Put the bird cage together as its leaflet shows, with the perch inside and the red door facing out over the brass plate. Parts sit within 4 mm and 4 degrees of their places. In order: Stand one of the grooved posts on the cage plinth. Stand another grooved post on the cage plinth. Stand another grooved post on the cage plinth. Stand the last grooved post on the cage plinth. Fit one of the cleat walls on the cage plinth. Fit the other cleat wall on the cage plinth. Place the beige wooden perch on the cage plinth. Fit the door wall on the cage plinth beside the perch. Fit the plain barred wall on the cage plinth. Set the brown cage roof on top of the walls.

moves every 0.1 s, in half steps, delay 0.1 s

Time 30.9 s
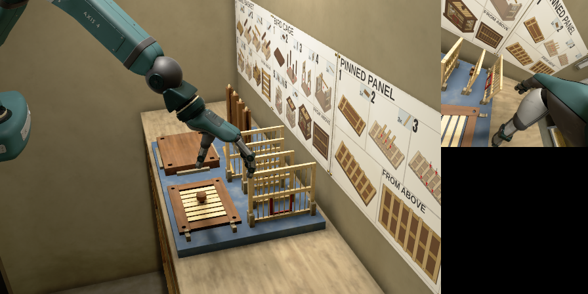C528 R495628465500600499595500470096t515488623i521606624m504606625e399522492

hold
R483490494
R456476486497502501500
R437466481496502500500
R430464480495500502500
R448474485497500503500
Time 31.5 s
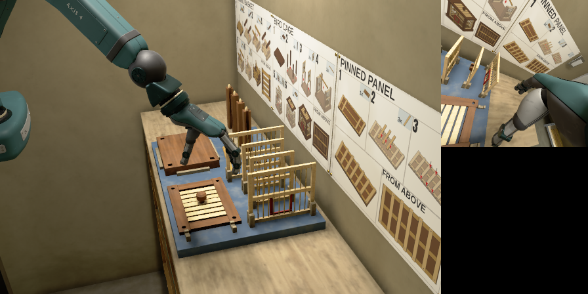C528 R485623462500600497595499469096t515488623i521606624m504606625e393517492

hold
hold
R501502498
hold
hold
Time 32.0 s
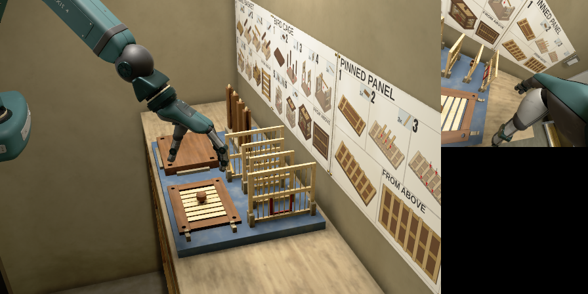C528 R481620461499600496595500469096t515488623i521606624m504606625e388513493

B501500502
B509500511
B522501528
R505502504 B536501545
B546502557
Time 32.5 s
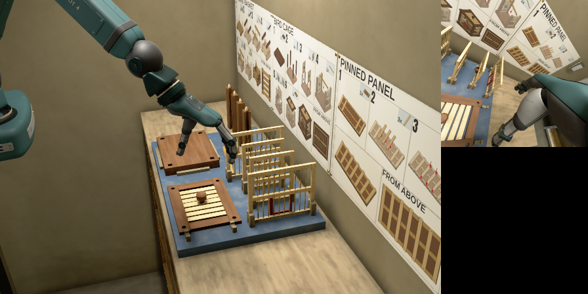C528 R488620471499600496597500474096t515488623i521606624m504606625e392513496

R503500503 B551503564
B551503565
B545502556
B535502543
R497498497 B521501528
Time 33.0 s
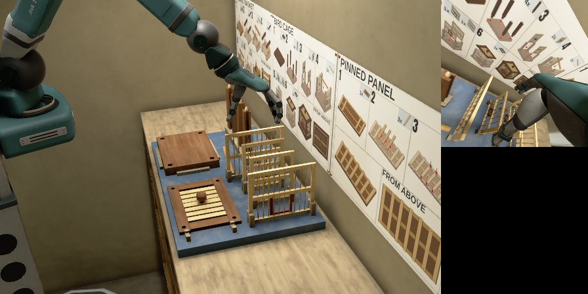C528 R515620516499600496600500496096t515488623i521606624m504606625e415513520

R495498496 B508500506
R496498494 B501500484
B499500467
R503500499 B500500459
B500500463
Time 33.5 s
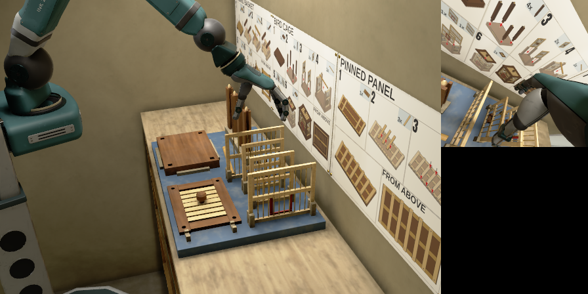C528 R518620512499600496600500493096t515488623i521606624m504606625e420513523

B500500479
R497500501
R499500504
hold
hold
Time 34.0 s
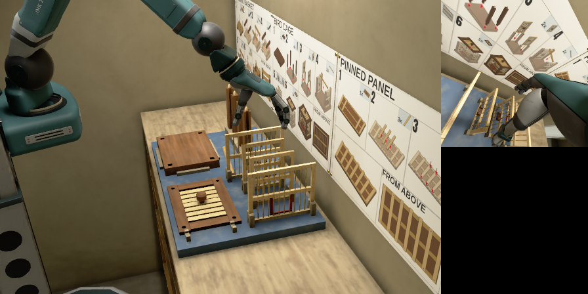C528 R517620505499600496599500488096t515488623i521606624m504606625e420513519

hold
Rt502501500i500502499
Rt527518502i501506497m500506499
Rt554548492i503523487m500519496
Rt556575473i504533479m500533488
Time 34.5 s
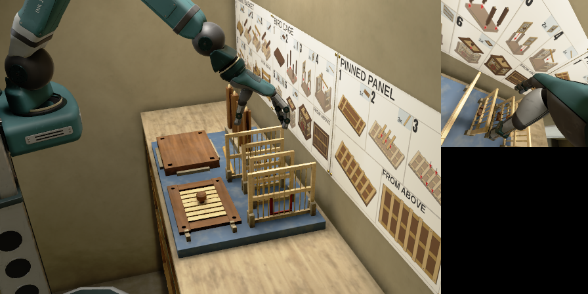C528 R517620505499600496599500488096t532498625i522607624m504610625e420513519

Rt523588456i505532475m500533484
Rt487571459i503520481m500522486
Ri502508491m500510491
Rt489514491i501500500m500505495
Rt495501501i501498502m500485510
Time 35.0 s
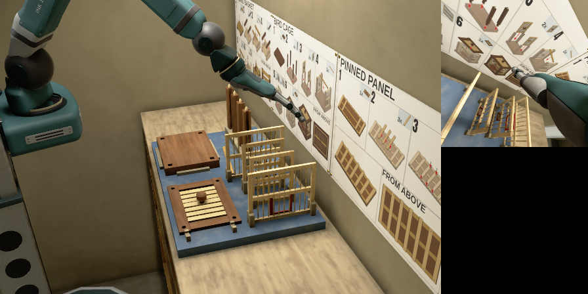C528 R517620505499600496599500488029t561600577i526640601m504649607e420513519

Rt494491511i502486511m501431519
Rt485485516i503481513m501396485
Rt475483513i502481512m501415449
Rt477488507i501488506m500463443
Rt484495502i500493503
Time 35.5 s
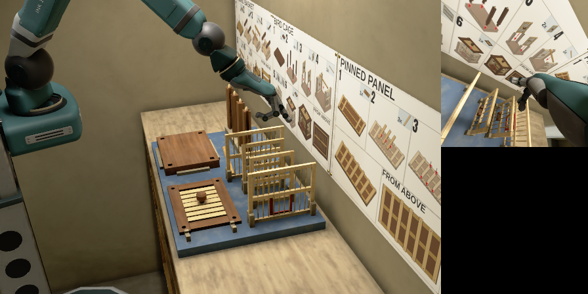C528 R517620505499600496599500488000t546585594i529615620m505540584e420513519

Rt488494500i500495501
Rt495493496i501500499m500500496
R491504507500498500500t497492496i501501499
R471512525499494504500t500497499
R450520543498488506500t500499500
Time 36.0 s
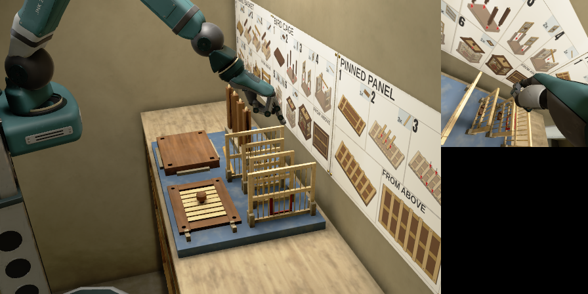C528 R516621506499600496599501489000t532579595i528606624m505540564e420513519

R435526554497486507500t500499499
R428532561497484507500
R427532564497482507500
R429534565499482508500
R429536565499482508500
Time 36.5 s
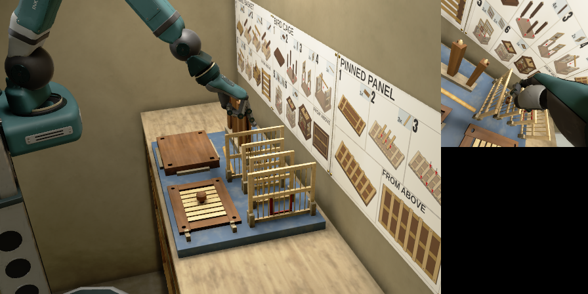C528 R498628520494600492600506503000t533578594i528606624m505540564e414509524

R434542567499482508500
R444552569499484508500
R463564565502486507500
R490576554500488504500
R508582541500492504500
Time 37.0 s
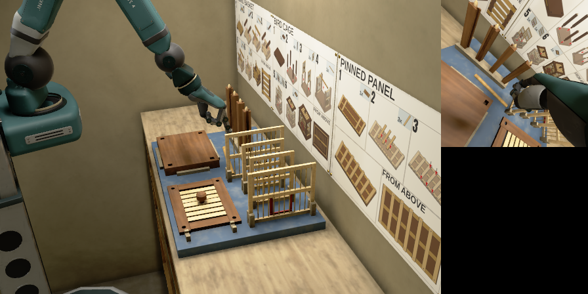C528 R484642536489599491598513517000t533578594i528606624m505540564e415510529

R511580528501496503500
R507562515
R502534507
R501508503
hold
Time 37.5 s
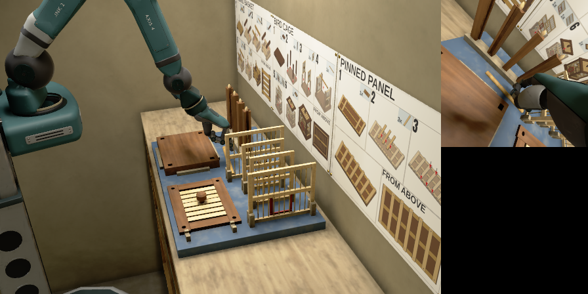C528 R486658541488599491597514520000t533578594i528606624m505540564e430520532

hold
hold
R500520500500498500500
R500538500
R502538501
R502528501500500500500
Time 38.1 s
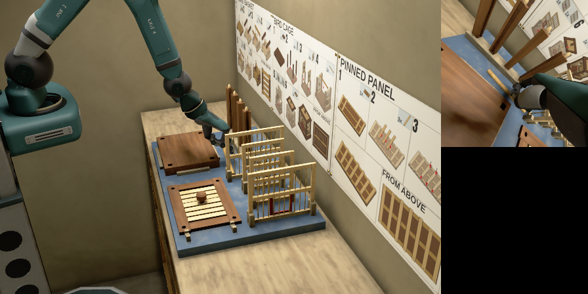C528 R486661541488599490597514521000t533578594i528606624m505540564e433523533

R498520499
R494514500
R492508499
R488504498
R486502497
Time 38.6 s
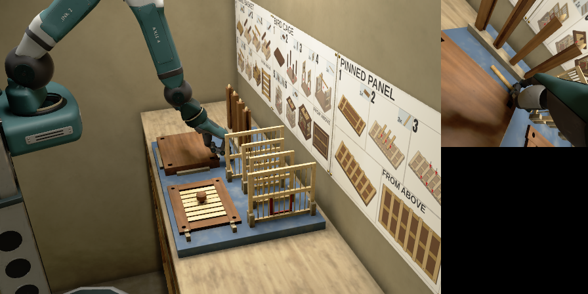C528 R485666541488599491597514521000t533578594i528606624m505540564e437527533

R485500499
R488500498
R492500499
R494498500
R494492500
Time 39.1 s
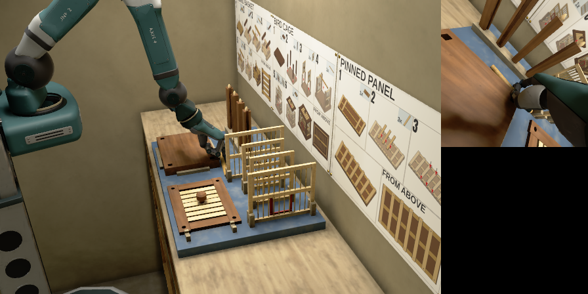C528 R482667540488599490597514521000t533578594i528606624m505540564e436526533

R498472499
R503452499
R504434500
R502432501
R500454500
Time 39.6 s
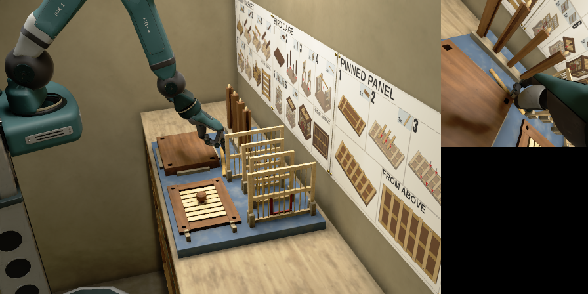C528 R482657540488599490597514521000t533578594i528606624m505540564e429519532

hold
hold
hold
Ri500504497
Rt500494508i498504498m501500501
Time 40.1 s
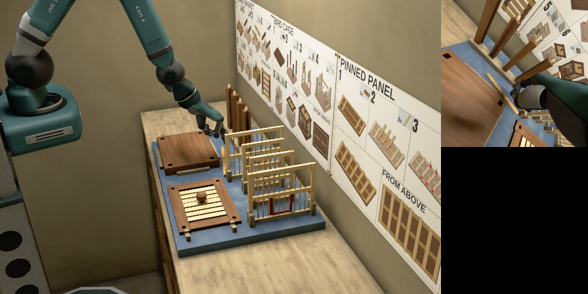C528 R482652540488599490597514521000t533578594i528606624m505540564e424516532

Rt497473524i494503499m501501503
Rt490436531i491501499m501502507
Rt487426521i492500500m501501506
Rt486439505i493499500m500503507
Rt491465496i496499500
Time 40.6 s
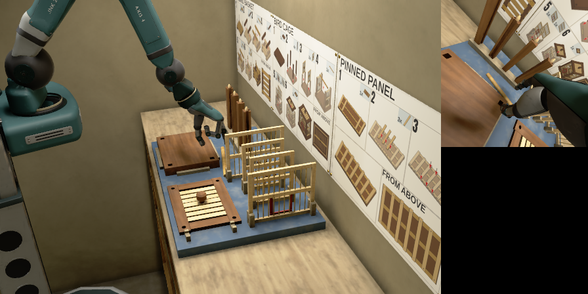C528 R482652540488599490597514521036t525523627i519607624m506541570e424516532

Rt495485496
hold
hold
hold
hold
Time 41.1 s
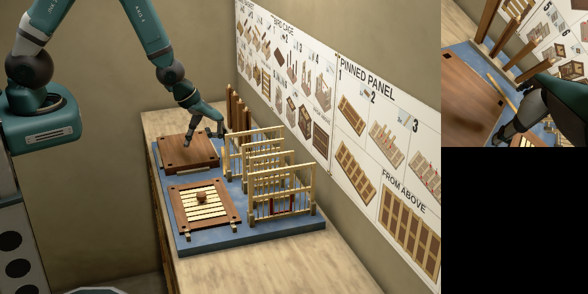C528 R482652540488599490597514521071t515488623i515605624m506544574e424516532

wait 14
R508468507501500503500t500508502i500492502
R516436515500500504500t500516500i500482498
R523412519502500507500t500516498i500484497
R528404523501500509500t500512493i500488489
R536406530500498513500t500506493i500495492
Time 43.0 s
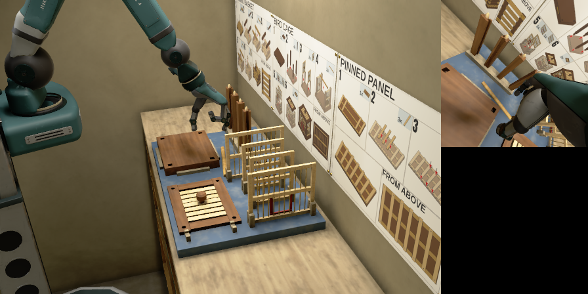C528 R486638543484598491596517521046t515504622i515587622m506544574e416511532

R544414538501498515500i500497494
R558430550501500520500t500502498i500499500
R569452560500500522500t500505498i500496500m500500499
R577480567500500523500t499502497i500500499m500499500
R574504564498500523500i500501499
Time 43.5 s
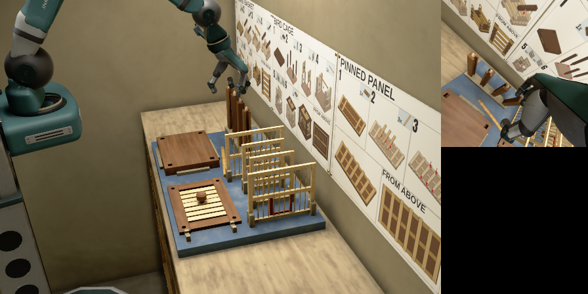C528 R499619555469595491592532522036t515511616i515581615m506544574e416511535

R553534548498500516500t500499498m500500501
R529554526499500508500
R509540510
hold
hold
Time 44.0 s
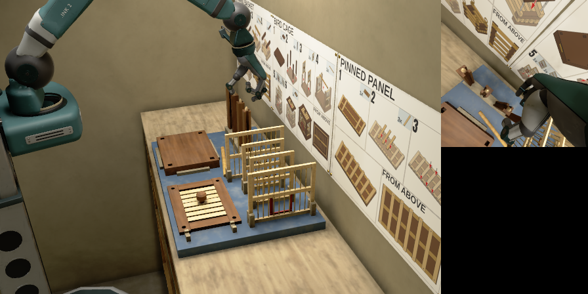C528 R509627564459590490588543521037t515511613i515582614m506544575e432523541

hold
R500528500
R498556499
R496566500
R494554500
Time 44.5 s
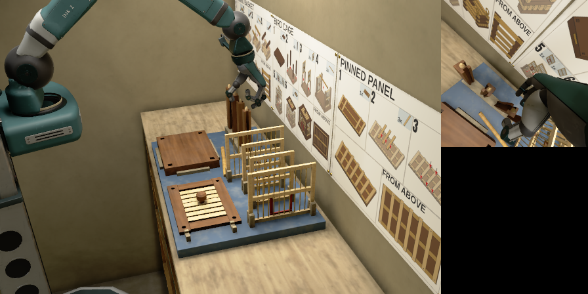C528 R509635564459591490588542521037t515511613i515582614m506544575e434525541

R494530498
R496510499
hold
R500500500t501504495i501495493
Rt501505494
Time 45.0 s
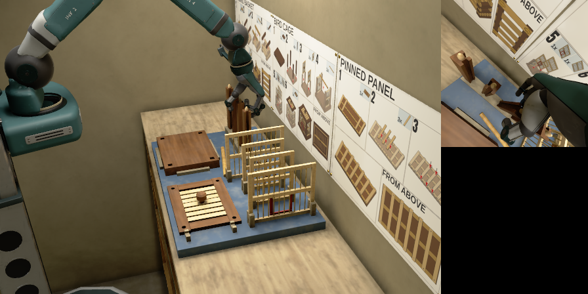C528 R508640564459591490588542521037t515511613i515582614m506544575e436527542

Ri500496495
Rt500504497i500496499
Rt500504499i500495500
Rt501505499i501495500
Rt501505500i501495500
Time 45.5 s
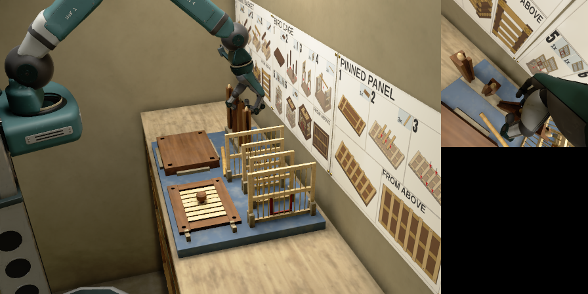C528 R508640564459591490588542521025t516519607i516573608m506544575e436527542

Ri501495500
Rt499498500i500495500
Ri500495500
Ri500495500
Ri501495500
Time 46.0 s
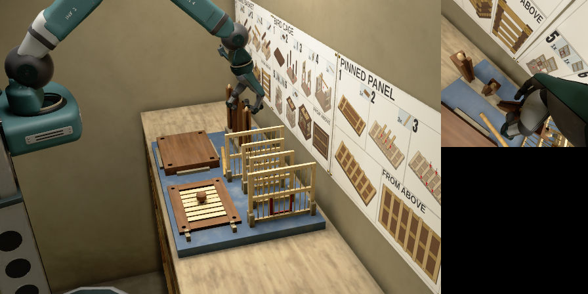C528 R508640564459591490588542521020t516519606i517566608m506544575e436527542

Rt500499500i500495500
Ri500495500
Ri500495500
Ri501495500
Ri501495500
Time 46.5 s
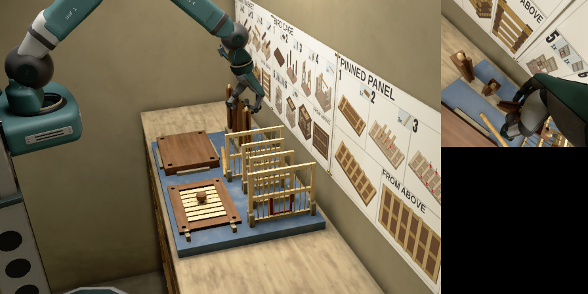C528 R508640564459591490588542521018t516518606i518559608m506544575e436527542

Ri501495500
Rt500502500i500499499
Rt500504499i500498498m500500498
R500496500t500505499i500497497m500500497
R500482500m500500497
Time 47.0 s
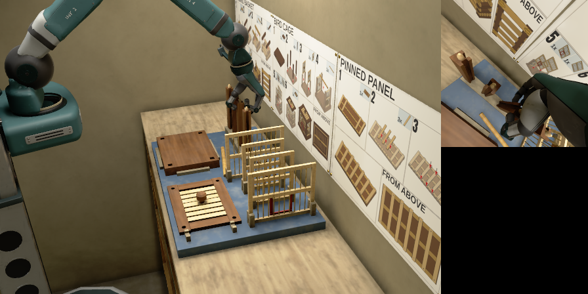C528 R508640564459591490588542521015t516520607i519557608m506544573e436527542

R500464500t501504499i501494497m500500497
R500448500m500500497
R500442500m500500497
R500462500
R500486500t499502498m500500497
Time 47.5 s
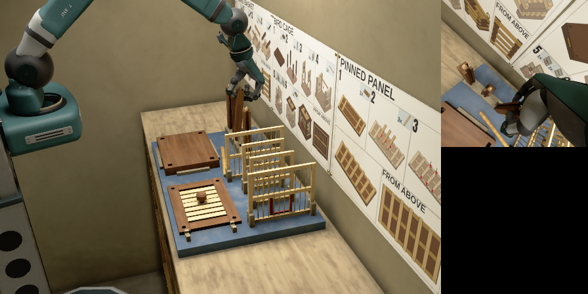C528 R508629564460591490588542522014t518522607i519556608m506544569e432523541

hold
hold
R471498485500498500500i501496498m500500497
R440498471499496497500
R416496462500496496500
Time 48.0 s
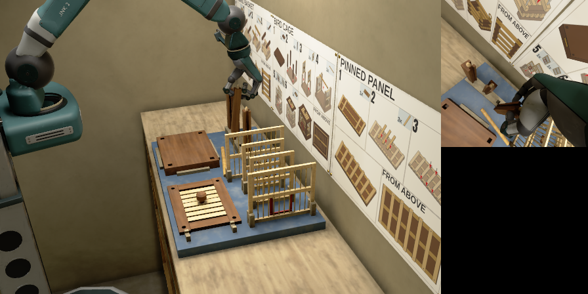C528 R504629562459591489588542522014t517521607i519556608m506546567e430522540

R407496458500496496500m500500497
R405496456498494495500
R404496453498494495500
R402496454497494497500
R404498455497494497500
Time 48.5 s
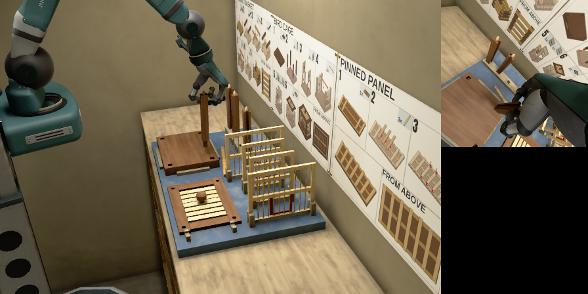C528 R480628551465593487589537526015t517521607i519556608m506546564e412509534

R405498456497494497500
R410500455497494497500
R428516464
R452530473498498499500
R478524485
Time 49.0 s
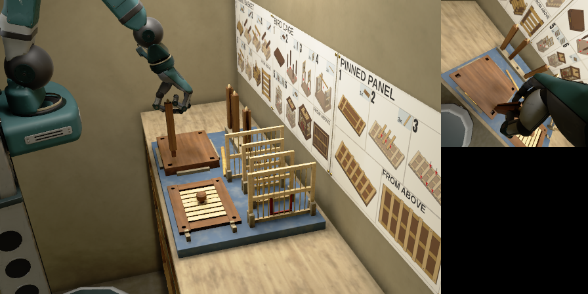C528 R457630541469594483589534529015t517521607i519556608m506546564e394502530

R492510493
R497500497499500502500
hold
Rt498503499
hold
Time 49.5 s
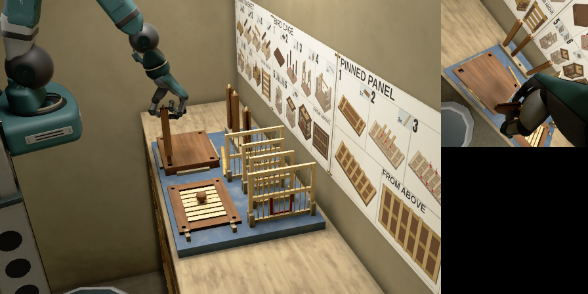C528 R455632539469593483589535529015t517521607i519556608m506546564e394502529

R500500500
R501502498501502498500
R501506496501508496500
R500508496503508499500
R501510496
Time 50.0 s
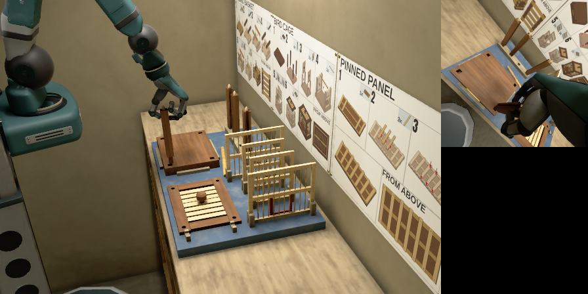C528 R456633539470594485590534527015t517521607i519556608m506546564e394503529

R501512498500502500500
R501514498
R499512497
Rt499503497i500497500m500499499
hold
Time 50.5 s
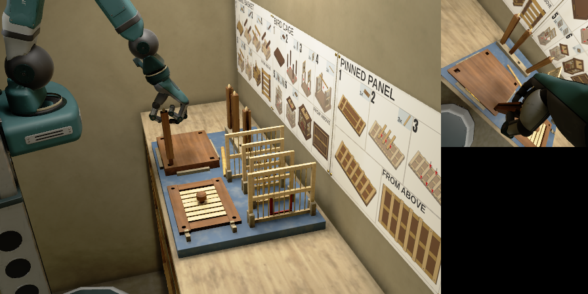C528 R456635538469594485591534525015t516521607i519555607m506546563e397503529

hold
R500494500
R500486500
hold
hold
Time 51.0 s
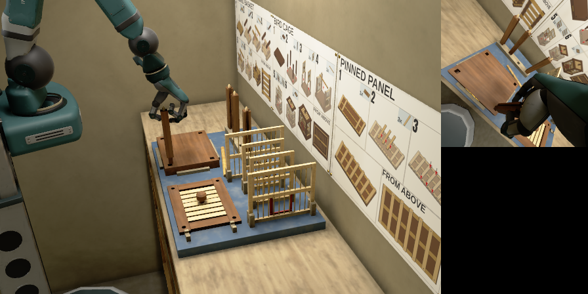C528 R456634538469594485591534525015t517521607i519556608m506546563e396503529

R501498498
hold
hold
R498500499
R496502499500502500500
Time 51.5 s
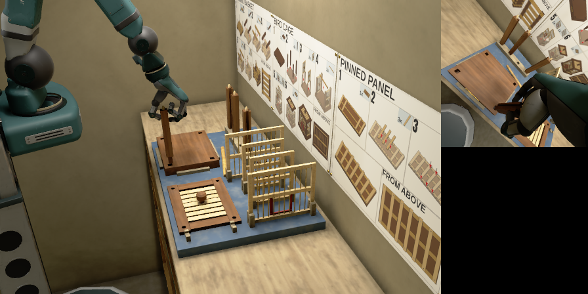C528 R456634538469594485591534525015t517521607i519556608m506546563e395503529

R496508499
R498512499
R500514500
R501512498
hold
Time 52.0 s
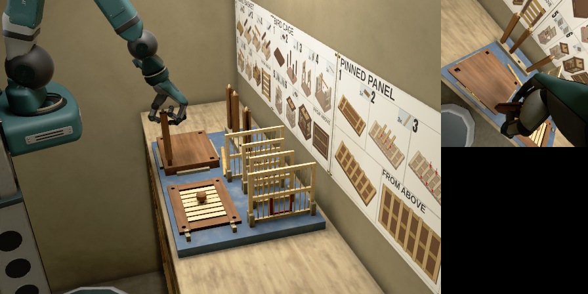C528 R455636538469594486591534525015t517521607i519556608m506546563e397503529

R500502500
hold
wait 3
R500508494
R502518490
R503522493
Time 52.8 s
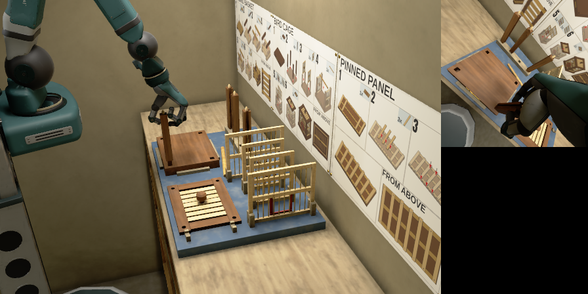C528 R455637538469594486591534525015t517521607i519556608m506546563e399504529

R502522494t499503499
Rt499501500i500499500
R499506497t500499500i500501500m500500501
Rt498497500i499504500
Rt499495500i499506500
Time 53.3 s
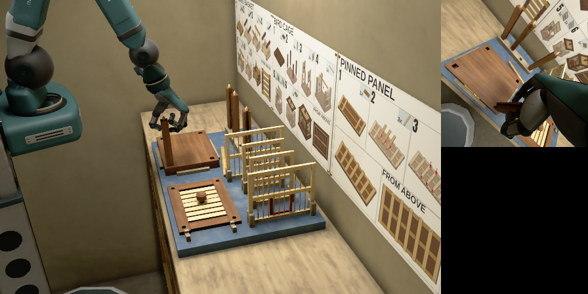C528 R455641537469594485591534524016t517520607i519556608m506546563e403505530

Rt499495501i499513500m500500502
Rt500498500m500499506
Rt501503499i499507500m500497508
Rt501507499m500498507
Rt501508499m500499505
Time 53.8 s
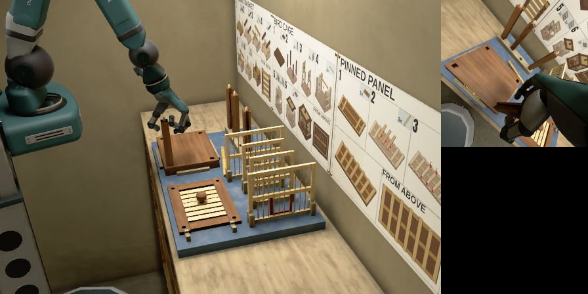C528 R455641537469594485591534524026t516516607i517569608m506545569e403505530

hold
hold
Rt500497500i499507500m500499501
R504500501t499494500i499508499
R506500502t499493500m500499501
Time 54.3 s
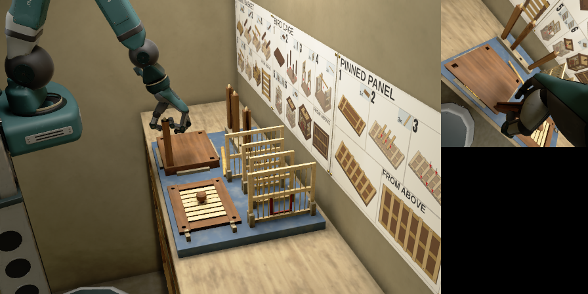C528 R455641537469594485591534524021t516521607i517571608m506544574e403505530

Rt500496500m500500501
Rt500499500i500501500
Rm500501500
Rt500501500
R500496500t499497504i499505507m500500499
R503470499t499495506
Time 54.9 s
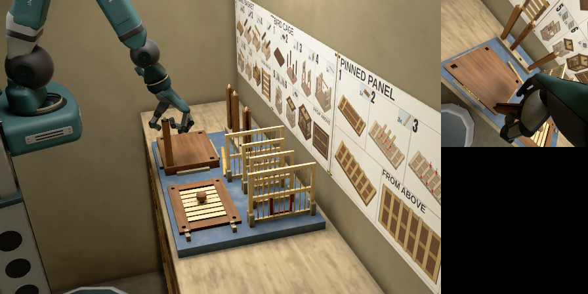C528 R456641537469594485591534524030t516516607i516578608m506544575e403505530

R506442500
R520428503501502503500
R541430509500502504500
R570446513500502506500
R588466516500502506500
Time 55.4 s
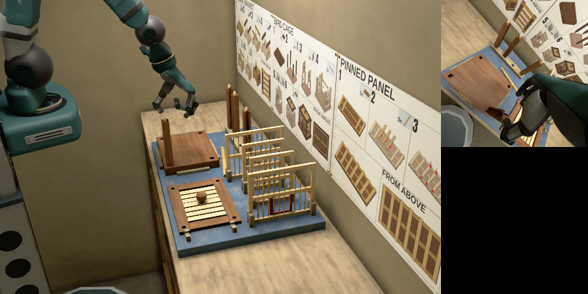C528 R462626538468594486591535524037t515511613i515583614m506543574e394502529

R596478517500502506500
R595480519500504506500
R595480519500504504500
R595482519500502504500
R597488520500502504500
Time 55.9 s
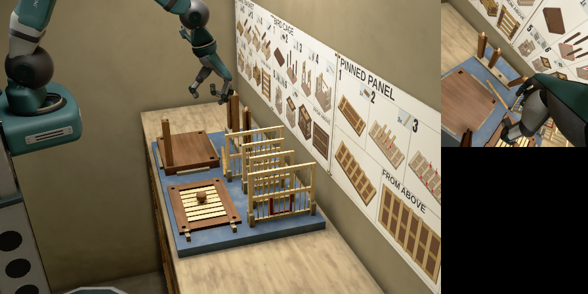C528 R487619543462591487589540521037t515511613i515583614m506543574e409507531

R597494521
R592506522
R580518520
R555540514
R529554507
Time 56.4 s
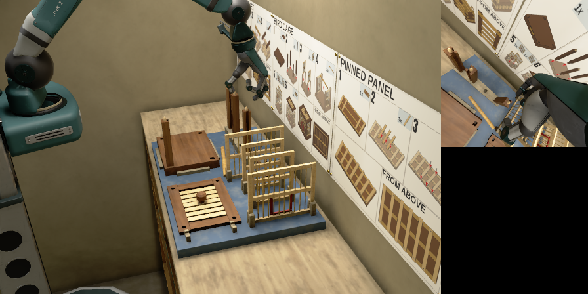C528 R510621548459590488588542521037t515511613i515583614m506543574e428519534

R510540502
R502514501
hold
R498500499500500500500
R500504500
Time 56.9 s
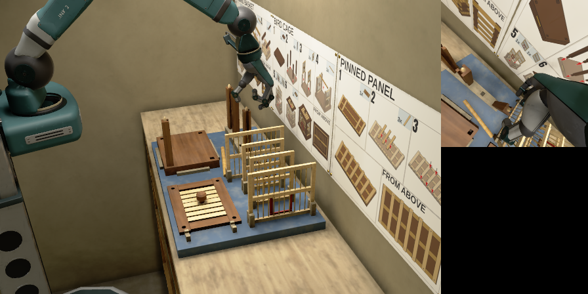C528 R513627548460591488588542521037t515511613i515583614m506543574e433523535

R500528500
R498554499500502500500
R494562498
R493554497
R494530500500500500500
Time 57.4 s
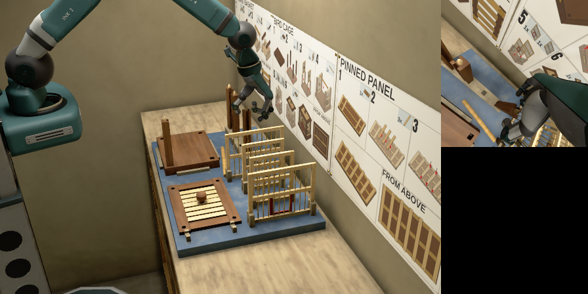C528 R512638548459591488588542520037t515511613i515583614m506543574e436527535

hold
R500500500
Rt501504495i501495493
Rt501505494
R500500500t501505495i501496495
Rt501504497i501496499
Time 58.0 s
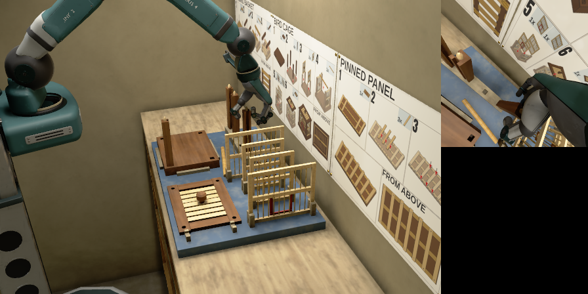C528 R512640548459591488588542520031t516514609i516578608m506543574e438528535

Rt501504499i501495500
Rt500505499i500495500
Rt500504500i500495500
Rt500503500i500495500
Rt500498500i501495500
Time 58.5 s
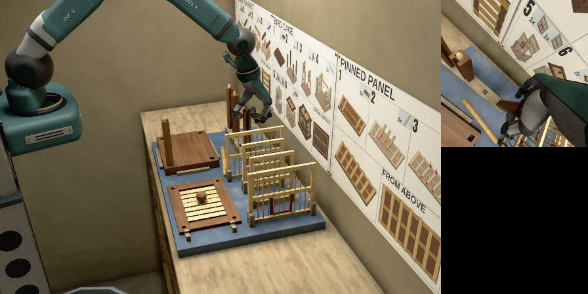C528 R512640548459591488588542520022t516520606i517571607m506543574e438528535

Ri501495500
Ri501495500
Ri500495500
Ri500495500
Ri501495500
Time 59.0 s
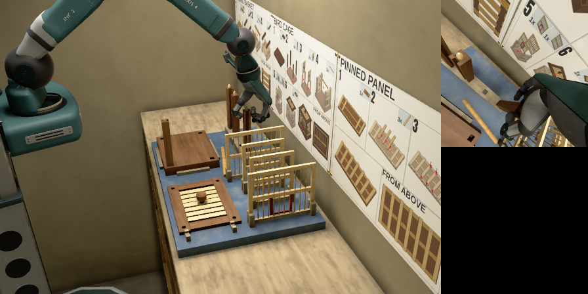C528 R512640548459591488588542520020t516519606i518564608m506543574e438528535

Ri501495500
Ri501495500
Ri500495500
Ri500495500
Rt500502500i500499499
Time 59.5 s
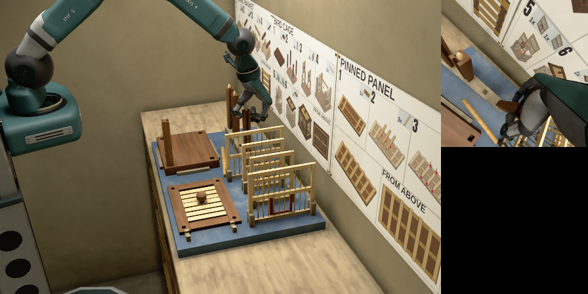C528 R512640548459591488588542520017t516518606i519557608m506543574e438528535

Rt500505499i500498498m500500497
R500498500
R500482500t500505499i501495498m500500497
R500462500i501494497m500500497
R498446499m500500497
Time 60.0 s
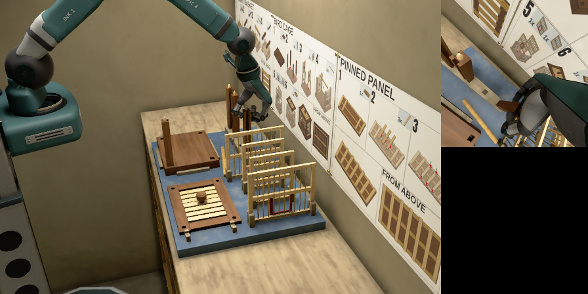C528 R512639548459591488588542520014t516521607i518558608m506544571e437527535

R498444499m500500497
R500464500
R502486501m500500497
hold
R500500500
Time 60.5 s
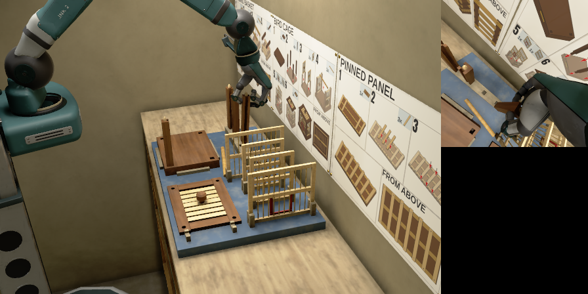C528 R511629548459591488588542520014t517522607i518557608m506545568e433523535

R494500500m500500497
R470500512
R441498527501498498500
R416496537503496499500
R404496539
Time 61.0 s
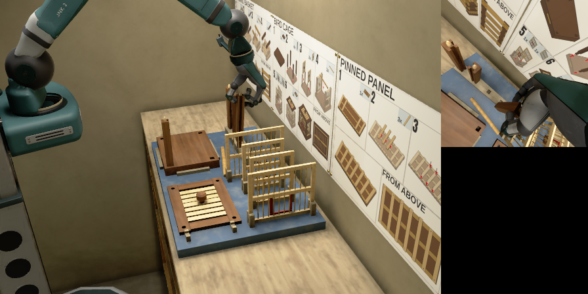C528 R506629551460591488588542521014t517522607i518557608m506546565e429520535

R401498542503498499500t499503498i501495498m500500498
R400498544503498499500
R400496546504498501500
R400496546504496501500
R400496546504496501500
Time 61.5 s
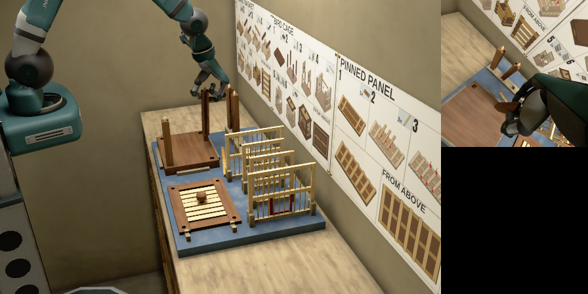C528 R480628562461592490588540524015t517522608i519556608m506547564e412510538

R400498546504498501500
R400498546506498502500
R405500543506496502500
R424514538
R446530529504498501500
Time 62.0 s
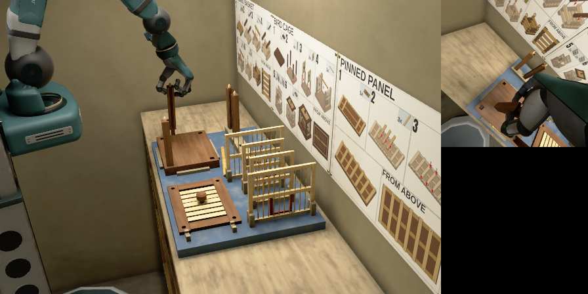C528 R454628572462592492588539529015t517522608i519556608m506547564e396504538

R471526519
hold
R497500503
hold
R499500502
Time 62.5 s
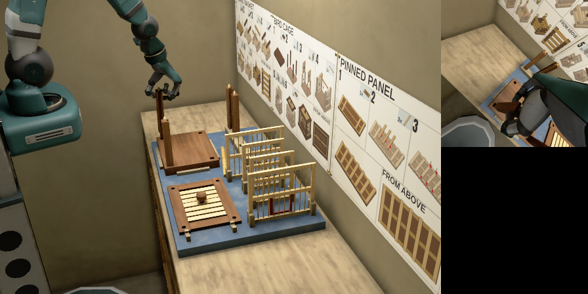C528 R447632576461592493587539530015t517522608i519556608m506547564e396504539

R499502502502504501500
R499504502503504499500
R500508500
R499512502
R499514502t498503497i501496498m500499499
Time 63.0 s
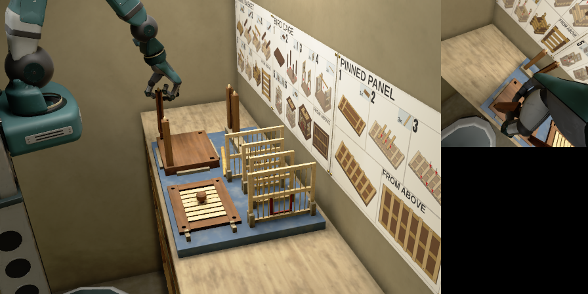C528 R447633577462592495588538529015t517522608i519556608m506547564e396504540

R499512502
R499508502
R499502502500502500500
hold
R500500500
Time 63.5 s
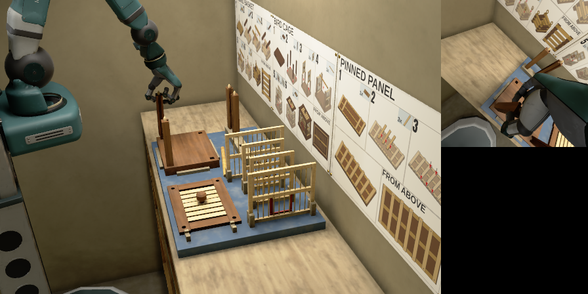C528 R447636577461592495588538529015t517521607i519556608m506547563e398505541

R497502501
R495508507500500500500
R491514512502500501500
R491520512
R495522507t499503498i500497499
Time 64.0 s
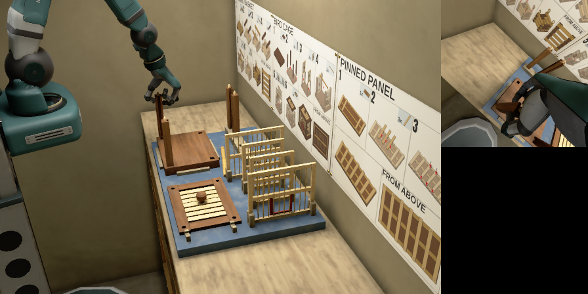C528 R446638579461592496588538529015t516521607i519556608m506546563e399505542

R497516503t500501500i500499500
Rt500499500i500501500m500500501
Rt499497500i500503500m500500501
Rt499495500i500505500
Rt498495500i499513500m500500502
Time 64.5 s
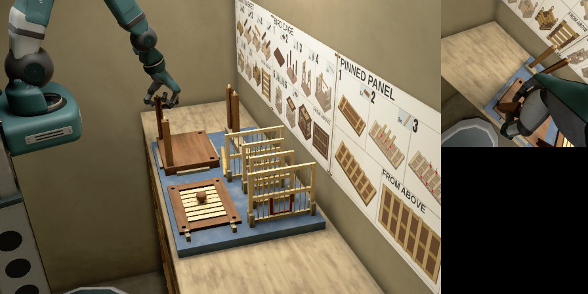C528 R445640579461592496588538529018t516519607i519558608m506546563e402506544

Rt499498500i498511500m500498508
Rt501503499m500499507
Rt502507499m500499505
Rt502507499m500499504
hold
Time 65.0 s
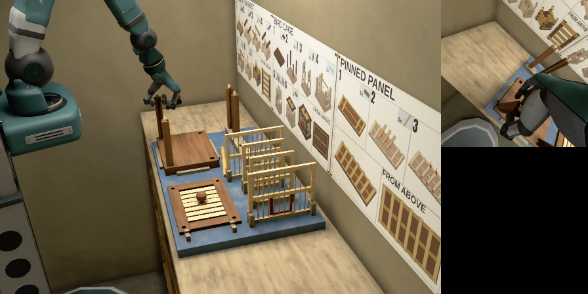C528 R445640579461592496588538529022t517520607i517570608m506545571e402506544

Rt500503500
Rt499497500i499507500m500499502
R504500501t497494501
R506500502t497494500
Rt500496500
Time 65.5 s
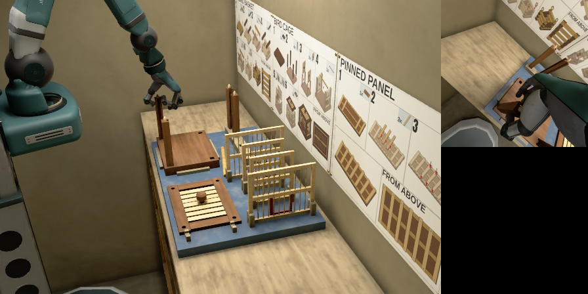C528 R445640579461592496588538529027t515517607i516576608m506543575e402506544

Rt501499500
Rm500501499
hold
R502494501t500497504i499506506
R502466501t499496506
R504436500500498500500t500496505
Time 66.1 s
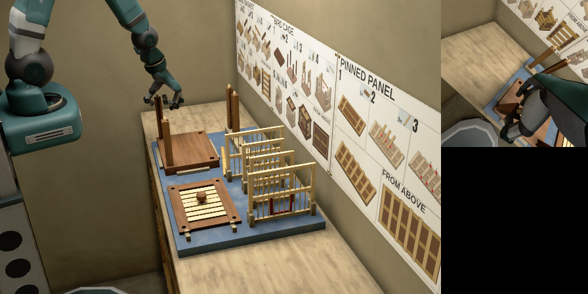C528 R446639580461592496588538529034t515514610i515581612m506544574e402506544

R516428504496488500500
R528438511493478502500
R539464517491470501500
R545484517489466500500
R545494517489464502500
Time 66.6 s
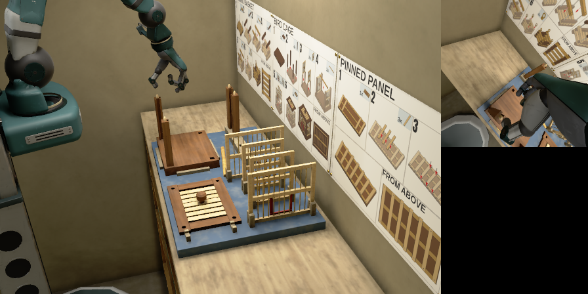C528 R452625581463592485582540541038t516511613i515583614m506544574e395504539

R545496517489462502500
R543496516491462501500
R543496516491464501500
R543496516491464501500
R544496514491462501500
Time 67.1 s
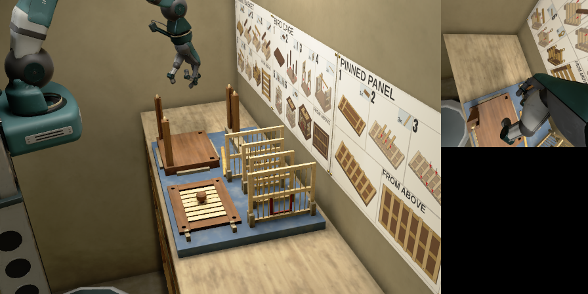C528 R464623585470589465563546562038t516511613i515583614m506544574e405508545

R544496514493462502500
R542494514492464504500
R543494516492464504500
R543496516493462502500
R542496514495462502500
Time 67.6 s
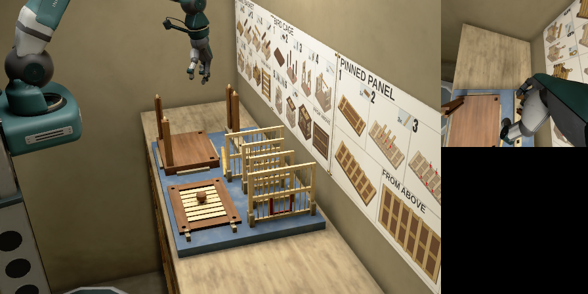C528 R476622588483585450538553576038t516511613i515583614m506544574e414513551

R542494514494464504500
R542494514494464504500
R542496514494462504500
R542496514494462504500
R542496514497462503500
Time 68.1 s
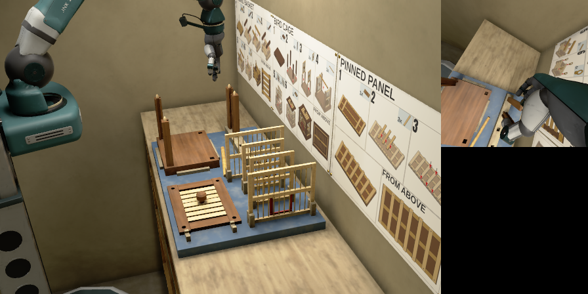C528 R488621592499582442509558581038t516511613i515583614m506544574e422520556

R543496512497462503500
R541502511496464505500
R531528509497474503500
R519552507499484502500
R507542503
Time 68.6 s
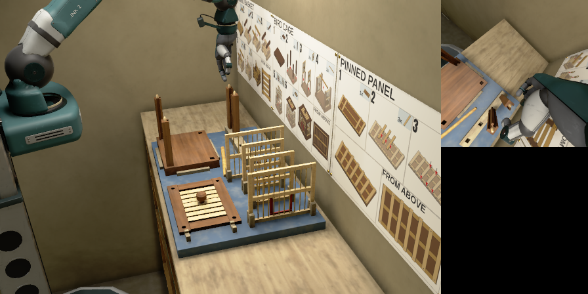C528 R498624595513580441483560578038t516511613i515583614m506544574e430529560

R502516501500498500500
hold
hold
R500518500
R501536498
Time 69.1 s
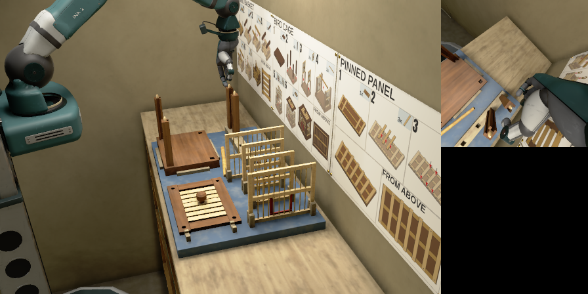C528 R499628595514580441481560578038t516511613i515583614m506544574e432532562

R501546498
R501546498
R500540496
R501532492
R502518494
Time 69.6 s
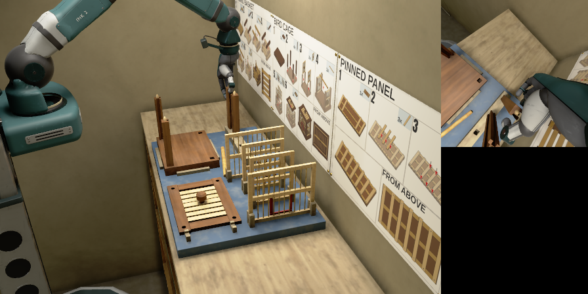C528 R499639594514580441481560578038t516511613i515583614m506544574e434536563

R501506498
hold
R498498499500498500500t500504495i501494493
Rt500505494i501494494
R500500500t500505494i501495495
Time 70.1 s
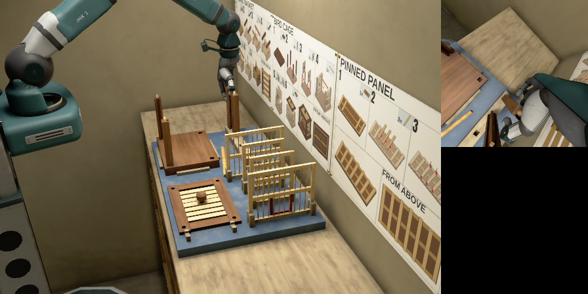C528 R499640593514580442481560577033t516513611i516579610m506544574e435537563

Rt501503497i501496499
Rt501504499i501495500
Rt501505500i501495500
Rt500505500i500495500
Ri500495500
Rt500502500i500495500
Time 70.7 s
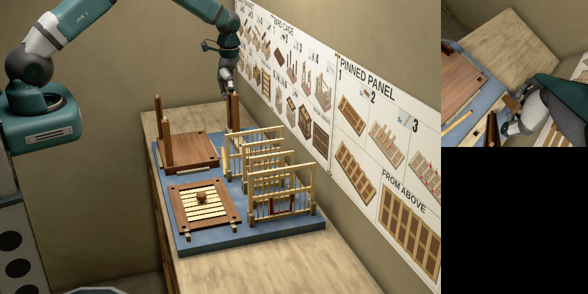C528 R499640594514580442481560577022t517521607i517571607m506544574e435537563

Rt500497500i501495500
Ri501495500
Ri501495500
Ri500495500
Ri500495500
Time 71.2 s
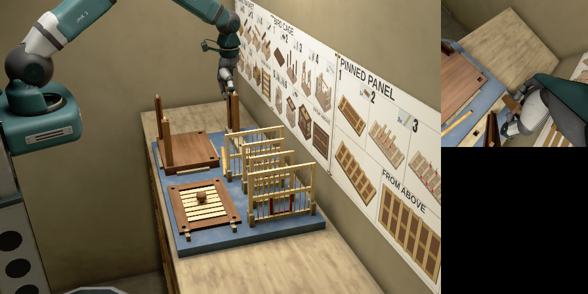C528 R499640594514580442481560577020t516519607i518564608m506544574e435537563

Rt500503499i500499499
Rt500505498i500498498m500500497
R500496500
R500480500t501504499i501496499m500500497
R501462498m500500497
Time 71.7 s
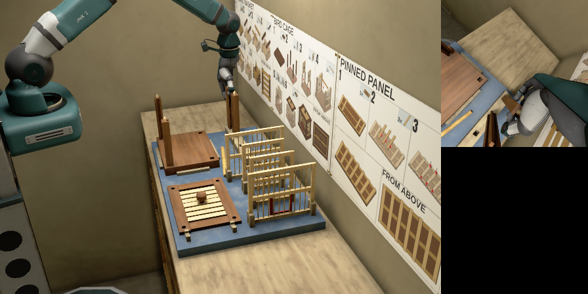C528 R499640594514580442481560577017t516521606i518563607m506544572e435537563

R501448498m500500497
R501446498t500502499m500500497
R500462500t500502499i500497499m500500497
Rt500503499i500497499m500500497
Rm500500497
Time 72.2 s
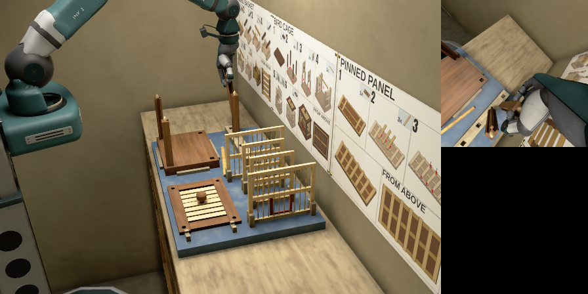C528 R499629593515580442481560578014t517523606i518560607m506545568e432532561

Rt499502499
R498500499500502500500m500499499
R494500500501512498500m500499500
R488498498501524496500
R482498496504532495500
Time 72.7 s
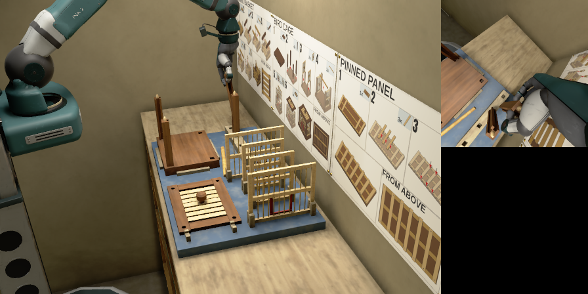C528 R499629593513580441484560578013t518524607i518560607m506545565e432531561

R478498496504534495500
R478498496503536497500
R478498496503536497500
R481498495506536496500t499502499
R479498494506536496500
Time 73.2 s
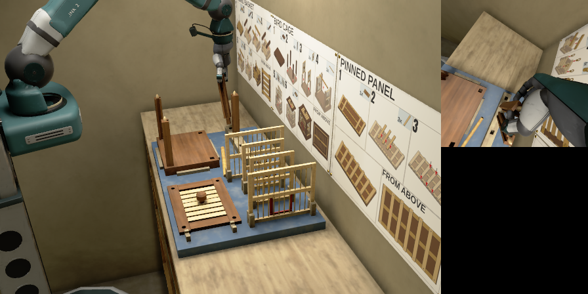C528 R493629593497582442511558581013t518524607i518560607m506545565e428527559

R479498494505536498500
R479498494505536498500
R479498494505536498500
R479498494508536496500
R479498494508536496500
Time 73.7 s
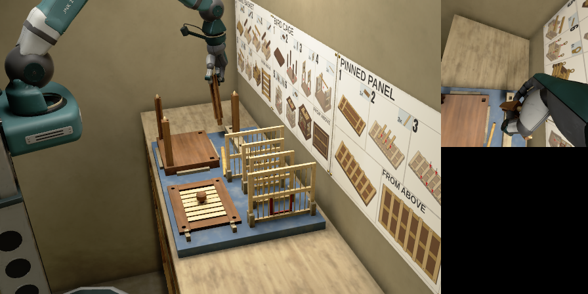C528 R486628591482585450539553575013t518524607i518560607m506545565e424521556

R479498494507536498500
R479498494507536498500
R479498494507536498500
R477498493507536498500
R477498493509536499500
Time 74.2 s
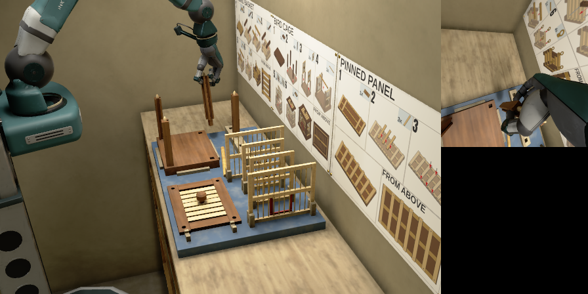C528 R480628590469588464563547561013t518524607i518560607m506545565e419517552

R477498493509536499500
R479502492509534499500
R482516491507530498500
R486530492506524500500
R493524497504514500500
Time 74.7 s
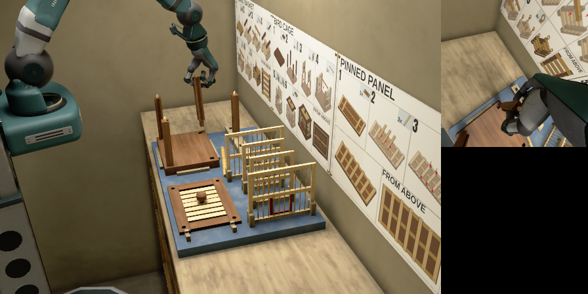C528 R474629589462591482580542542013t518524607i518560607m506545565e414513549

hold
hold
hold
R501502498500502500500
R500506496499504502500
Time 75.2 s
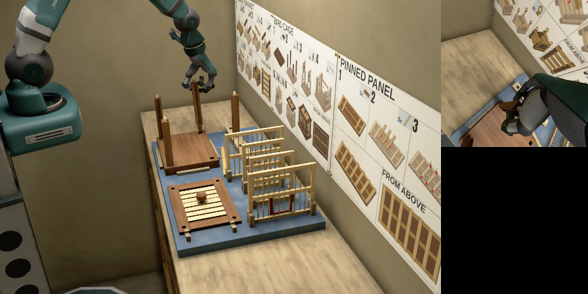C528 R473632589461591486583541537013t518524607i518560607m506545565e415513550

R499510497
R501512498
R503512499
R501512496
hold
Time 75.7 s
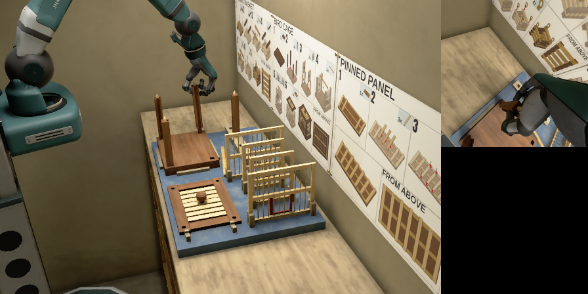C528 R473635589460591486583542536013t518524607i518560607m506545565e416514550

hold
R500500500
hold
R501502498
R505508493
R507514488
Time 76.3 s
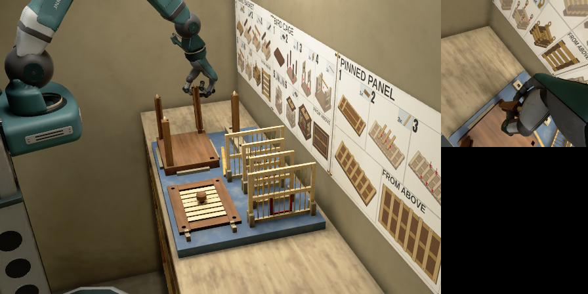C528 R473636588460591486583542536013t517524607i518560607m506545565e417515550

R506520489
R503522493i500498500
R501514496t499501500i500499500
Rt500499500i500501500
Rt500496500i500504500
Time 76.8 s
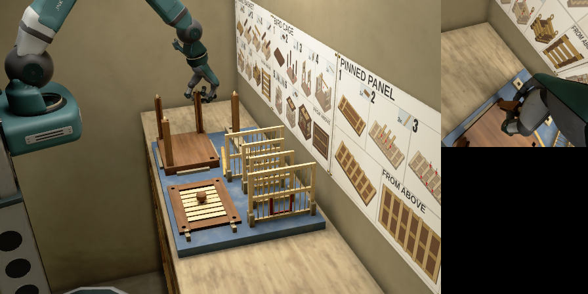C528 R474640586460591486583542536013t517524607i518559607m506545565e419516551

Rt499495501i499505500
Rt499496500
Rt499499499i499504500m500500501
Rt500504499i499506500m500500505
Rt500500499i499510500m500500506
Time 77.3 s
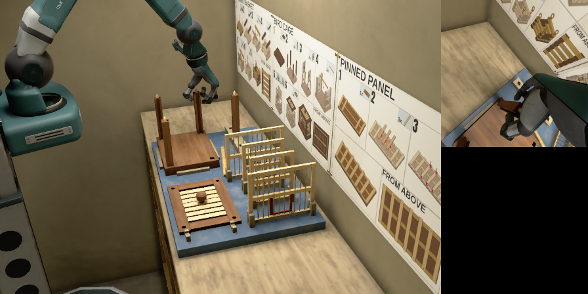C528 R474640586460591486583542536021t516519607i517566607m506544566e419517551

R502500501t500496500i499511500m500500506
R506500502m500500504
hold
hold
Rm500500501
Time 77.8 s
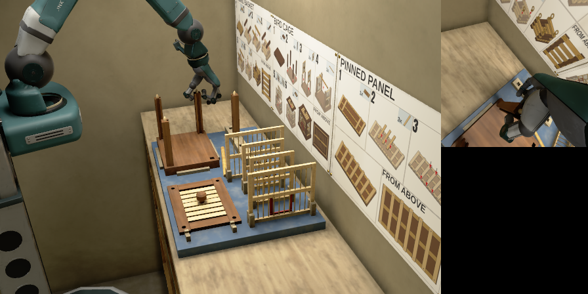C528 R475640587460591486583542536030t517516607i516578607m506544574e420517551

hold
R500494500t499497504i499505507
R502466501t499495506
R507438498t499496505
R526426493500504500500
R550430487500508500500
R577450482500510500500
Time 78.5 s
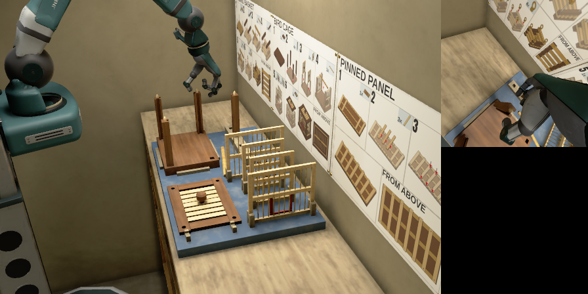C528 R477630586461591486584542535037t515511613i515583614m506544574e415513548

R594468478499512502500
R597482475499514502500
R593490475500514500500
R567520480500510500500
R539546487
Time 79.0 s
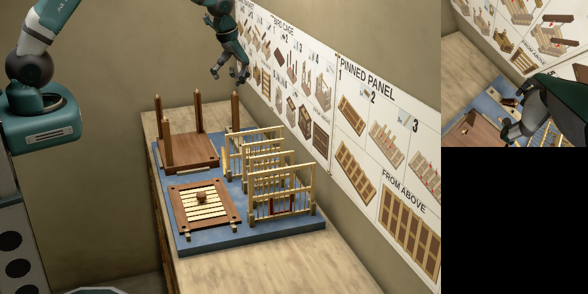C528 R500621581458590491587543525037t515511613i515583614m506544574e425519546

R515538495
R503514497
hold
hold
R502500501
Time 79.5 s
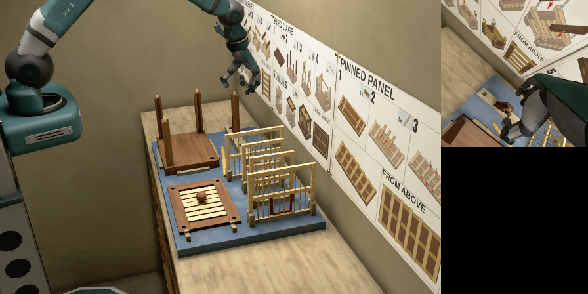C528 R505628579458590491587543523037t515511613i515583614m506544574e431524547

hold
R500514500500502500500
R497540501
R496558500
R494560500501500498500
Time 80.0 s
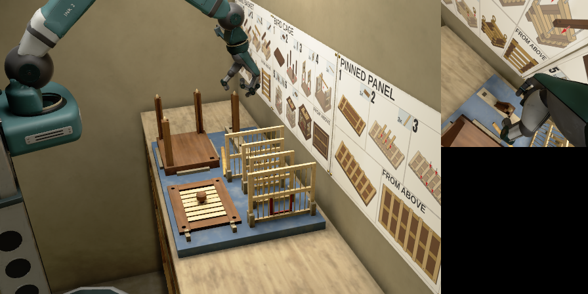C528 R505631579458590492588543523037t515511613i515583614m506544574e432525548

R494544498
R496520499
hold
hold
Rt501505494i501495493
hold
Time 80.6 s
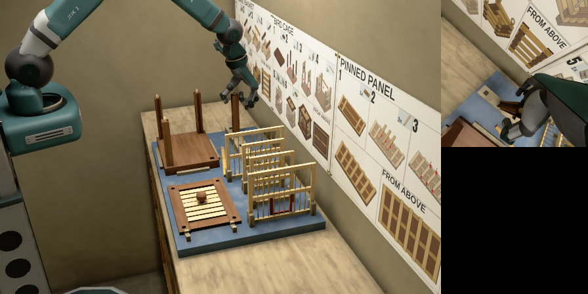C528 R504640579459591492588542523037t515511613i515583614m506544574e434528549

Rt500504495i500496495
Rt500504498i500496499
Rt500505499i500495500
Ri501495500
Rt501504500i501495500
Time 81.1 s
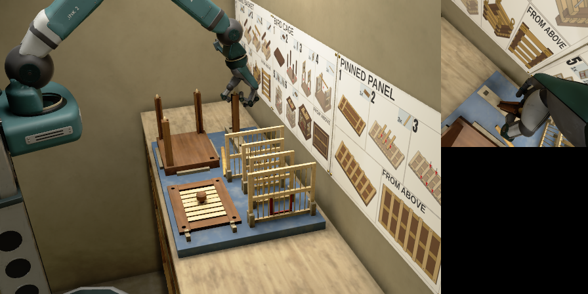C528 R504640579459591492588542523026t516519607i516575608m506544574e434528549

Ri501495500
Ri501495500
Rt500502500i500495500
Rt499497500i500495500
Ri500495500
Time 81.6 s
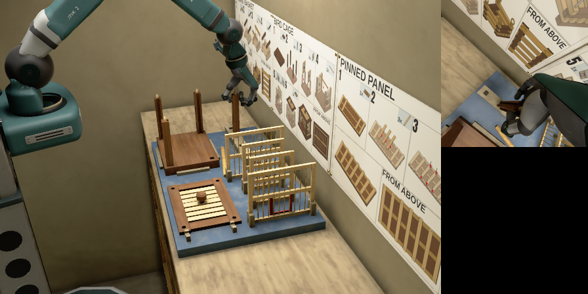C528 R504640579459591492588542523018t517522607i518567608m506544574e434528549

Ri501495500
Rt500499500i500495500
Ri500495500
Ri500495500
Ri501495500
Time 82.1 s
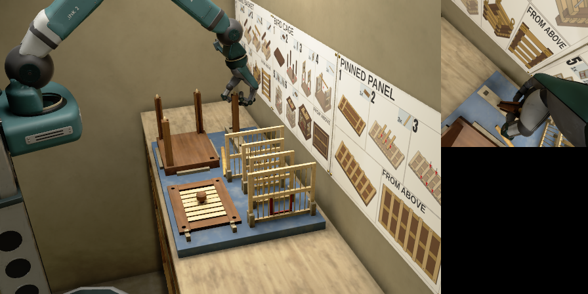C528 R504640579459591492588542523017t516519607i518559608m506544574e434528549

Ri500495500
Rt500502499i500499499
Rt501505499i501498498m500500497
R498490499
R498472499t501504499i501496498m500500497
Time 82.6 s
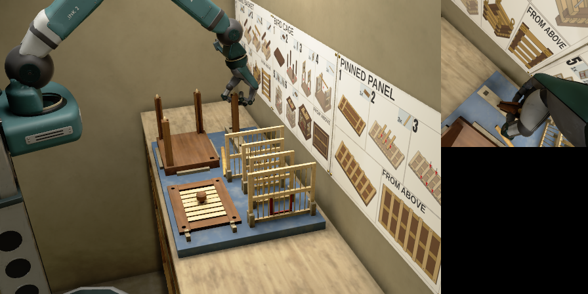C528 R504640579459591492588542523015t516521607i519557608m506544574e434528549

R500454500m500500497
R500444500m500500497
R500452500i500495498m500500497
R500474500i500496498m500500497
R500494500499500502500t499501499i500497499m500500497
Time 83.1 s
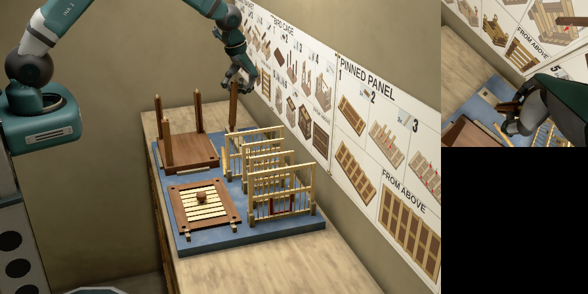C528 R504630579459591492588542523012t517523607i519556608m506545569e430524547

Rm500500497
hold
hold
R483498470499498497500
R465496440500496496500
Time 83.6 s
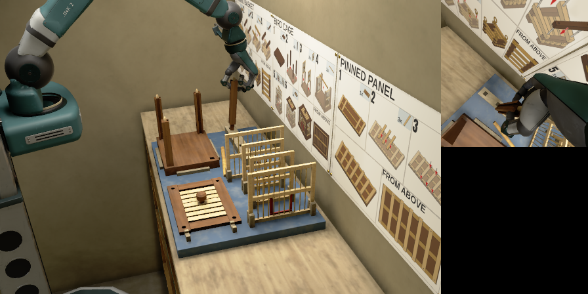C528 R504629579458591492588542523013t517522607i519556608m506545566e430523547

R450494417498494493500
R446494411496492492500
R445496409496492492500t499502499
R446498409496494494500t499503499i501497498
R458514424496494494500m500500498
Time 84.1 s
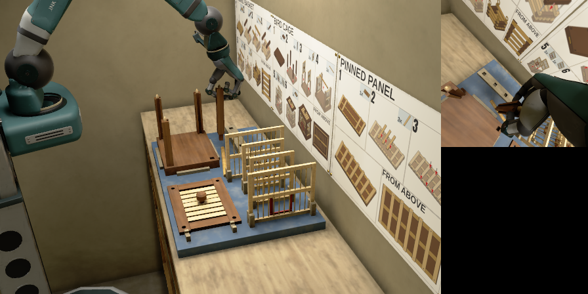C528 R492628559465593488589537526013t517522607i519556608m506545566e419513538

R473528447497496497500
R488524470498498499500
R496510488t499501498
Rm500499500
Ri500497499m500499501
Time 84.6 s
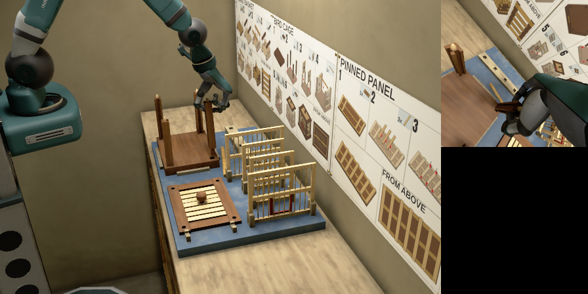C528 R485632547468594485589535528013t517523607i519556608m506546564e415511534

Ri500498499
hold
R501500498
hold
R501500498
hold
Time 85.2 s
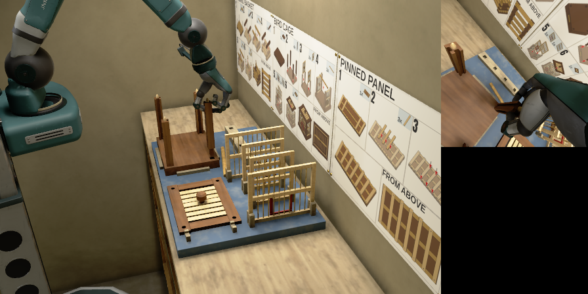C528 R485632547468594485589535528013t517522607i519556608m506545565e416511533

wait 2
R501498492501504498500
R503498486501506498500
R502500490501504498500
R500504496
R499508497
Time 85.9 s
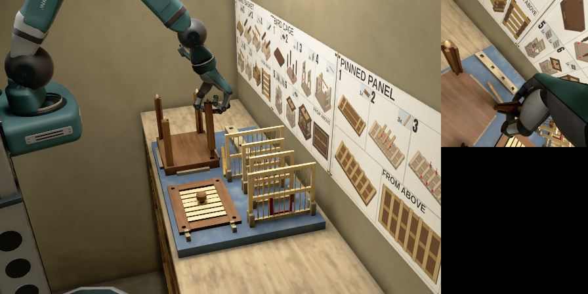C528 R486632545469594486591534526013t517522607i519556608m506545565e415510533

R501510498
R501512498
R501512498
R500508500
hold
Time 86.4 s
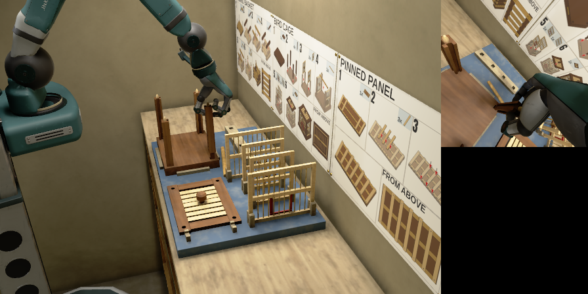C528 R486635545469594486591534526013t517522606i519555607m506545565e417511533

R500504500t499503499
Ri500497499m500499500
R498502499m500500499
R498494499m500500498
R500486500
R500488500
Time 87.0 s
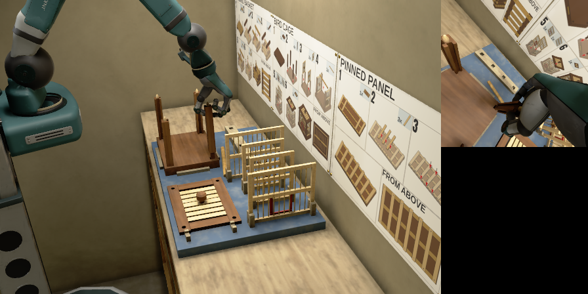C528 R486634545469594486591534526013t517523607i519556608m506546564e417511533

Rt499502499i500498499m500499500
Rm500499501
hold
Rm500499502
R501500503501502503500
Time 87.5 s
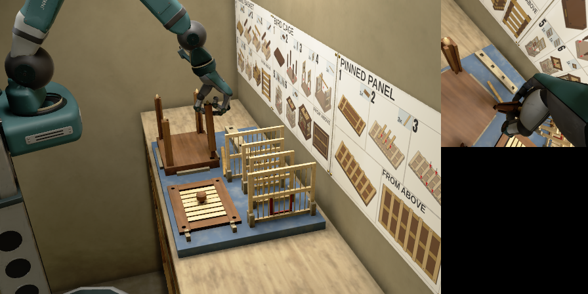C528 R486633545469594486591534526013t516522607i519556608m506545564e416511533

R500500504500502504500
R500504504500502504500
R499510502
R501514498
R501512498
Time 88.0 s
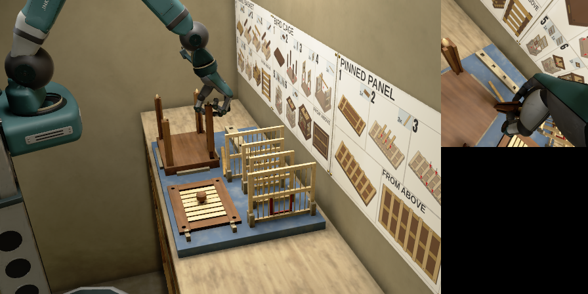C528 R486634546466593487590536524013t516522607i519556608m506545565e417512533

R499510497
Rt499502498
Rt499503498i500497499m500500499
Rm500500498
R500502500
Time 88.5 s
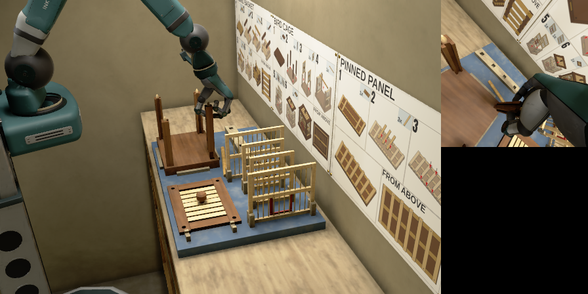C528 R486636545466593487590536524013t516523606i519556607m506546565e418512533

R500494500
R500488500
R498488499
Rt499501499i500498499m500499500
hold
Rm500499501
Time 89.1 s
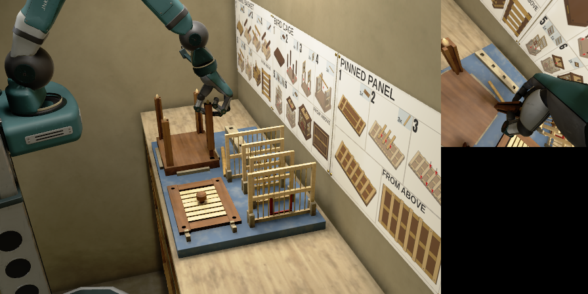C528 R485634545466593487590536524013t516523607i519556608m506546564e417511533

hold
R501500496498496499500
R504502491498494499500
R503506493
R501510496
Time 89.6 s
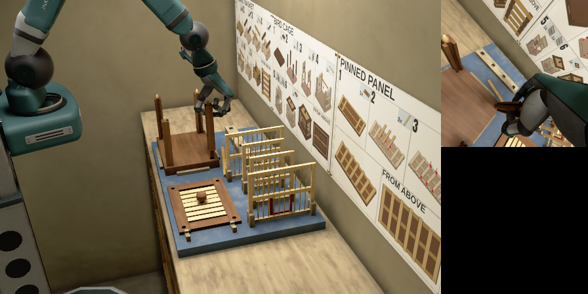C528 R486634544467593485590536526013t516522607i519556608m506545565e417511533

R501514498
R500514500
hold
Rt500503499
Ri501497499m500499500
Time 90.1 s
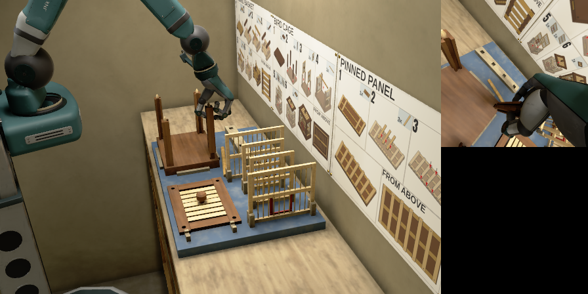C528 R486636544467593485590536526013t516522606i519556608m506545565e419512533

Rm500500499
hold
R500496500t499503498m500500498
R498488499
Rt499502498
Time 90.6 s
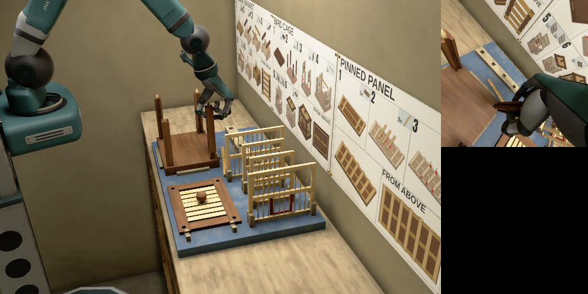C528 R486636544467593485590536526013t516523607i519556608m506546564e419512533

R500494500i500498499m500499500
Rm500499501
Rm500499502
R498500499501500498500
R498498499501502498500
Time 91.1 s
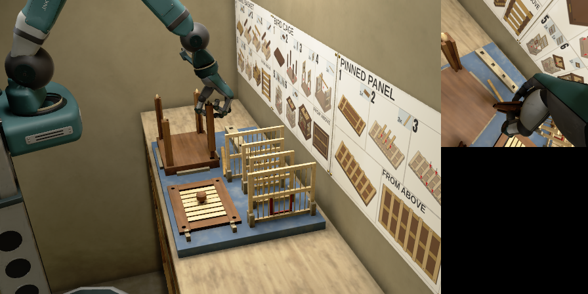C528 R486634544467593485590536526013t516523606i519556608m506545565e418512533

R497498501501504498500
R499504502
R500510500500502500500
R500512500
R500512500
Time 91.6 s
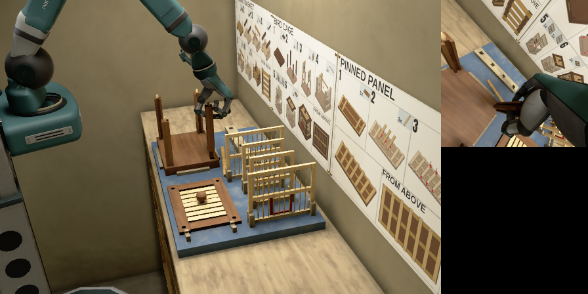C528 R486636544468594486590535525013t516523606i519556608m506545565e418512533

R498508499
hold
Ri500497499m500499500
Rm500499499
Rt500503499m500500498
R500496500
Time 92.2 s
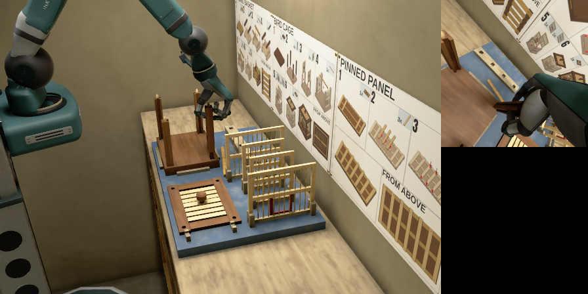C528 R486636544468594486591535525013t516523606i519556608m506545565e418512533

R500488500
Rt499502499
Rt499501499m500499500
R501498498m500499501
hold
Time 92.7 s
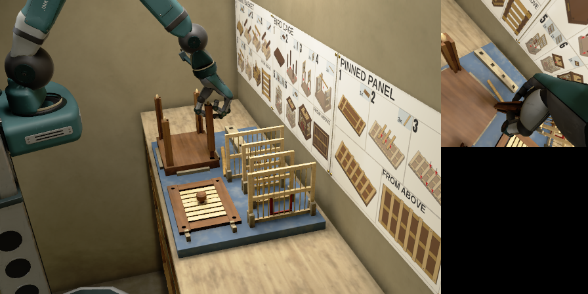C528 R486635544468594486590535525013t517523607i518556608m506546564e417512532

Rm500499501
hold
R500500500500498500500
R501500498499496497500
R501504496499496497500
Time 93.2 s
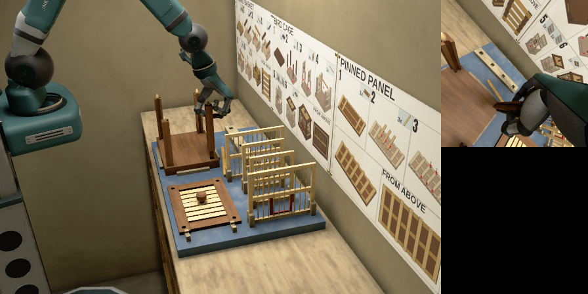C528 R486635544468594486590535525013t517522607i519556608m506545565e417512532

R501508498
R501512498
R500514500
R500512500
Rt499502499m500499501
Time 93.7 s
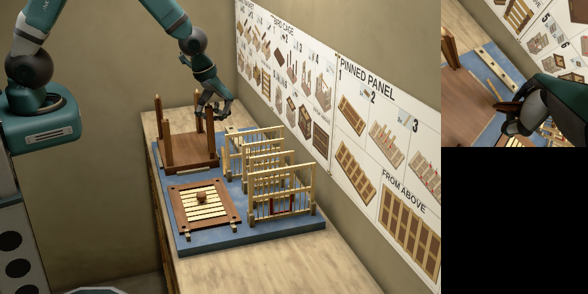C528 R486637543469594485590534526013t517522606i519555608m506545564e418512532

Rt499503499m500499500
hold
R498504499i501497499m500500499
R498506499m500500498
R498510499
R498512499
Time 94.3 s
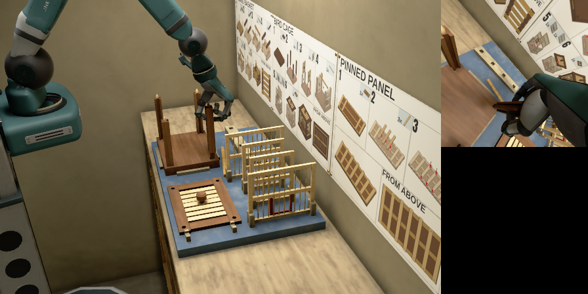C528 R486637543469594485590534526013t517523607i519555608m506545564e419512532

hold
hold
hold
hold
R498496499
R498488499
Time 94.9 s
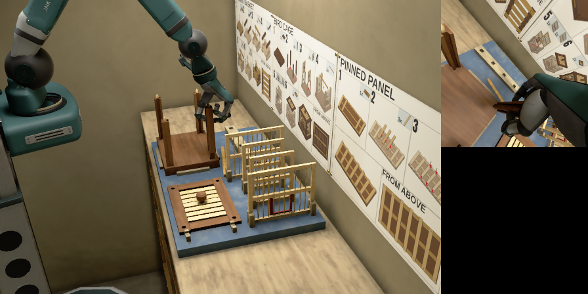C528 R486638543469594485590534526013t517523607i519555608m506546562e419513533

R500488500i500498498
Rt499502498i500498499m500499501
Rm500499502
hold
hold
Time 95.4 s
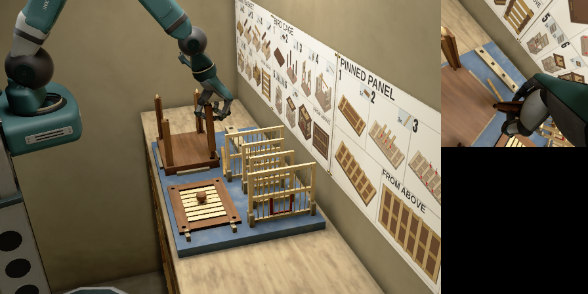C528 R486636543469594485590534526013t516523607i519556608m506545563e418512532

R501500503499500502500
R501502503500500504500
R502508501
R500512500499500502500
R500512500
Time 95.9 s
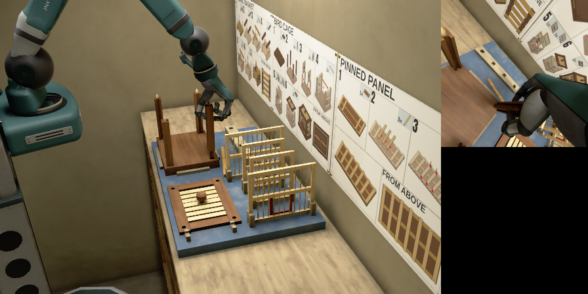C528 R486637544467593485590536526013t516523607i519556608m506545565e419513533

R500512500
hold
hold
Rt500503499
R498506499i501497498m500500499
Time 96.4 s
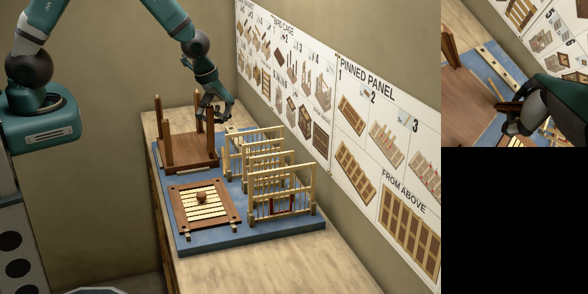C528 R486639544467593485590536526013t516523606i519556608m506545565e421514533

hold
R498508499i500497498m500500498
R498512499i500497499
hold
hold
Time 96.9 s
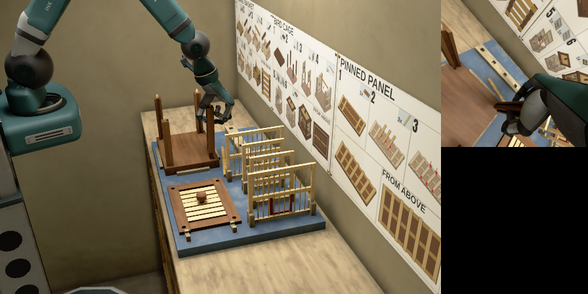C528 R486639544467593485590536526013t517523606i519555607m506546563e421514533

hold
R498498499
R498492499
R498492499
Rt499501499i500498499m500499500
Rm500498501
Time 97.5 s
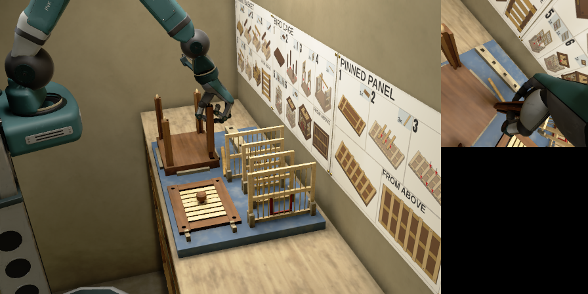C528 R486638543467593485590536526013t517523607i519556608m506546563e420513533

Rm500498502
hold
R499500502501500498500
R497500501500498494500
hold
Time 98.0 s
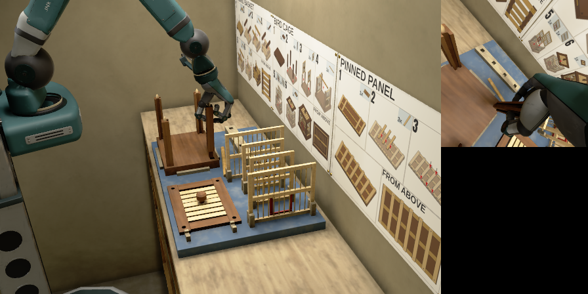C528 R486638544468593485590535526013t517522607i519556608m506545565e420513533

R500500500m500500501
hold
hold
hold
hold
R501498498
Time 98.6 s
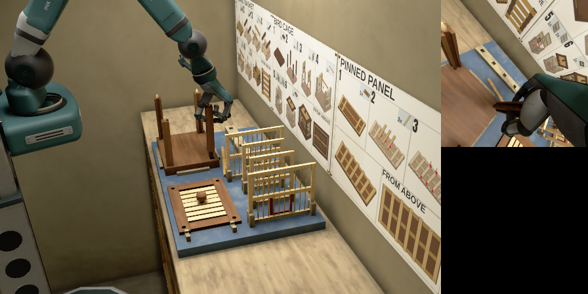C528 R486638544470594485590534527013t516522607i519556608m506545565e419513533

R503498497
hold
R501502496
R501504498
R501506498
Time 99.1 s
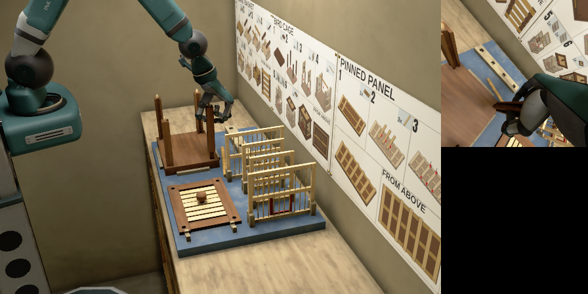C528 R486639543470594484590534527013t516522607i519556608m506545565e419513532

R500508500
R500510500
hold
hold
hold
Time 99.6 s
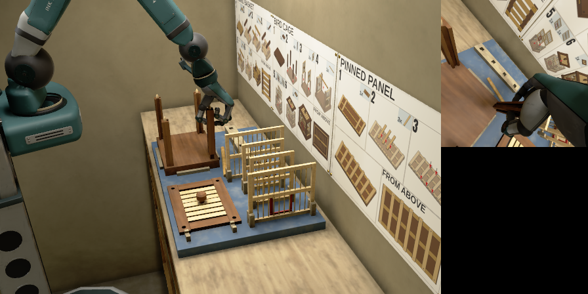C528 R486640543470594484590534527013t516522607i519556608m506545565e421514533

R497508501
R495518502
R495522502
R497520501i500499500
R499512502t500501500
Rt500499500i500501500
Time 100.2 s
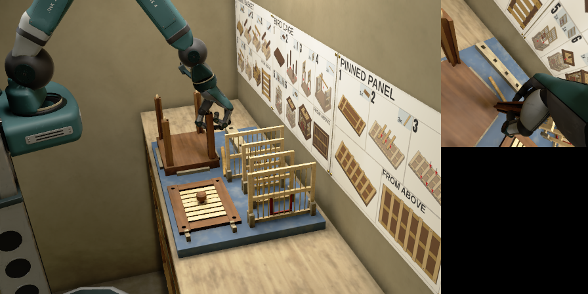C528 R486644543470594484590533527013t516522607i519556608m506545565e423515533

Rt500496500i500503500
Rt498495501i499505500
Rt499494500i498513500m500499504
Rm500498505
Rt500497499m500500505
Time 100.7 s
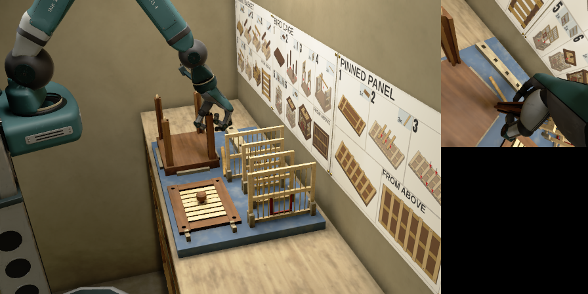C528 R486645543470594485590534527021t515517608i518562608m506545566e423515533

Rm500500505
Rm500500506
Rt500500499m500500506
Rm500500503
Rt501500499
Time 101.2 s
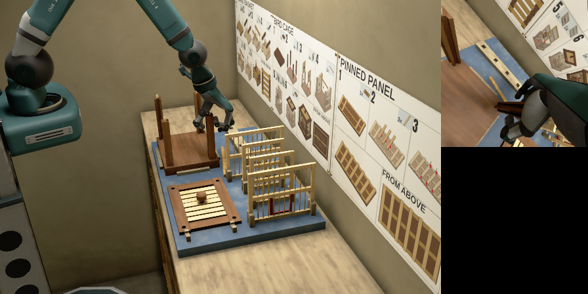C528 R486645543470594485590534527027t515515607i517570608m506544575e423515533

Rt501500499m500499500
hold
hold
Rm500499499
hold
hold
Rm500500499
Rm500500499
Rm500500499
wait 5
Rt499500499
hold
hold
hold
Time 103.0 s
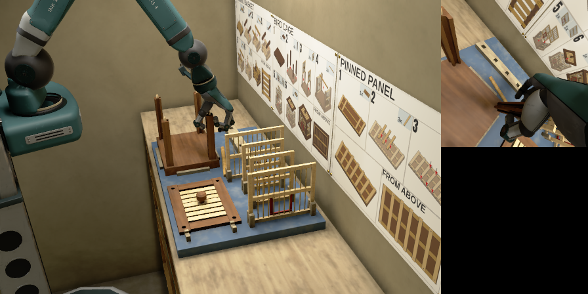C528 R486645543470594485590534527025t516517607i517570608m506544574e423515533

Rt500499500
hold
Rt500498500
hold
hold
hold
Rt501500499
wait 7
Rt499499500
hold
hold
hold
hold
Rt500496505i499508500
R502500501t499490511
R504500501t499489510
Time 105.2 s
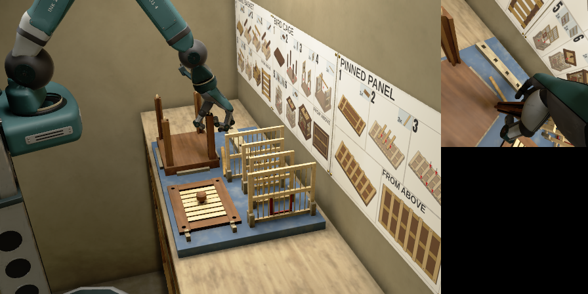C528 R486645543470594485590534527028t516515608i517572608m506544574e423515533

R504500501t496493506
Rt499497502
Rt499501501
Rt500502500
Rt500503499
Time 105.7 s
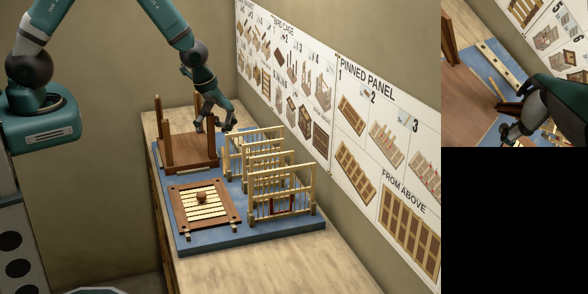C528 R486645544470594485590534527042t513504619i516578608m506544574e424516533

Rt500503499
Rt500503499
Rt500503499
Rt500503499
hold
Rt500502499
Rt500502499
Rt500502499
Rt499502499
Rt499501499
Rt498500500m500499501
Rt498499500
Rt498499500
Rt498499500
Rt498499500
Rt498499500
Rt499499500
hold
Rt499499499
Rt500499499m501500500
hold
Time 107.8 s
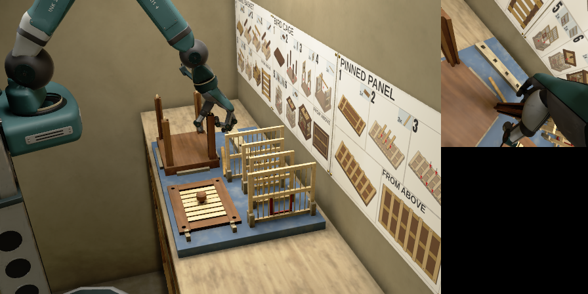C528 R486645544470594485590533527038t510507614i516578608m506543575e424516533

Rm500500499
R500498500
R502482501
R506462502t503500501
R506440502t505503500
R504426501t504506496
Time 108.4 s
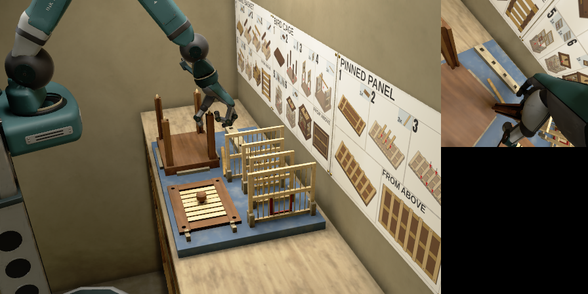C528 R487639544470594485590533527039t511507614i516578608m506543574e421514533

R503420497t503508494
R507424494t502506494
R507450494
hold
hold
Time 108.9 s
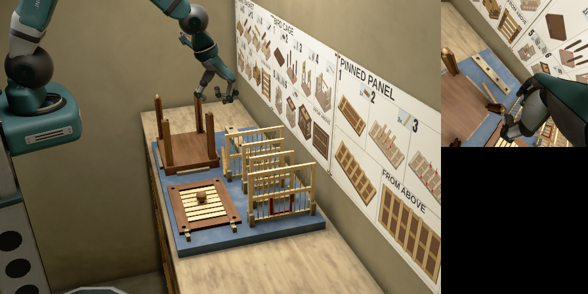C528 R488623543470594484590533527030t516516607i516578608m506543574e411508531

hold
hold
Rt501499503i500502505m500500504
Rt502492511i501511513m499503519
Rt501483516i502521516m498522541
Rt498476512i507520511m500547545
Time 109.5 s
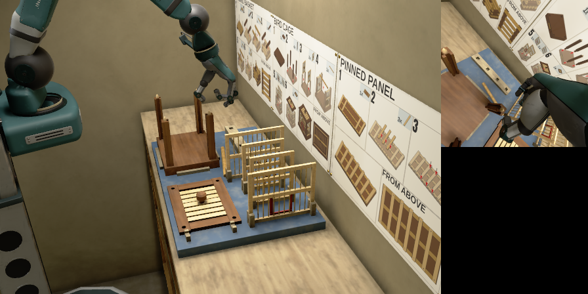C528 R488623543470594484590534527039t518511615i516587619m506544588e411508531

Rt498481504i506513502m501551528
Rt499490500i505506500m502541509
Rt499496499m501522500
hold
hold
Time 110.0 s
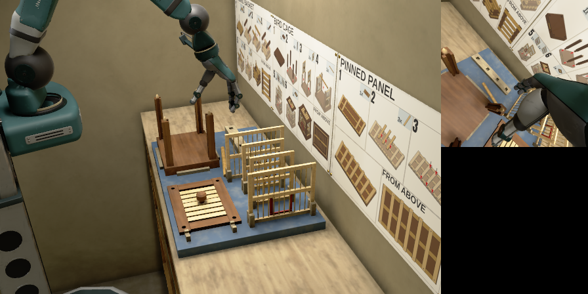C528 R488623543470594484590534527096t515488623i523605624m506605625e411508531

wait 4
R500500500500498500500t500502501i500499501m500498501
R508500495495488502500t500517501i500484501m500487500
R517502489492478504500t500516501m500488500
R523504485490470505500t501512501i500488500m500489500
R523502483489466507500t501504500i501489500m500488500
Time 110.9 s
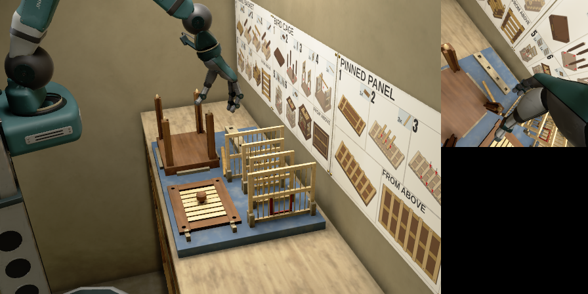C528 R490623542470593479587536533080t514499624i523592626m506596625e413509531

R523502483489464507500t500502498i501488500m500488500
R523502483489466507500i500489500m500488500
R523504483491466507500t500508499i500488500m500488500
R524504481491464507500t500511500i500488500m500488500
R524502481492464505500t500512500i500489500m500488500
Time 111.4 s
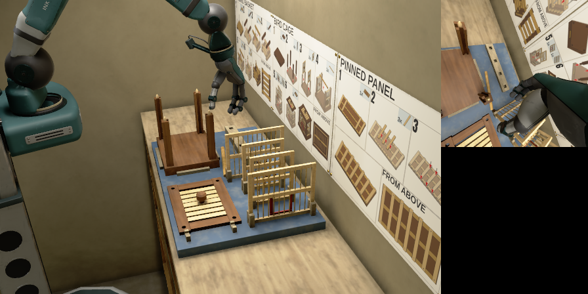C528 R496623537474588462571545555055t515507624i524575626m506578626e420513531

R522502481492464505500t500511500i500494500m500495500
R522502481493464506500t500511500m500494500
R522504481493464508500t500511500
R524502481493464506500t500501499i500498499m500497499
R524502481495464507500t500503500i499500500m500499500
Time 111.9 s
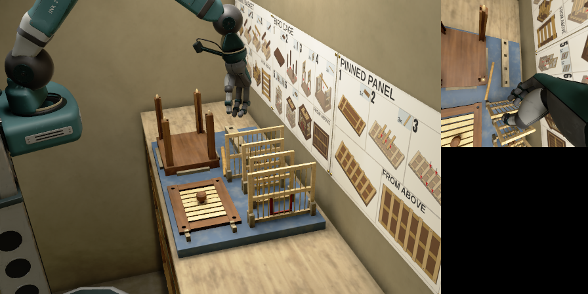C528 R503624531484584448547553571025t515525624i524565626m506566626e426517531

R522502481495464507500t500502500i500499500m500499500
R522504481495466507500t500503500m500499500
R522504481495466507500t500501500
R522502481497464507500t500501500i500501500m500501500
R522502481497462507500t500501500
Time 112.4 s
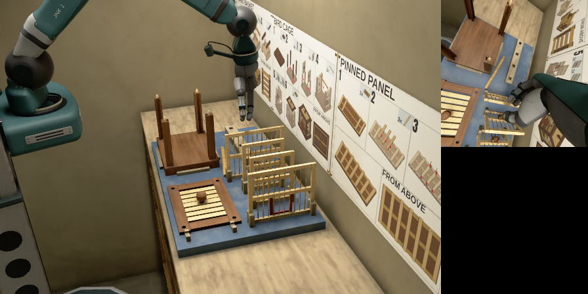C528 R509625526497581441519558579021t515528624i524564625m506564625e432522530

R523502479497464507500
R521502478497464507500
R522506476499466508500
R520522469500474506500
R518538464499484502500
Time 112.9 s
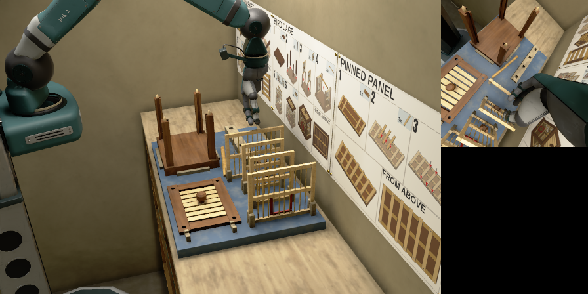C528 R516625520511580441487560579021t515528624i524565625m506565625e438527528

R510530474500492500500
hold
hold
hold
hold
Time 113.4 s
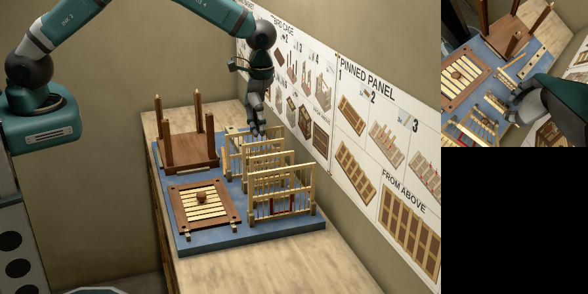C528 R518631515515580442481560577021t515528624i524565625m506565625e441531526

hold
R502516488
R505530476500502500500
R506534472
R504530478t500504500i500495500m500496500
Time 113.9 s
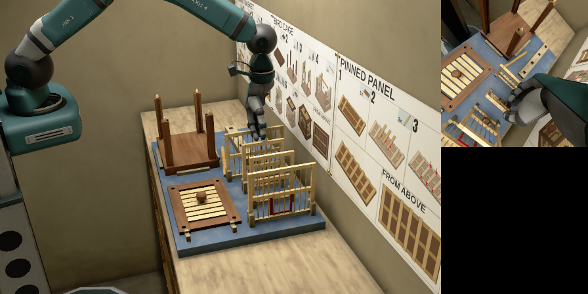C528 R519633513514580442481560578020t515528624i524565625m506563625e442533525

R503532486m500496500
Rt500504500i500495500m500496501
R502502494t500504500i500494500m500496500
Rt500504500i500495500m500495500
R499498502t500499500i500494500m500500499
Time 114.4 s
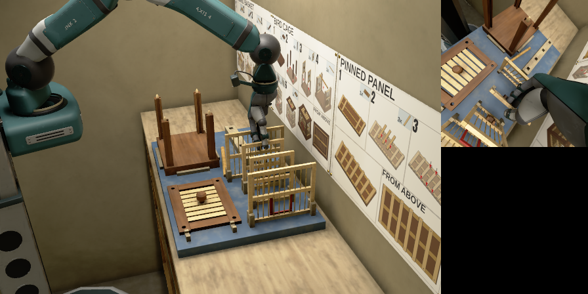C528 R519638510514580442481560578010t516533624i524558626m506558626e444535523

Rt500502499i499498499m500499499
Rt500504499m500499499
R497494501
R500480500
R500464500m500498499
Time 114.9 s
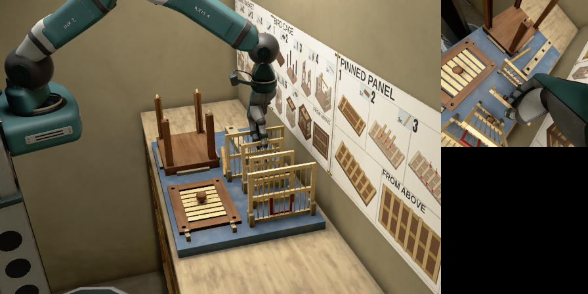C528 R519637510514580441481560578008t515533624i524556625m506557625e444535523

R499448502
R499440504
R500430506
R498428506i500499500m500499500
R498428506
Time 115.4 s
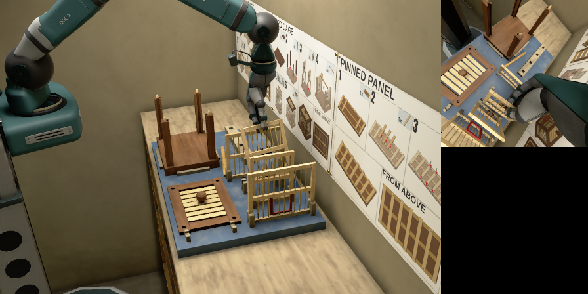C528 R519624511514580441481560578005t516535624i523556625m506556624e439529524

R498438506
R500464504i500499500
R499488502m500499500
R500500500
Rt500502500i500499500
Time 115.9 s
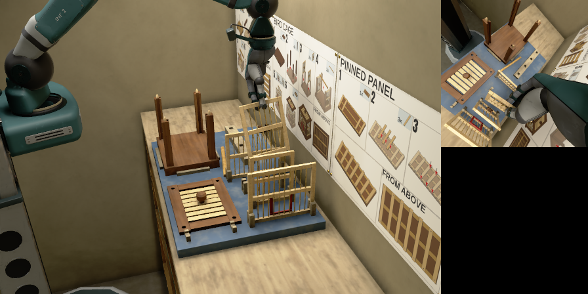C528 R519611512514580441481560578005t515535624i524555625m506556625e436525524

R497498503
R477488515500502500500i500498500m500499500
R455476530500504500500t500503499m500498499
R437466543500506500500i500497499
R428464550499508502500
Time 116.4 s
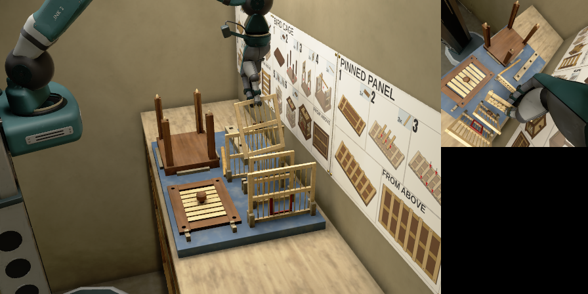C528 R514609515513580441482560578004t515536624i524555626m506555625e431521526

R425466551499508502500m500498500
R423468550499508502500
R423468552499508502500
R423468552499508502500
R425468551499508502500
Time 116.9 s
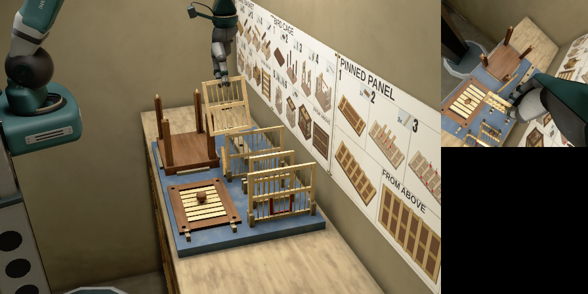C528 R494600528509580441487560579003t515536624i524554625m507555625e414510530

R423468550499510502500
R423468550499510502500
R428474550499508502500
R442494540499506502500
R460514528499504502500
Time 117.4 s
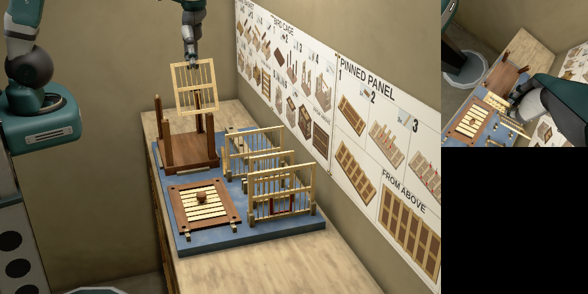C528 R474592542505580440493560579003t515536624i524553625m507554625e396503532

R480514514
hold
R498500499
hold
R500502500500502500500
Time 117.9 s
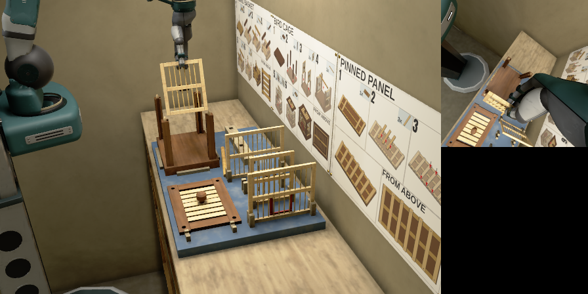C528 R469594546503580440494560579003t515536624i524553625m507554625e393502532

R500504506501504498500
R500508513501506496500
R498512510
R499516504501502498500
R500514500
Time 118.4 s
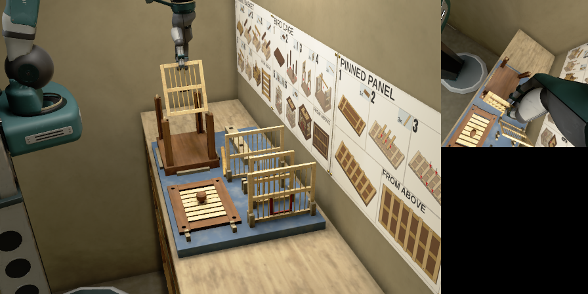C528 R468596547502580440498560580003t515536624i524553625m507554625e393502532

R502510501
R499506504
R498504506
R497502507
R499502508
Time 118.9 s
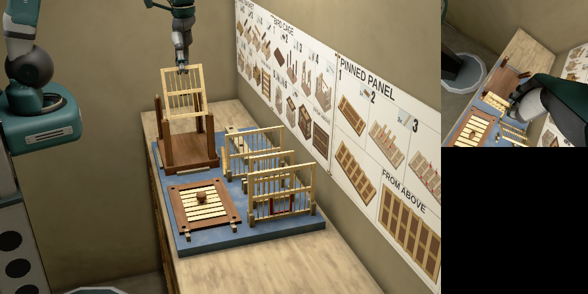C528 R468598548503580440498560580003t515536624i524553625m507554625e394503533

R499502508
R497502507
R494502504
R494500500
R496500500500498500500
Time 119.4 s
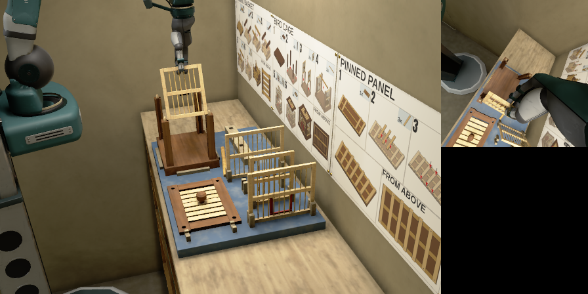C528 R468599550502580440498560580003t515536624i524553625m507554625e394503533

R497502501499494502500
R499502504499492504500
R500502504499492502500
R499502504499492502500
R497502503499494502500
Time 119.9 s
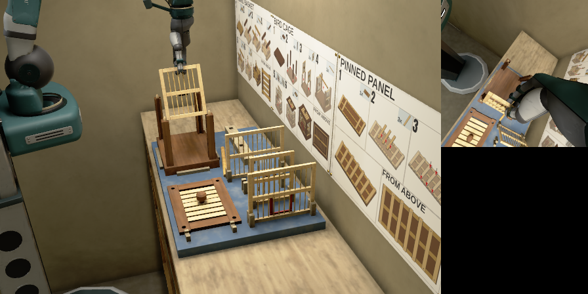C528 R467599551504580440493560579003t515536624i524553625m507554625e394503533

R502500501499498502500
R505500498500502500500
R504502495
R501502498500502500500
R500500500
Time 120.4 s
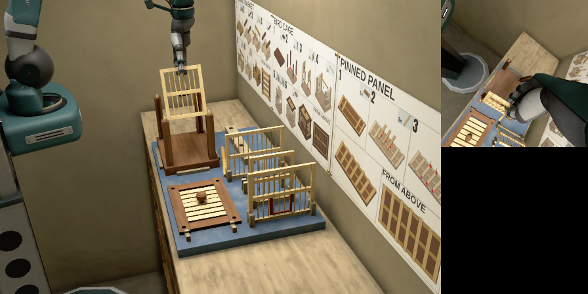C528 R467600550505580440492560579003t515536624i524553625m507554625e395503534

hold
R501500498
R502500494t501502500i499499500
R502502488499500502500
R507500477
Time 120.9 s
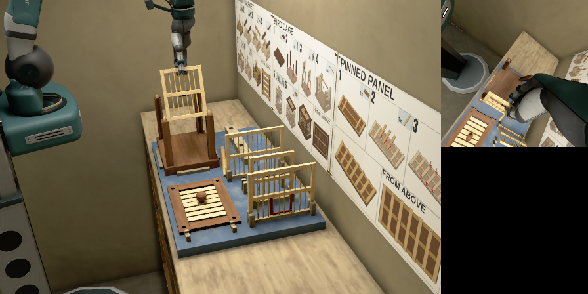C528 R468600550504580440492560579004t516535624i524554626m507554625e395503534

R510498467
R510496463t500502499
R509500465
R506510472i501500500
R505522481
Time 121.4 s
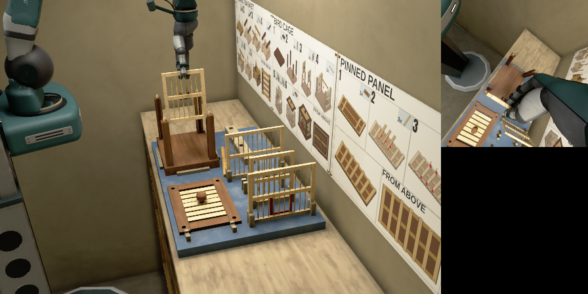C528 R470600541504580440491560579007t515533625i523553626m507556626e396503532

R502534490
R501544496
R500548500t500505499m500498499
R499548502
R499530502
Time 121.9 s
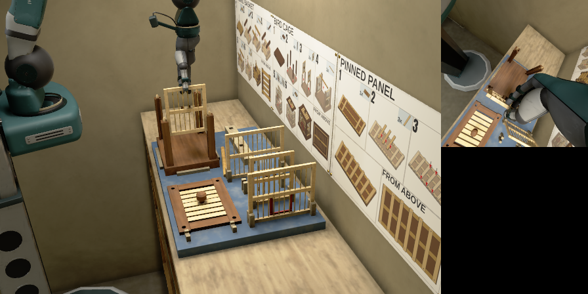C528 R470610540503580440491560579008t515532625i524554626m507556626e400504532

hold
hold
hold
R501500496
R502500494
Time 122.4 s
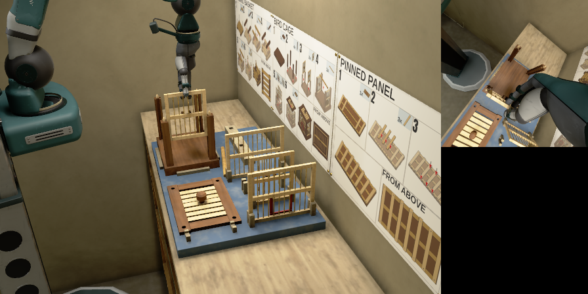C528 R470613540504580440491560579008t515532625i524554626m507557626e402505533

R503500493500502500500
R501500492
R500500494
hold
R500500500
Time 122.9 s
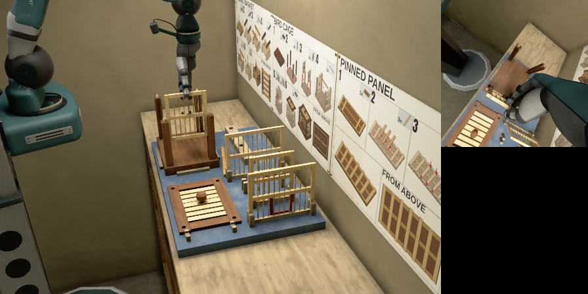C528 R471613538503580440492560579008t515532625i524554626m507558626e402505532

R499500502
R498502506
R498502506
R499500504
R499500502
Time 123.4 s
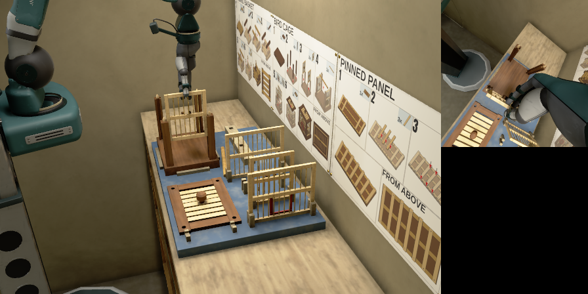C528 R470613539503580440492560579008t515533625i524554626m507557626e402505533

hold
hold
R499520502
R499542502
R500554504
R500554504
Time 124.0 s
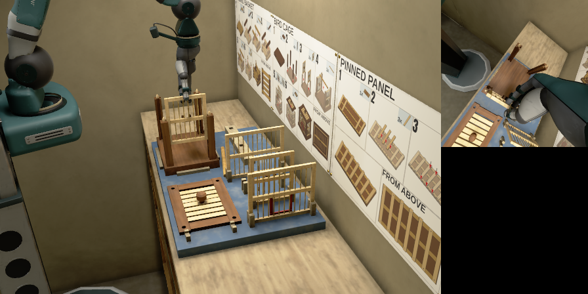C528 R470617540503580440492560579008t515533625i524554626m507557626e405506533

R499552502
R499548502
R499542502
R500532500t500503499m499498499
R500518500t500501500m500499500
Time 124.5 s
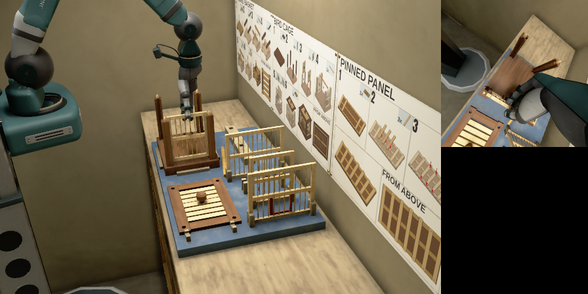C528 R470630541503580440492560579008t515533625i524554626m507557626e413509535

Rt500499500i500501500m500501500
Rt500497500i500504500m501504500
Rt500495500i500506500m500506500
Rt500493500i500512500m500509500
Rt501498500i500509500m499506500
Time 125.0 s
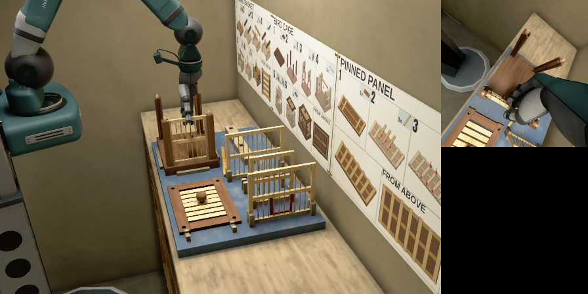C528 R470633541503580440492560579014t514529625i524557626m507560626e414510536

hold
hold
hold
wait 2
R499472519t500502500i499499500m500499500
R503444533500498500500
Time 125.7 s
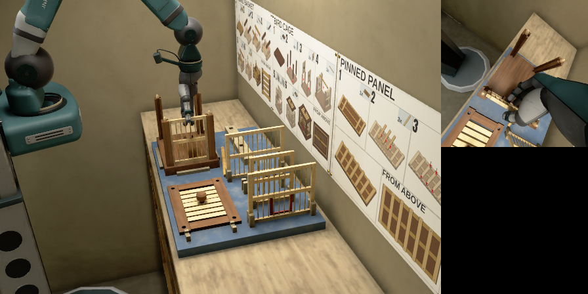C528 R470632541503580440492560579024t515527625i524566626m506566626e414510536

R526432512
R552442475500496500500i500499500
R572466446500494500500
R581490432500494500500
R582504428501494498500
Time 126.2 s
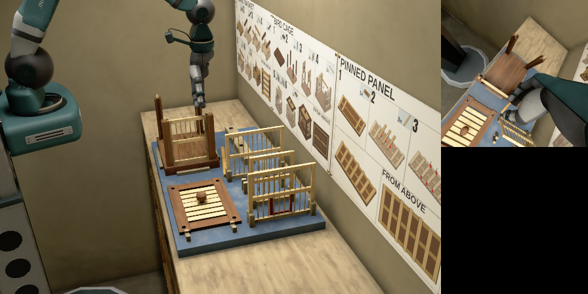C528 R481619537506580440489560579021t515529625i524565626m506565626e412509534

R582512428501492498500
R582514428501492498500
R582516428501492498500
R582516428501492498500
R582516428501494498500
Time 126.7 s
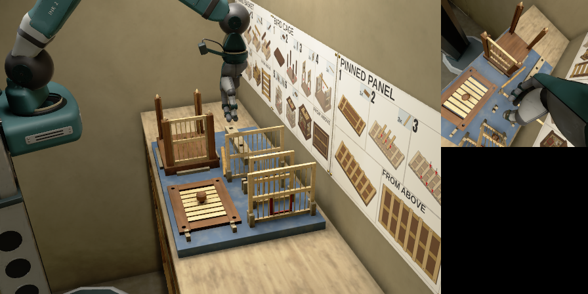C528 R503622518510580441484560579021t515529625i524564626m506565626e427518528

R580518430501494498500
R575520432499494497500
R555532439499494497500
R534542451
R515530471
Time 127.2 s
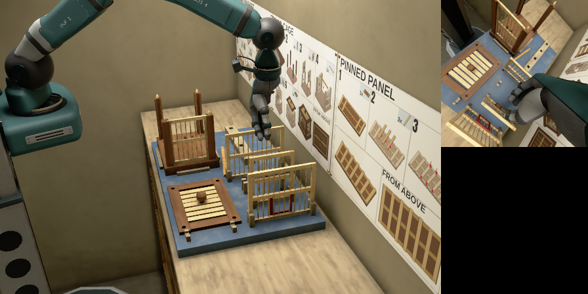C528 R521628500513580442481560578021t515529625i524564626m506565626e442532520

R505512491
hold
hold
hold
hold
R502516488501500498500
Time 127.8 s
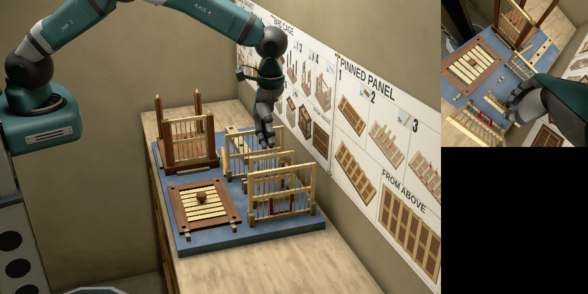C528 R522631498514580442481560578021t515529625i524564626m506565626e444536518

R505530476
R506534472
R505526481
R502514490
hold
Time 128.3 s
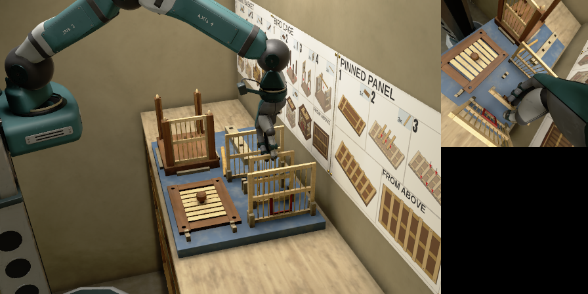C528 R523637493514580441481560578021t515529625i524564626m506565626e446539515

hold
R500500500t500507500i500494500m500494500
hold
Rt500507499i500494499m500494499
Rt500507499i500494499m500494499
Rt500501500i500495500m500497500
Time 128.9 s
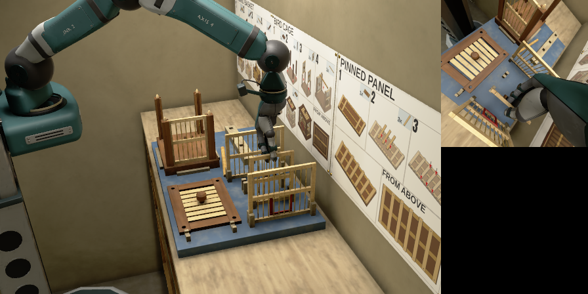C528 R523637493514580441482560578009t515535625i524559626m506559626e446540515

Rt500504499i500499500m500498499
R500498500i500501499
R500482500
R500464500
R500448500
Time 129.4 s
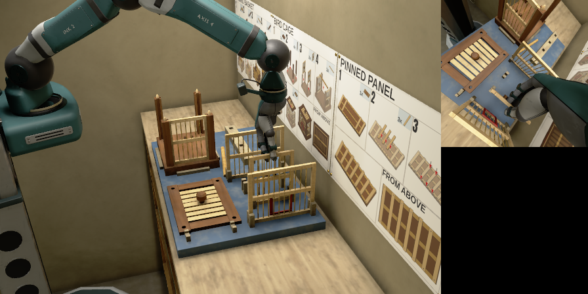C528 R523636493514580441481560578008t515536625i524558625m507559626e446539515

R499440502500500500500
R498430506
R497426507i499498500
R497428507
R500438506
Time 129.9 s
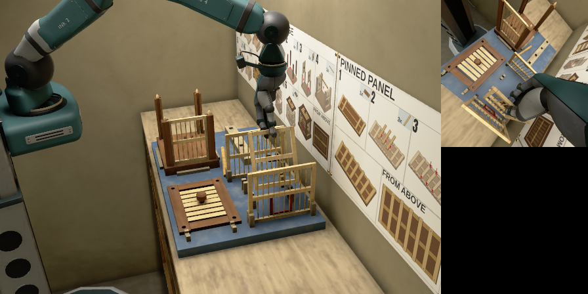C528 R523620494515580441482560578005t515538624i524558625m506558625e441532516

R501462503t500502499m500499500
hold
hold
R500500500
hold
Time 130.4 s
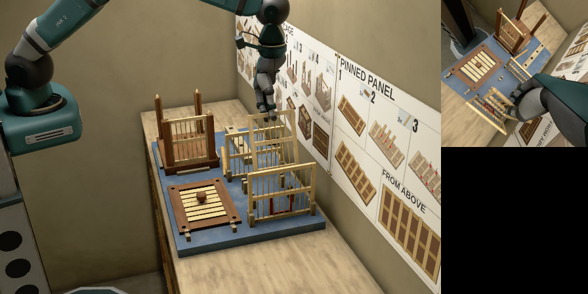C528 R523611495514580441481560578004t515538624i523557625m506558625e439530517

hold
hold
R497500501
hold
hold
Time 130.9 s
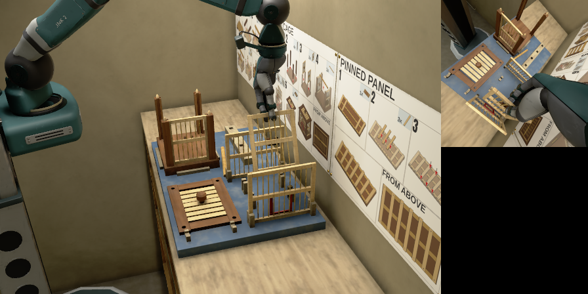C528 R523611495514580441481560578004t515538624i523557625m506558625e439530517

hold
R494494511500512500500
R485488522500526500500
R480484531500534500500
R477484534500536500500
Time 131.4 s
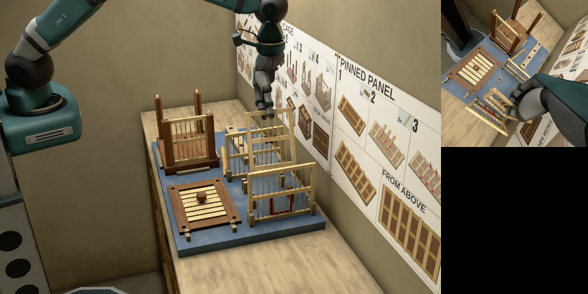C528 R521610497509580440489560579004t515538624i523557625m506558625e438529518

R477482532500538500500
R477482532500540500500
R477482534499540502500
R477482534499538502500
R477482532500538500500
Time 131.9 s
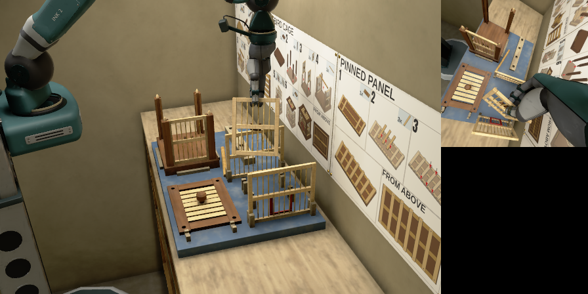C528 R514606506488580441516560578004t515538624i523557625m506558625e434524521

R478484530500538500500
R477482532499538502500
R477482532499540502500
R478482530500540500500
R476482529500538500500
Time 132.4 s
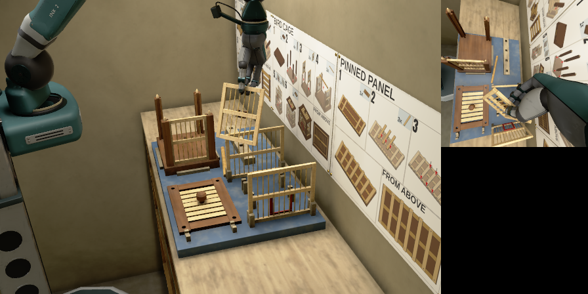C528 R508601515468580449542560568004t515538624i523557625m506558625e429520524

R476482529500538500500
R476484529499538502500
R476482529499538502500
R475482531500538500500
R475482531500540500500
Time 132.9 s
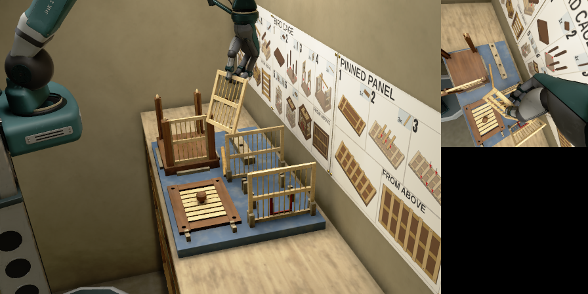C528 R501596523452579463563561549004t515538624i523557625m506558625e424516526

R474484529499540502500
R476484529499538502500
R476486529500538500500
R474488529500538500500
R472490528500538500500
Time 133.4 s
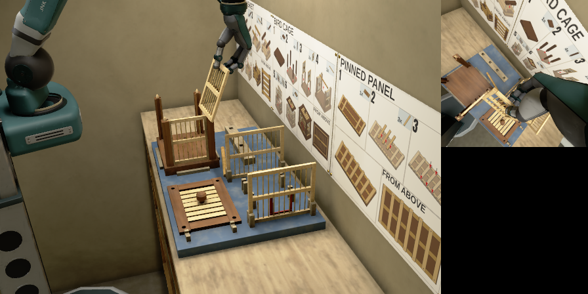C528 R494592532442579482576561524004t515538624i523557625m506558625e417511528

R474494529500538500500
R476496529500538500500
R474498529499540502500
R474498531499540502500
R474498531500538500500
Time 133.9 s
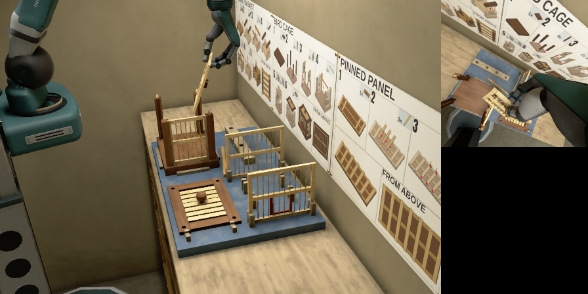C528 R487591541439579503579561495004t515538624i523557625m506558625e410508530

R472500528500538500500
R472500528500538500500
R472500530500538500500
R472498530499538502500
R472498530499538502500
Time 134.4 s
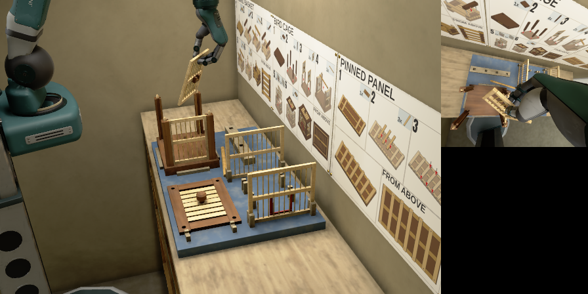C528 R480591549444579524572561468004t515538624i523557625m506558625e403505531

R472500530500540500500
R472500530500538500500
R472500530499538502500
R472498530499538502500
R472500530500538500500
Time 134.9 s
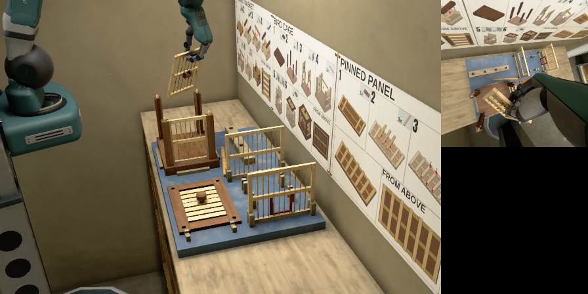C528 R473591558455579541556561444004t515538624i523557625m506558625e395503531

R470500529500538500500
R470498529500540500500
R472498530500540500500
R471500532499538502500
R471504532499536502500
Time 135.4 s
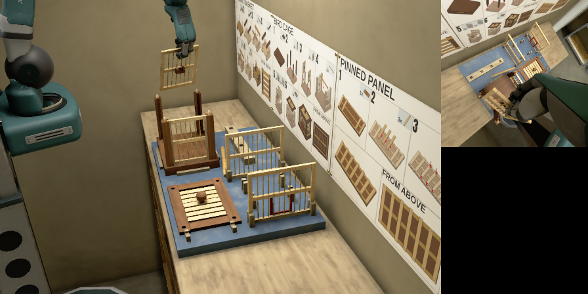C528 R466590567473580554533560427004t515538624i523557625m506558625e387501531

R475516527500532500500
R480530518500526500500
R489524511500514500500
hold
hold
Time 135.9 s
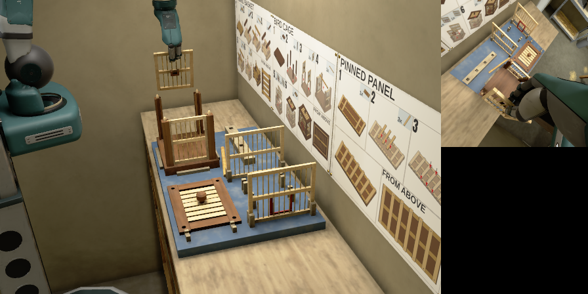C528 R460595573487580558514560421004t515538624i523557625m506558625e385501531

hold
R503502499499500502500
R505504498499502504500
R503508497
R501512498
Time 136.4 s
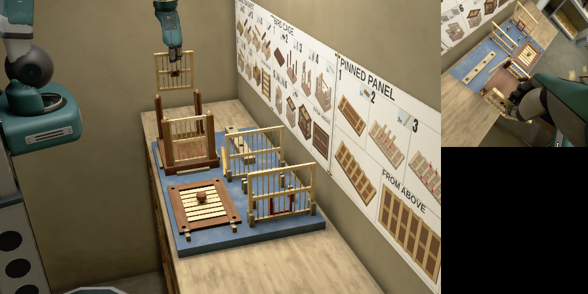C528 R461595573487580558512559421004t515538624i523557625m506558625e386501532

R500512500
R500510500
R501508498
R500506494
R501504492
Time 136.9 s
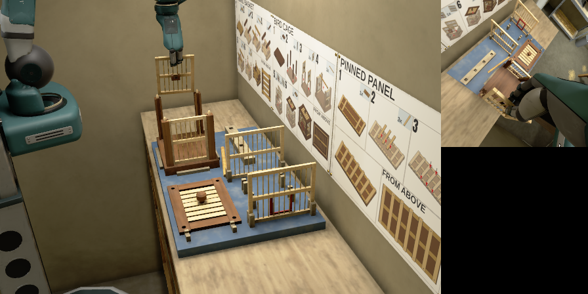C528 R461598573487580558512559420004t515538624i523557625m506558625e387501532

R504502491
R504502491
R503502493
R503502497
R506502500
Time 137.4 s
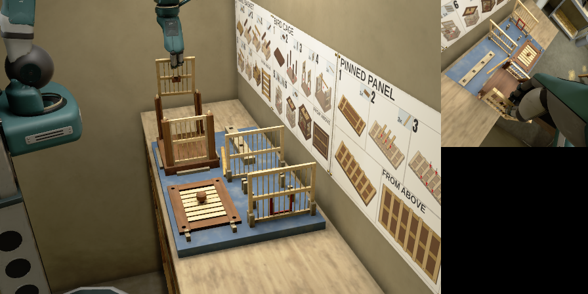C528 R462599571487580558512559421004t515539624i523557625m506558625e387501532

R506502500501496498500t500501500m500498499
R503502497501494498500
R500500496501492498500
R500500496501492498500
R501502496501492498500
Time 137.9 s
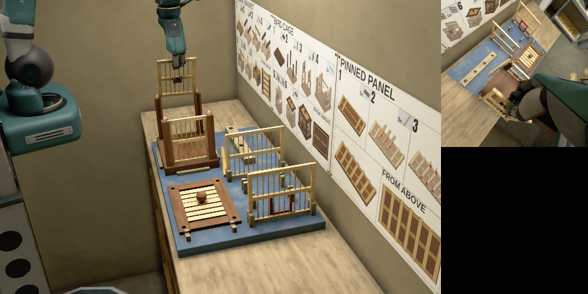C528 R463599570485580558516560421004t515538624i523557625m507557625e388501532

R501502496501494498500
R500502500501498498500m500499500
R497500503501504498500
hold
hold
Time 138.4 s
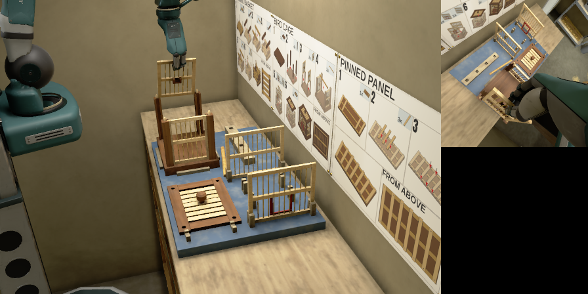C528 R462600570485580558519560422004t515538624i523557625m507557625e387501532

hold
R500484500
R498472499
R498476499
hold
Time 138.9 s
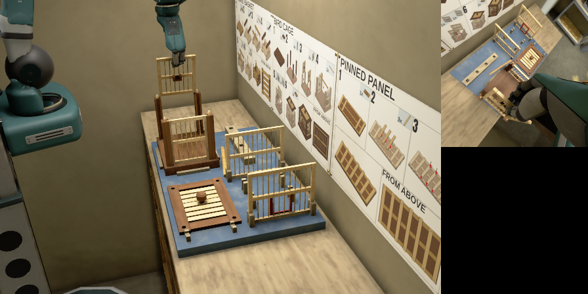C528 R462597570485580558519560422004t515538624i523557625m507557625e386501531

R502500501
hold
hold
hold
R496498511499504502500
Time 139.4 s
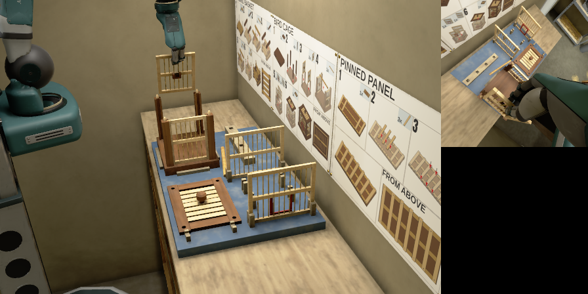C528 R462596570485580558519560422004t515538624i523557625m507557625e385501531

R492498522499508502500
R491504518499506502500
R496510505
R500512500
R501512498
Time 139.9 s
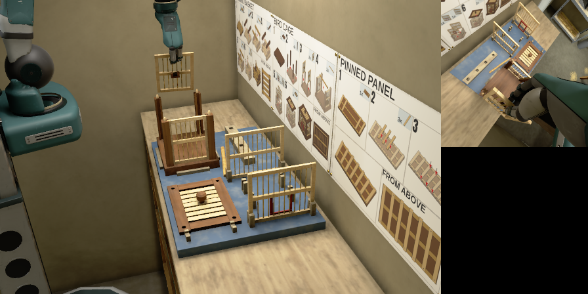C528 R461597573486580558515560421004t515538624i523557625m507557625e386501532

R501508496
R502504494
R503502493
R502502490
R502502490
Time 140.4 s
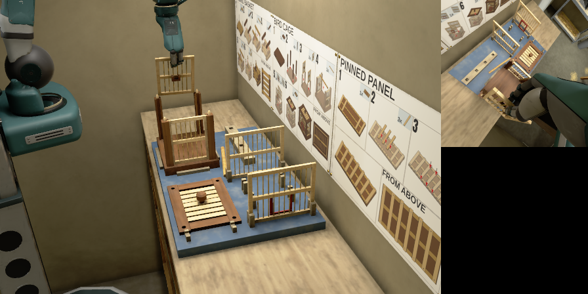C528 R461599572486580558515560421004t515538624i523557625m507557625e387501532

R503502493
R505502498
R506502500
R504502500500498500500
R503502497501494498500
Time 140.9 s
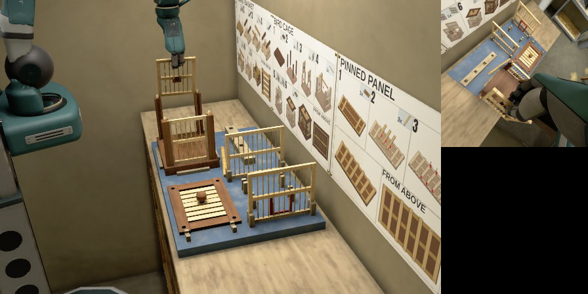C528 R462599571486580558515560421004t515538624i523557625m507557625e387501532

R501500496501492498500
R501500496501492498500
R501502496501492498500
R501502496501494498500
R498502499501498498500
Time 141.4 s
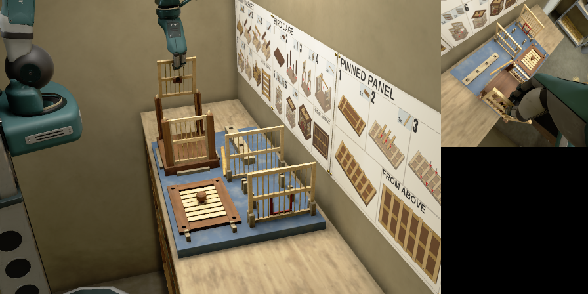C528 R463600570484580558521560423004t515538624i523557625m507557625e387501532

R495500502501502498500
hold
R499500502500502500500
hold
R500500500
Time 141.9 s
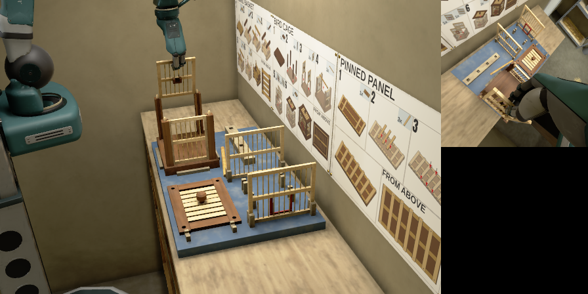C528 R462600570485580558521560423004t515538624i523557625m507557625e387501531

hold
R497500507
R496500516500502500500
R495498526t500501500
R492494533
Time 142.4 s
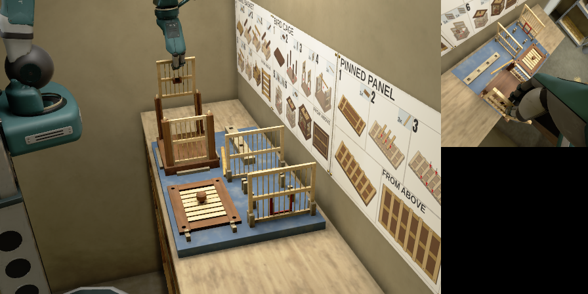C528 R462600572485580558521560423004t515538624i523557625m507557625e387501532

R490496537
R490500537m499500500
R492510531
R494520521
R498534512m500499499
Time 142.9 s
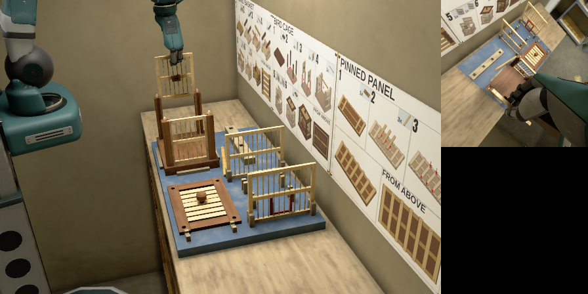C528 R460600581485580558520560423007t515536625i523557625m506558626e388502534

R500544504
R500550500
R498548499i501500500
R498530499
hold
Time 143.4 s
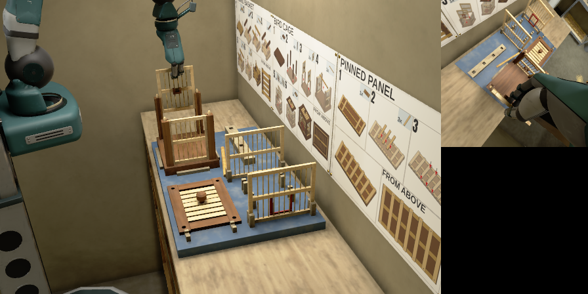C528 R459611582485580558520560423008t515535625i524558625m506559625e393503537

hold
R501500498
R500506500
R500530500
R501556498
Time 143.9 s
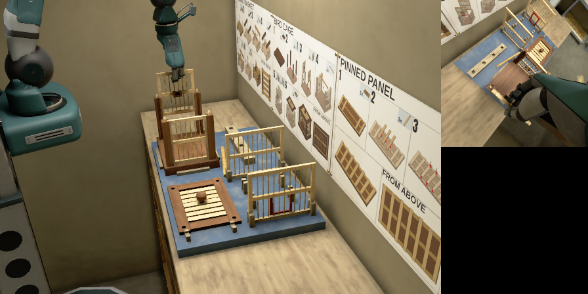C528 R459613582485580558520560423008t515536625i525558625m506559625e394503537

R503570499
R501570498
R499560497
R501544498t500502499m500499500
R501524498t500501500
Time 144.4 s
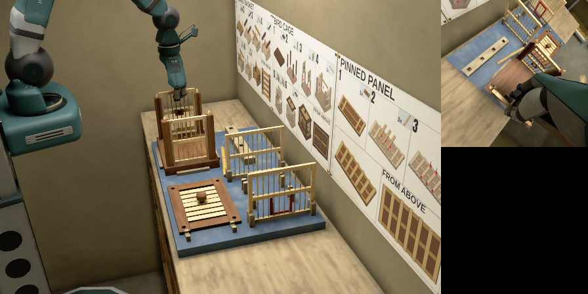C528 R459629582485580558520560423008t515536625i525558625m506559625e404507543

R500508500t500499500i500501500m500501500
Rt500497500i500504500m500504500
Rt500495500i500506500m500506500
Rt500492499i500508500m500506500
Rt500495499i500505500
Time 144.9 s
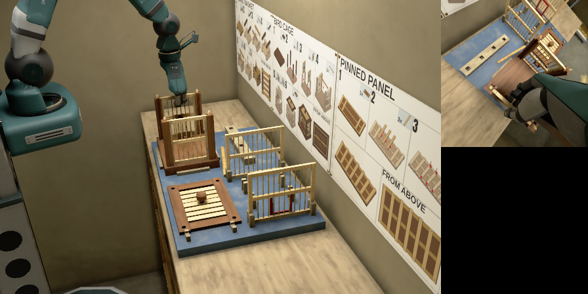C528 R459632582485580558520560423014t515532625i524561625m506562625e406508544

hold
Ri499500500
hold
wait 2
R504482484
R507460471
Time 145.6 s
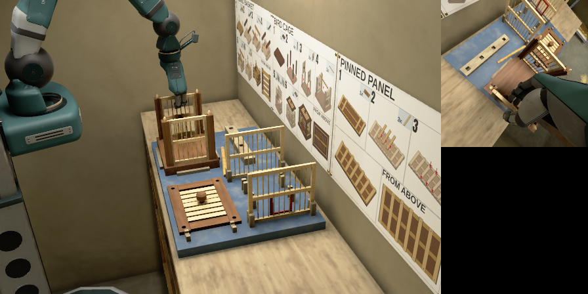C528 R459632582485580558520560423023t515528624i524566625m506566625e406508544

R510446463
R511446466
R510466480
R505488493
hold
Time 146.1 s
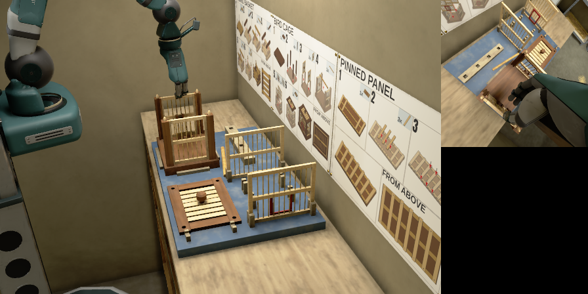C528 R462621574485580559520560423023t515528624i524566625m506566625e399504537

hold
hold
Rt500496501i500506502m500496498
Rt500484503i498519503m499484486
Rt500471501i495530501m499477467
Rt501467498i496531497m500485461
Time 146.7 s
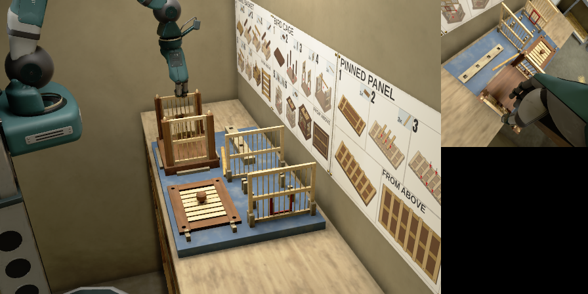C528 R462621574485580558520560423034t515517626i523579628m505554616e399504537

Rt500476496i494520495m501495470
Rt500487497m501499485
Rm501498493
Rm500500495
hold
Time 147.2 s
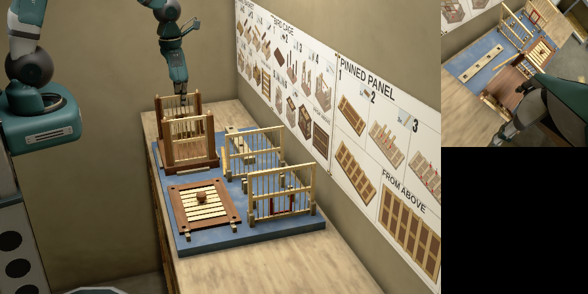C528 R462621574485580558520560423069t515488623i516601625m506542577e399504537

R501500498501498498500t500505501i499495500
R509498488502488494500t500512501i499489500
R519496479504478491500t500515501
R526496471503472486500t500513500i500495498
R527496467502470484500t500512500i500492499
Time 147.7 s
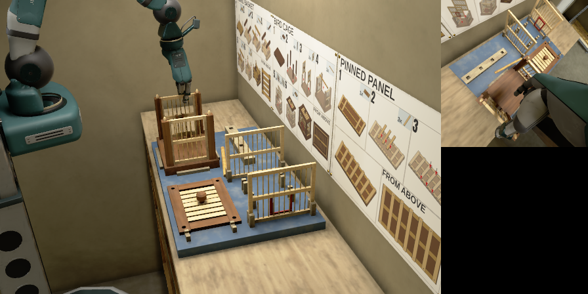C528 R464620571483580558531560427050t515501624i515590626m506544574e398504536

R527496467502468484500t500513500i500488500
R527496467500468483500t500512500i500487500
R530496466497468484500t500511500i500488500
R528496466496468483500t500509500i500488500
R528496466494468481500t500508500i500488500
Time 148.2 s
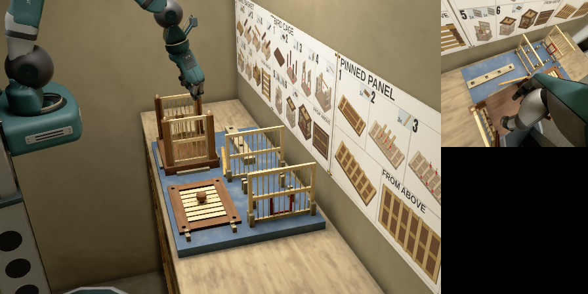C528 R471619563478583552560553440025t515519624i515573625m506543574e398504533

R527494467494468481500t500509500i500495500
R527494467492468482500t500509500i500494500
R527496467490470481500t500502499i500495499m500500499
R527496467490470481500t500503500i500497500m501500500
R525494467487470482500t500502499i500497499m500500499
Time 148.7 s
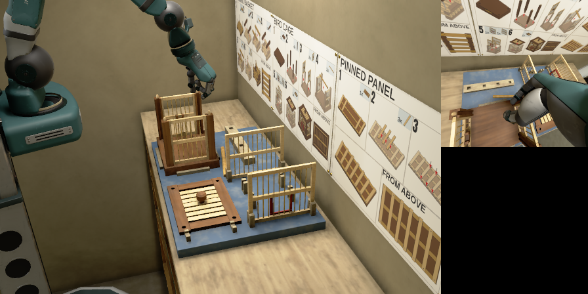C528 R479619554480590539583537458009t515529624i515562625m506543574e398503531

R525494469487470482500t501504499i501497499m500500497
R526496469486472482500t501500500i500499500m500500501
R526498469486472482500t500502500i500498500m500500499
R525500467484474481500i500498500m500500498
R525506469483474483500t499500500i500501500m500500501
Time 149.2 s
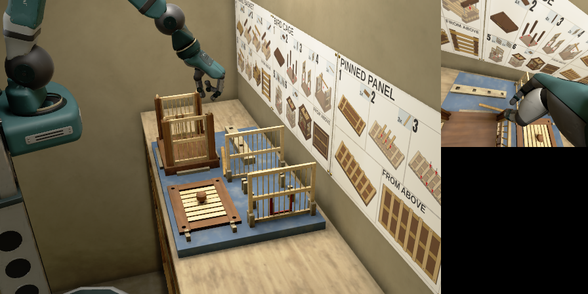C528 R486618545486596522596519478004t516532624i516559625m506543573e399504529

R525514469481474482500t500499501i500503501
R524532471481474482500t500499501
R521550472480476484500
R517570477483480487500
R513582482487486489500
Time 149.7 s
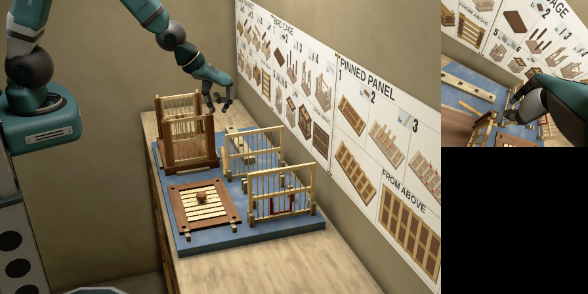C528 R492626537498600504600502500006t515531625i516562626m507543574e405506528

R508586490494492493500
R504586495497496497500
R501580498
R499576497
R498572499
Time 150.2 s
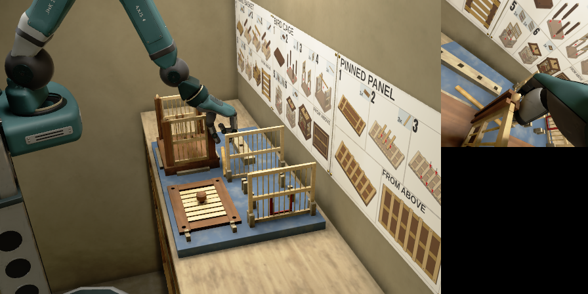C528 R494648535501600499600499505006t515531625i516562626m507543574e424516529

R500564500
R500540500
hold
hold
hold
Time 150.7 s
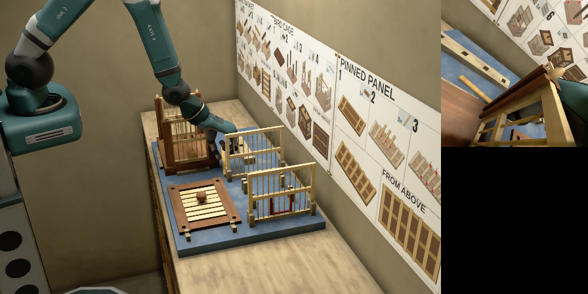C528 R494659535502600499600498505006t515531625i516562626m507543574e434524529

R500518500
R500536500
R500540500
R500534500
R501502498t500501500i500499500
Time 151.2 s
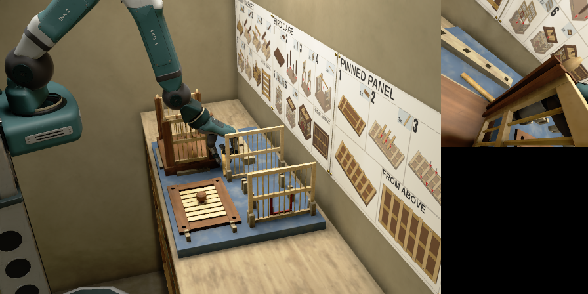C528 R494662535501600499600499505006t515531625i516562626m507543574e437526529

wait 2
R501500498
hold
R501488498t500499500i500501500
R501462496
R500434496
R499410497500500500500i499501500
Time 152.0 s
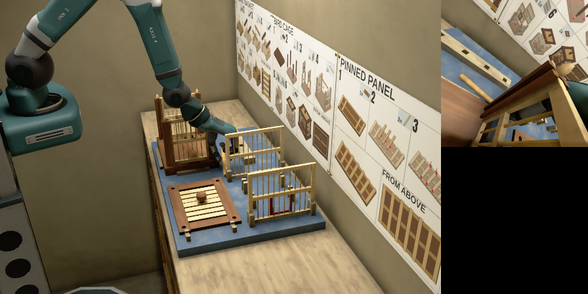C528 R494659535502600499600498505006t515532625i516561626m506543574e434524529

R500394500502502501500
R501390503503504503500
R501400509508510507500
R501418515515518512500
R502442522518524515500
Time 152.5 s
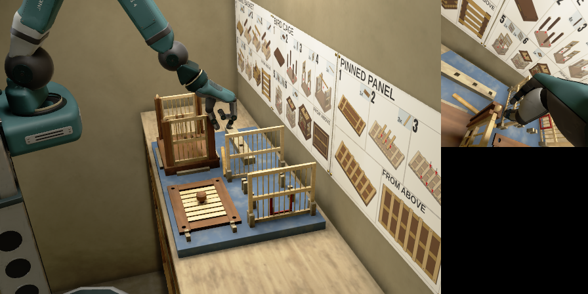C528 R494633536500600502600500501006t515531625i515562626m507543574e414509528

R503468525520526516500
R501490526519528518500
R501500526519530518500
R501506526517530517500
R501512526515530516500
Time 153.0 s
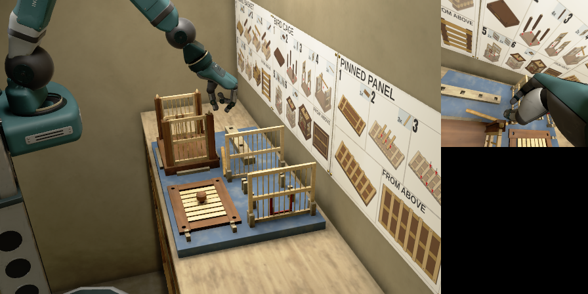C528 R494625542488597521596516479006t515531625i515562626m507543574e409507529

R501514526515530516500
R501516526515530516500
R501514526513532516500
R499514525513532518500
R499514525511532517500
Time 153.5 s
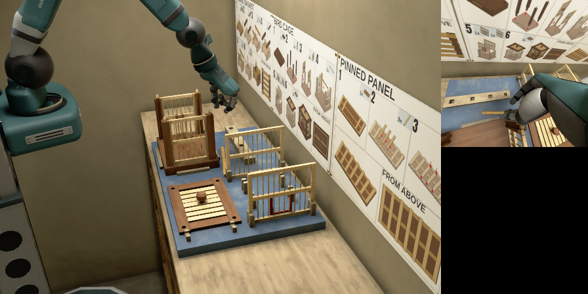C528 R494628550482591538583534457006t515531625i515562626m507543574e414510532

R498514527509532516500
R498516527508532518500
R498514527506532517500
R498514527506534517500
R498514527504534517500
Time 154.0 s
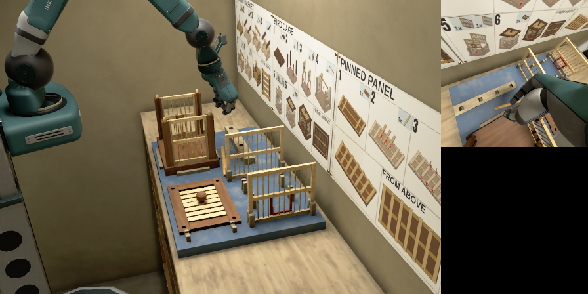C528 R493632557482584551561551439006t515531625i515562626m507543574e419513535

R498516527503534516500
R500514528503534516500
R498514527501534515500
R498512527499534515500
R496516528498534516500
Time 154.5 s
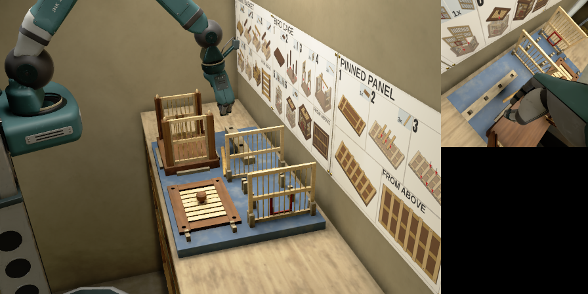C528 R493636565487580559531559426006t515531625i515562626m507543574e424517539

R498522529496534516500
R499538525495528513500
R499560515497518507500
R500560506499508504500
R499534502
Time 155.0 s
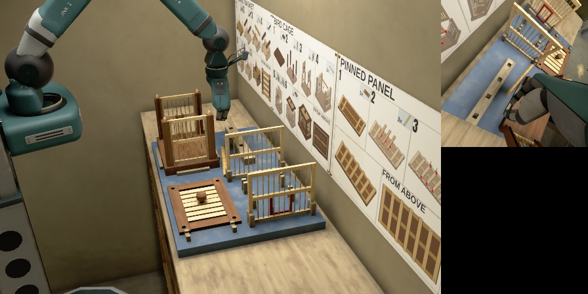C528 R493644571493580559503559420006t515531625i515562626m507543574e431524544

hold
R498498499501500498500
hold
hold
Rt500499500i500502500
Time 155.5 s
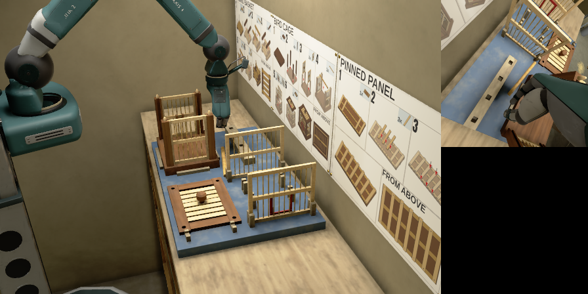C528 R493649571494580559502559420006t515531625i515562626m507543574e433526545

R500500500t500491501i500511502m499501506
Rt499476502i500525502m498509530
Rt500464500i503535499m497536547
Rt500466497i503530497m497558540
Ri505519496m500551519
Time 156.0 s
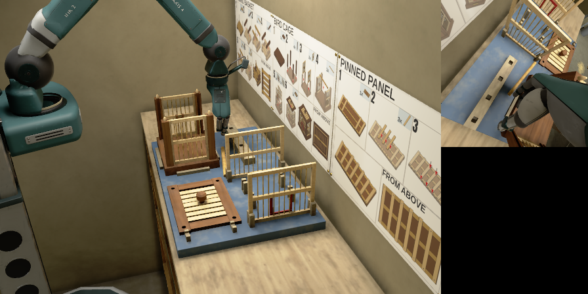C528 R493649571494580559502559420061t515502626i517593627m504564616e433526545

Ri504508498m501526502
Rm501511499
hold
R500510500
R500532500
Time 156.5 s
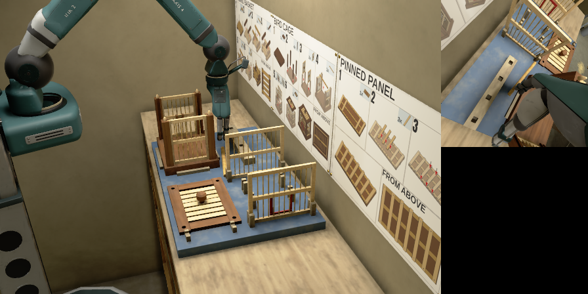C528 R493649571494580559502559420096t515488623i521606624m504606625e433526545

R500544500
R500540500
R500530506
R498518516
R498510529
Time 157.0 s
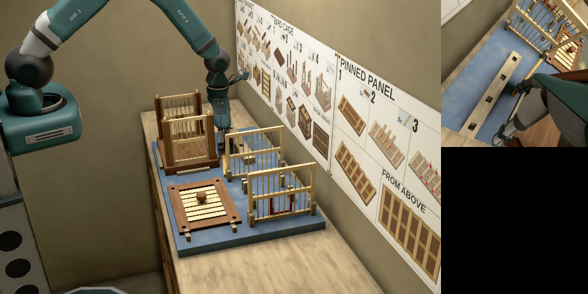C528 R493658572494580559502559420096t515488623i522606624m504606625e437531547

R498504540
R498502546
R497500548500502500500i498499500
R498500546
R500500540500500500500m502500500
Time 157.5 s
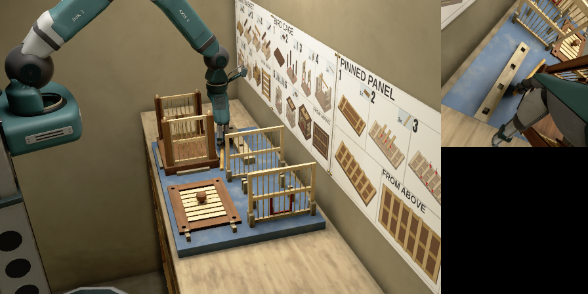C528 R492659583494581559501559419096t515488623i522606624m503606625e437533552

R498500533
R499498525i497499500m502500501
R499492515m503500501
R500484506
R500468500
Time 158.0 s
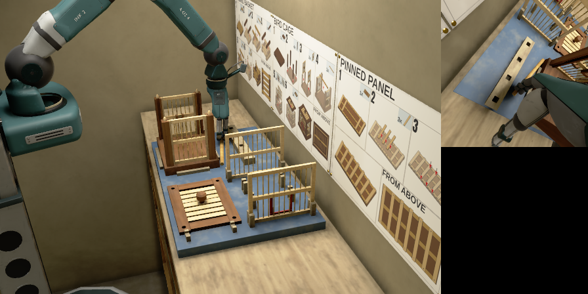C528 R492658590494581559502559419096t515488623i522606624m503606626e436534556

R500452500i497499500
R500452500i499499500m500500499
R500472500i501500500
Ri502501500
Rm499500500
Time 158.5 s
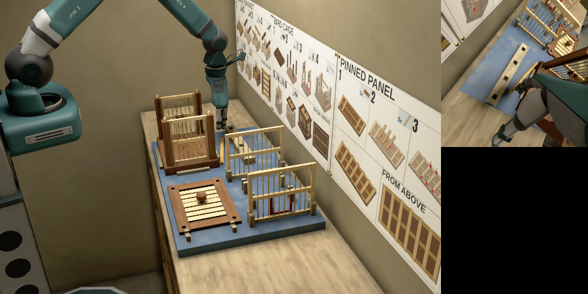C528 R492649590494581559502559419096t515488623i520605624m505606625e433529555

hold
hold
Ri498500500m500488501
Ri496500500m500457488
Ri495500500m501442464
Rm502458455
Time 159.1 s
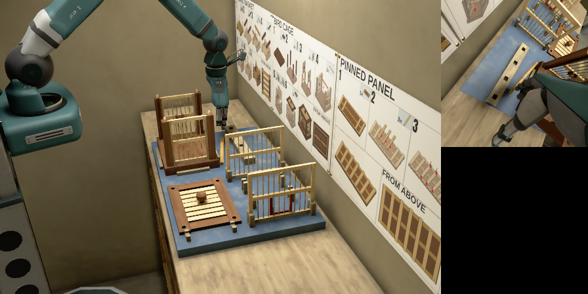C528 R492649590494581559502559419087t515488623i518606624m504574619e433529555

Rm502482467
hold
Rm500498493
Rm500499495
R500500496501496498500t500510502i499490502
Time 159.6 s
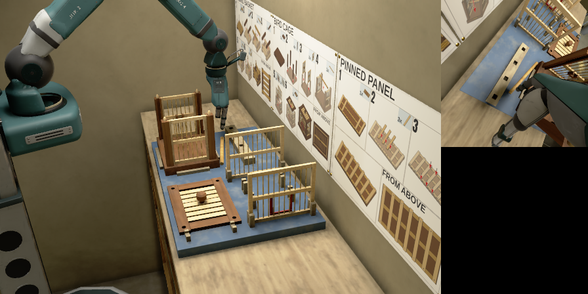C528 R492649590494581559502559419072t515488623i516606624m506544576e433529555

R500502489504486495500t500512502i499488502
R501502485506476489500t500513501i499487501
R503502482506470485500t500510500i500489500
R501502479506468485500t500509499i500490499
R501504481504468484500t500510500i500490500
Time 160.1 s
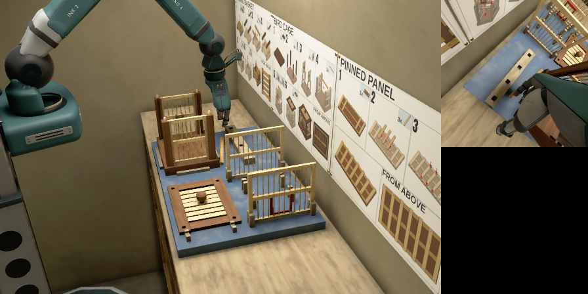C528 R492649587490579560521561423046t515504625i515588626m506543574e432527552

R501504481504468484500t500511500i500489500
R501502481503468482500t500511500i500488500
R501502481501468481500t500509500i500488500
R501502481500470483500t500509500i500487500
R501502479498470482500t500509500i500494500
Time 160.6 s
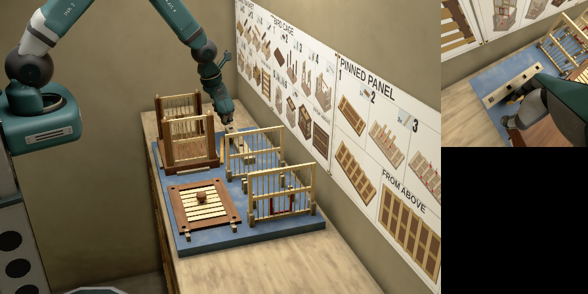C528 R492650582485580558551556435022t515519625i515570626m506543574e430524549

R501504479496468482500t500511500i500494500
R501504481496468482500t501502499i501495499
R500502483496470482500t500503500i500497500
R500502483494472481500t500502499i500497499
R501502481493472480500t500505499i500496499m500500497
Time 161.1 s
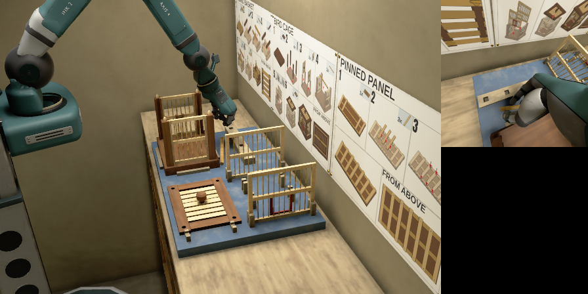C528 R492651577483585550576544452009t515528624i515562625m506543574e429523546

R501502481493470480500t500501500i500499500m500501500
R498502482491472479500t500503499i500497499m500500499
R498502482491472479500t500501501i500503501m500500502
R498502482489472479500
R498502482489472479500
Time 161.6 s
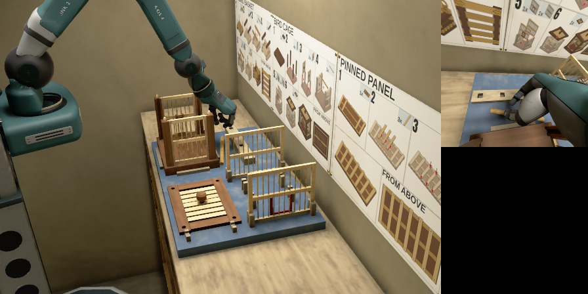C528 R492652572487591539593525472005t515532624i516560625m506543574e429521544

R499502485488474481500
R497504484486474480500
R498504482485474477500
R497514484486478480500
R498534489490484486500
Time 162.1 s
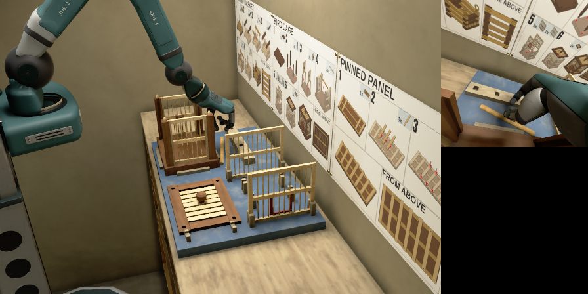C528 R492653567498597525600504494006t515532625i516562626m506543574e429521542

R500542494494490493500
R501524498497496497500
R500506500
hold
R500500500
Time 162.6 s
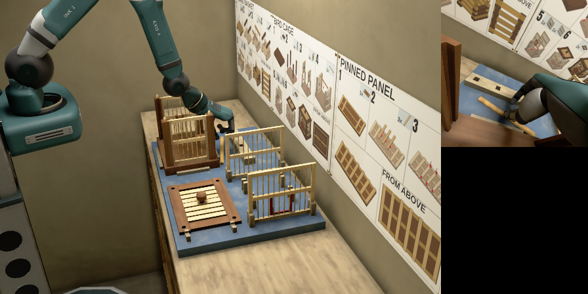C528 R492659565502598521600498500006t515532625i516562626m506543575e434526543

hold
R500502500
R500516500
R500534500
R501538498
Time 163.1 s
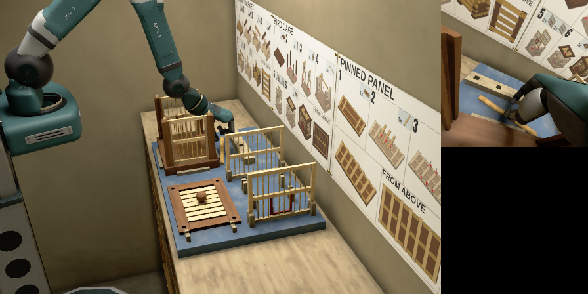C528 R492661565502598521600498500006t515532625i516562626m506543575e435527543

R501534498
R500526500
R500520500
R500512500t500499500
hold
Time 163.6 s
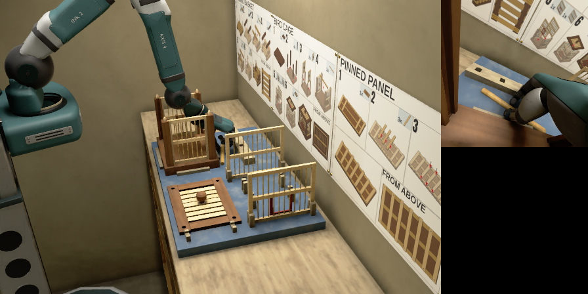C528 R492668565502598521600498500005t516532625i516562626m506543575e440533545

hold
Rt499498500
hold
R498504499
R498502499t499503500i500494500
hold
Rt499504500i500493499
R500502500t500502500i501496500
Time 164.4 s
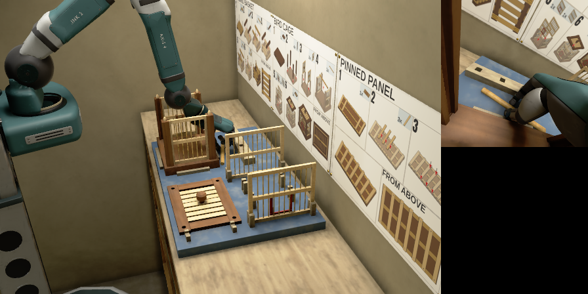C528 R492668565502598521600499500002t516534624i516559626m506543574e440533545

Rt500503499i501495498m500500499
Rt500504499i501494498m500500497
Rt500506498i501493498
Ri501495499m500500497
Rm500500497
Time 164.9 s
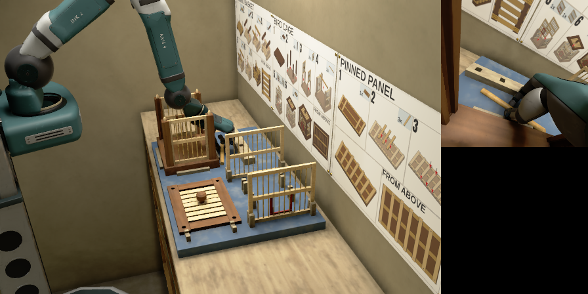C528 R492668565502598521600498500001t516534624i516556626m506544572e440533545

hold
R500500500m500500497
R500496500
R500492500
R500474500t500505499
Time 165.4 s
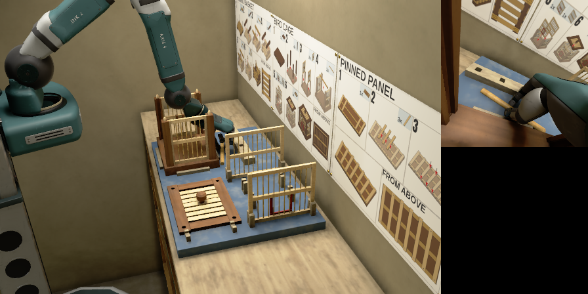C528 R492668565502598521600499500000t516534624i516556626m506544568e440533544

R500454500
R498440499t501505499
R498436499
R500438500
R500444500
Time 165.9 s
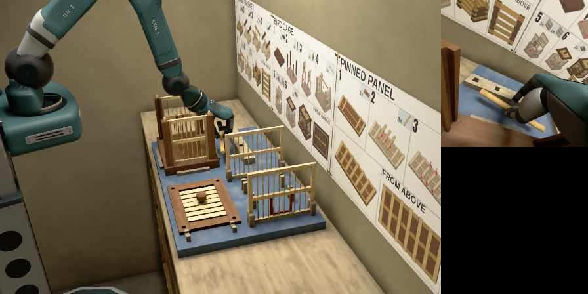C528 R492656565502598521600498500000t515535624i517556626m506544568e432524542

R500466500
R500486500
R502498501
hold
hold
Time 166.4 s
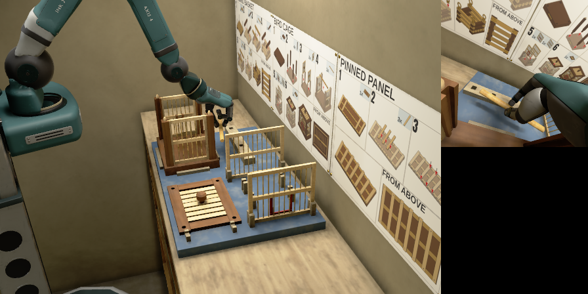C528 R492648565502598521600498500000t516535624i517556626m506544568e426519541

hold
R500468500
R500434500
R497410501
R496402500502502501500
R487400500503504503500
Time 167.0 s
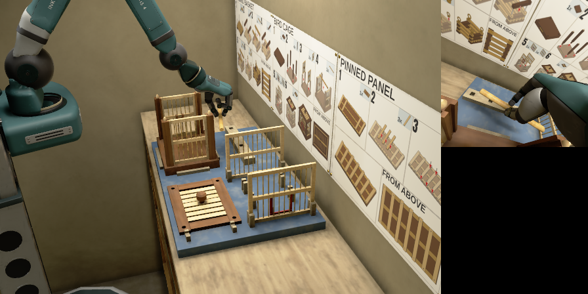C528 R492637565502598521600498500000t516535624i517556626m506544568e417512538

R472404496504506508500
R443430492506510513500
R421464489508514518500
R409496487509518522500
R409522487509518522500t502506498
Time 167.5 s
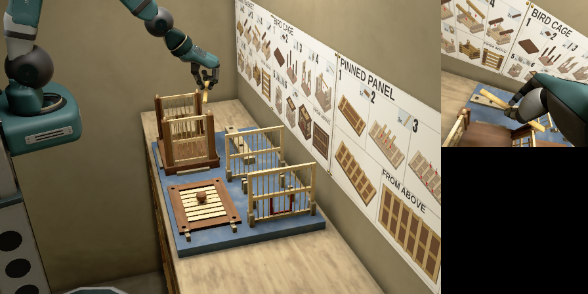C528 R481617564496596526599506492000t516535624i517556626m506544568e394503532

R433550492506514517500
R461570496t502506499
R485566501495492502500t501504499
R493550502490480498500
R497532503486474497500
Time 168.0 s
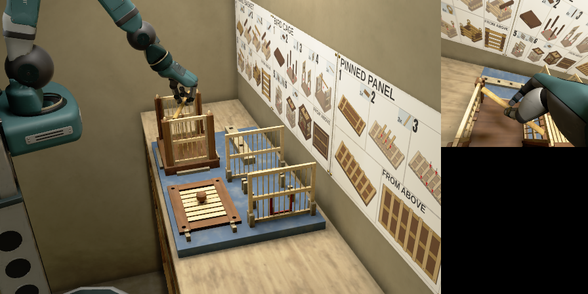C528 R466629562487595530597518485000t517535624i516556626m506544568e395503533

R498520506484470496500
R498516506485468494500
R498516506485468494500
R496514505485470494500
R499512504487474495500
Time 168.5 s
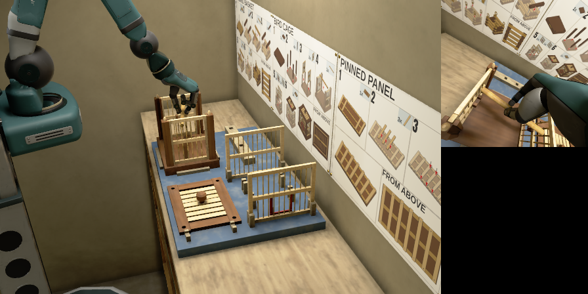C528 R465635563485598513599514509000t517535624i517556626m506544568e401505535

R497508501493484497500
hold
R499500502
hold
hold
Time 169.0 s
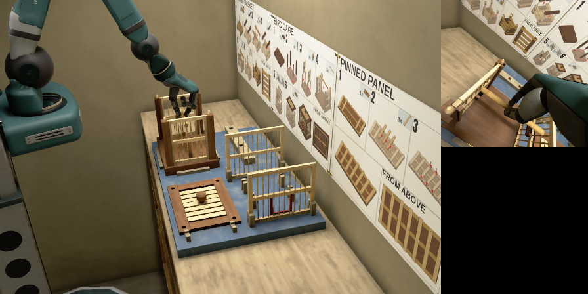C528 R465637563486599505597512521000t517535624i517556626m506544568e403505536

hold
R499506497498496499500
R499512497494490498500
R498516499
R499516502
R499516502500498500500
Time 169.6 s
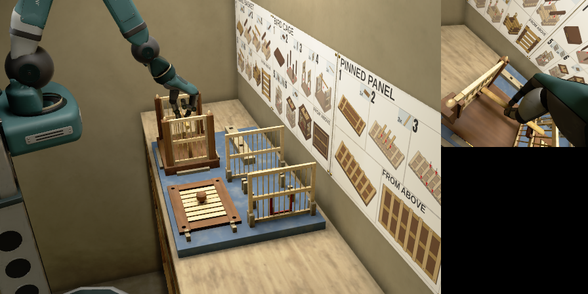C528 R464640563487599502596512525000t517535624i517556626m506544568e405506537

R499516502
R499518502498498499500
R500518500498496499500
R500510500
hold
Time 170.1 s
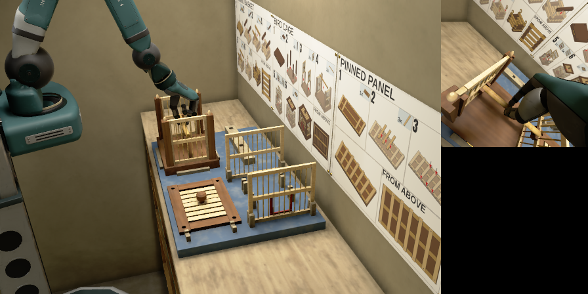C528 R464644563487599501596512527000t517535624i517556626m506544568e409508539

Rt498504499m500500501
hold
Rt499502500
Rt501500500i500499500m500500499
Rt501498500i500501500m500500499
Rt501496500i500503500
R500502500t501494500i500505500
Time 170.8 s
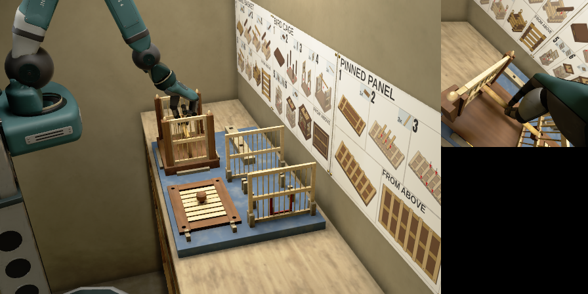C528 R464644563488599501596512527000t517536624i517556626m506544568e410508539

Rt500492500i499510499m500500502
Rt499497500m500500505
Ri499504500m500500505
Rm500499503
Rt499500500m500500502
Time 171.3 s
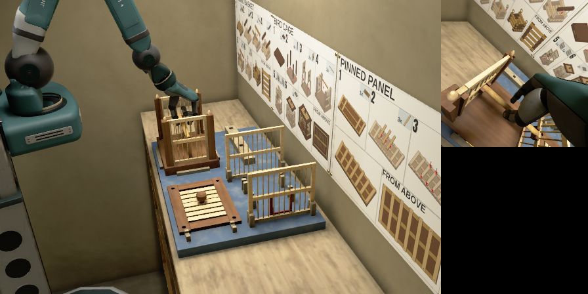C528 R464644563487599501596512527009t516530624i516565625m507543573e410509539

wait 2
Rt499503501i500495500
hold
Rt500504500i500494500
Rt500506500i500494500
Rt500506500i501494500
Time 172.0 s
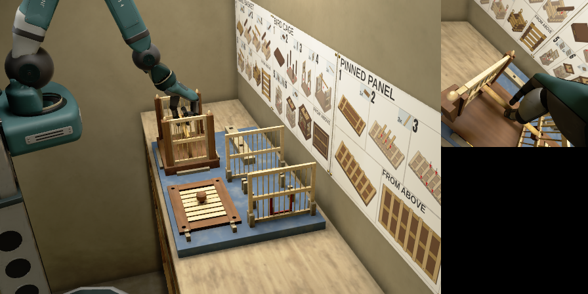C528 R464644563487599501596512527003t515533625i516559626m507543574e410509539

Rt500505500i501494500
Rt500503499i500496499
Rt501505498i501494498m500500498
Ri501495497m500500497
Rm500500497
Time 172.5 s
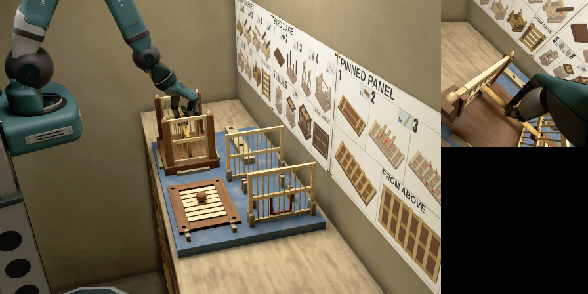C528 R465644563488599501596512527000t515536625i516553626m507543573e410508539

Rm500500497
hold
Rm500500497
R499500502
R499498502
R499500502
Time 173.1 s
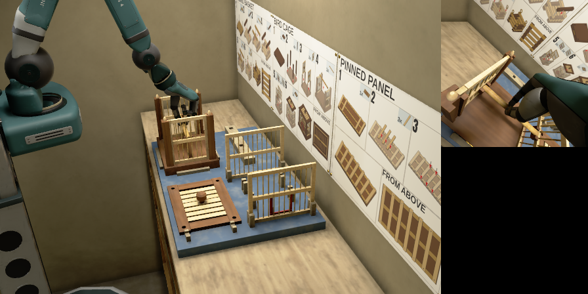C528 R464644563487599501596512527000t516537624i516554625m507544568e410508539

R499502502t500503499i500498500
R499506502
R500506500
R501506498
hold
hold
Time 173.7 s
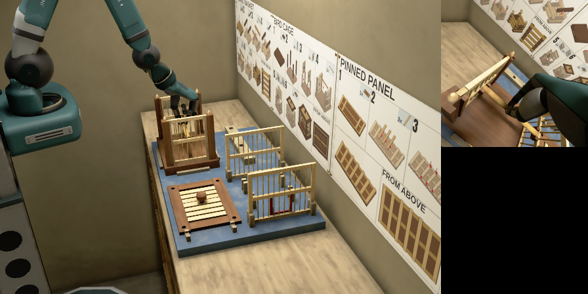C528 R464644563488599501596512527000t515538624i517553625m507544567e410508539

Rt500502500
Rt500501500i500499500
Rt500499500i500501500
Rt500497500i500504500
Rt500495500i499506500
Rt500491500i499511500m500500502
Rt500491500i498511500m500501504
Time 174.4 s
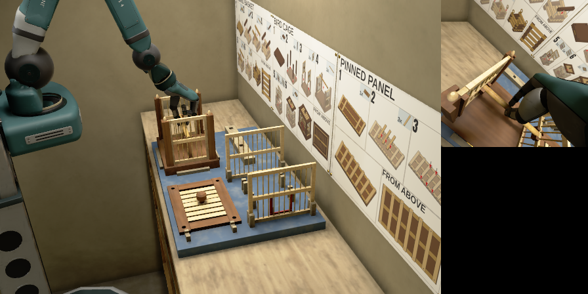C528 R464644563487599501596512527001t515534624i516557625m507544567e410509539

Rt500496500i499507500
Rt500500501i500501500m500500502
Rt500502500m499500502
hold
Rm500500502
hold
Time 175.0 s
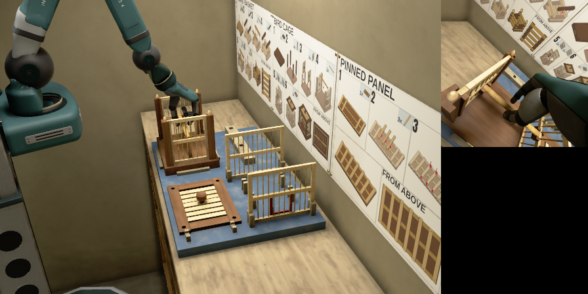C528 R464645563487599501596512527009t515530624i516564625m506544573e410509539

hold
Rt500495501i500506502m500500505
Rt499483503i500519503m499505523
Rt500469501i502530501m498527543
Rt500466498i507530498m498551543
Rt501475496i508522496m500551525
Rm503536507
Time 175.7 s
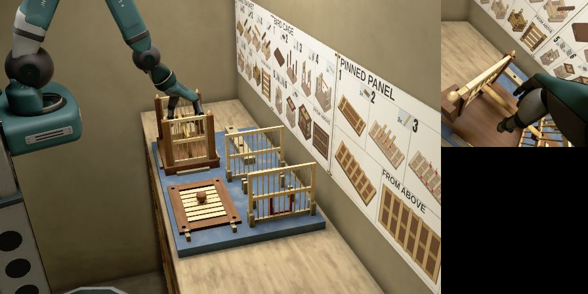C528 R464645563487599501596512527065t515501626i518594627m503569618e410509539

Rm502517501
Ri501502500
Rt500499500
Rm500501500
hold
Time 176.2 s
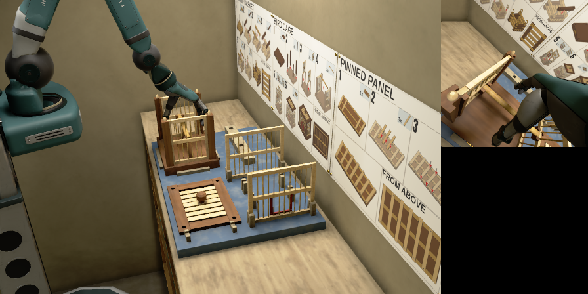C528 R464645563487599501596512527096t515488623i524607624m506606626e410509539

R500494500t500511501i500495501m500495499
R503470499t500512501i500488501m500488499
R504440500t500514501i500487501m500488500
R504414500t500512500i500488500m500487501
R504404495499502502500t500513500i500489500m500487501
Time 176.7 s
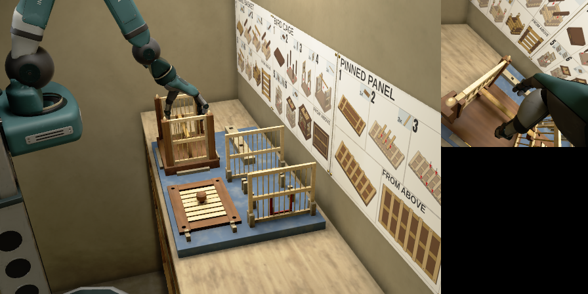C528 R465638563488599501596512527080t515500624i524594626m506595625e404506537

R514412480500510504500t500512500i500489500m500488500
R527430461500518506500t500512500i500489500m500488500
R543462442500526511500t500510500i500488500m500488500
R553490426501532513500t500509500i500488500m500488500
R556506419502536511500t500509500i500488500m500489500
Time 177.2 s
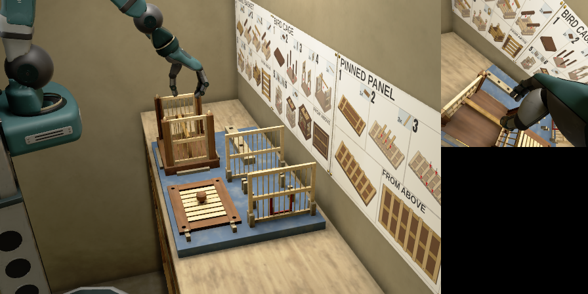C528 R470619556483599503597516516043t515518624i524577626m506576626e389502530

R555508416502536511500t500508500i500494500m500494500
R554508413502534511500t500503500i500496500m500496500
R555508412504534512500m500498499
R555508412505536510500t500502499i500497499m500497499
R552508413505536510500t500502500i500499500m501500500
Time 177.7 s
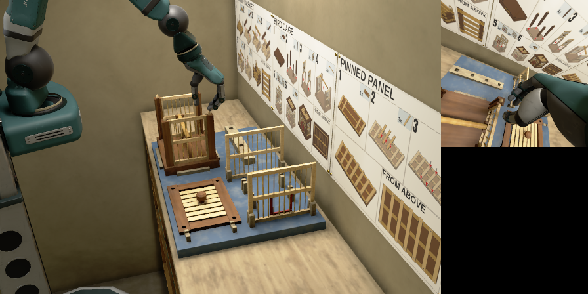C528 R484620536474596513595527485023t515527625i524565626m506565625e402505528

R551508415505536510500
R551508415507534511500i500501500m500501500
R551508415507534511500
R551506415507534509500
R551506416505536508500
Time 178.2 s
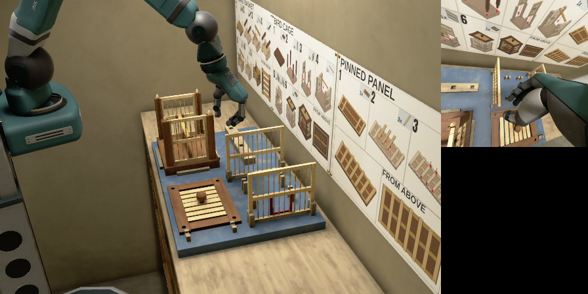C528 R497621515471592527582538458021t515529625i524565625m506565625e416511521

R550506418507536509500
R550508418507534509500
R550508418505534508500
R549506420505536508500
R549506420505536508500
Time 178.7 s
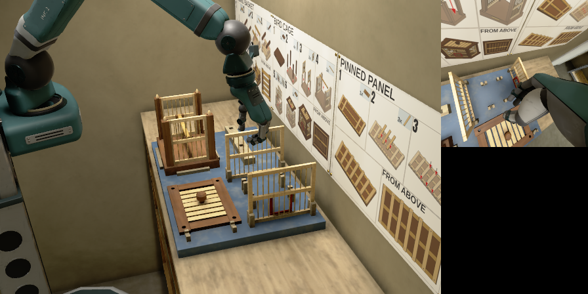C528 R511623495474587542561548437021t515529625i524565625m506565625e429521511

R549506422505536508500
R549506422505536508500
R549506422505534508500
R546510428505534508500
R533528457504528508500
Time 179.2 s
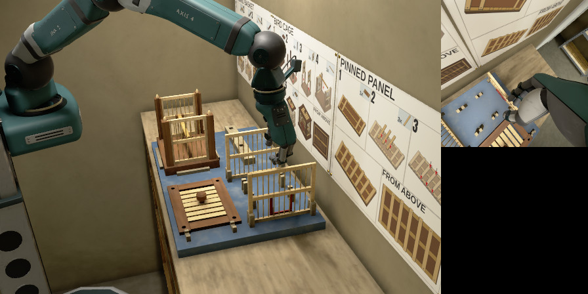C528 R524624474482582554533556424021t515529625i524565625m506565625e441539499

R519542488502518505500
R507530505
hold
hold
R500500500500502500500
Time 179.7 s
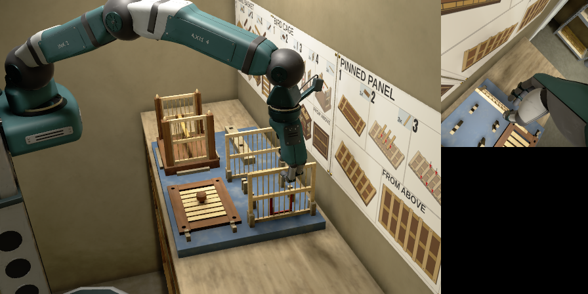C528 R529631469487580558520559422021t515529625i524565625m506565625e447551495

R502500501
hold
R499502502
R498514512499498497500
R496528522
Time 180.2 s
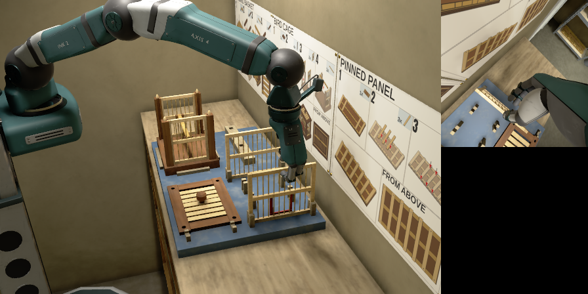C528 R529631469487580558519559422021t515529625i524565625m506565625e447551495

R495530526
R495524519
R498514510
R499506504
hold
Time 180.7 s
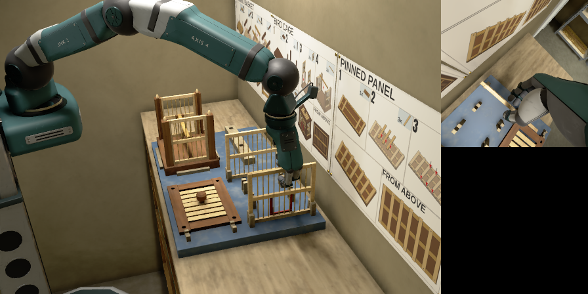C528 R528637474488581558520559422021t515529625i524565625m506565625e447549498

Rt500506500i500495500m500496500
hold
Rt500506500i500495500m500495500
Rt500505500i500495500m500495500
Rt500505500i500495500m500495500
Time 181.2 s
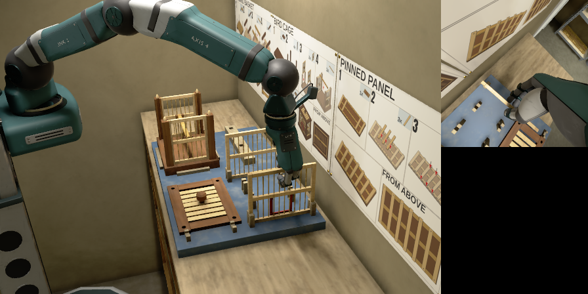C528 R528637474488581558520559422011t516534625i524560625m506561625e447549498

Ri500495500m500495500
Rt500504498i499499499m500499499
Rt500504498
R500496500
R500482500
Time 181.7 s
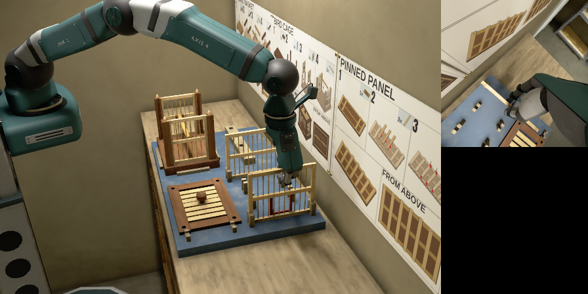C528 R528637474488581558520559422007t516536625i524558625m506558625e447549498

R500464500
R500448500
R501438498
R502430494
R503424493i500498500
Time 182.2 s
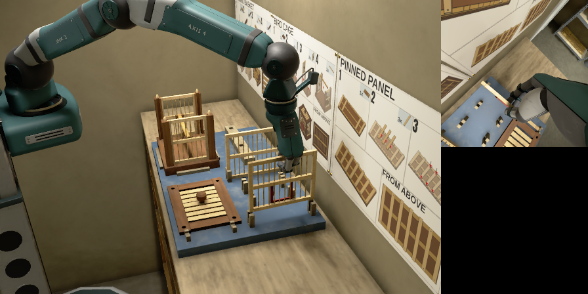C528 R528627474488581558521559422006t515537624i524558625m506559625e445546498

R501428492t500501500
R500438494
R501462496
Rm500499500
hold
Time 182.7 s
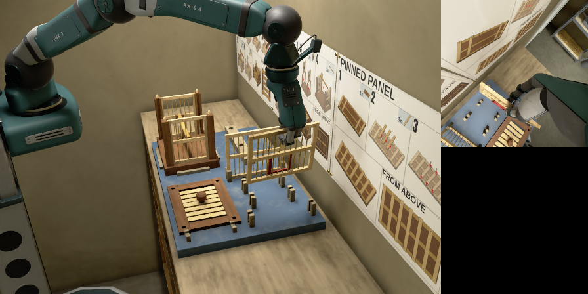C528 R528611472488581558521559422005t515537624i524557625m506558625e443543498

hold
R479490526500486500500
R456480554499474502500t500502499m500499499
R440470574499466502500
R436468579499462502500
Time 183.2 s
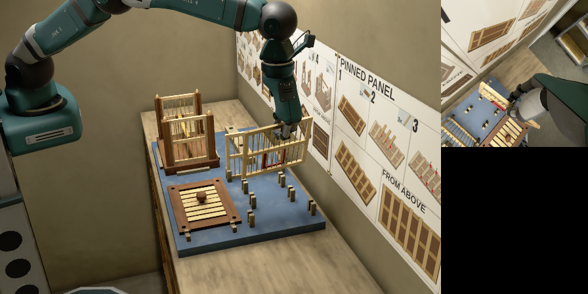C528 R524609477482581556527559424005t515537624i524557625m506558625e440536501

R436470579499460502500t500502500m500499500
R436470579499460502500
R436468580499460502500
R436468580501460503500
R436468580501460503500
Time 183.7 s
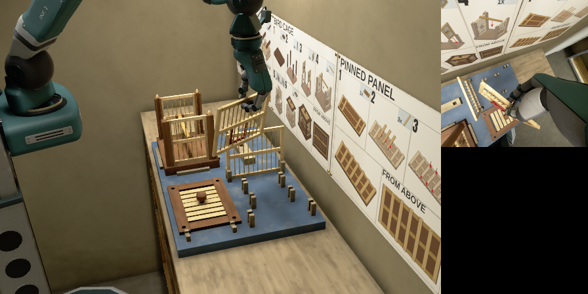C528 R507601498464581546552559438005t515538624i524557625m506558625e425518513

R436468580501460503500
R436468580499460502500
R436470580499460502500
R435472582499460502500
R435474582501460503500
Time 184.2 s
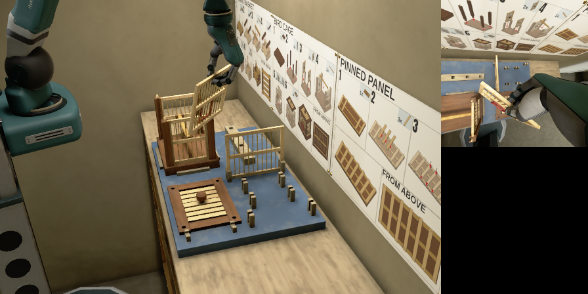C528 R489593519449581530570559460005t515538624i524557625m506558625e409508522

R435480582499460502500
R435486582499460502500
R433492582499460502500
R433498582499462502500
R435502582499462502500
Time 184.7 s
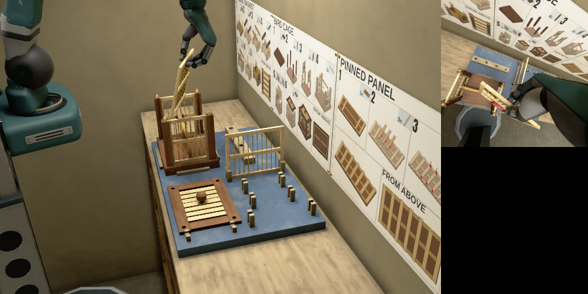C528 R471589540441580509580559488005t515538624i524557625m506558625e394502528

R437508581499462502500
R447522566499468502500
R463534546499478502500
R482524525500488500500
R495510509500496500500
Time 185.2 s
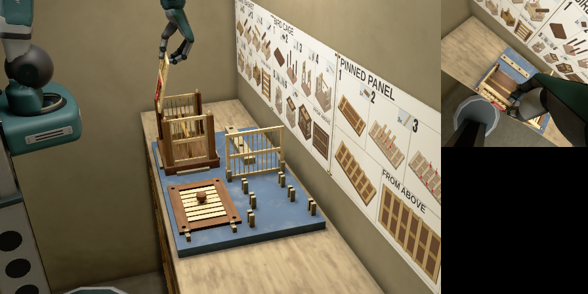C528 R456593557440580491579560512005t515538624i524557625m506558625e387501530

hold
hold
hold
R501504498500502500500
R499510497
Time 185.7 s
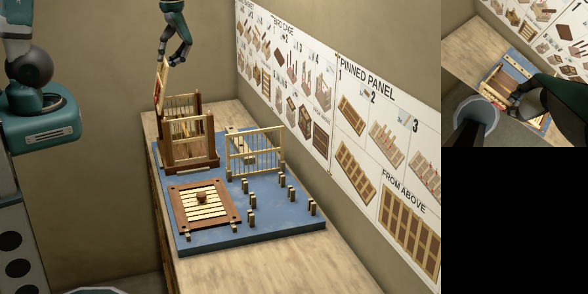C528 R456594558441580490579560513005t515538624i524557625m506558625e387501531

R498514499
R500514500
R502512501
R504506501
R506504502
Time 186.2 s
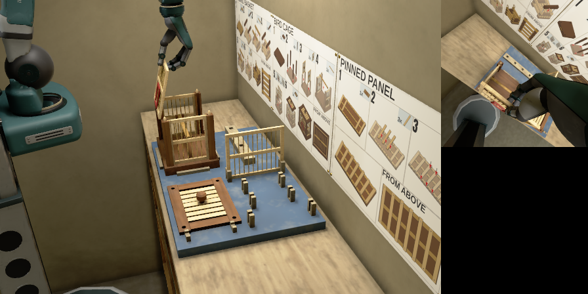C528 R456597558440580491579560512005t515538624i524557625m506558625e388501531

R508502501
R510502502
R508502501
R507502503
R503500503
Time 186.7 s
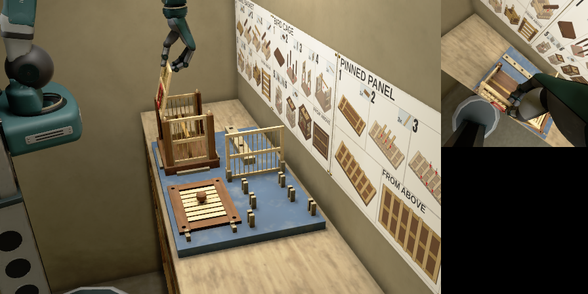C528 R458598558440580491579560512005t515538624i524557625m506558625e390502531

R500500504
R500500504500498500500
hold
R502502501500498500500
R502502501500496500500
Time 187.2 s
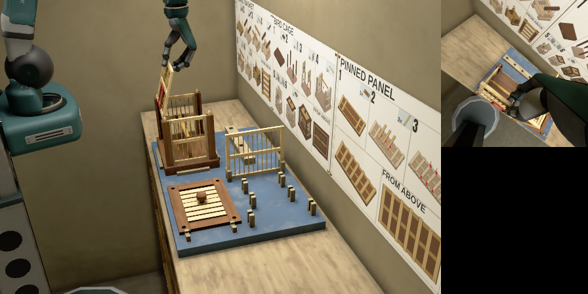C528 R458598559441580490579560513004t515538624i524557625m506558625e391502532

R504500501500496500500
R502500501
hold
R497502497
hold
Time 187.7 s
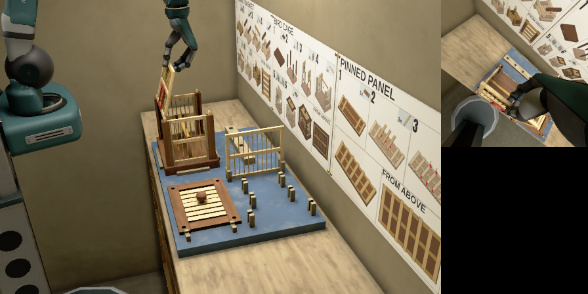C528 R459599559441580489578560515004t515538624i524557625m506558625e391502532

hold
hold
R494500500
R484502496t500501500
R473502492
R466500489
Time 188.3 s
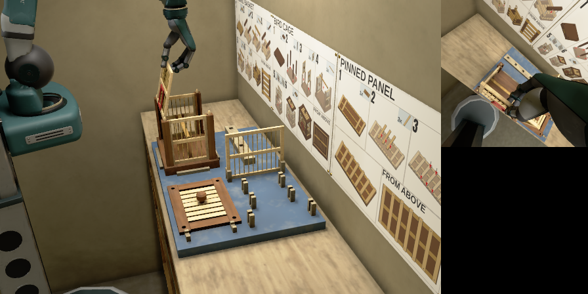C528 R457599559441580489578560515005t515537624i524557625m506558625e390502532

R465506491
R471516493
R484532496m500499500
R494544498
R498552499
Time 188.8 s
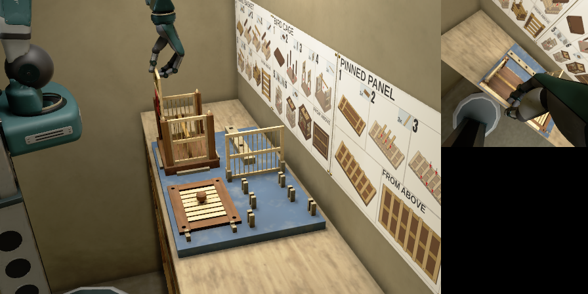C528 R450603557441580489579560515007t515535625i524557625m506558625e385501530

R500552500
R500534500
hold
hold
hold
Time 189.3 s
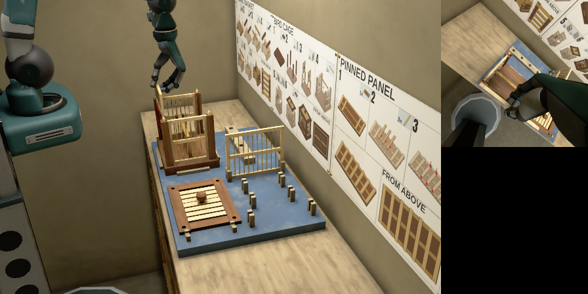C528 R450613557441580489578560515008t515535625i524557625m507559626e390502532

R502530501
R502558501
R502574501
R502572501
R502560501
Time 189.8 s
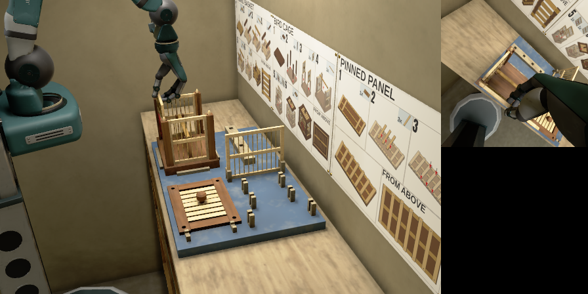C528 R450622557441580489578561515008t515535625i524557625m507559626e397503534

R500544500t501503499i501500500m500499500
R500524500t500501500i501500500
Rt500499500i500501500m500501500
Rt500497500i500503500m500504500
Rt500495500i500505500m500506500
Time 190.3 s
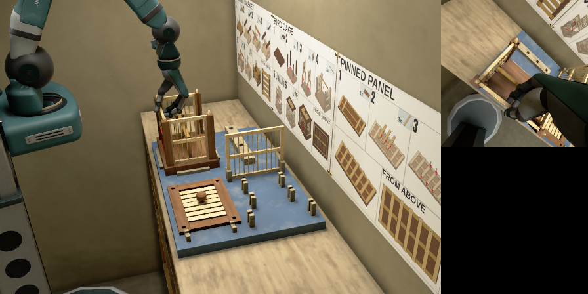C528 R450632557441580489578560515009t515534625i524557625m507559626e404506537

Rt500492499i499509500m500506500
R500500500t500495499i499506500
Rt500498499
hold
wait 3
R520474503t500501500i500499500m500499500
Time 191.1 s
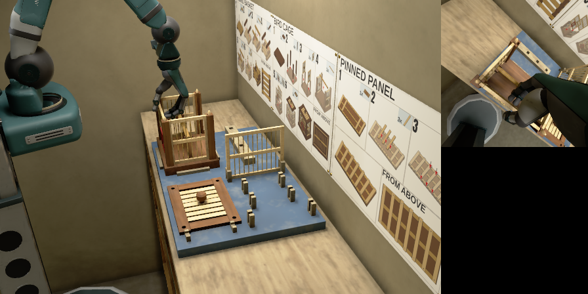C528 R450632557441580489578560515023t515527624i523566625m507566626e404506537

R541450505500502500500
R554448493500514500500
R558462477500526500500t500501500
R558478466500534500500
R555486463500536500500
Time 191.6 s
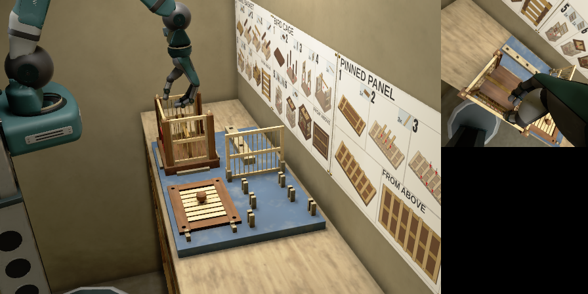C528 R460623556440580495580560507021t515528624i523565625m507565626e404506535

R551488461500536500500
R551488461500536500500
R551490461501536498500
R550490463501536498500
R550490463500536500500
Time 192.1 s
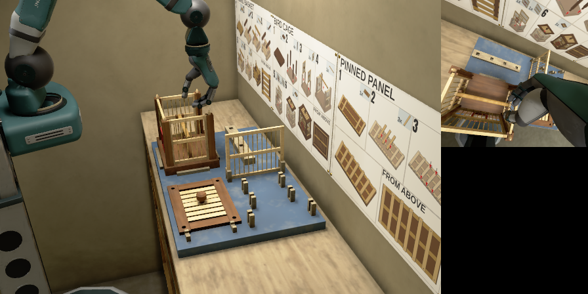C528 R474620546442580515577560481021t515529624i523565625m507565626e410508531

R548492463500536500500
R551496461501538498500
R551500461501538498500
R548504463500536500500
R548506463500536500500
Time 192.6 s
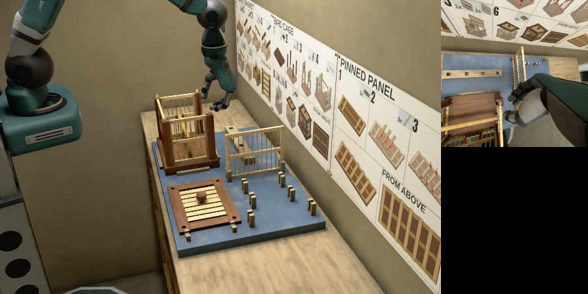C528 R488618537450580533567560456021t515529624i523565625m507565626e417511528

R548510463501536498500
R548512464501536498500
R548512464501536498500
R548514464501536498500
R548514463501536498500
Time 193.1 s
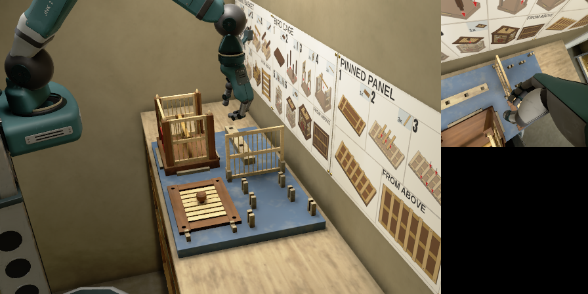C528 R501620528464580548549560436021t515529624i523565625m507565626e426517524

R548514463501538498500
R548514464501538498500
R545518470500534500500
R531532490500526500500
R515544510501518498500
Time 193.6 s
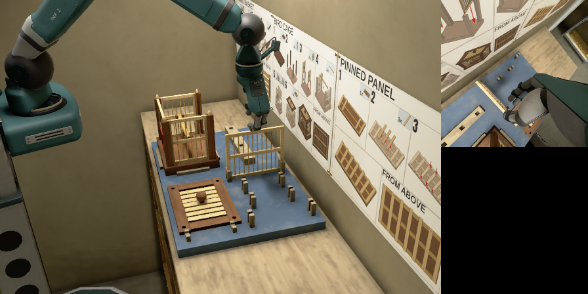C528 R514624519482580557526560424021t515529624i523565625m507565626e434525519

R505532515
hold
R499500502500500500500
hold
R499502504
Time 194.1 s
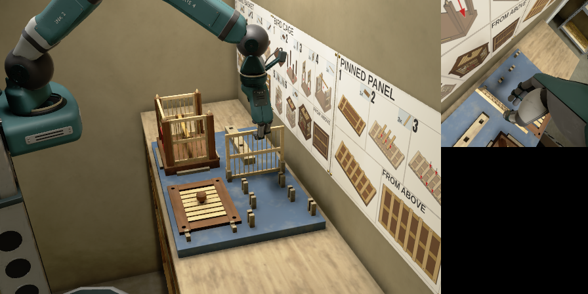C528 R516630520487580558520560422021t515529624i523565625m507565626e437527520

R498516512
R494530521
R495534524
R495528519
R496516509
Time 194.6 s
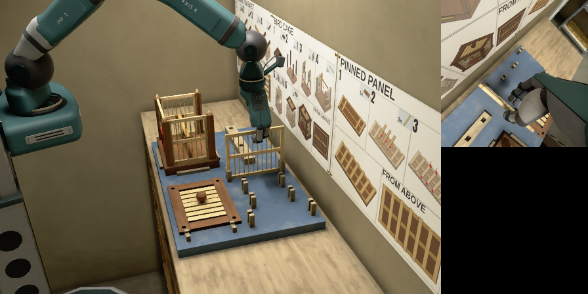C528 R516635524487580558520560422021t515529624i523565625m507565626e439529521

R499504504
hold
Rt500504500i500495500m500494500
hold
Rt500504500i500495500m500494500
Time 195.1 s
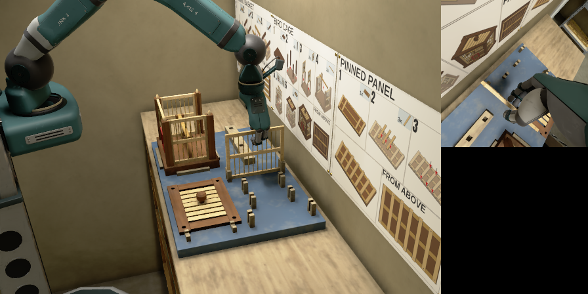C528 R515637525487580558520560422016t515531624i523562626m507562626e439529522

Rt500504500i500495500m500494500
Rt500504500i500495500m500494500
Rt500499500i500494500m500499499
Ri500494500
Rt500504499i500499499m500497498
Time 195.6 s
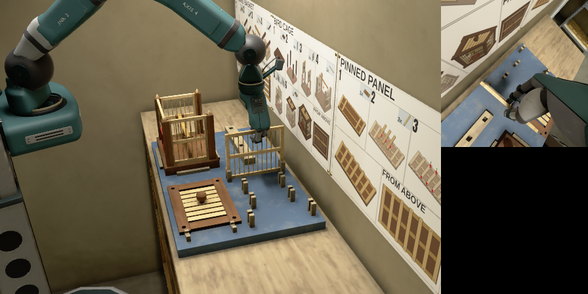C528 R515637525487580558520560422008t515532625i524555626m507556626e439529522

R500498500t500507499i500499499m500496500
R500482500
R500464500t500505499
R500448500m499497498
R501438498
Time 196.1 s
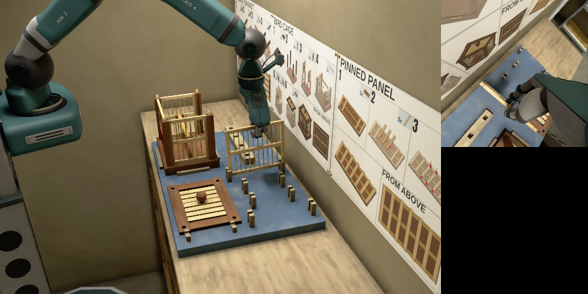C528 R515632525487580558520560422007t515533625i524555626m507556626e438528522

R500430494
R501426492
R503428493i499498499m500497499
R502438494
R501462496m500498500
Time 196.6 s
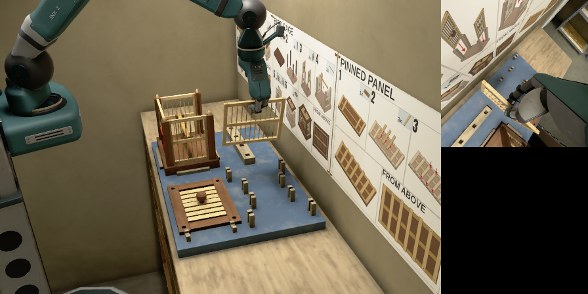C528 R516614524487580558520560422004t515535624i524555625m506554625e432522522

hold
hold
hold
hold
R491488512500488500500
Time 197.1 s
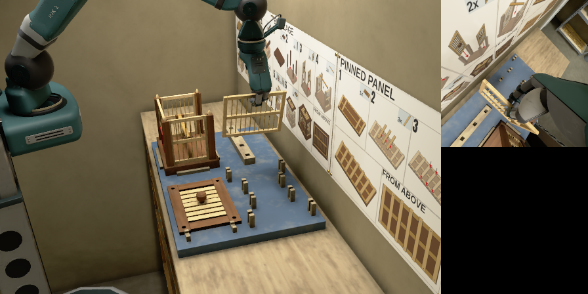C528 R516611523487580558520560422004t515535624i523554625m506553625e430521522

R486476525500474500500
R481468533500466500500
R480466535500464500500
R480464535500462500500
R480464537499462502500
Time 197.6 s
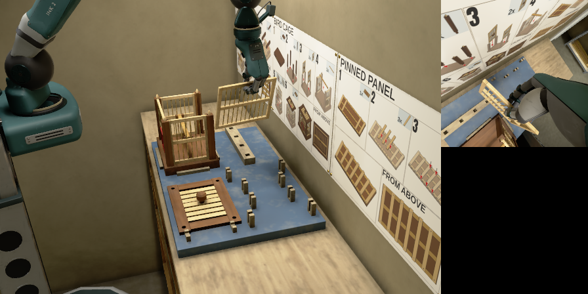C528 R511604530473580553539559429004t515535624i523554625m506553625e427518524

R479464539499462502500
R480466537500462500500
R478466536500462500500
R478468536499462502500
R479472539499462502500
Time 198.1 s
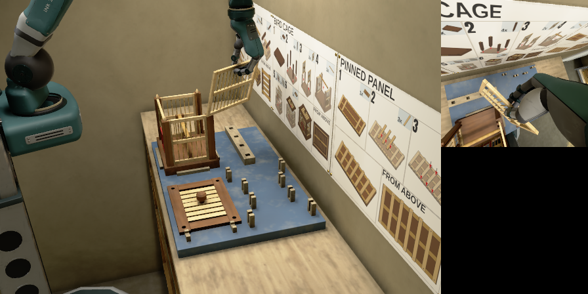C528 R505595540456580540560559447004t515535624i523554625m506553625e422514528

R480476537500462500500
R478482536500462500500
R477488538499464502500
R479492539499464502500
R479496539500462500500
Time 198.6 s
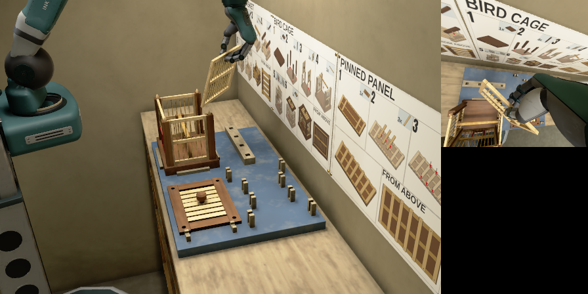C528 R499590549445580523574560470004t515535624i523554625m506553625e419512532

R477498538500462500500
R475500538500462500500
R477500538500464500500
R477498538499464502500
R477500538499462502500
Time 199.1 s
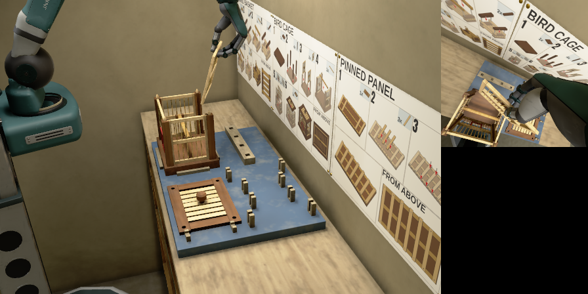C528 R493590559440580502580560497004t515535624i523554625m506553625e416511535

R478504536500464500500
R480518531500470500500
R483530523500476500500
R491524514500486500500
hold
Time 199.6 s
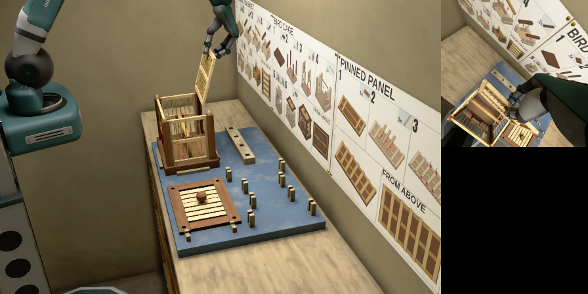C528 R488594566442580485578560519004t515535624i523554625m506553625e415511539

hold
hold
hold
R501502498
R501508498
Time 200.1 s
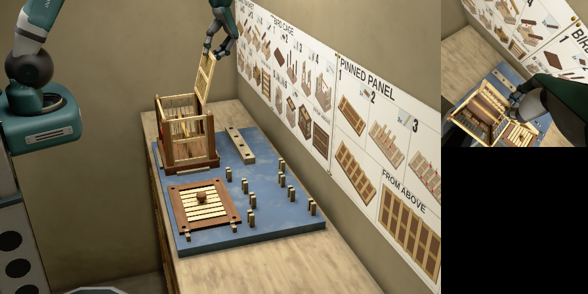C528 R487594566442580485577560520004t515535624i523554625m506553625e415511539

R501514498
R500514500
R500512500
R502506501
R506504502
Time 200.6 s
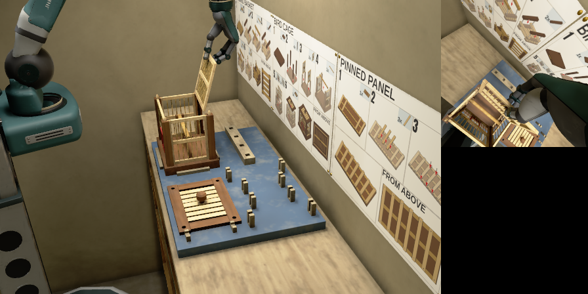C528 R488598566442580485577560520004t515535624i523554625m506553625e416511539

R509502504
R510502502
R508502501
R506502502
R502502505
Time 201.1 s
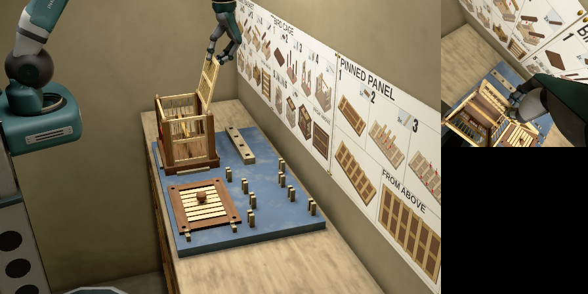C528 R490598567442580485577560520004t515535624i523554625m506553625e417513540

R500502506
R500504504
R503506503500496500500
hold
R504504501500496500500
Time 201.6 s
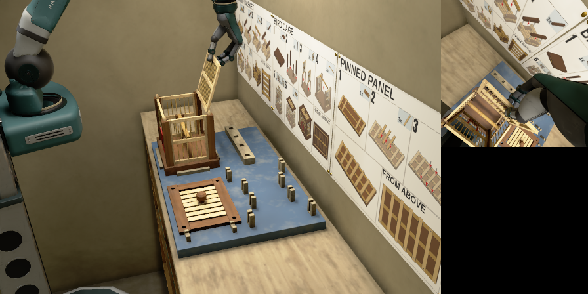C528 R490599568442580484577560521004t515535624i523554625m506553625e418513541

R502502501500496500500
R502502501500494500500
R501500498500498500500
R498500495
hold
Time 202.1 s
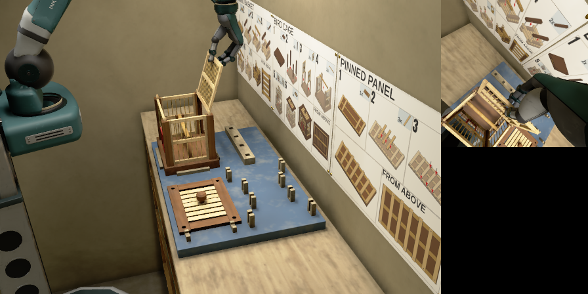C528 R491600568443580483577560523004t515535624i523554625m506553625e419514541

hold
hold
R494500498
R484498496i501500500
R475496493t500502499
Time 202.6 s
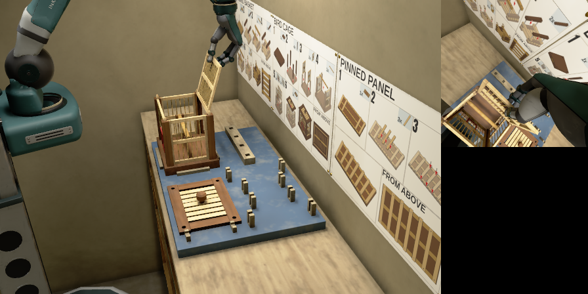C528 R490600567442580483577560523004t515535624i523554625m506553625e418513540

R469496491
R466498489t500502500i499499500
R466502489499500502500
R473512492
R482524496t500504499
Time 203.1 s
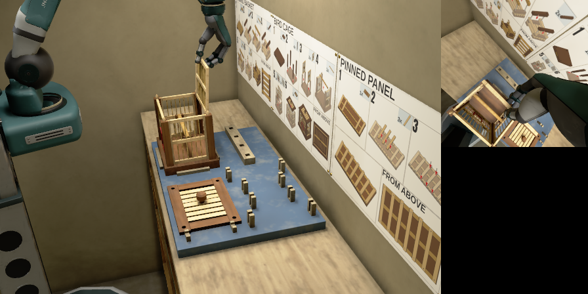C528 R481600565442580483577560523007t515532625i524554625m506554626e412509538

R493536497i500500499m500498499
R498542499
R500548500
R500546500i500500501
R500528500
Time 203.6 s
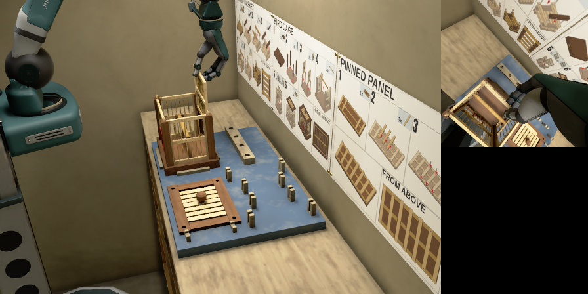C528 R480610564442580482576561523008t515532625i524555625m506555626e413510539

R500510500
hold
hold
R502528501
R502558501
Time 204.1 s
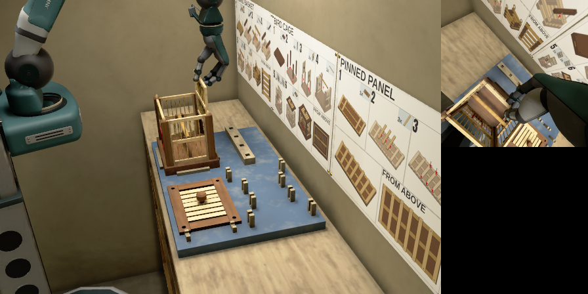C528 R480613564442580483576560523008t515532625i524555626m506555626e415511539

R502574501
R502572501
R501560498
R501544498t500503499m500498499
R500524500t500501500m500499500
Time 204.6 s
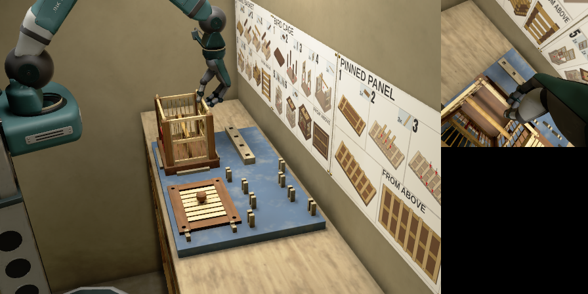C528 R481630564442580482576561523008t515532625i524555626m507555626e423516542

Rt500499500i500501500m500501500
Rt500497500i500504500m500503500
R500500500t500495500i500506500m500506500
Rt500494500i500511500m500510500
Rt500498500i500508500
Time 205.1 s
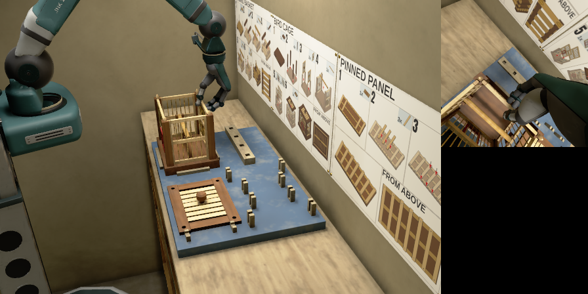C528 R481632564442580482576561523017t515528625i524560626m507559626e424517542

Rt500500499i500504500
hold
Rt500501499
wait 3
R520472503t500492500i500508499m500508499
R536444501501502498500
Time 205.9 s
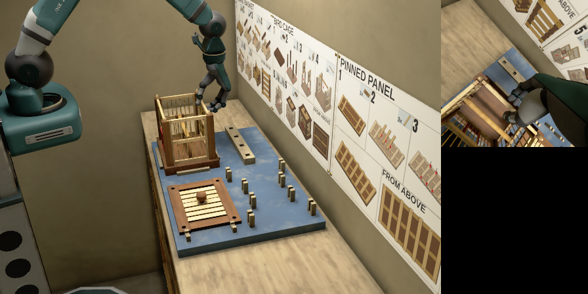C528 R481632565442579482576561523024t515527624i524566626m507566626e424518542

R530440466502510494500t500494500i500506500m500506500
R514454424503516493500
R501474396502520490500
R495492389502522490500
R490510390502522490500
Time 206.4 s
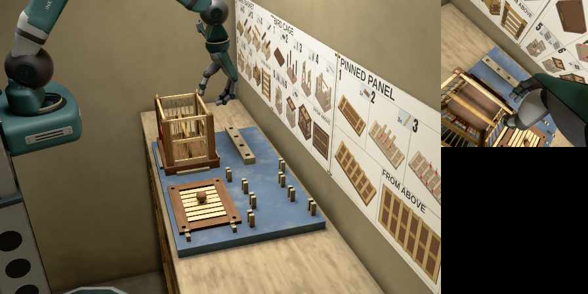C528 R486620549446583491582555514038t515520624i524574626m507574625e419513535

R490526390500522489500
R492540390500520489500
R493548395500520489500
R494554397497520490500
R491556398497520490500
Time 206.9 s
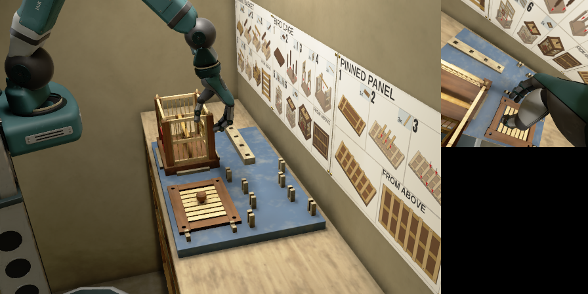C528 R484629522453588501588547497038t515520624i524574626m507574625e416511525

R492556397497518490500
R491556398497518490500
R490560407497518490500
R490564419496516492500
R492570448498508495500
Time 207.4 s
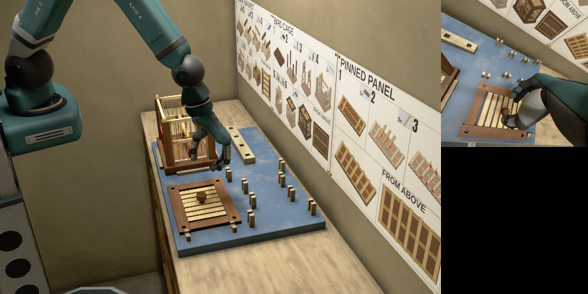C528 R482644497461592506590540480038t515520624i524574626m507574625e422515514

R496570477
R496548492499500497500
hold
R498502499
hold
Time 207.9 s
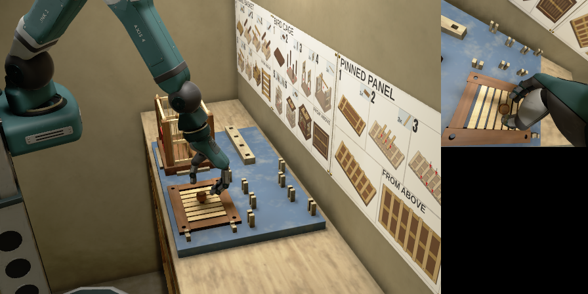C528 R481656493463593506590538478038t515520624i524574626m507574625e429522508

hold
hold
R491518501
R484538503
R484542503
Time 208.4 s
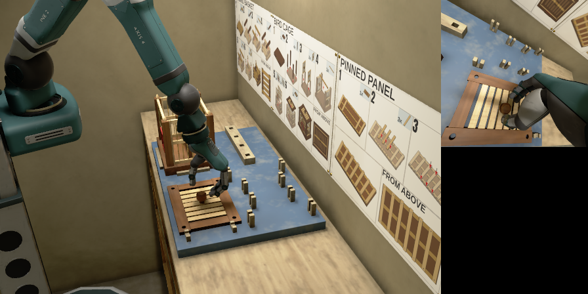C528 R480658493463593506590538478038t515520624i524574626m507574625e429523508

R489532502t500505500i500495500m500495500
R494518500
Rt500505500i500494500m500495500
R500504500t500504500i500495500m500495500
R502504501t500504500i500500499m500494500
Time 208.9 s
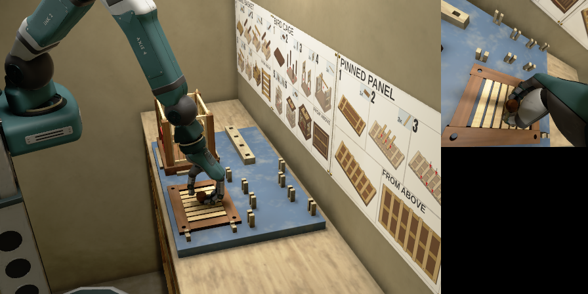C528 R478664493463593506590538478028t515525624i524568626m507569626e433526506

R503504499t500504500i500502500m500494500
Rt500504500m500499499
Rt500501500i500502501m500499499
R501502498t500505499i500500501m500497499
Rt501508498i500498500m499494499
Rt501510497m499494498
Rt501512497i500497499m500494498
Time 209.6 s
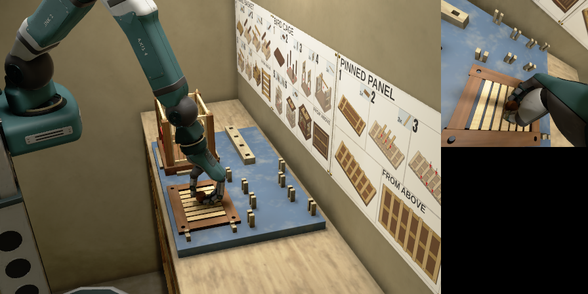C528 R479664493463593506590537478021t515528625i523564625m506564626e433527506

R500500500
R501488498
R501474496
R501452496
R500438496
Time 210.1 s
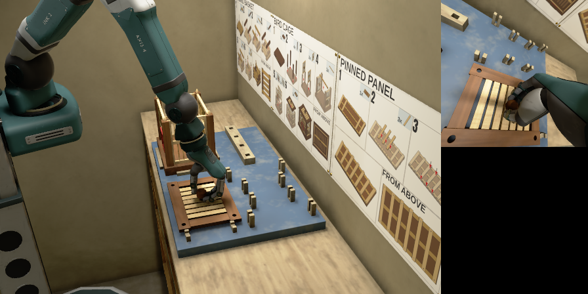C528 R479661493463593506590538478018t516530624i524564625m507563626e432525507

R501428496
R501426498
R501430498
R501438498
R501462498t500509497i499496499m499493497
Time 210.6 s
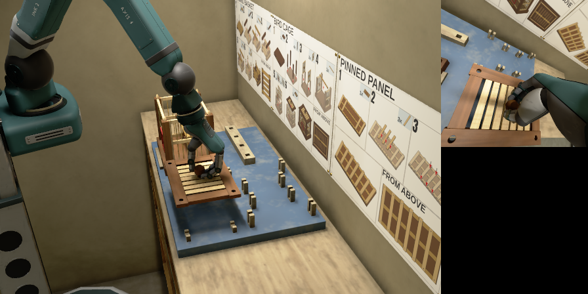C528 R479643492463593506590537477018t516530624i524564625m507563626e421515510

R501486498
hold
hold
R495472519
R492444538
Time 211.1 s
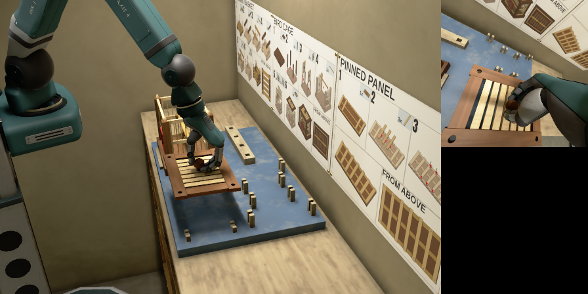C528 R479640492463593506590538477018t516530624i523564625m506563625e418513511

R487422553503500499500
R486416561504500500500
R485418569504500500500
R483428579506500500500
R481440589506500500500
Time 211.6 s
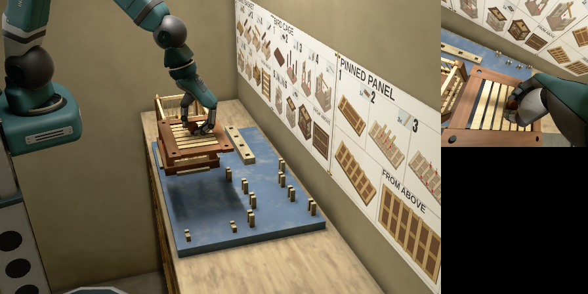C528 R475620507464593508591537479018t515530624i523564625m506563625e402505520

R480452597506500500500
R480468604508502501500t499509498m500494498
R479480607508502501500
R477492611508500501500
R477496613508500501500
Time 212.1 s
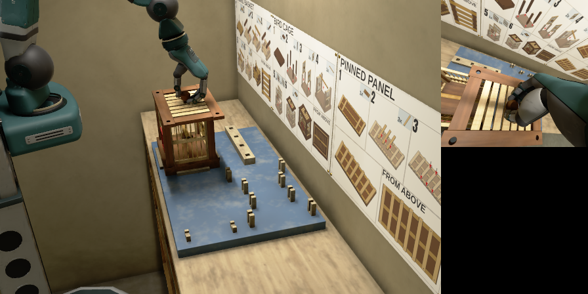C528 R470610532464592514591538481018t515530624i523564625m506563626e389501526

R477500613508500501500
R479504607508500501500
R483518585507502503500
R486532559
R492526533
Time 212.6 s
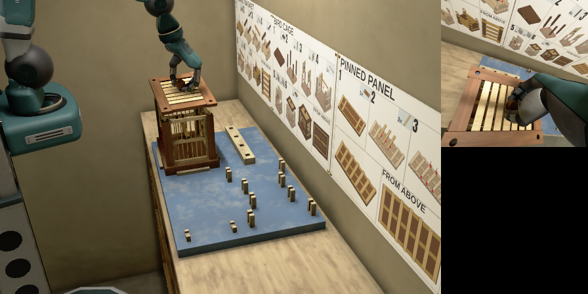C528 R465612556463591520590540483018t514531624i523564625m506563626e388501530

hold
R498500506501500498500
hold
hold
hold
hold
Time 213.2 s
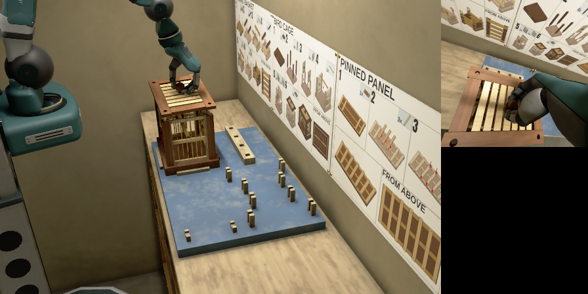C528 R464615559463591521590540484018t514531624i523564625m506563626e390502531

R500506500503506499500
R501514498503510499500
R501516498503508499500
R500516500
R499516502
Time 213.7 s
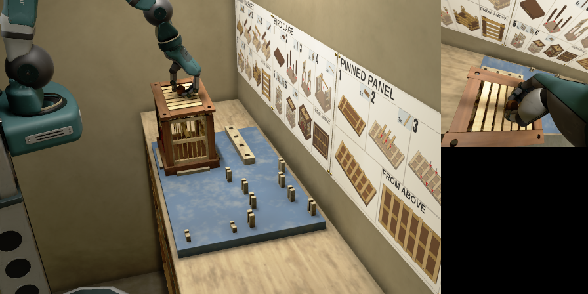C528 R465618559465591524589540480018t514531624i523564625m506563626e391502531

R499516502
R499514502
R499514502
R500512504t501508498
R500512504
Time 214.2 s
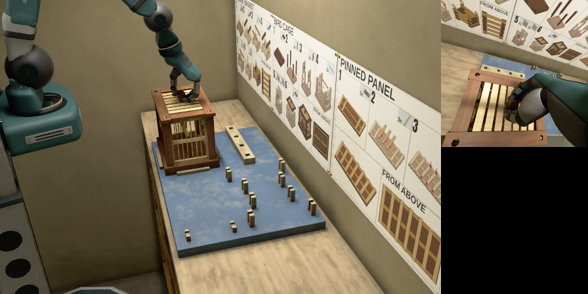C528 R464622560465591524589540480018t515530624i523564625m506563625e394503532

hold
hold
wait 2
R499502504t500507498m500497499
Rt500502500i500499500m500499500
Rt500499500i500501500m500501500
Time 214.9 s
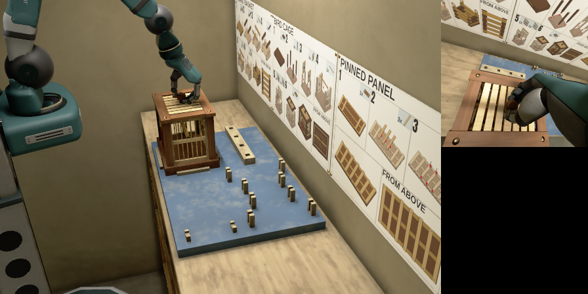C528 R465623560465591524590540480018t516529624i523564625m506562625e395503532

Rt500497500i500504500m500504500
R499500504t500495500i500506500m500506500
Rt500492500i500511501m500513501
R499500502i500513501m500514501
Ri500513501m501513501
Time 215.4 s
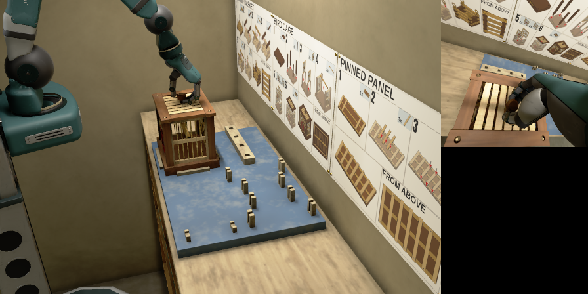C528 R464623560465591524590540480028t515524625i523568624m506566624e395503532

Rt500499500i501512501m501511501
Ri501511501m501509502
Ri501511501m501508502
hold
R499506502i501510501m500507502
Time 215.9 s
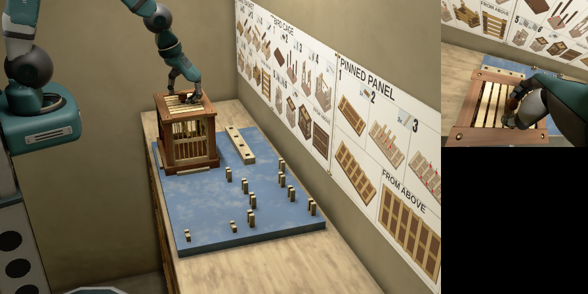C528 R464622560466591524590539480039t515520624i523574625m507575624e394503532

Ri501510501
R497504503i501510501m500506502
R497502503m500505502
Rm500504502
R499504502m500502502
R500504500i501505501
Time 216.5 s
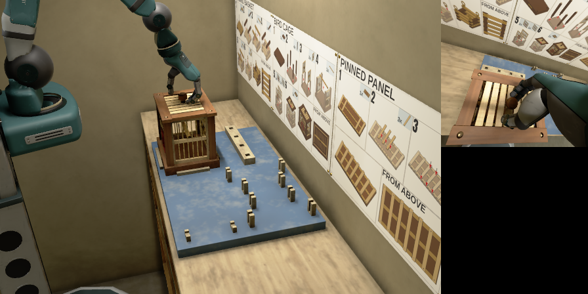C528 R464621560466591525590539480043t515520624i524579626m507577626e393502532

R503496499m499501501
R505484498i500503501m499501501
R512464490i500499500m500498500
R516446480497500501500i499492499m500496499
R517436466i499492499
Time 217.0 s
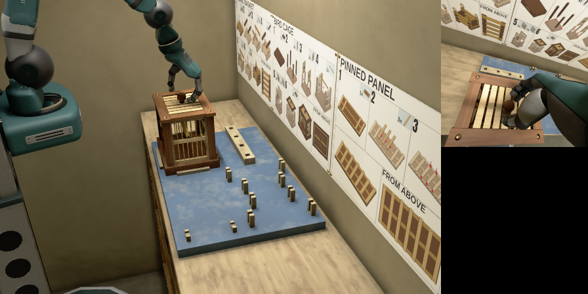C528 R465618559465591524589540480045t515520624i524582627m506577627e391502531

R518434453496502499500i500494499m500498499
R514438452m500499499
R510448457496500500500i500499500
R506468472
hold
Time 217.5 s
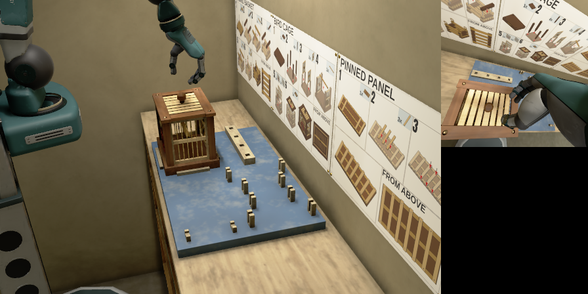C528 R469602549466591522590539478038t515520625i524574625m506573625e383501528

hold
hold
hold
hold
hold
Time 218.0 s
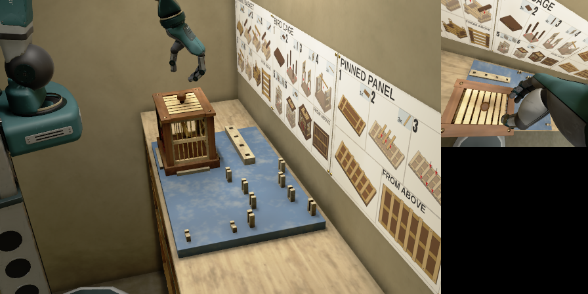C528 R469600547465591521589539478038t515520625i524574626m506573625e383501528

hold
hold
hold
hold
hold
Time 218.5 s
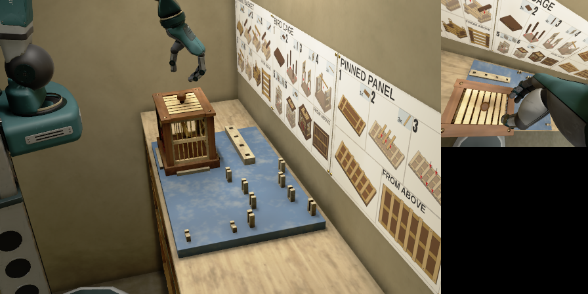C528 R469600547465591521589539478038t515520625i524574626m506573625e383501528

done
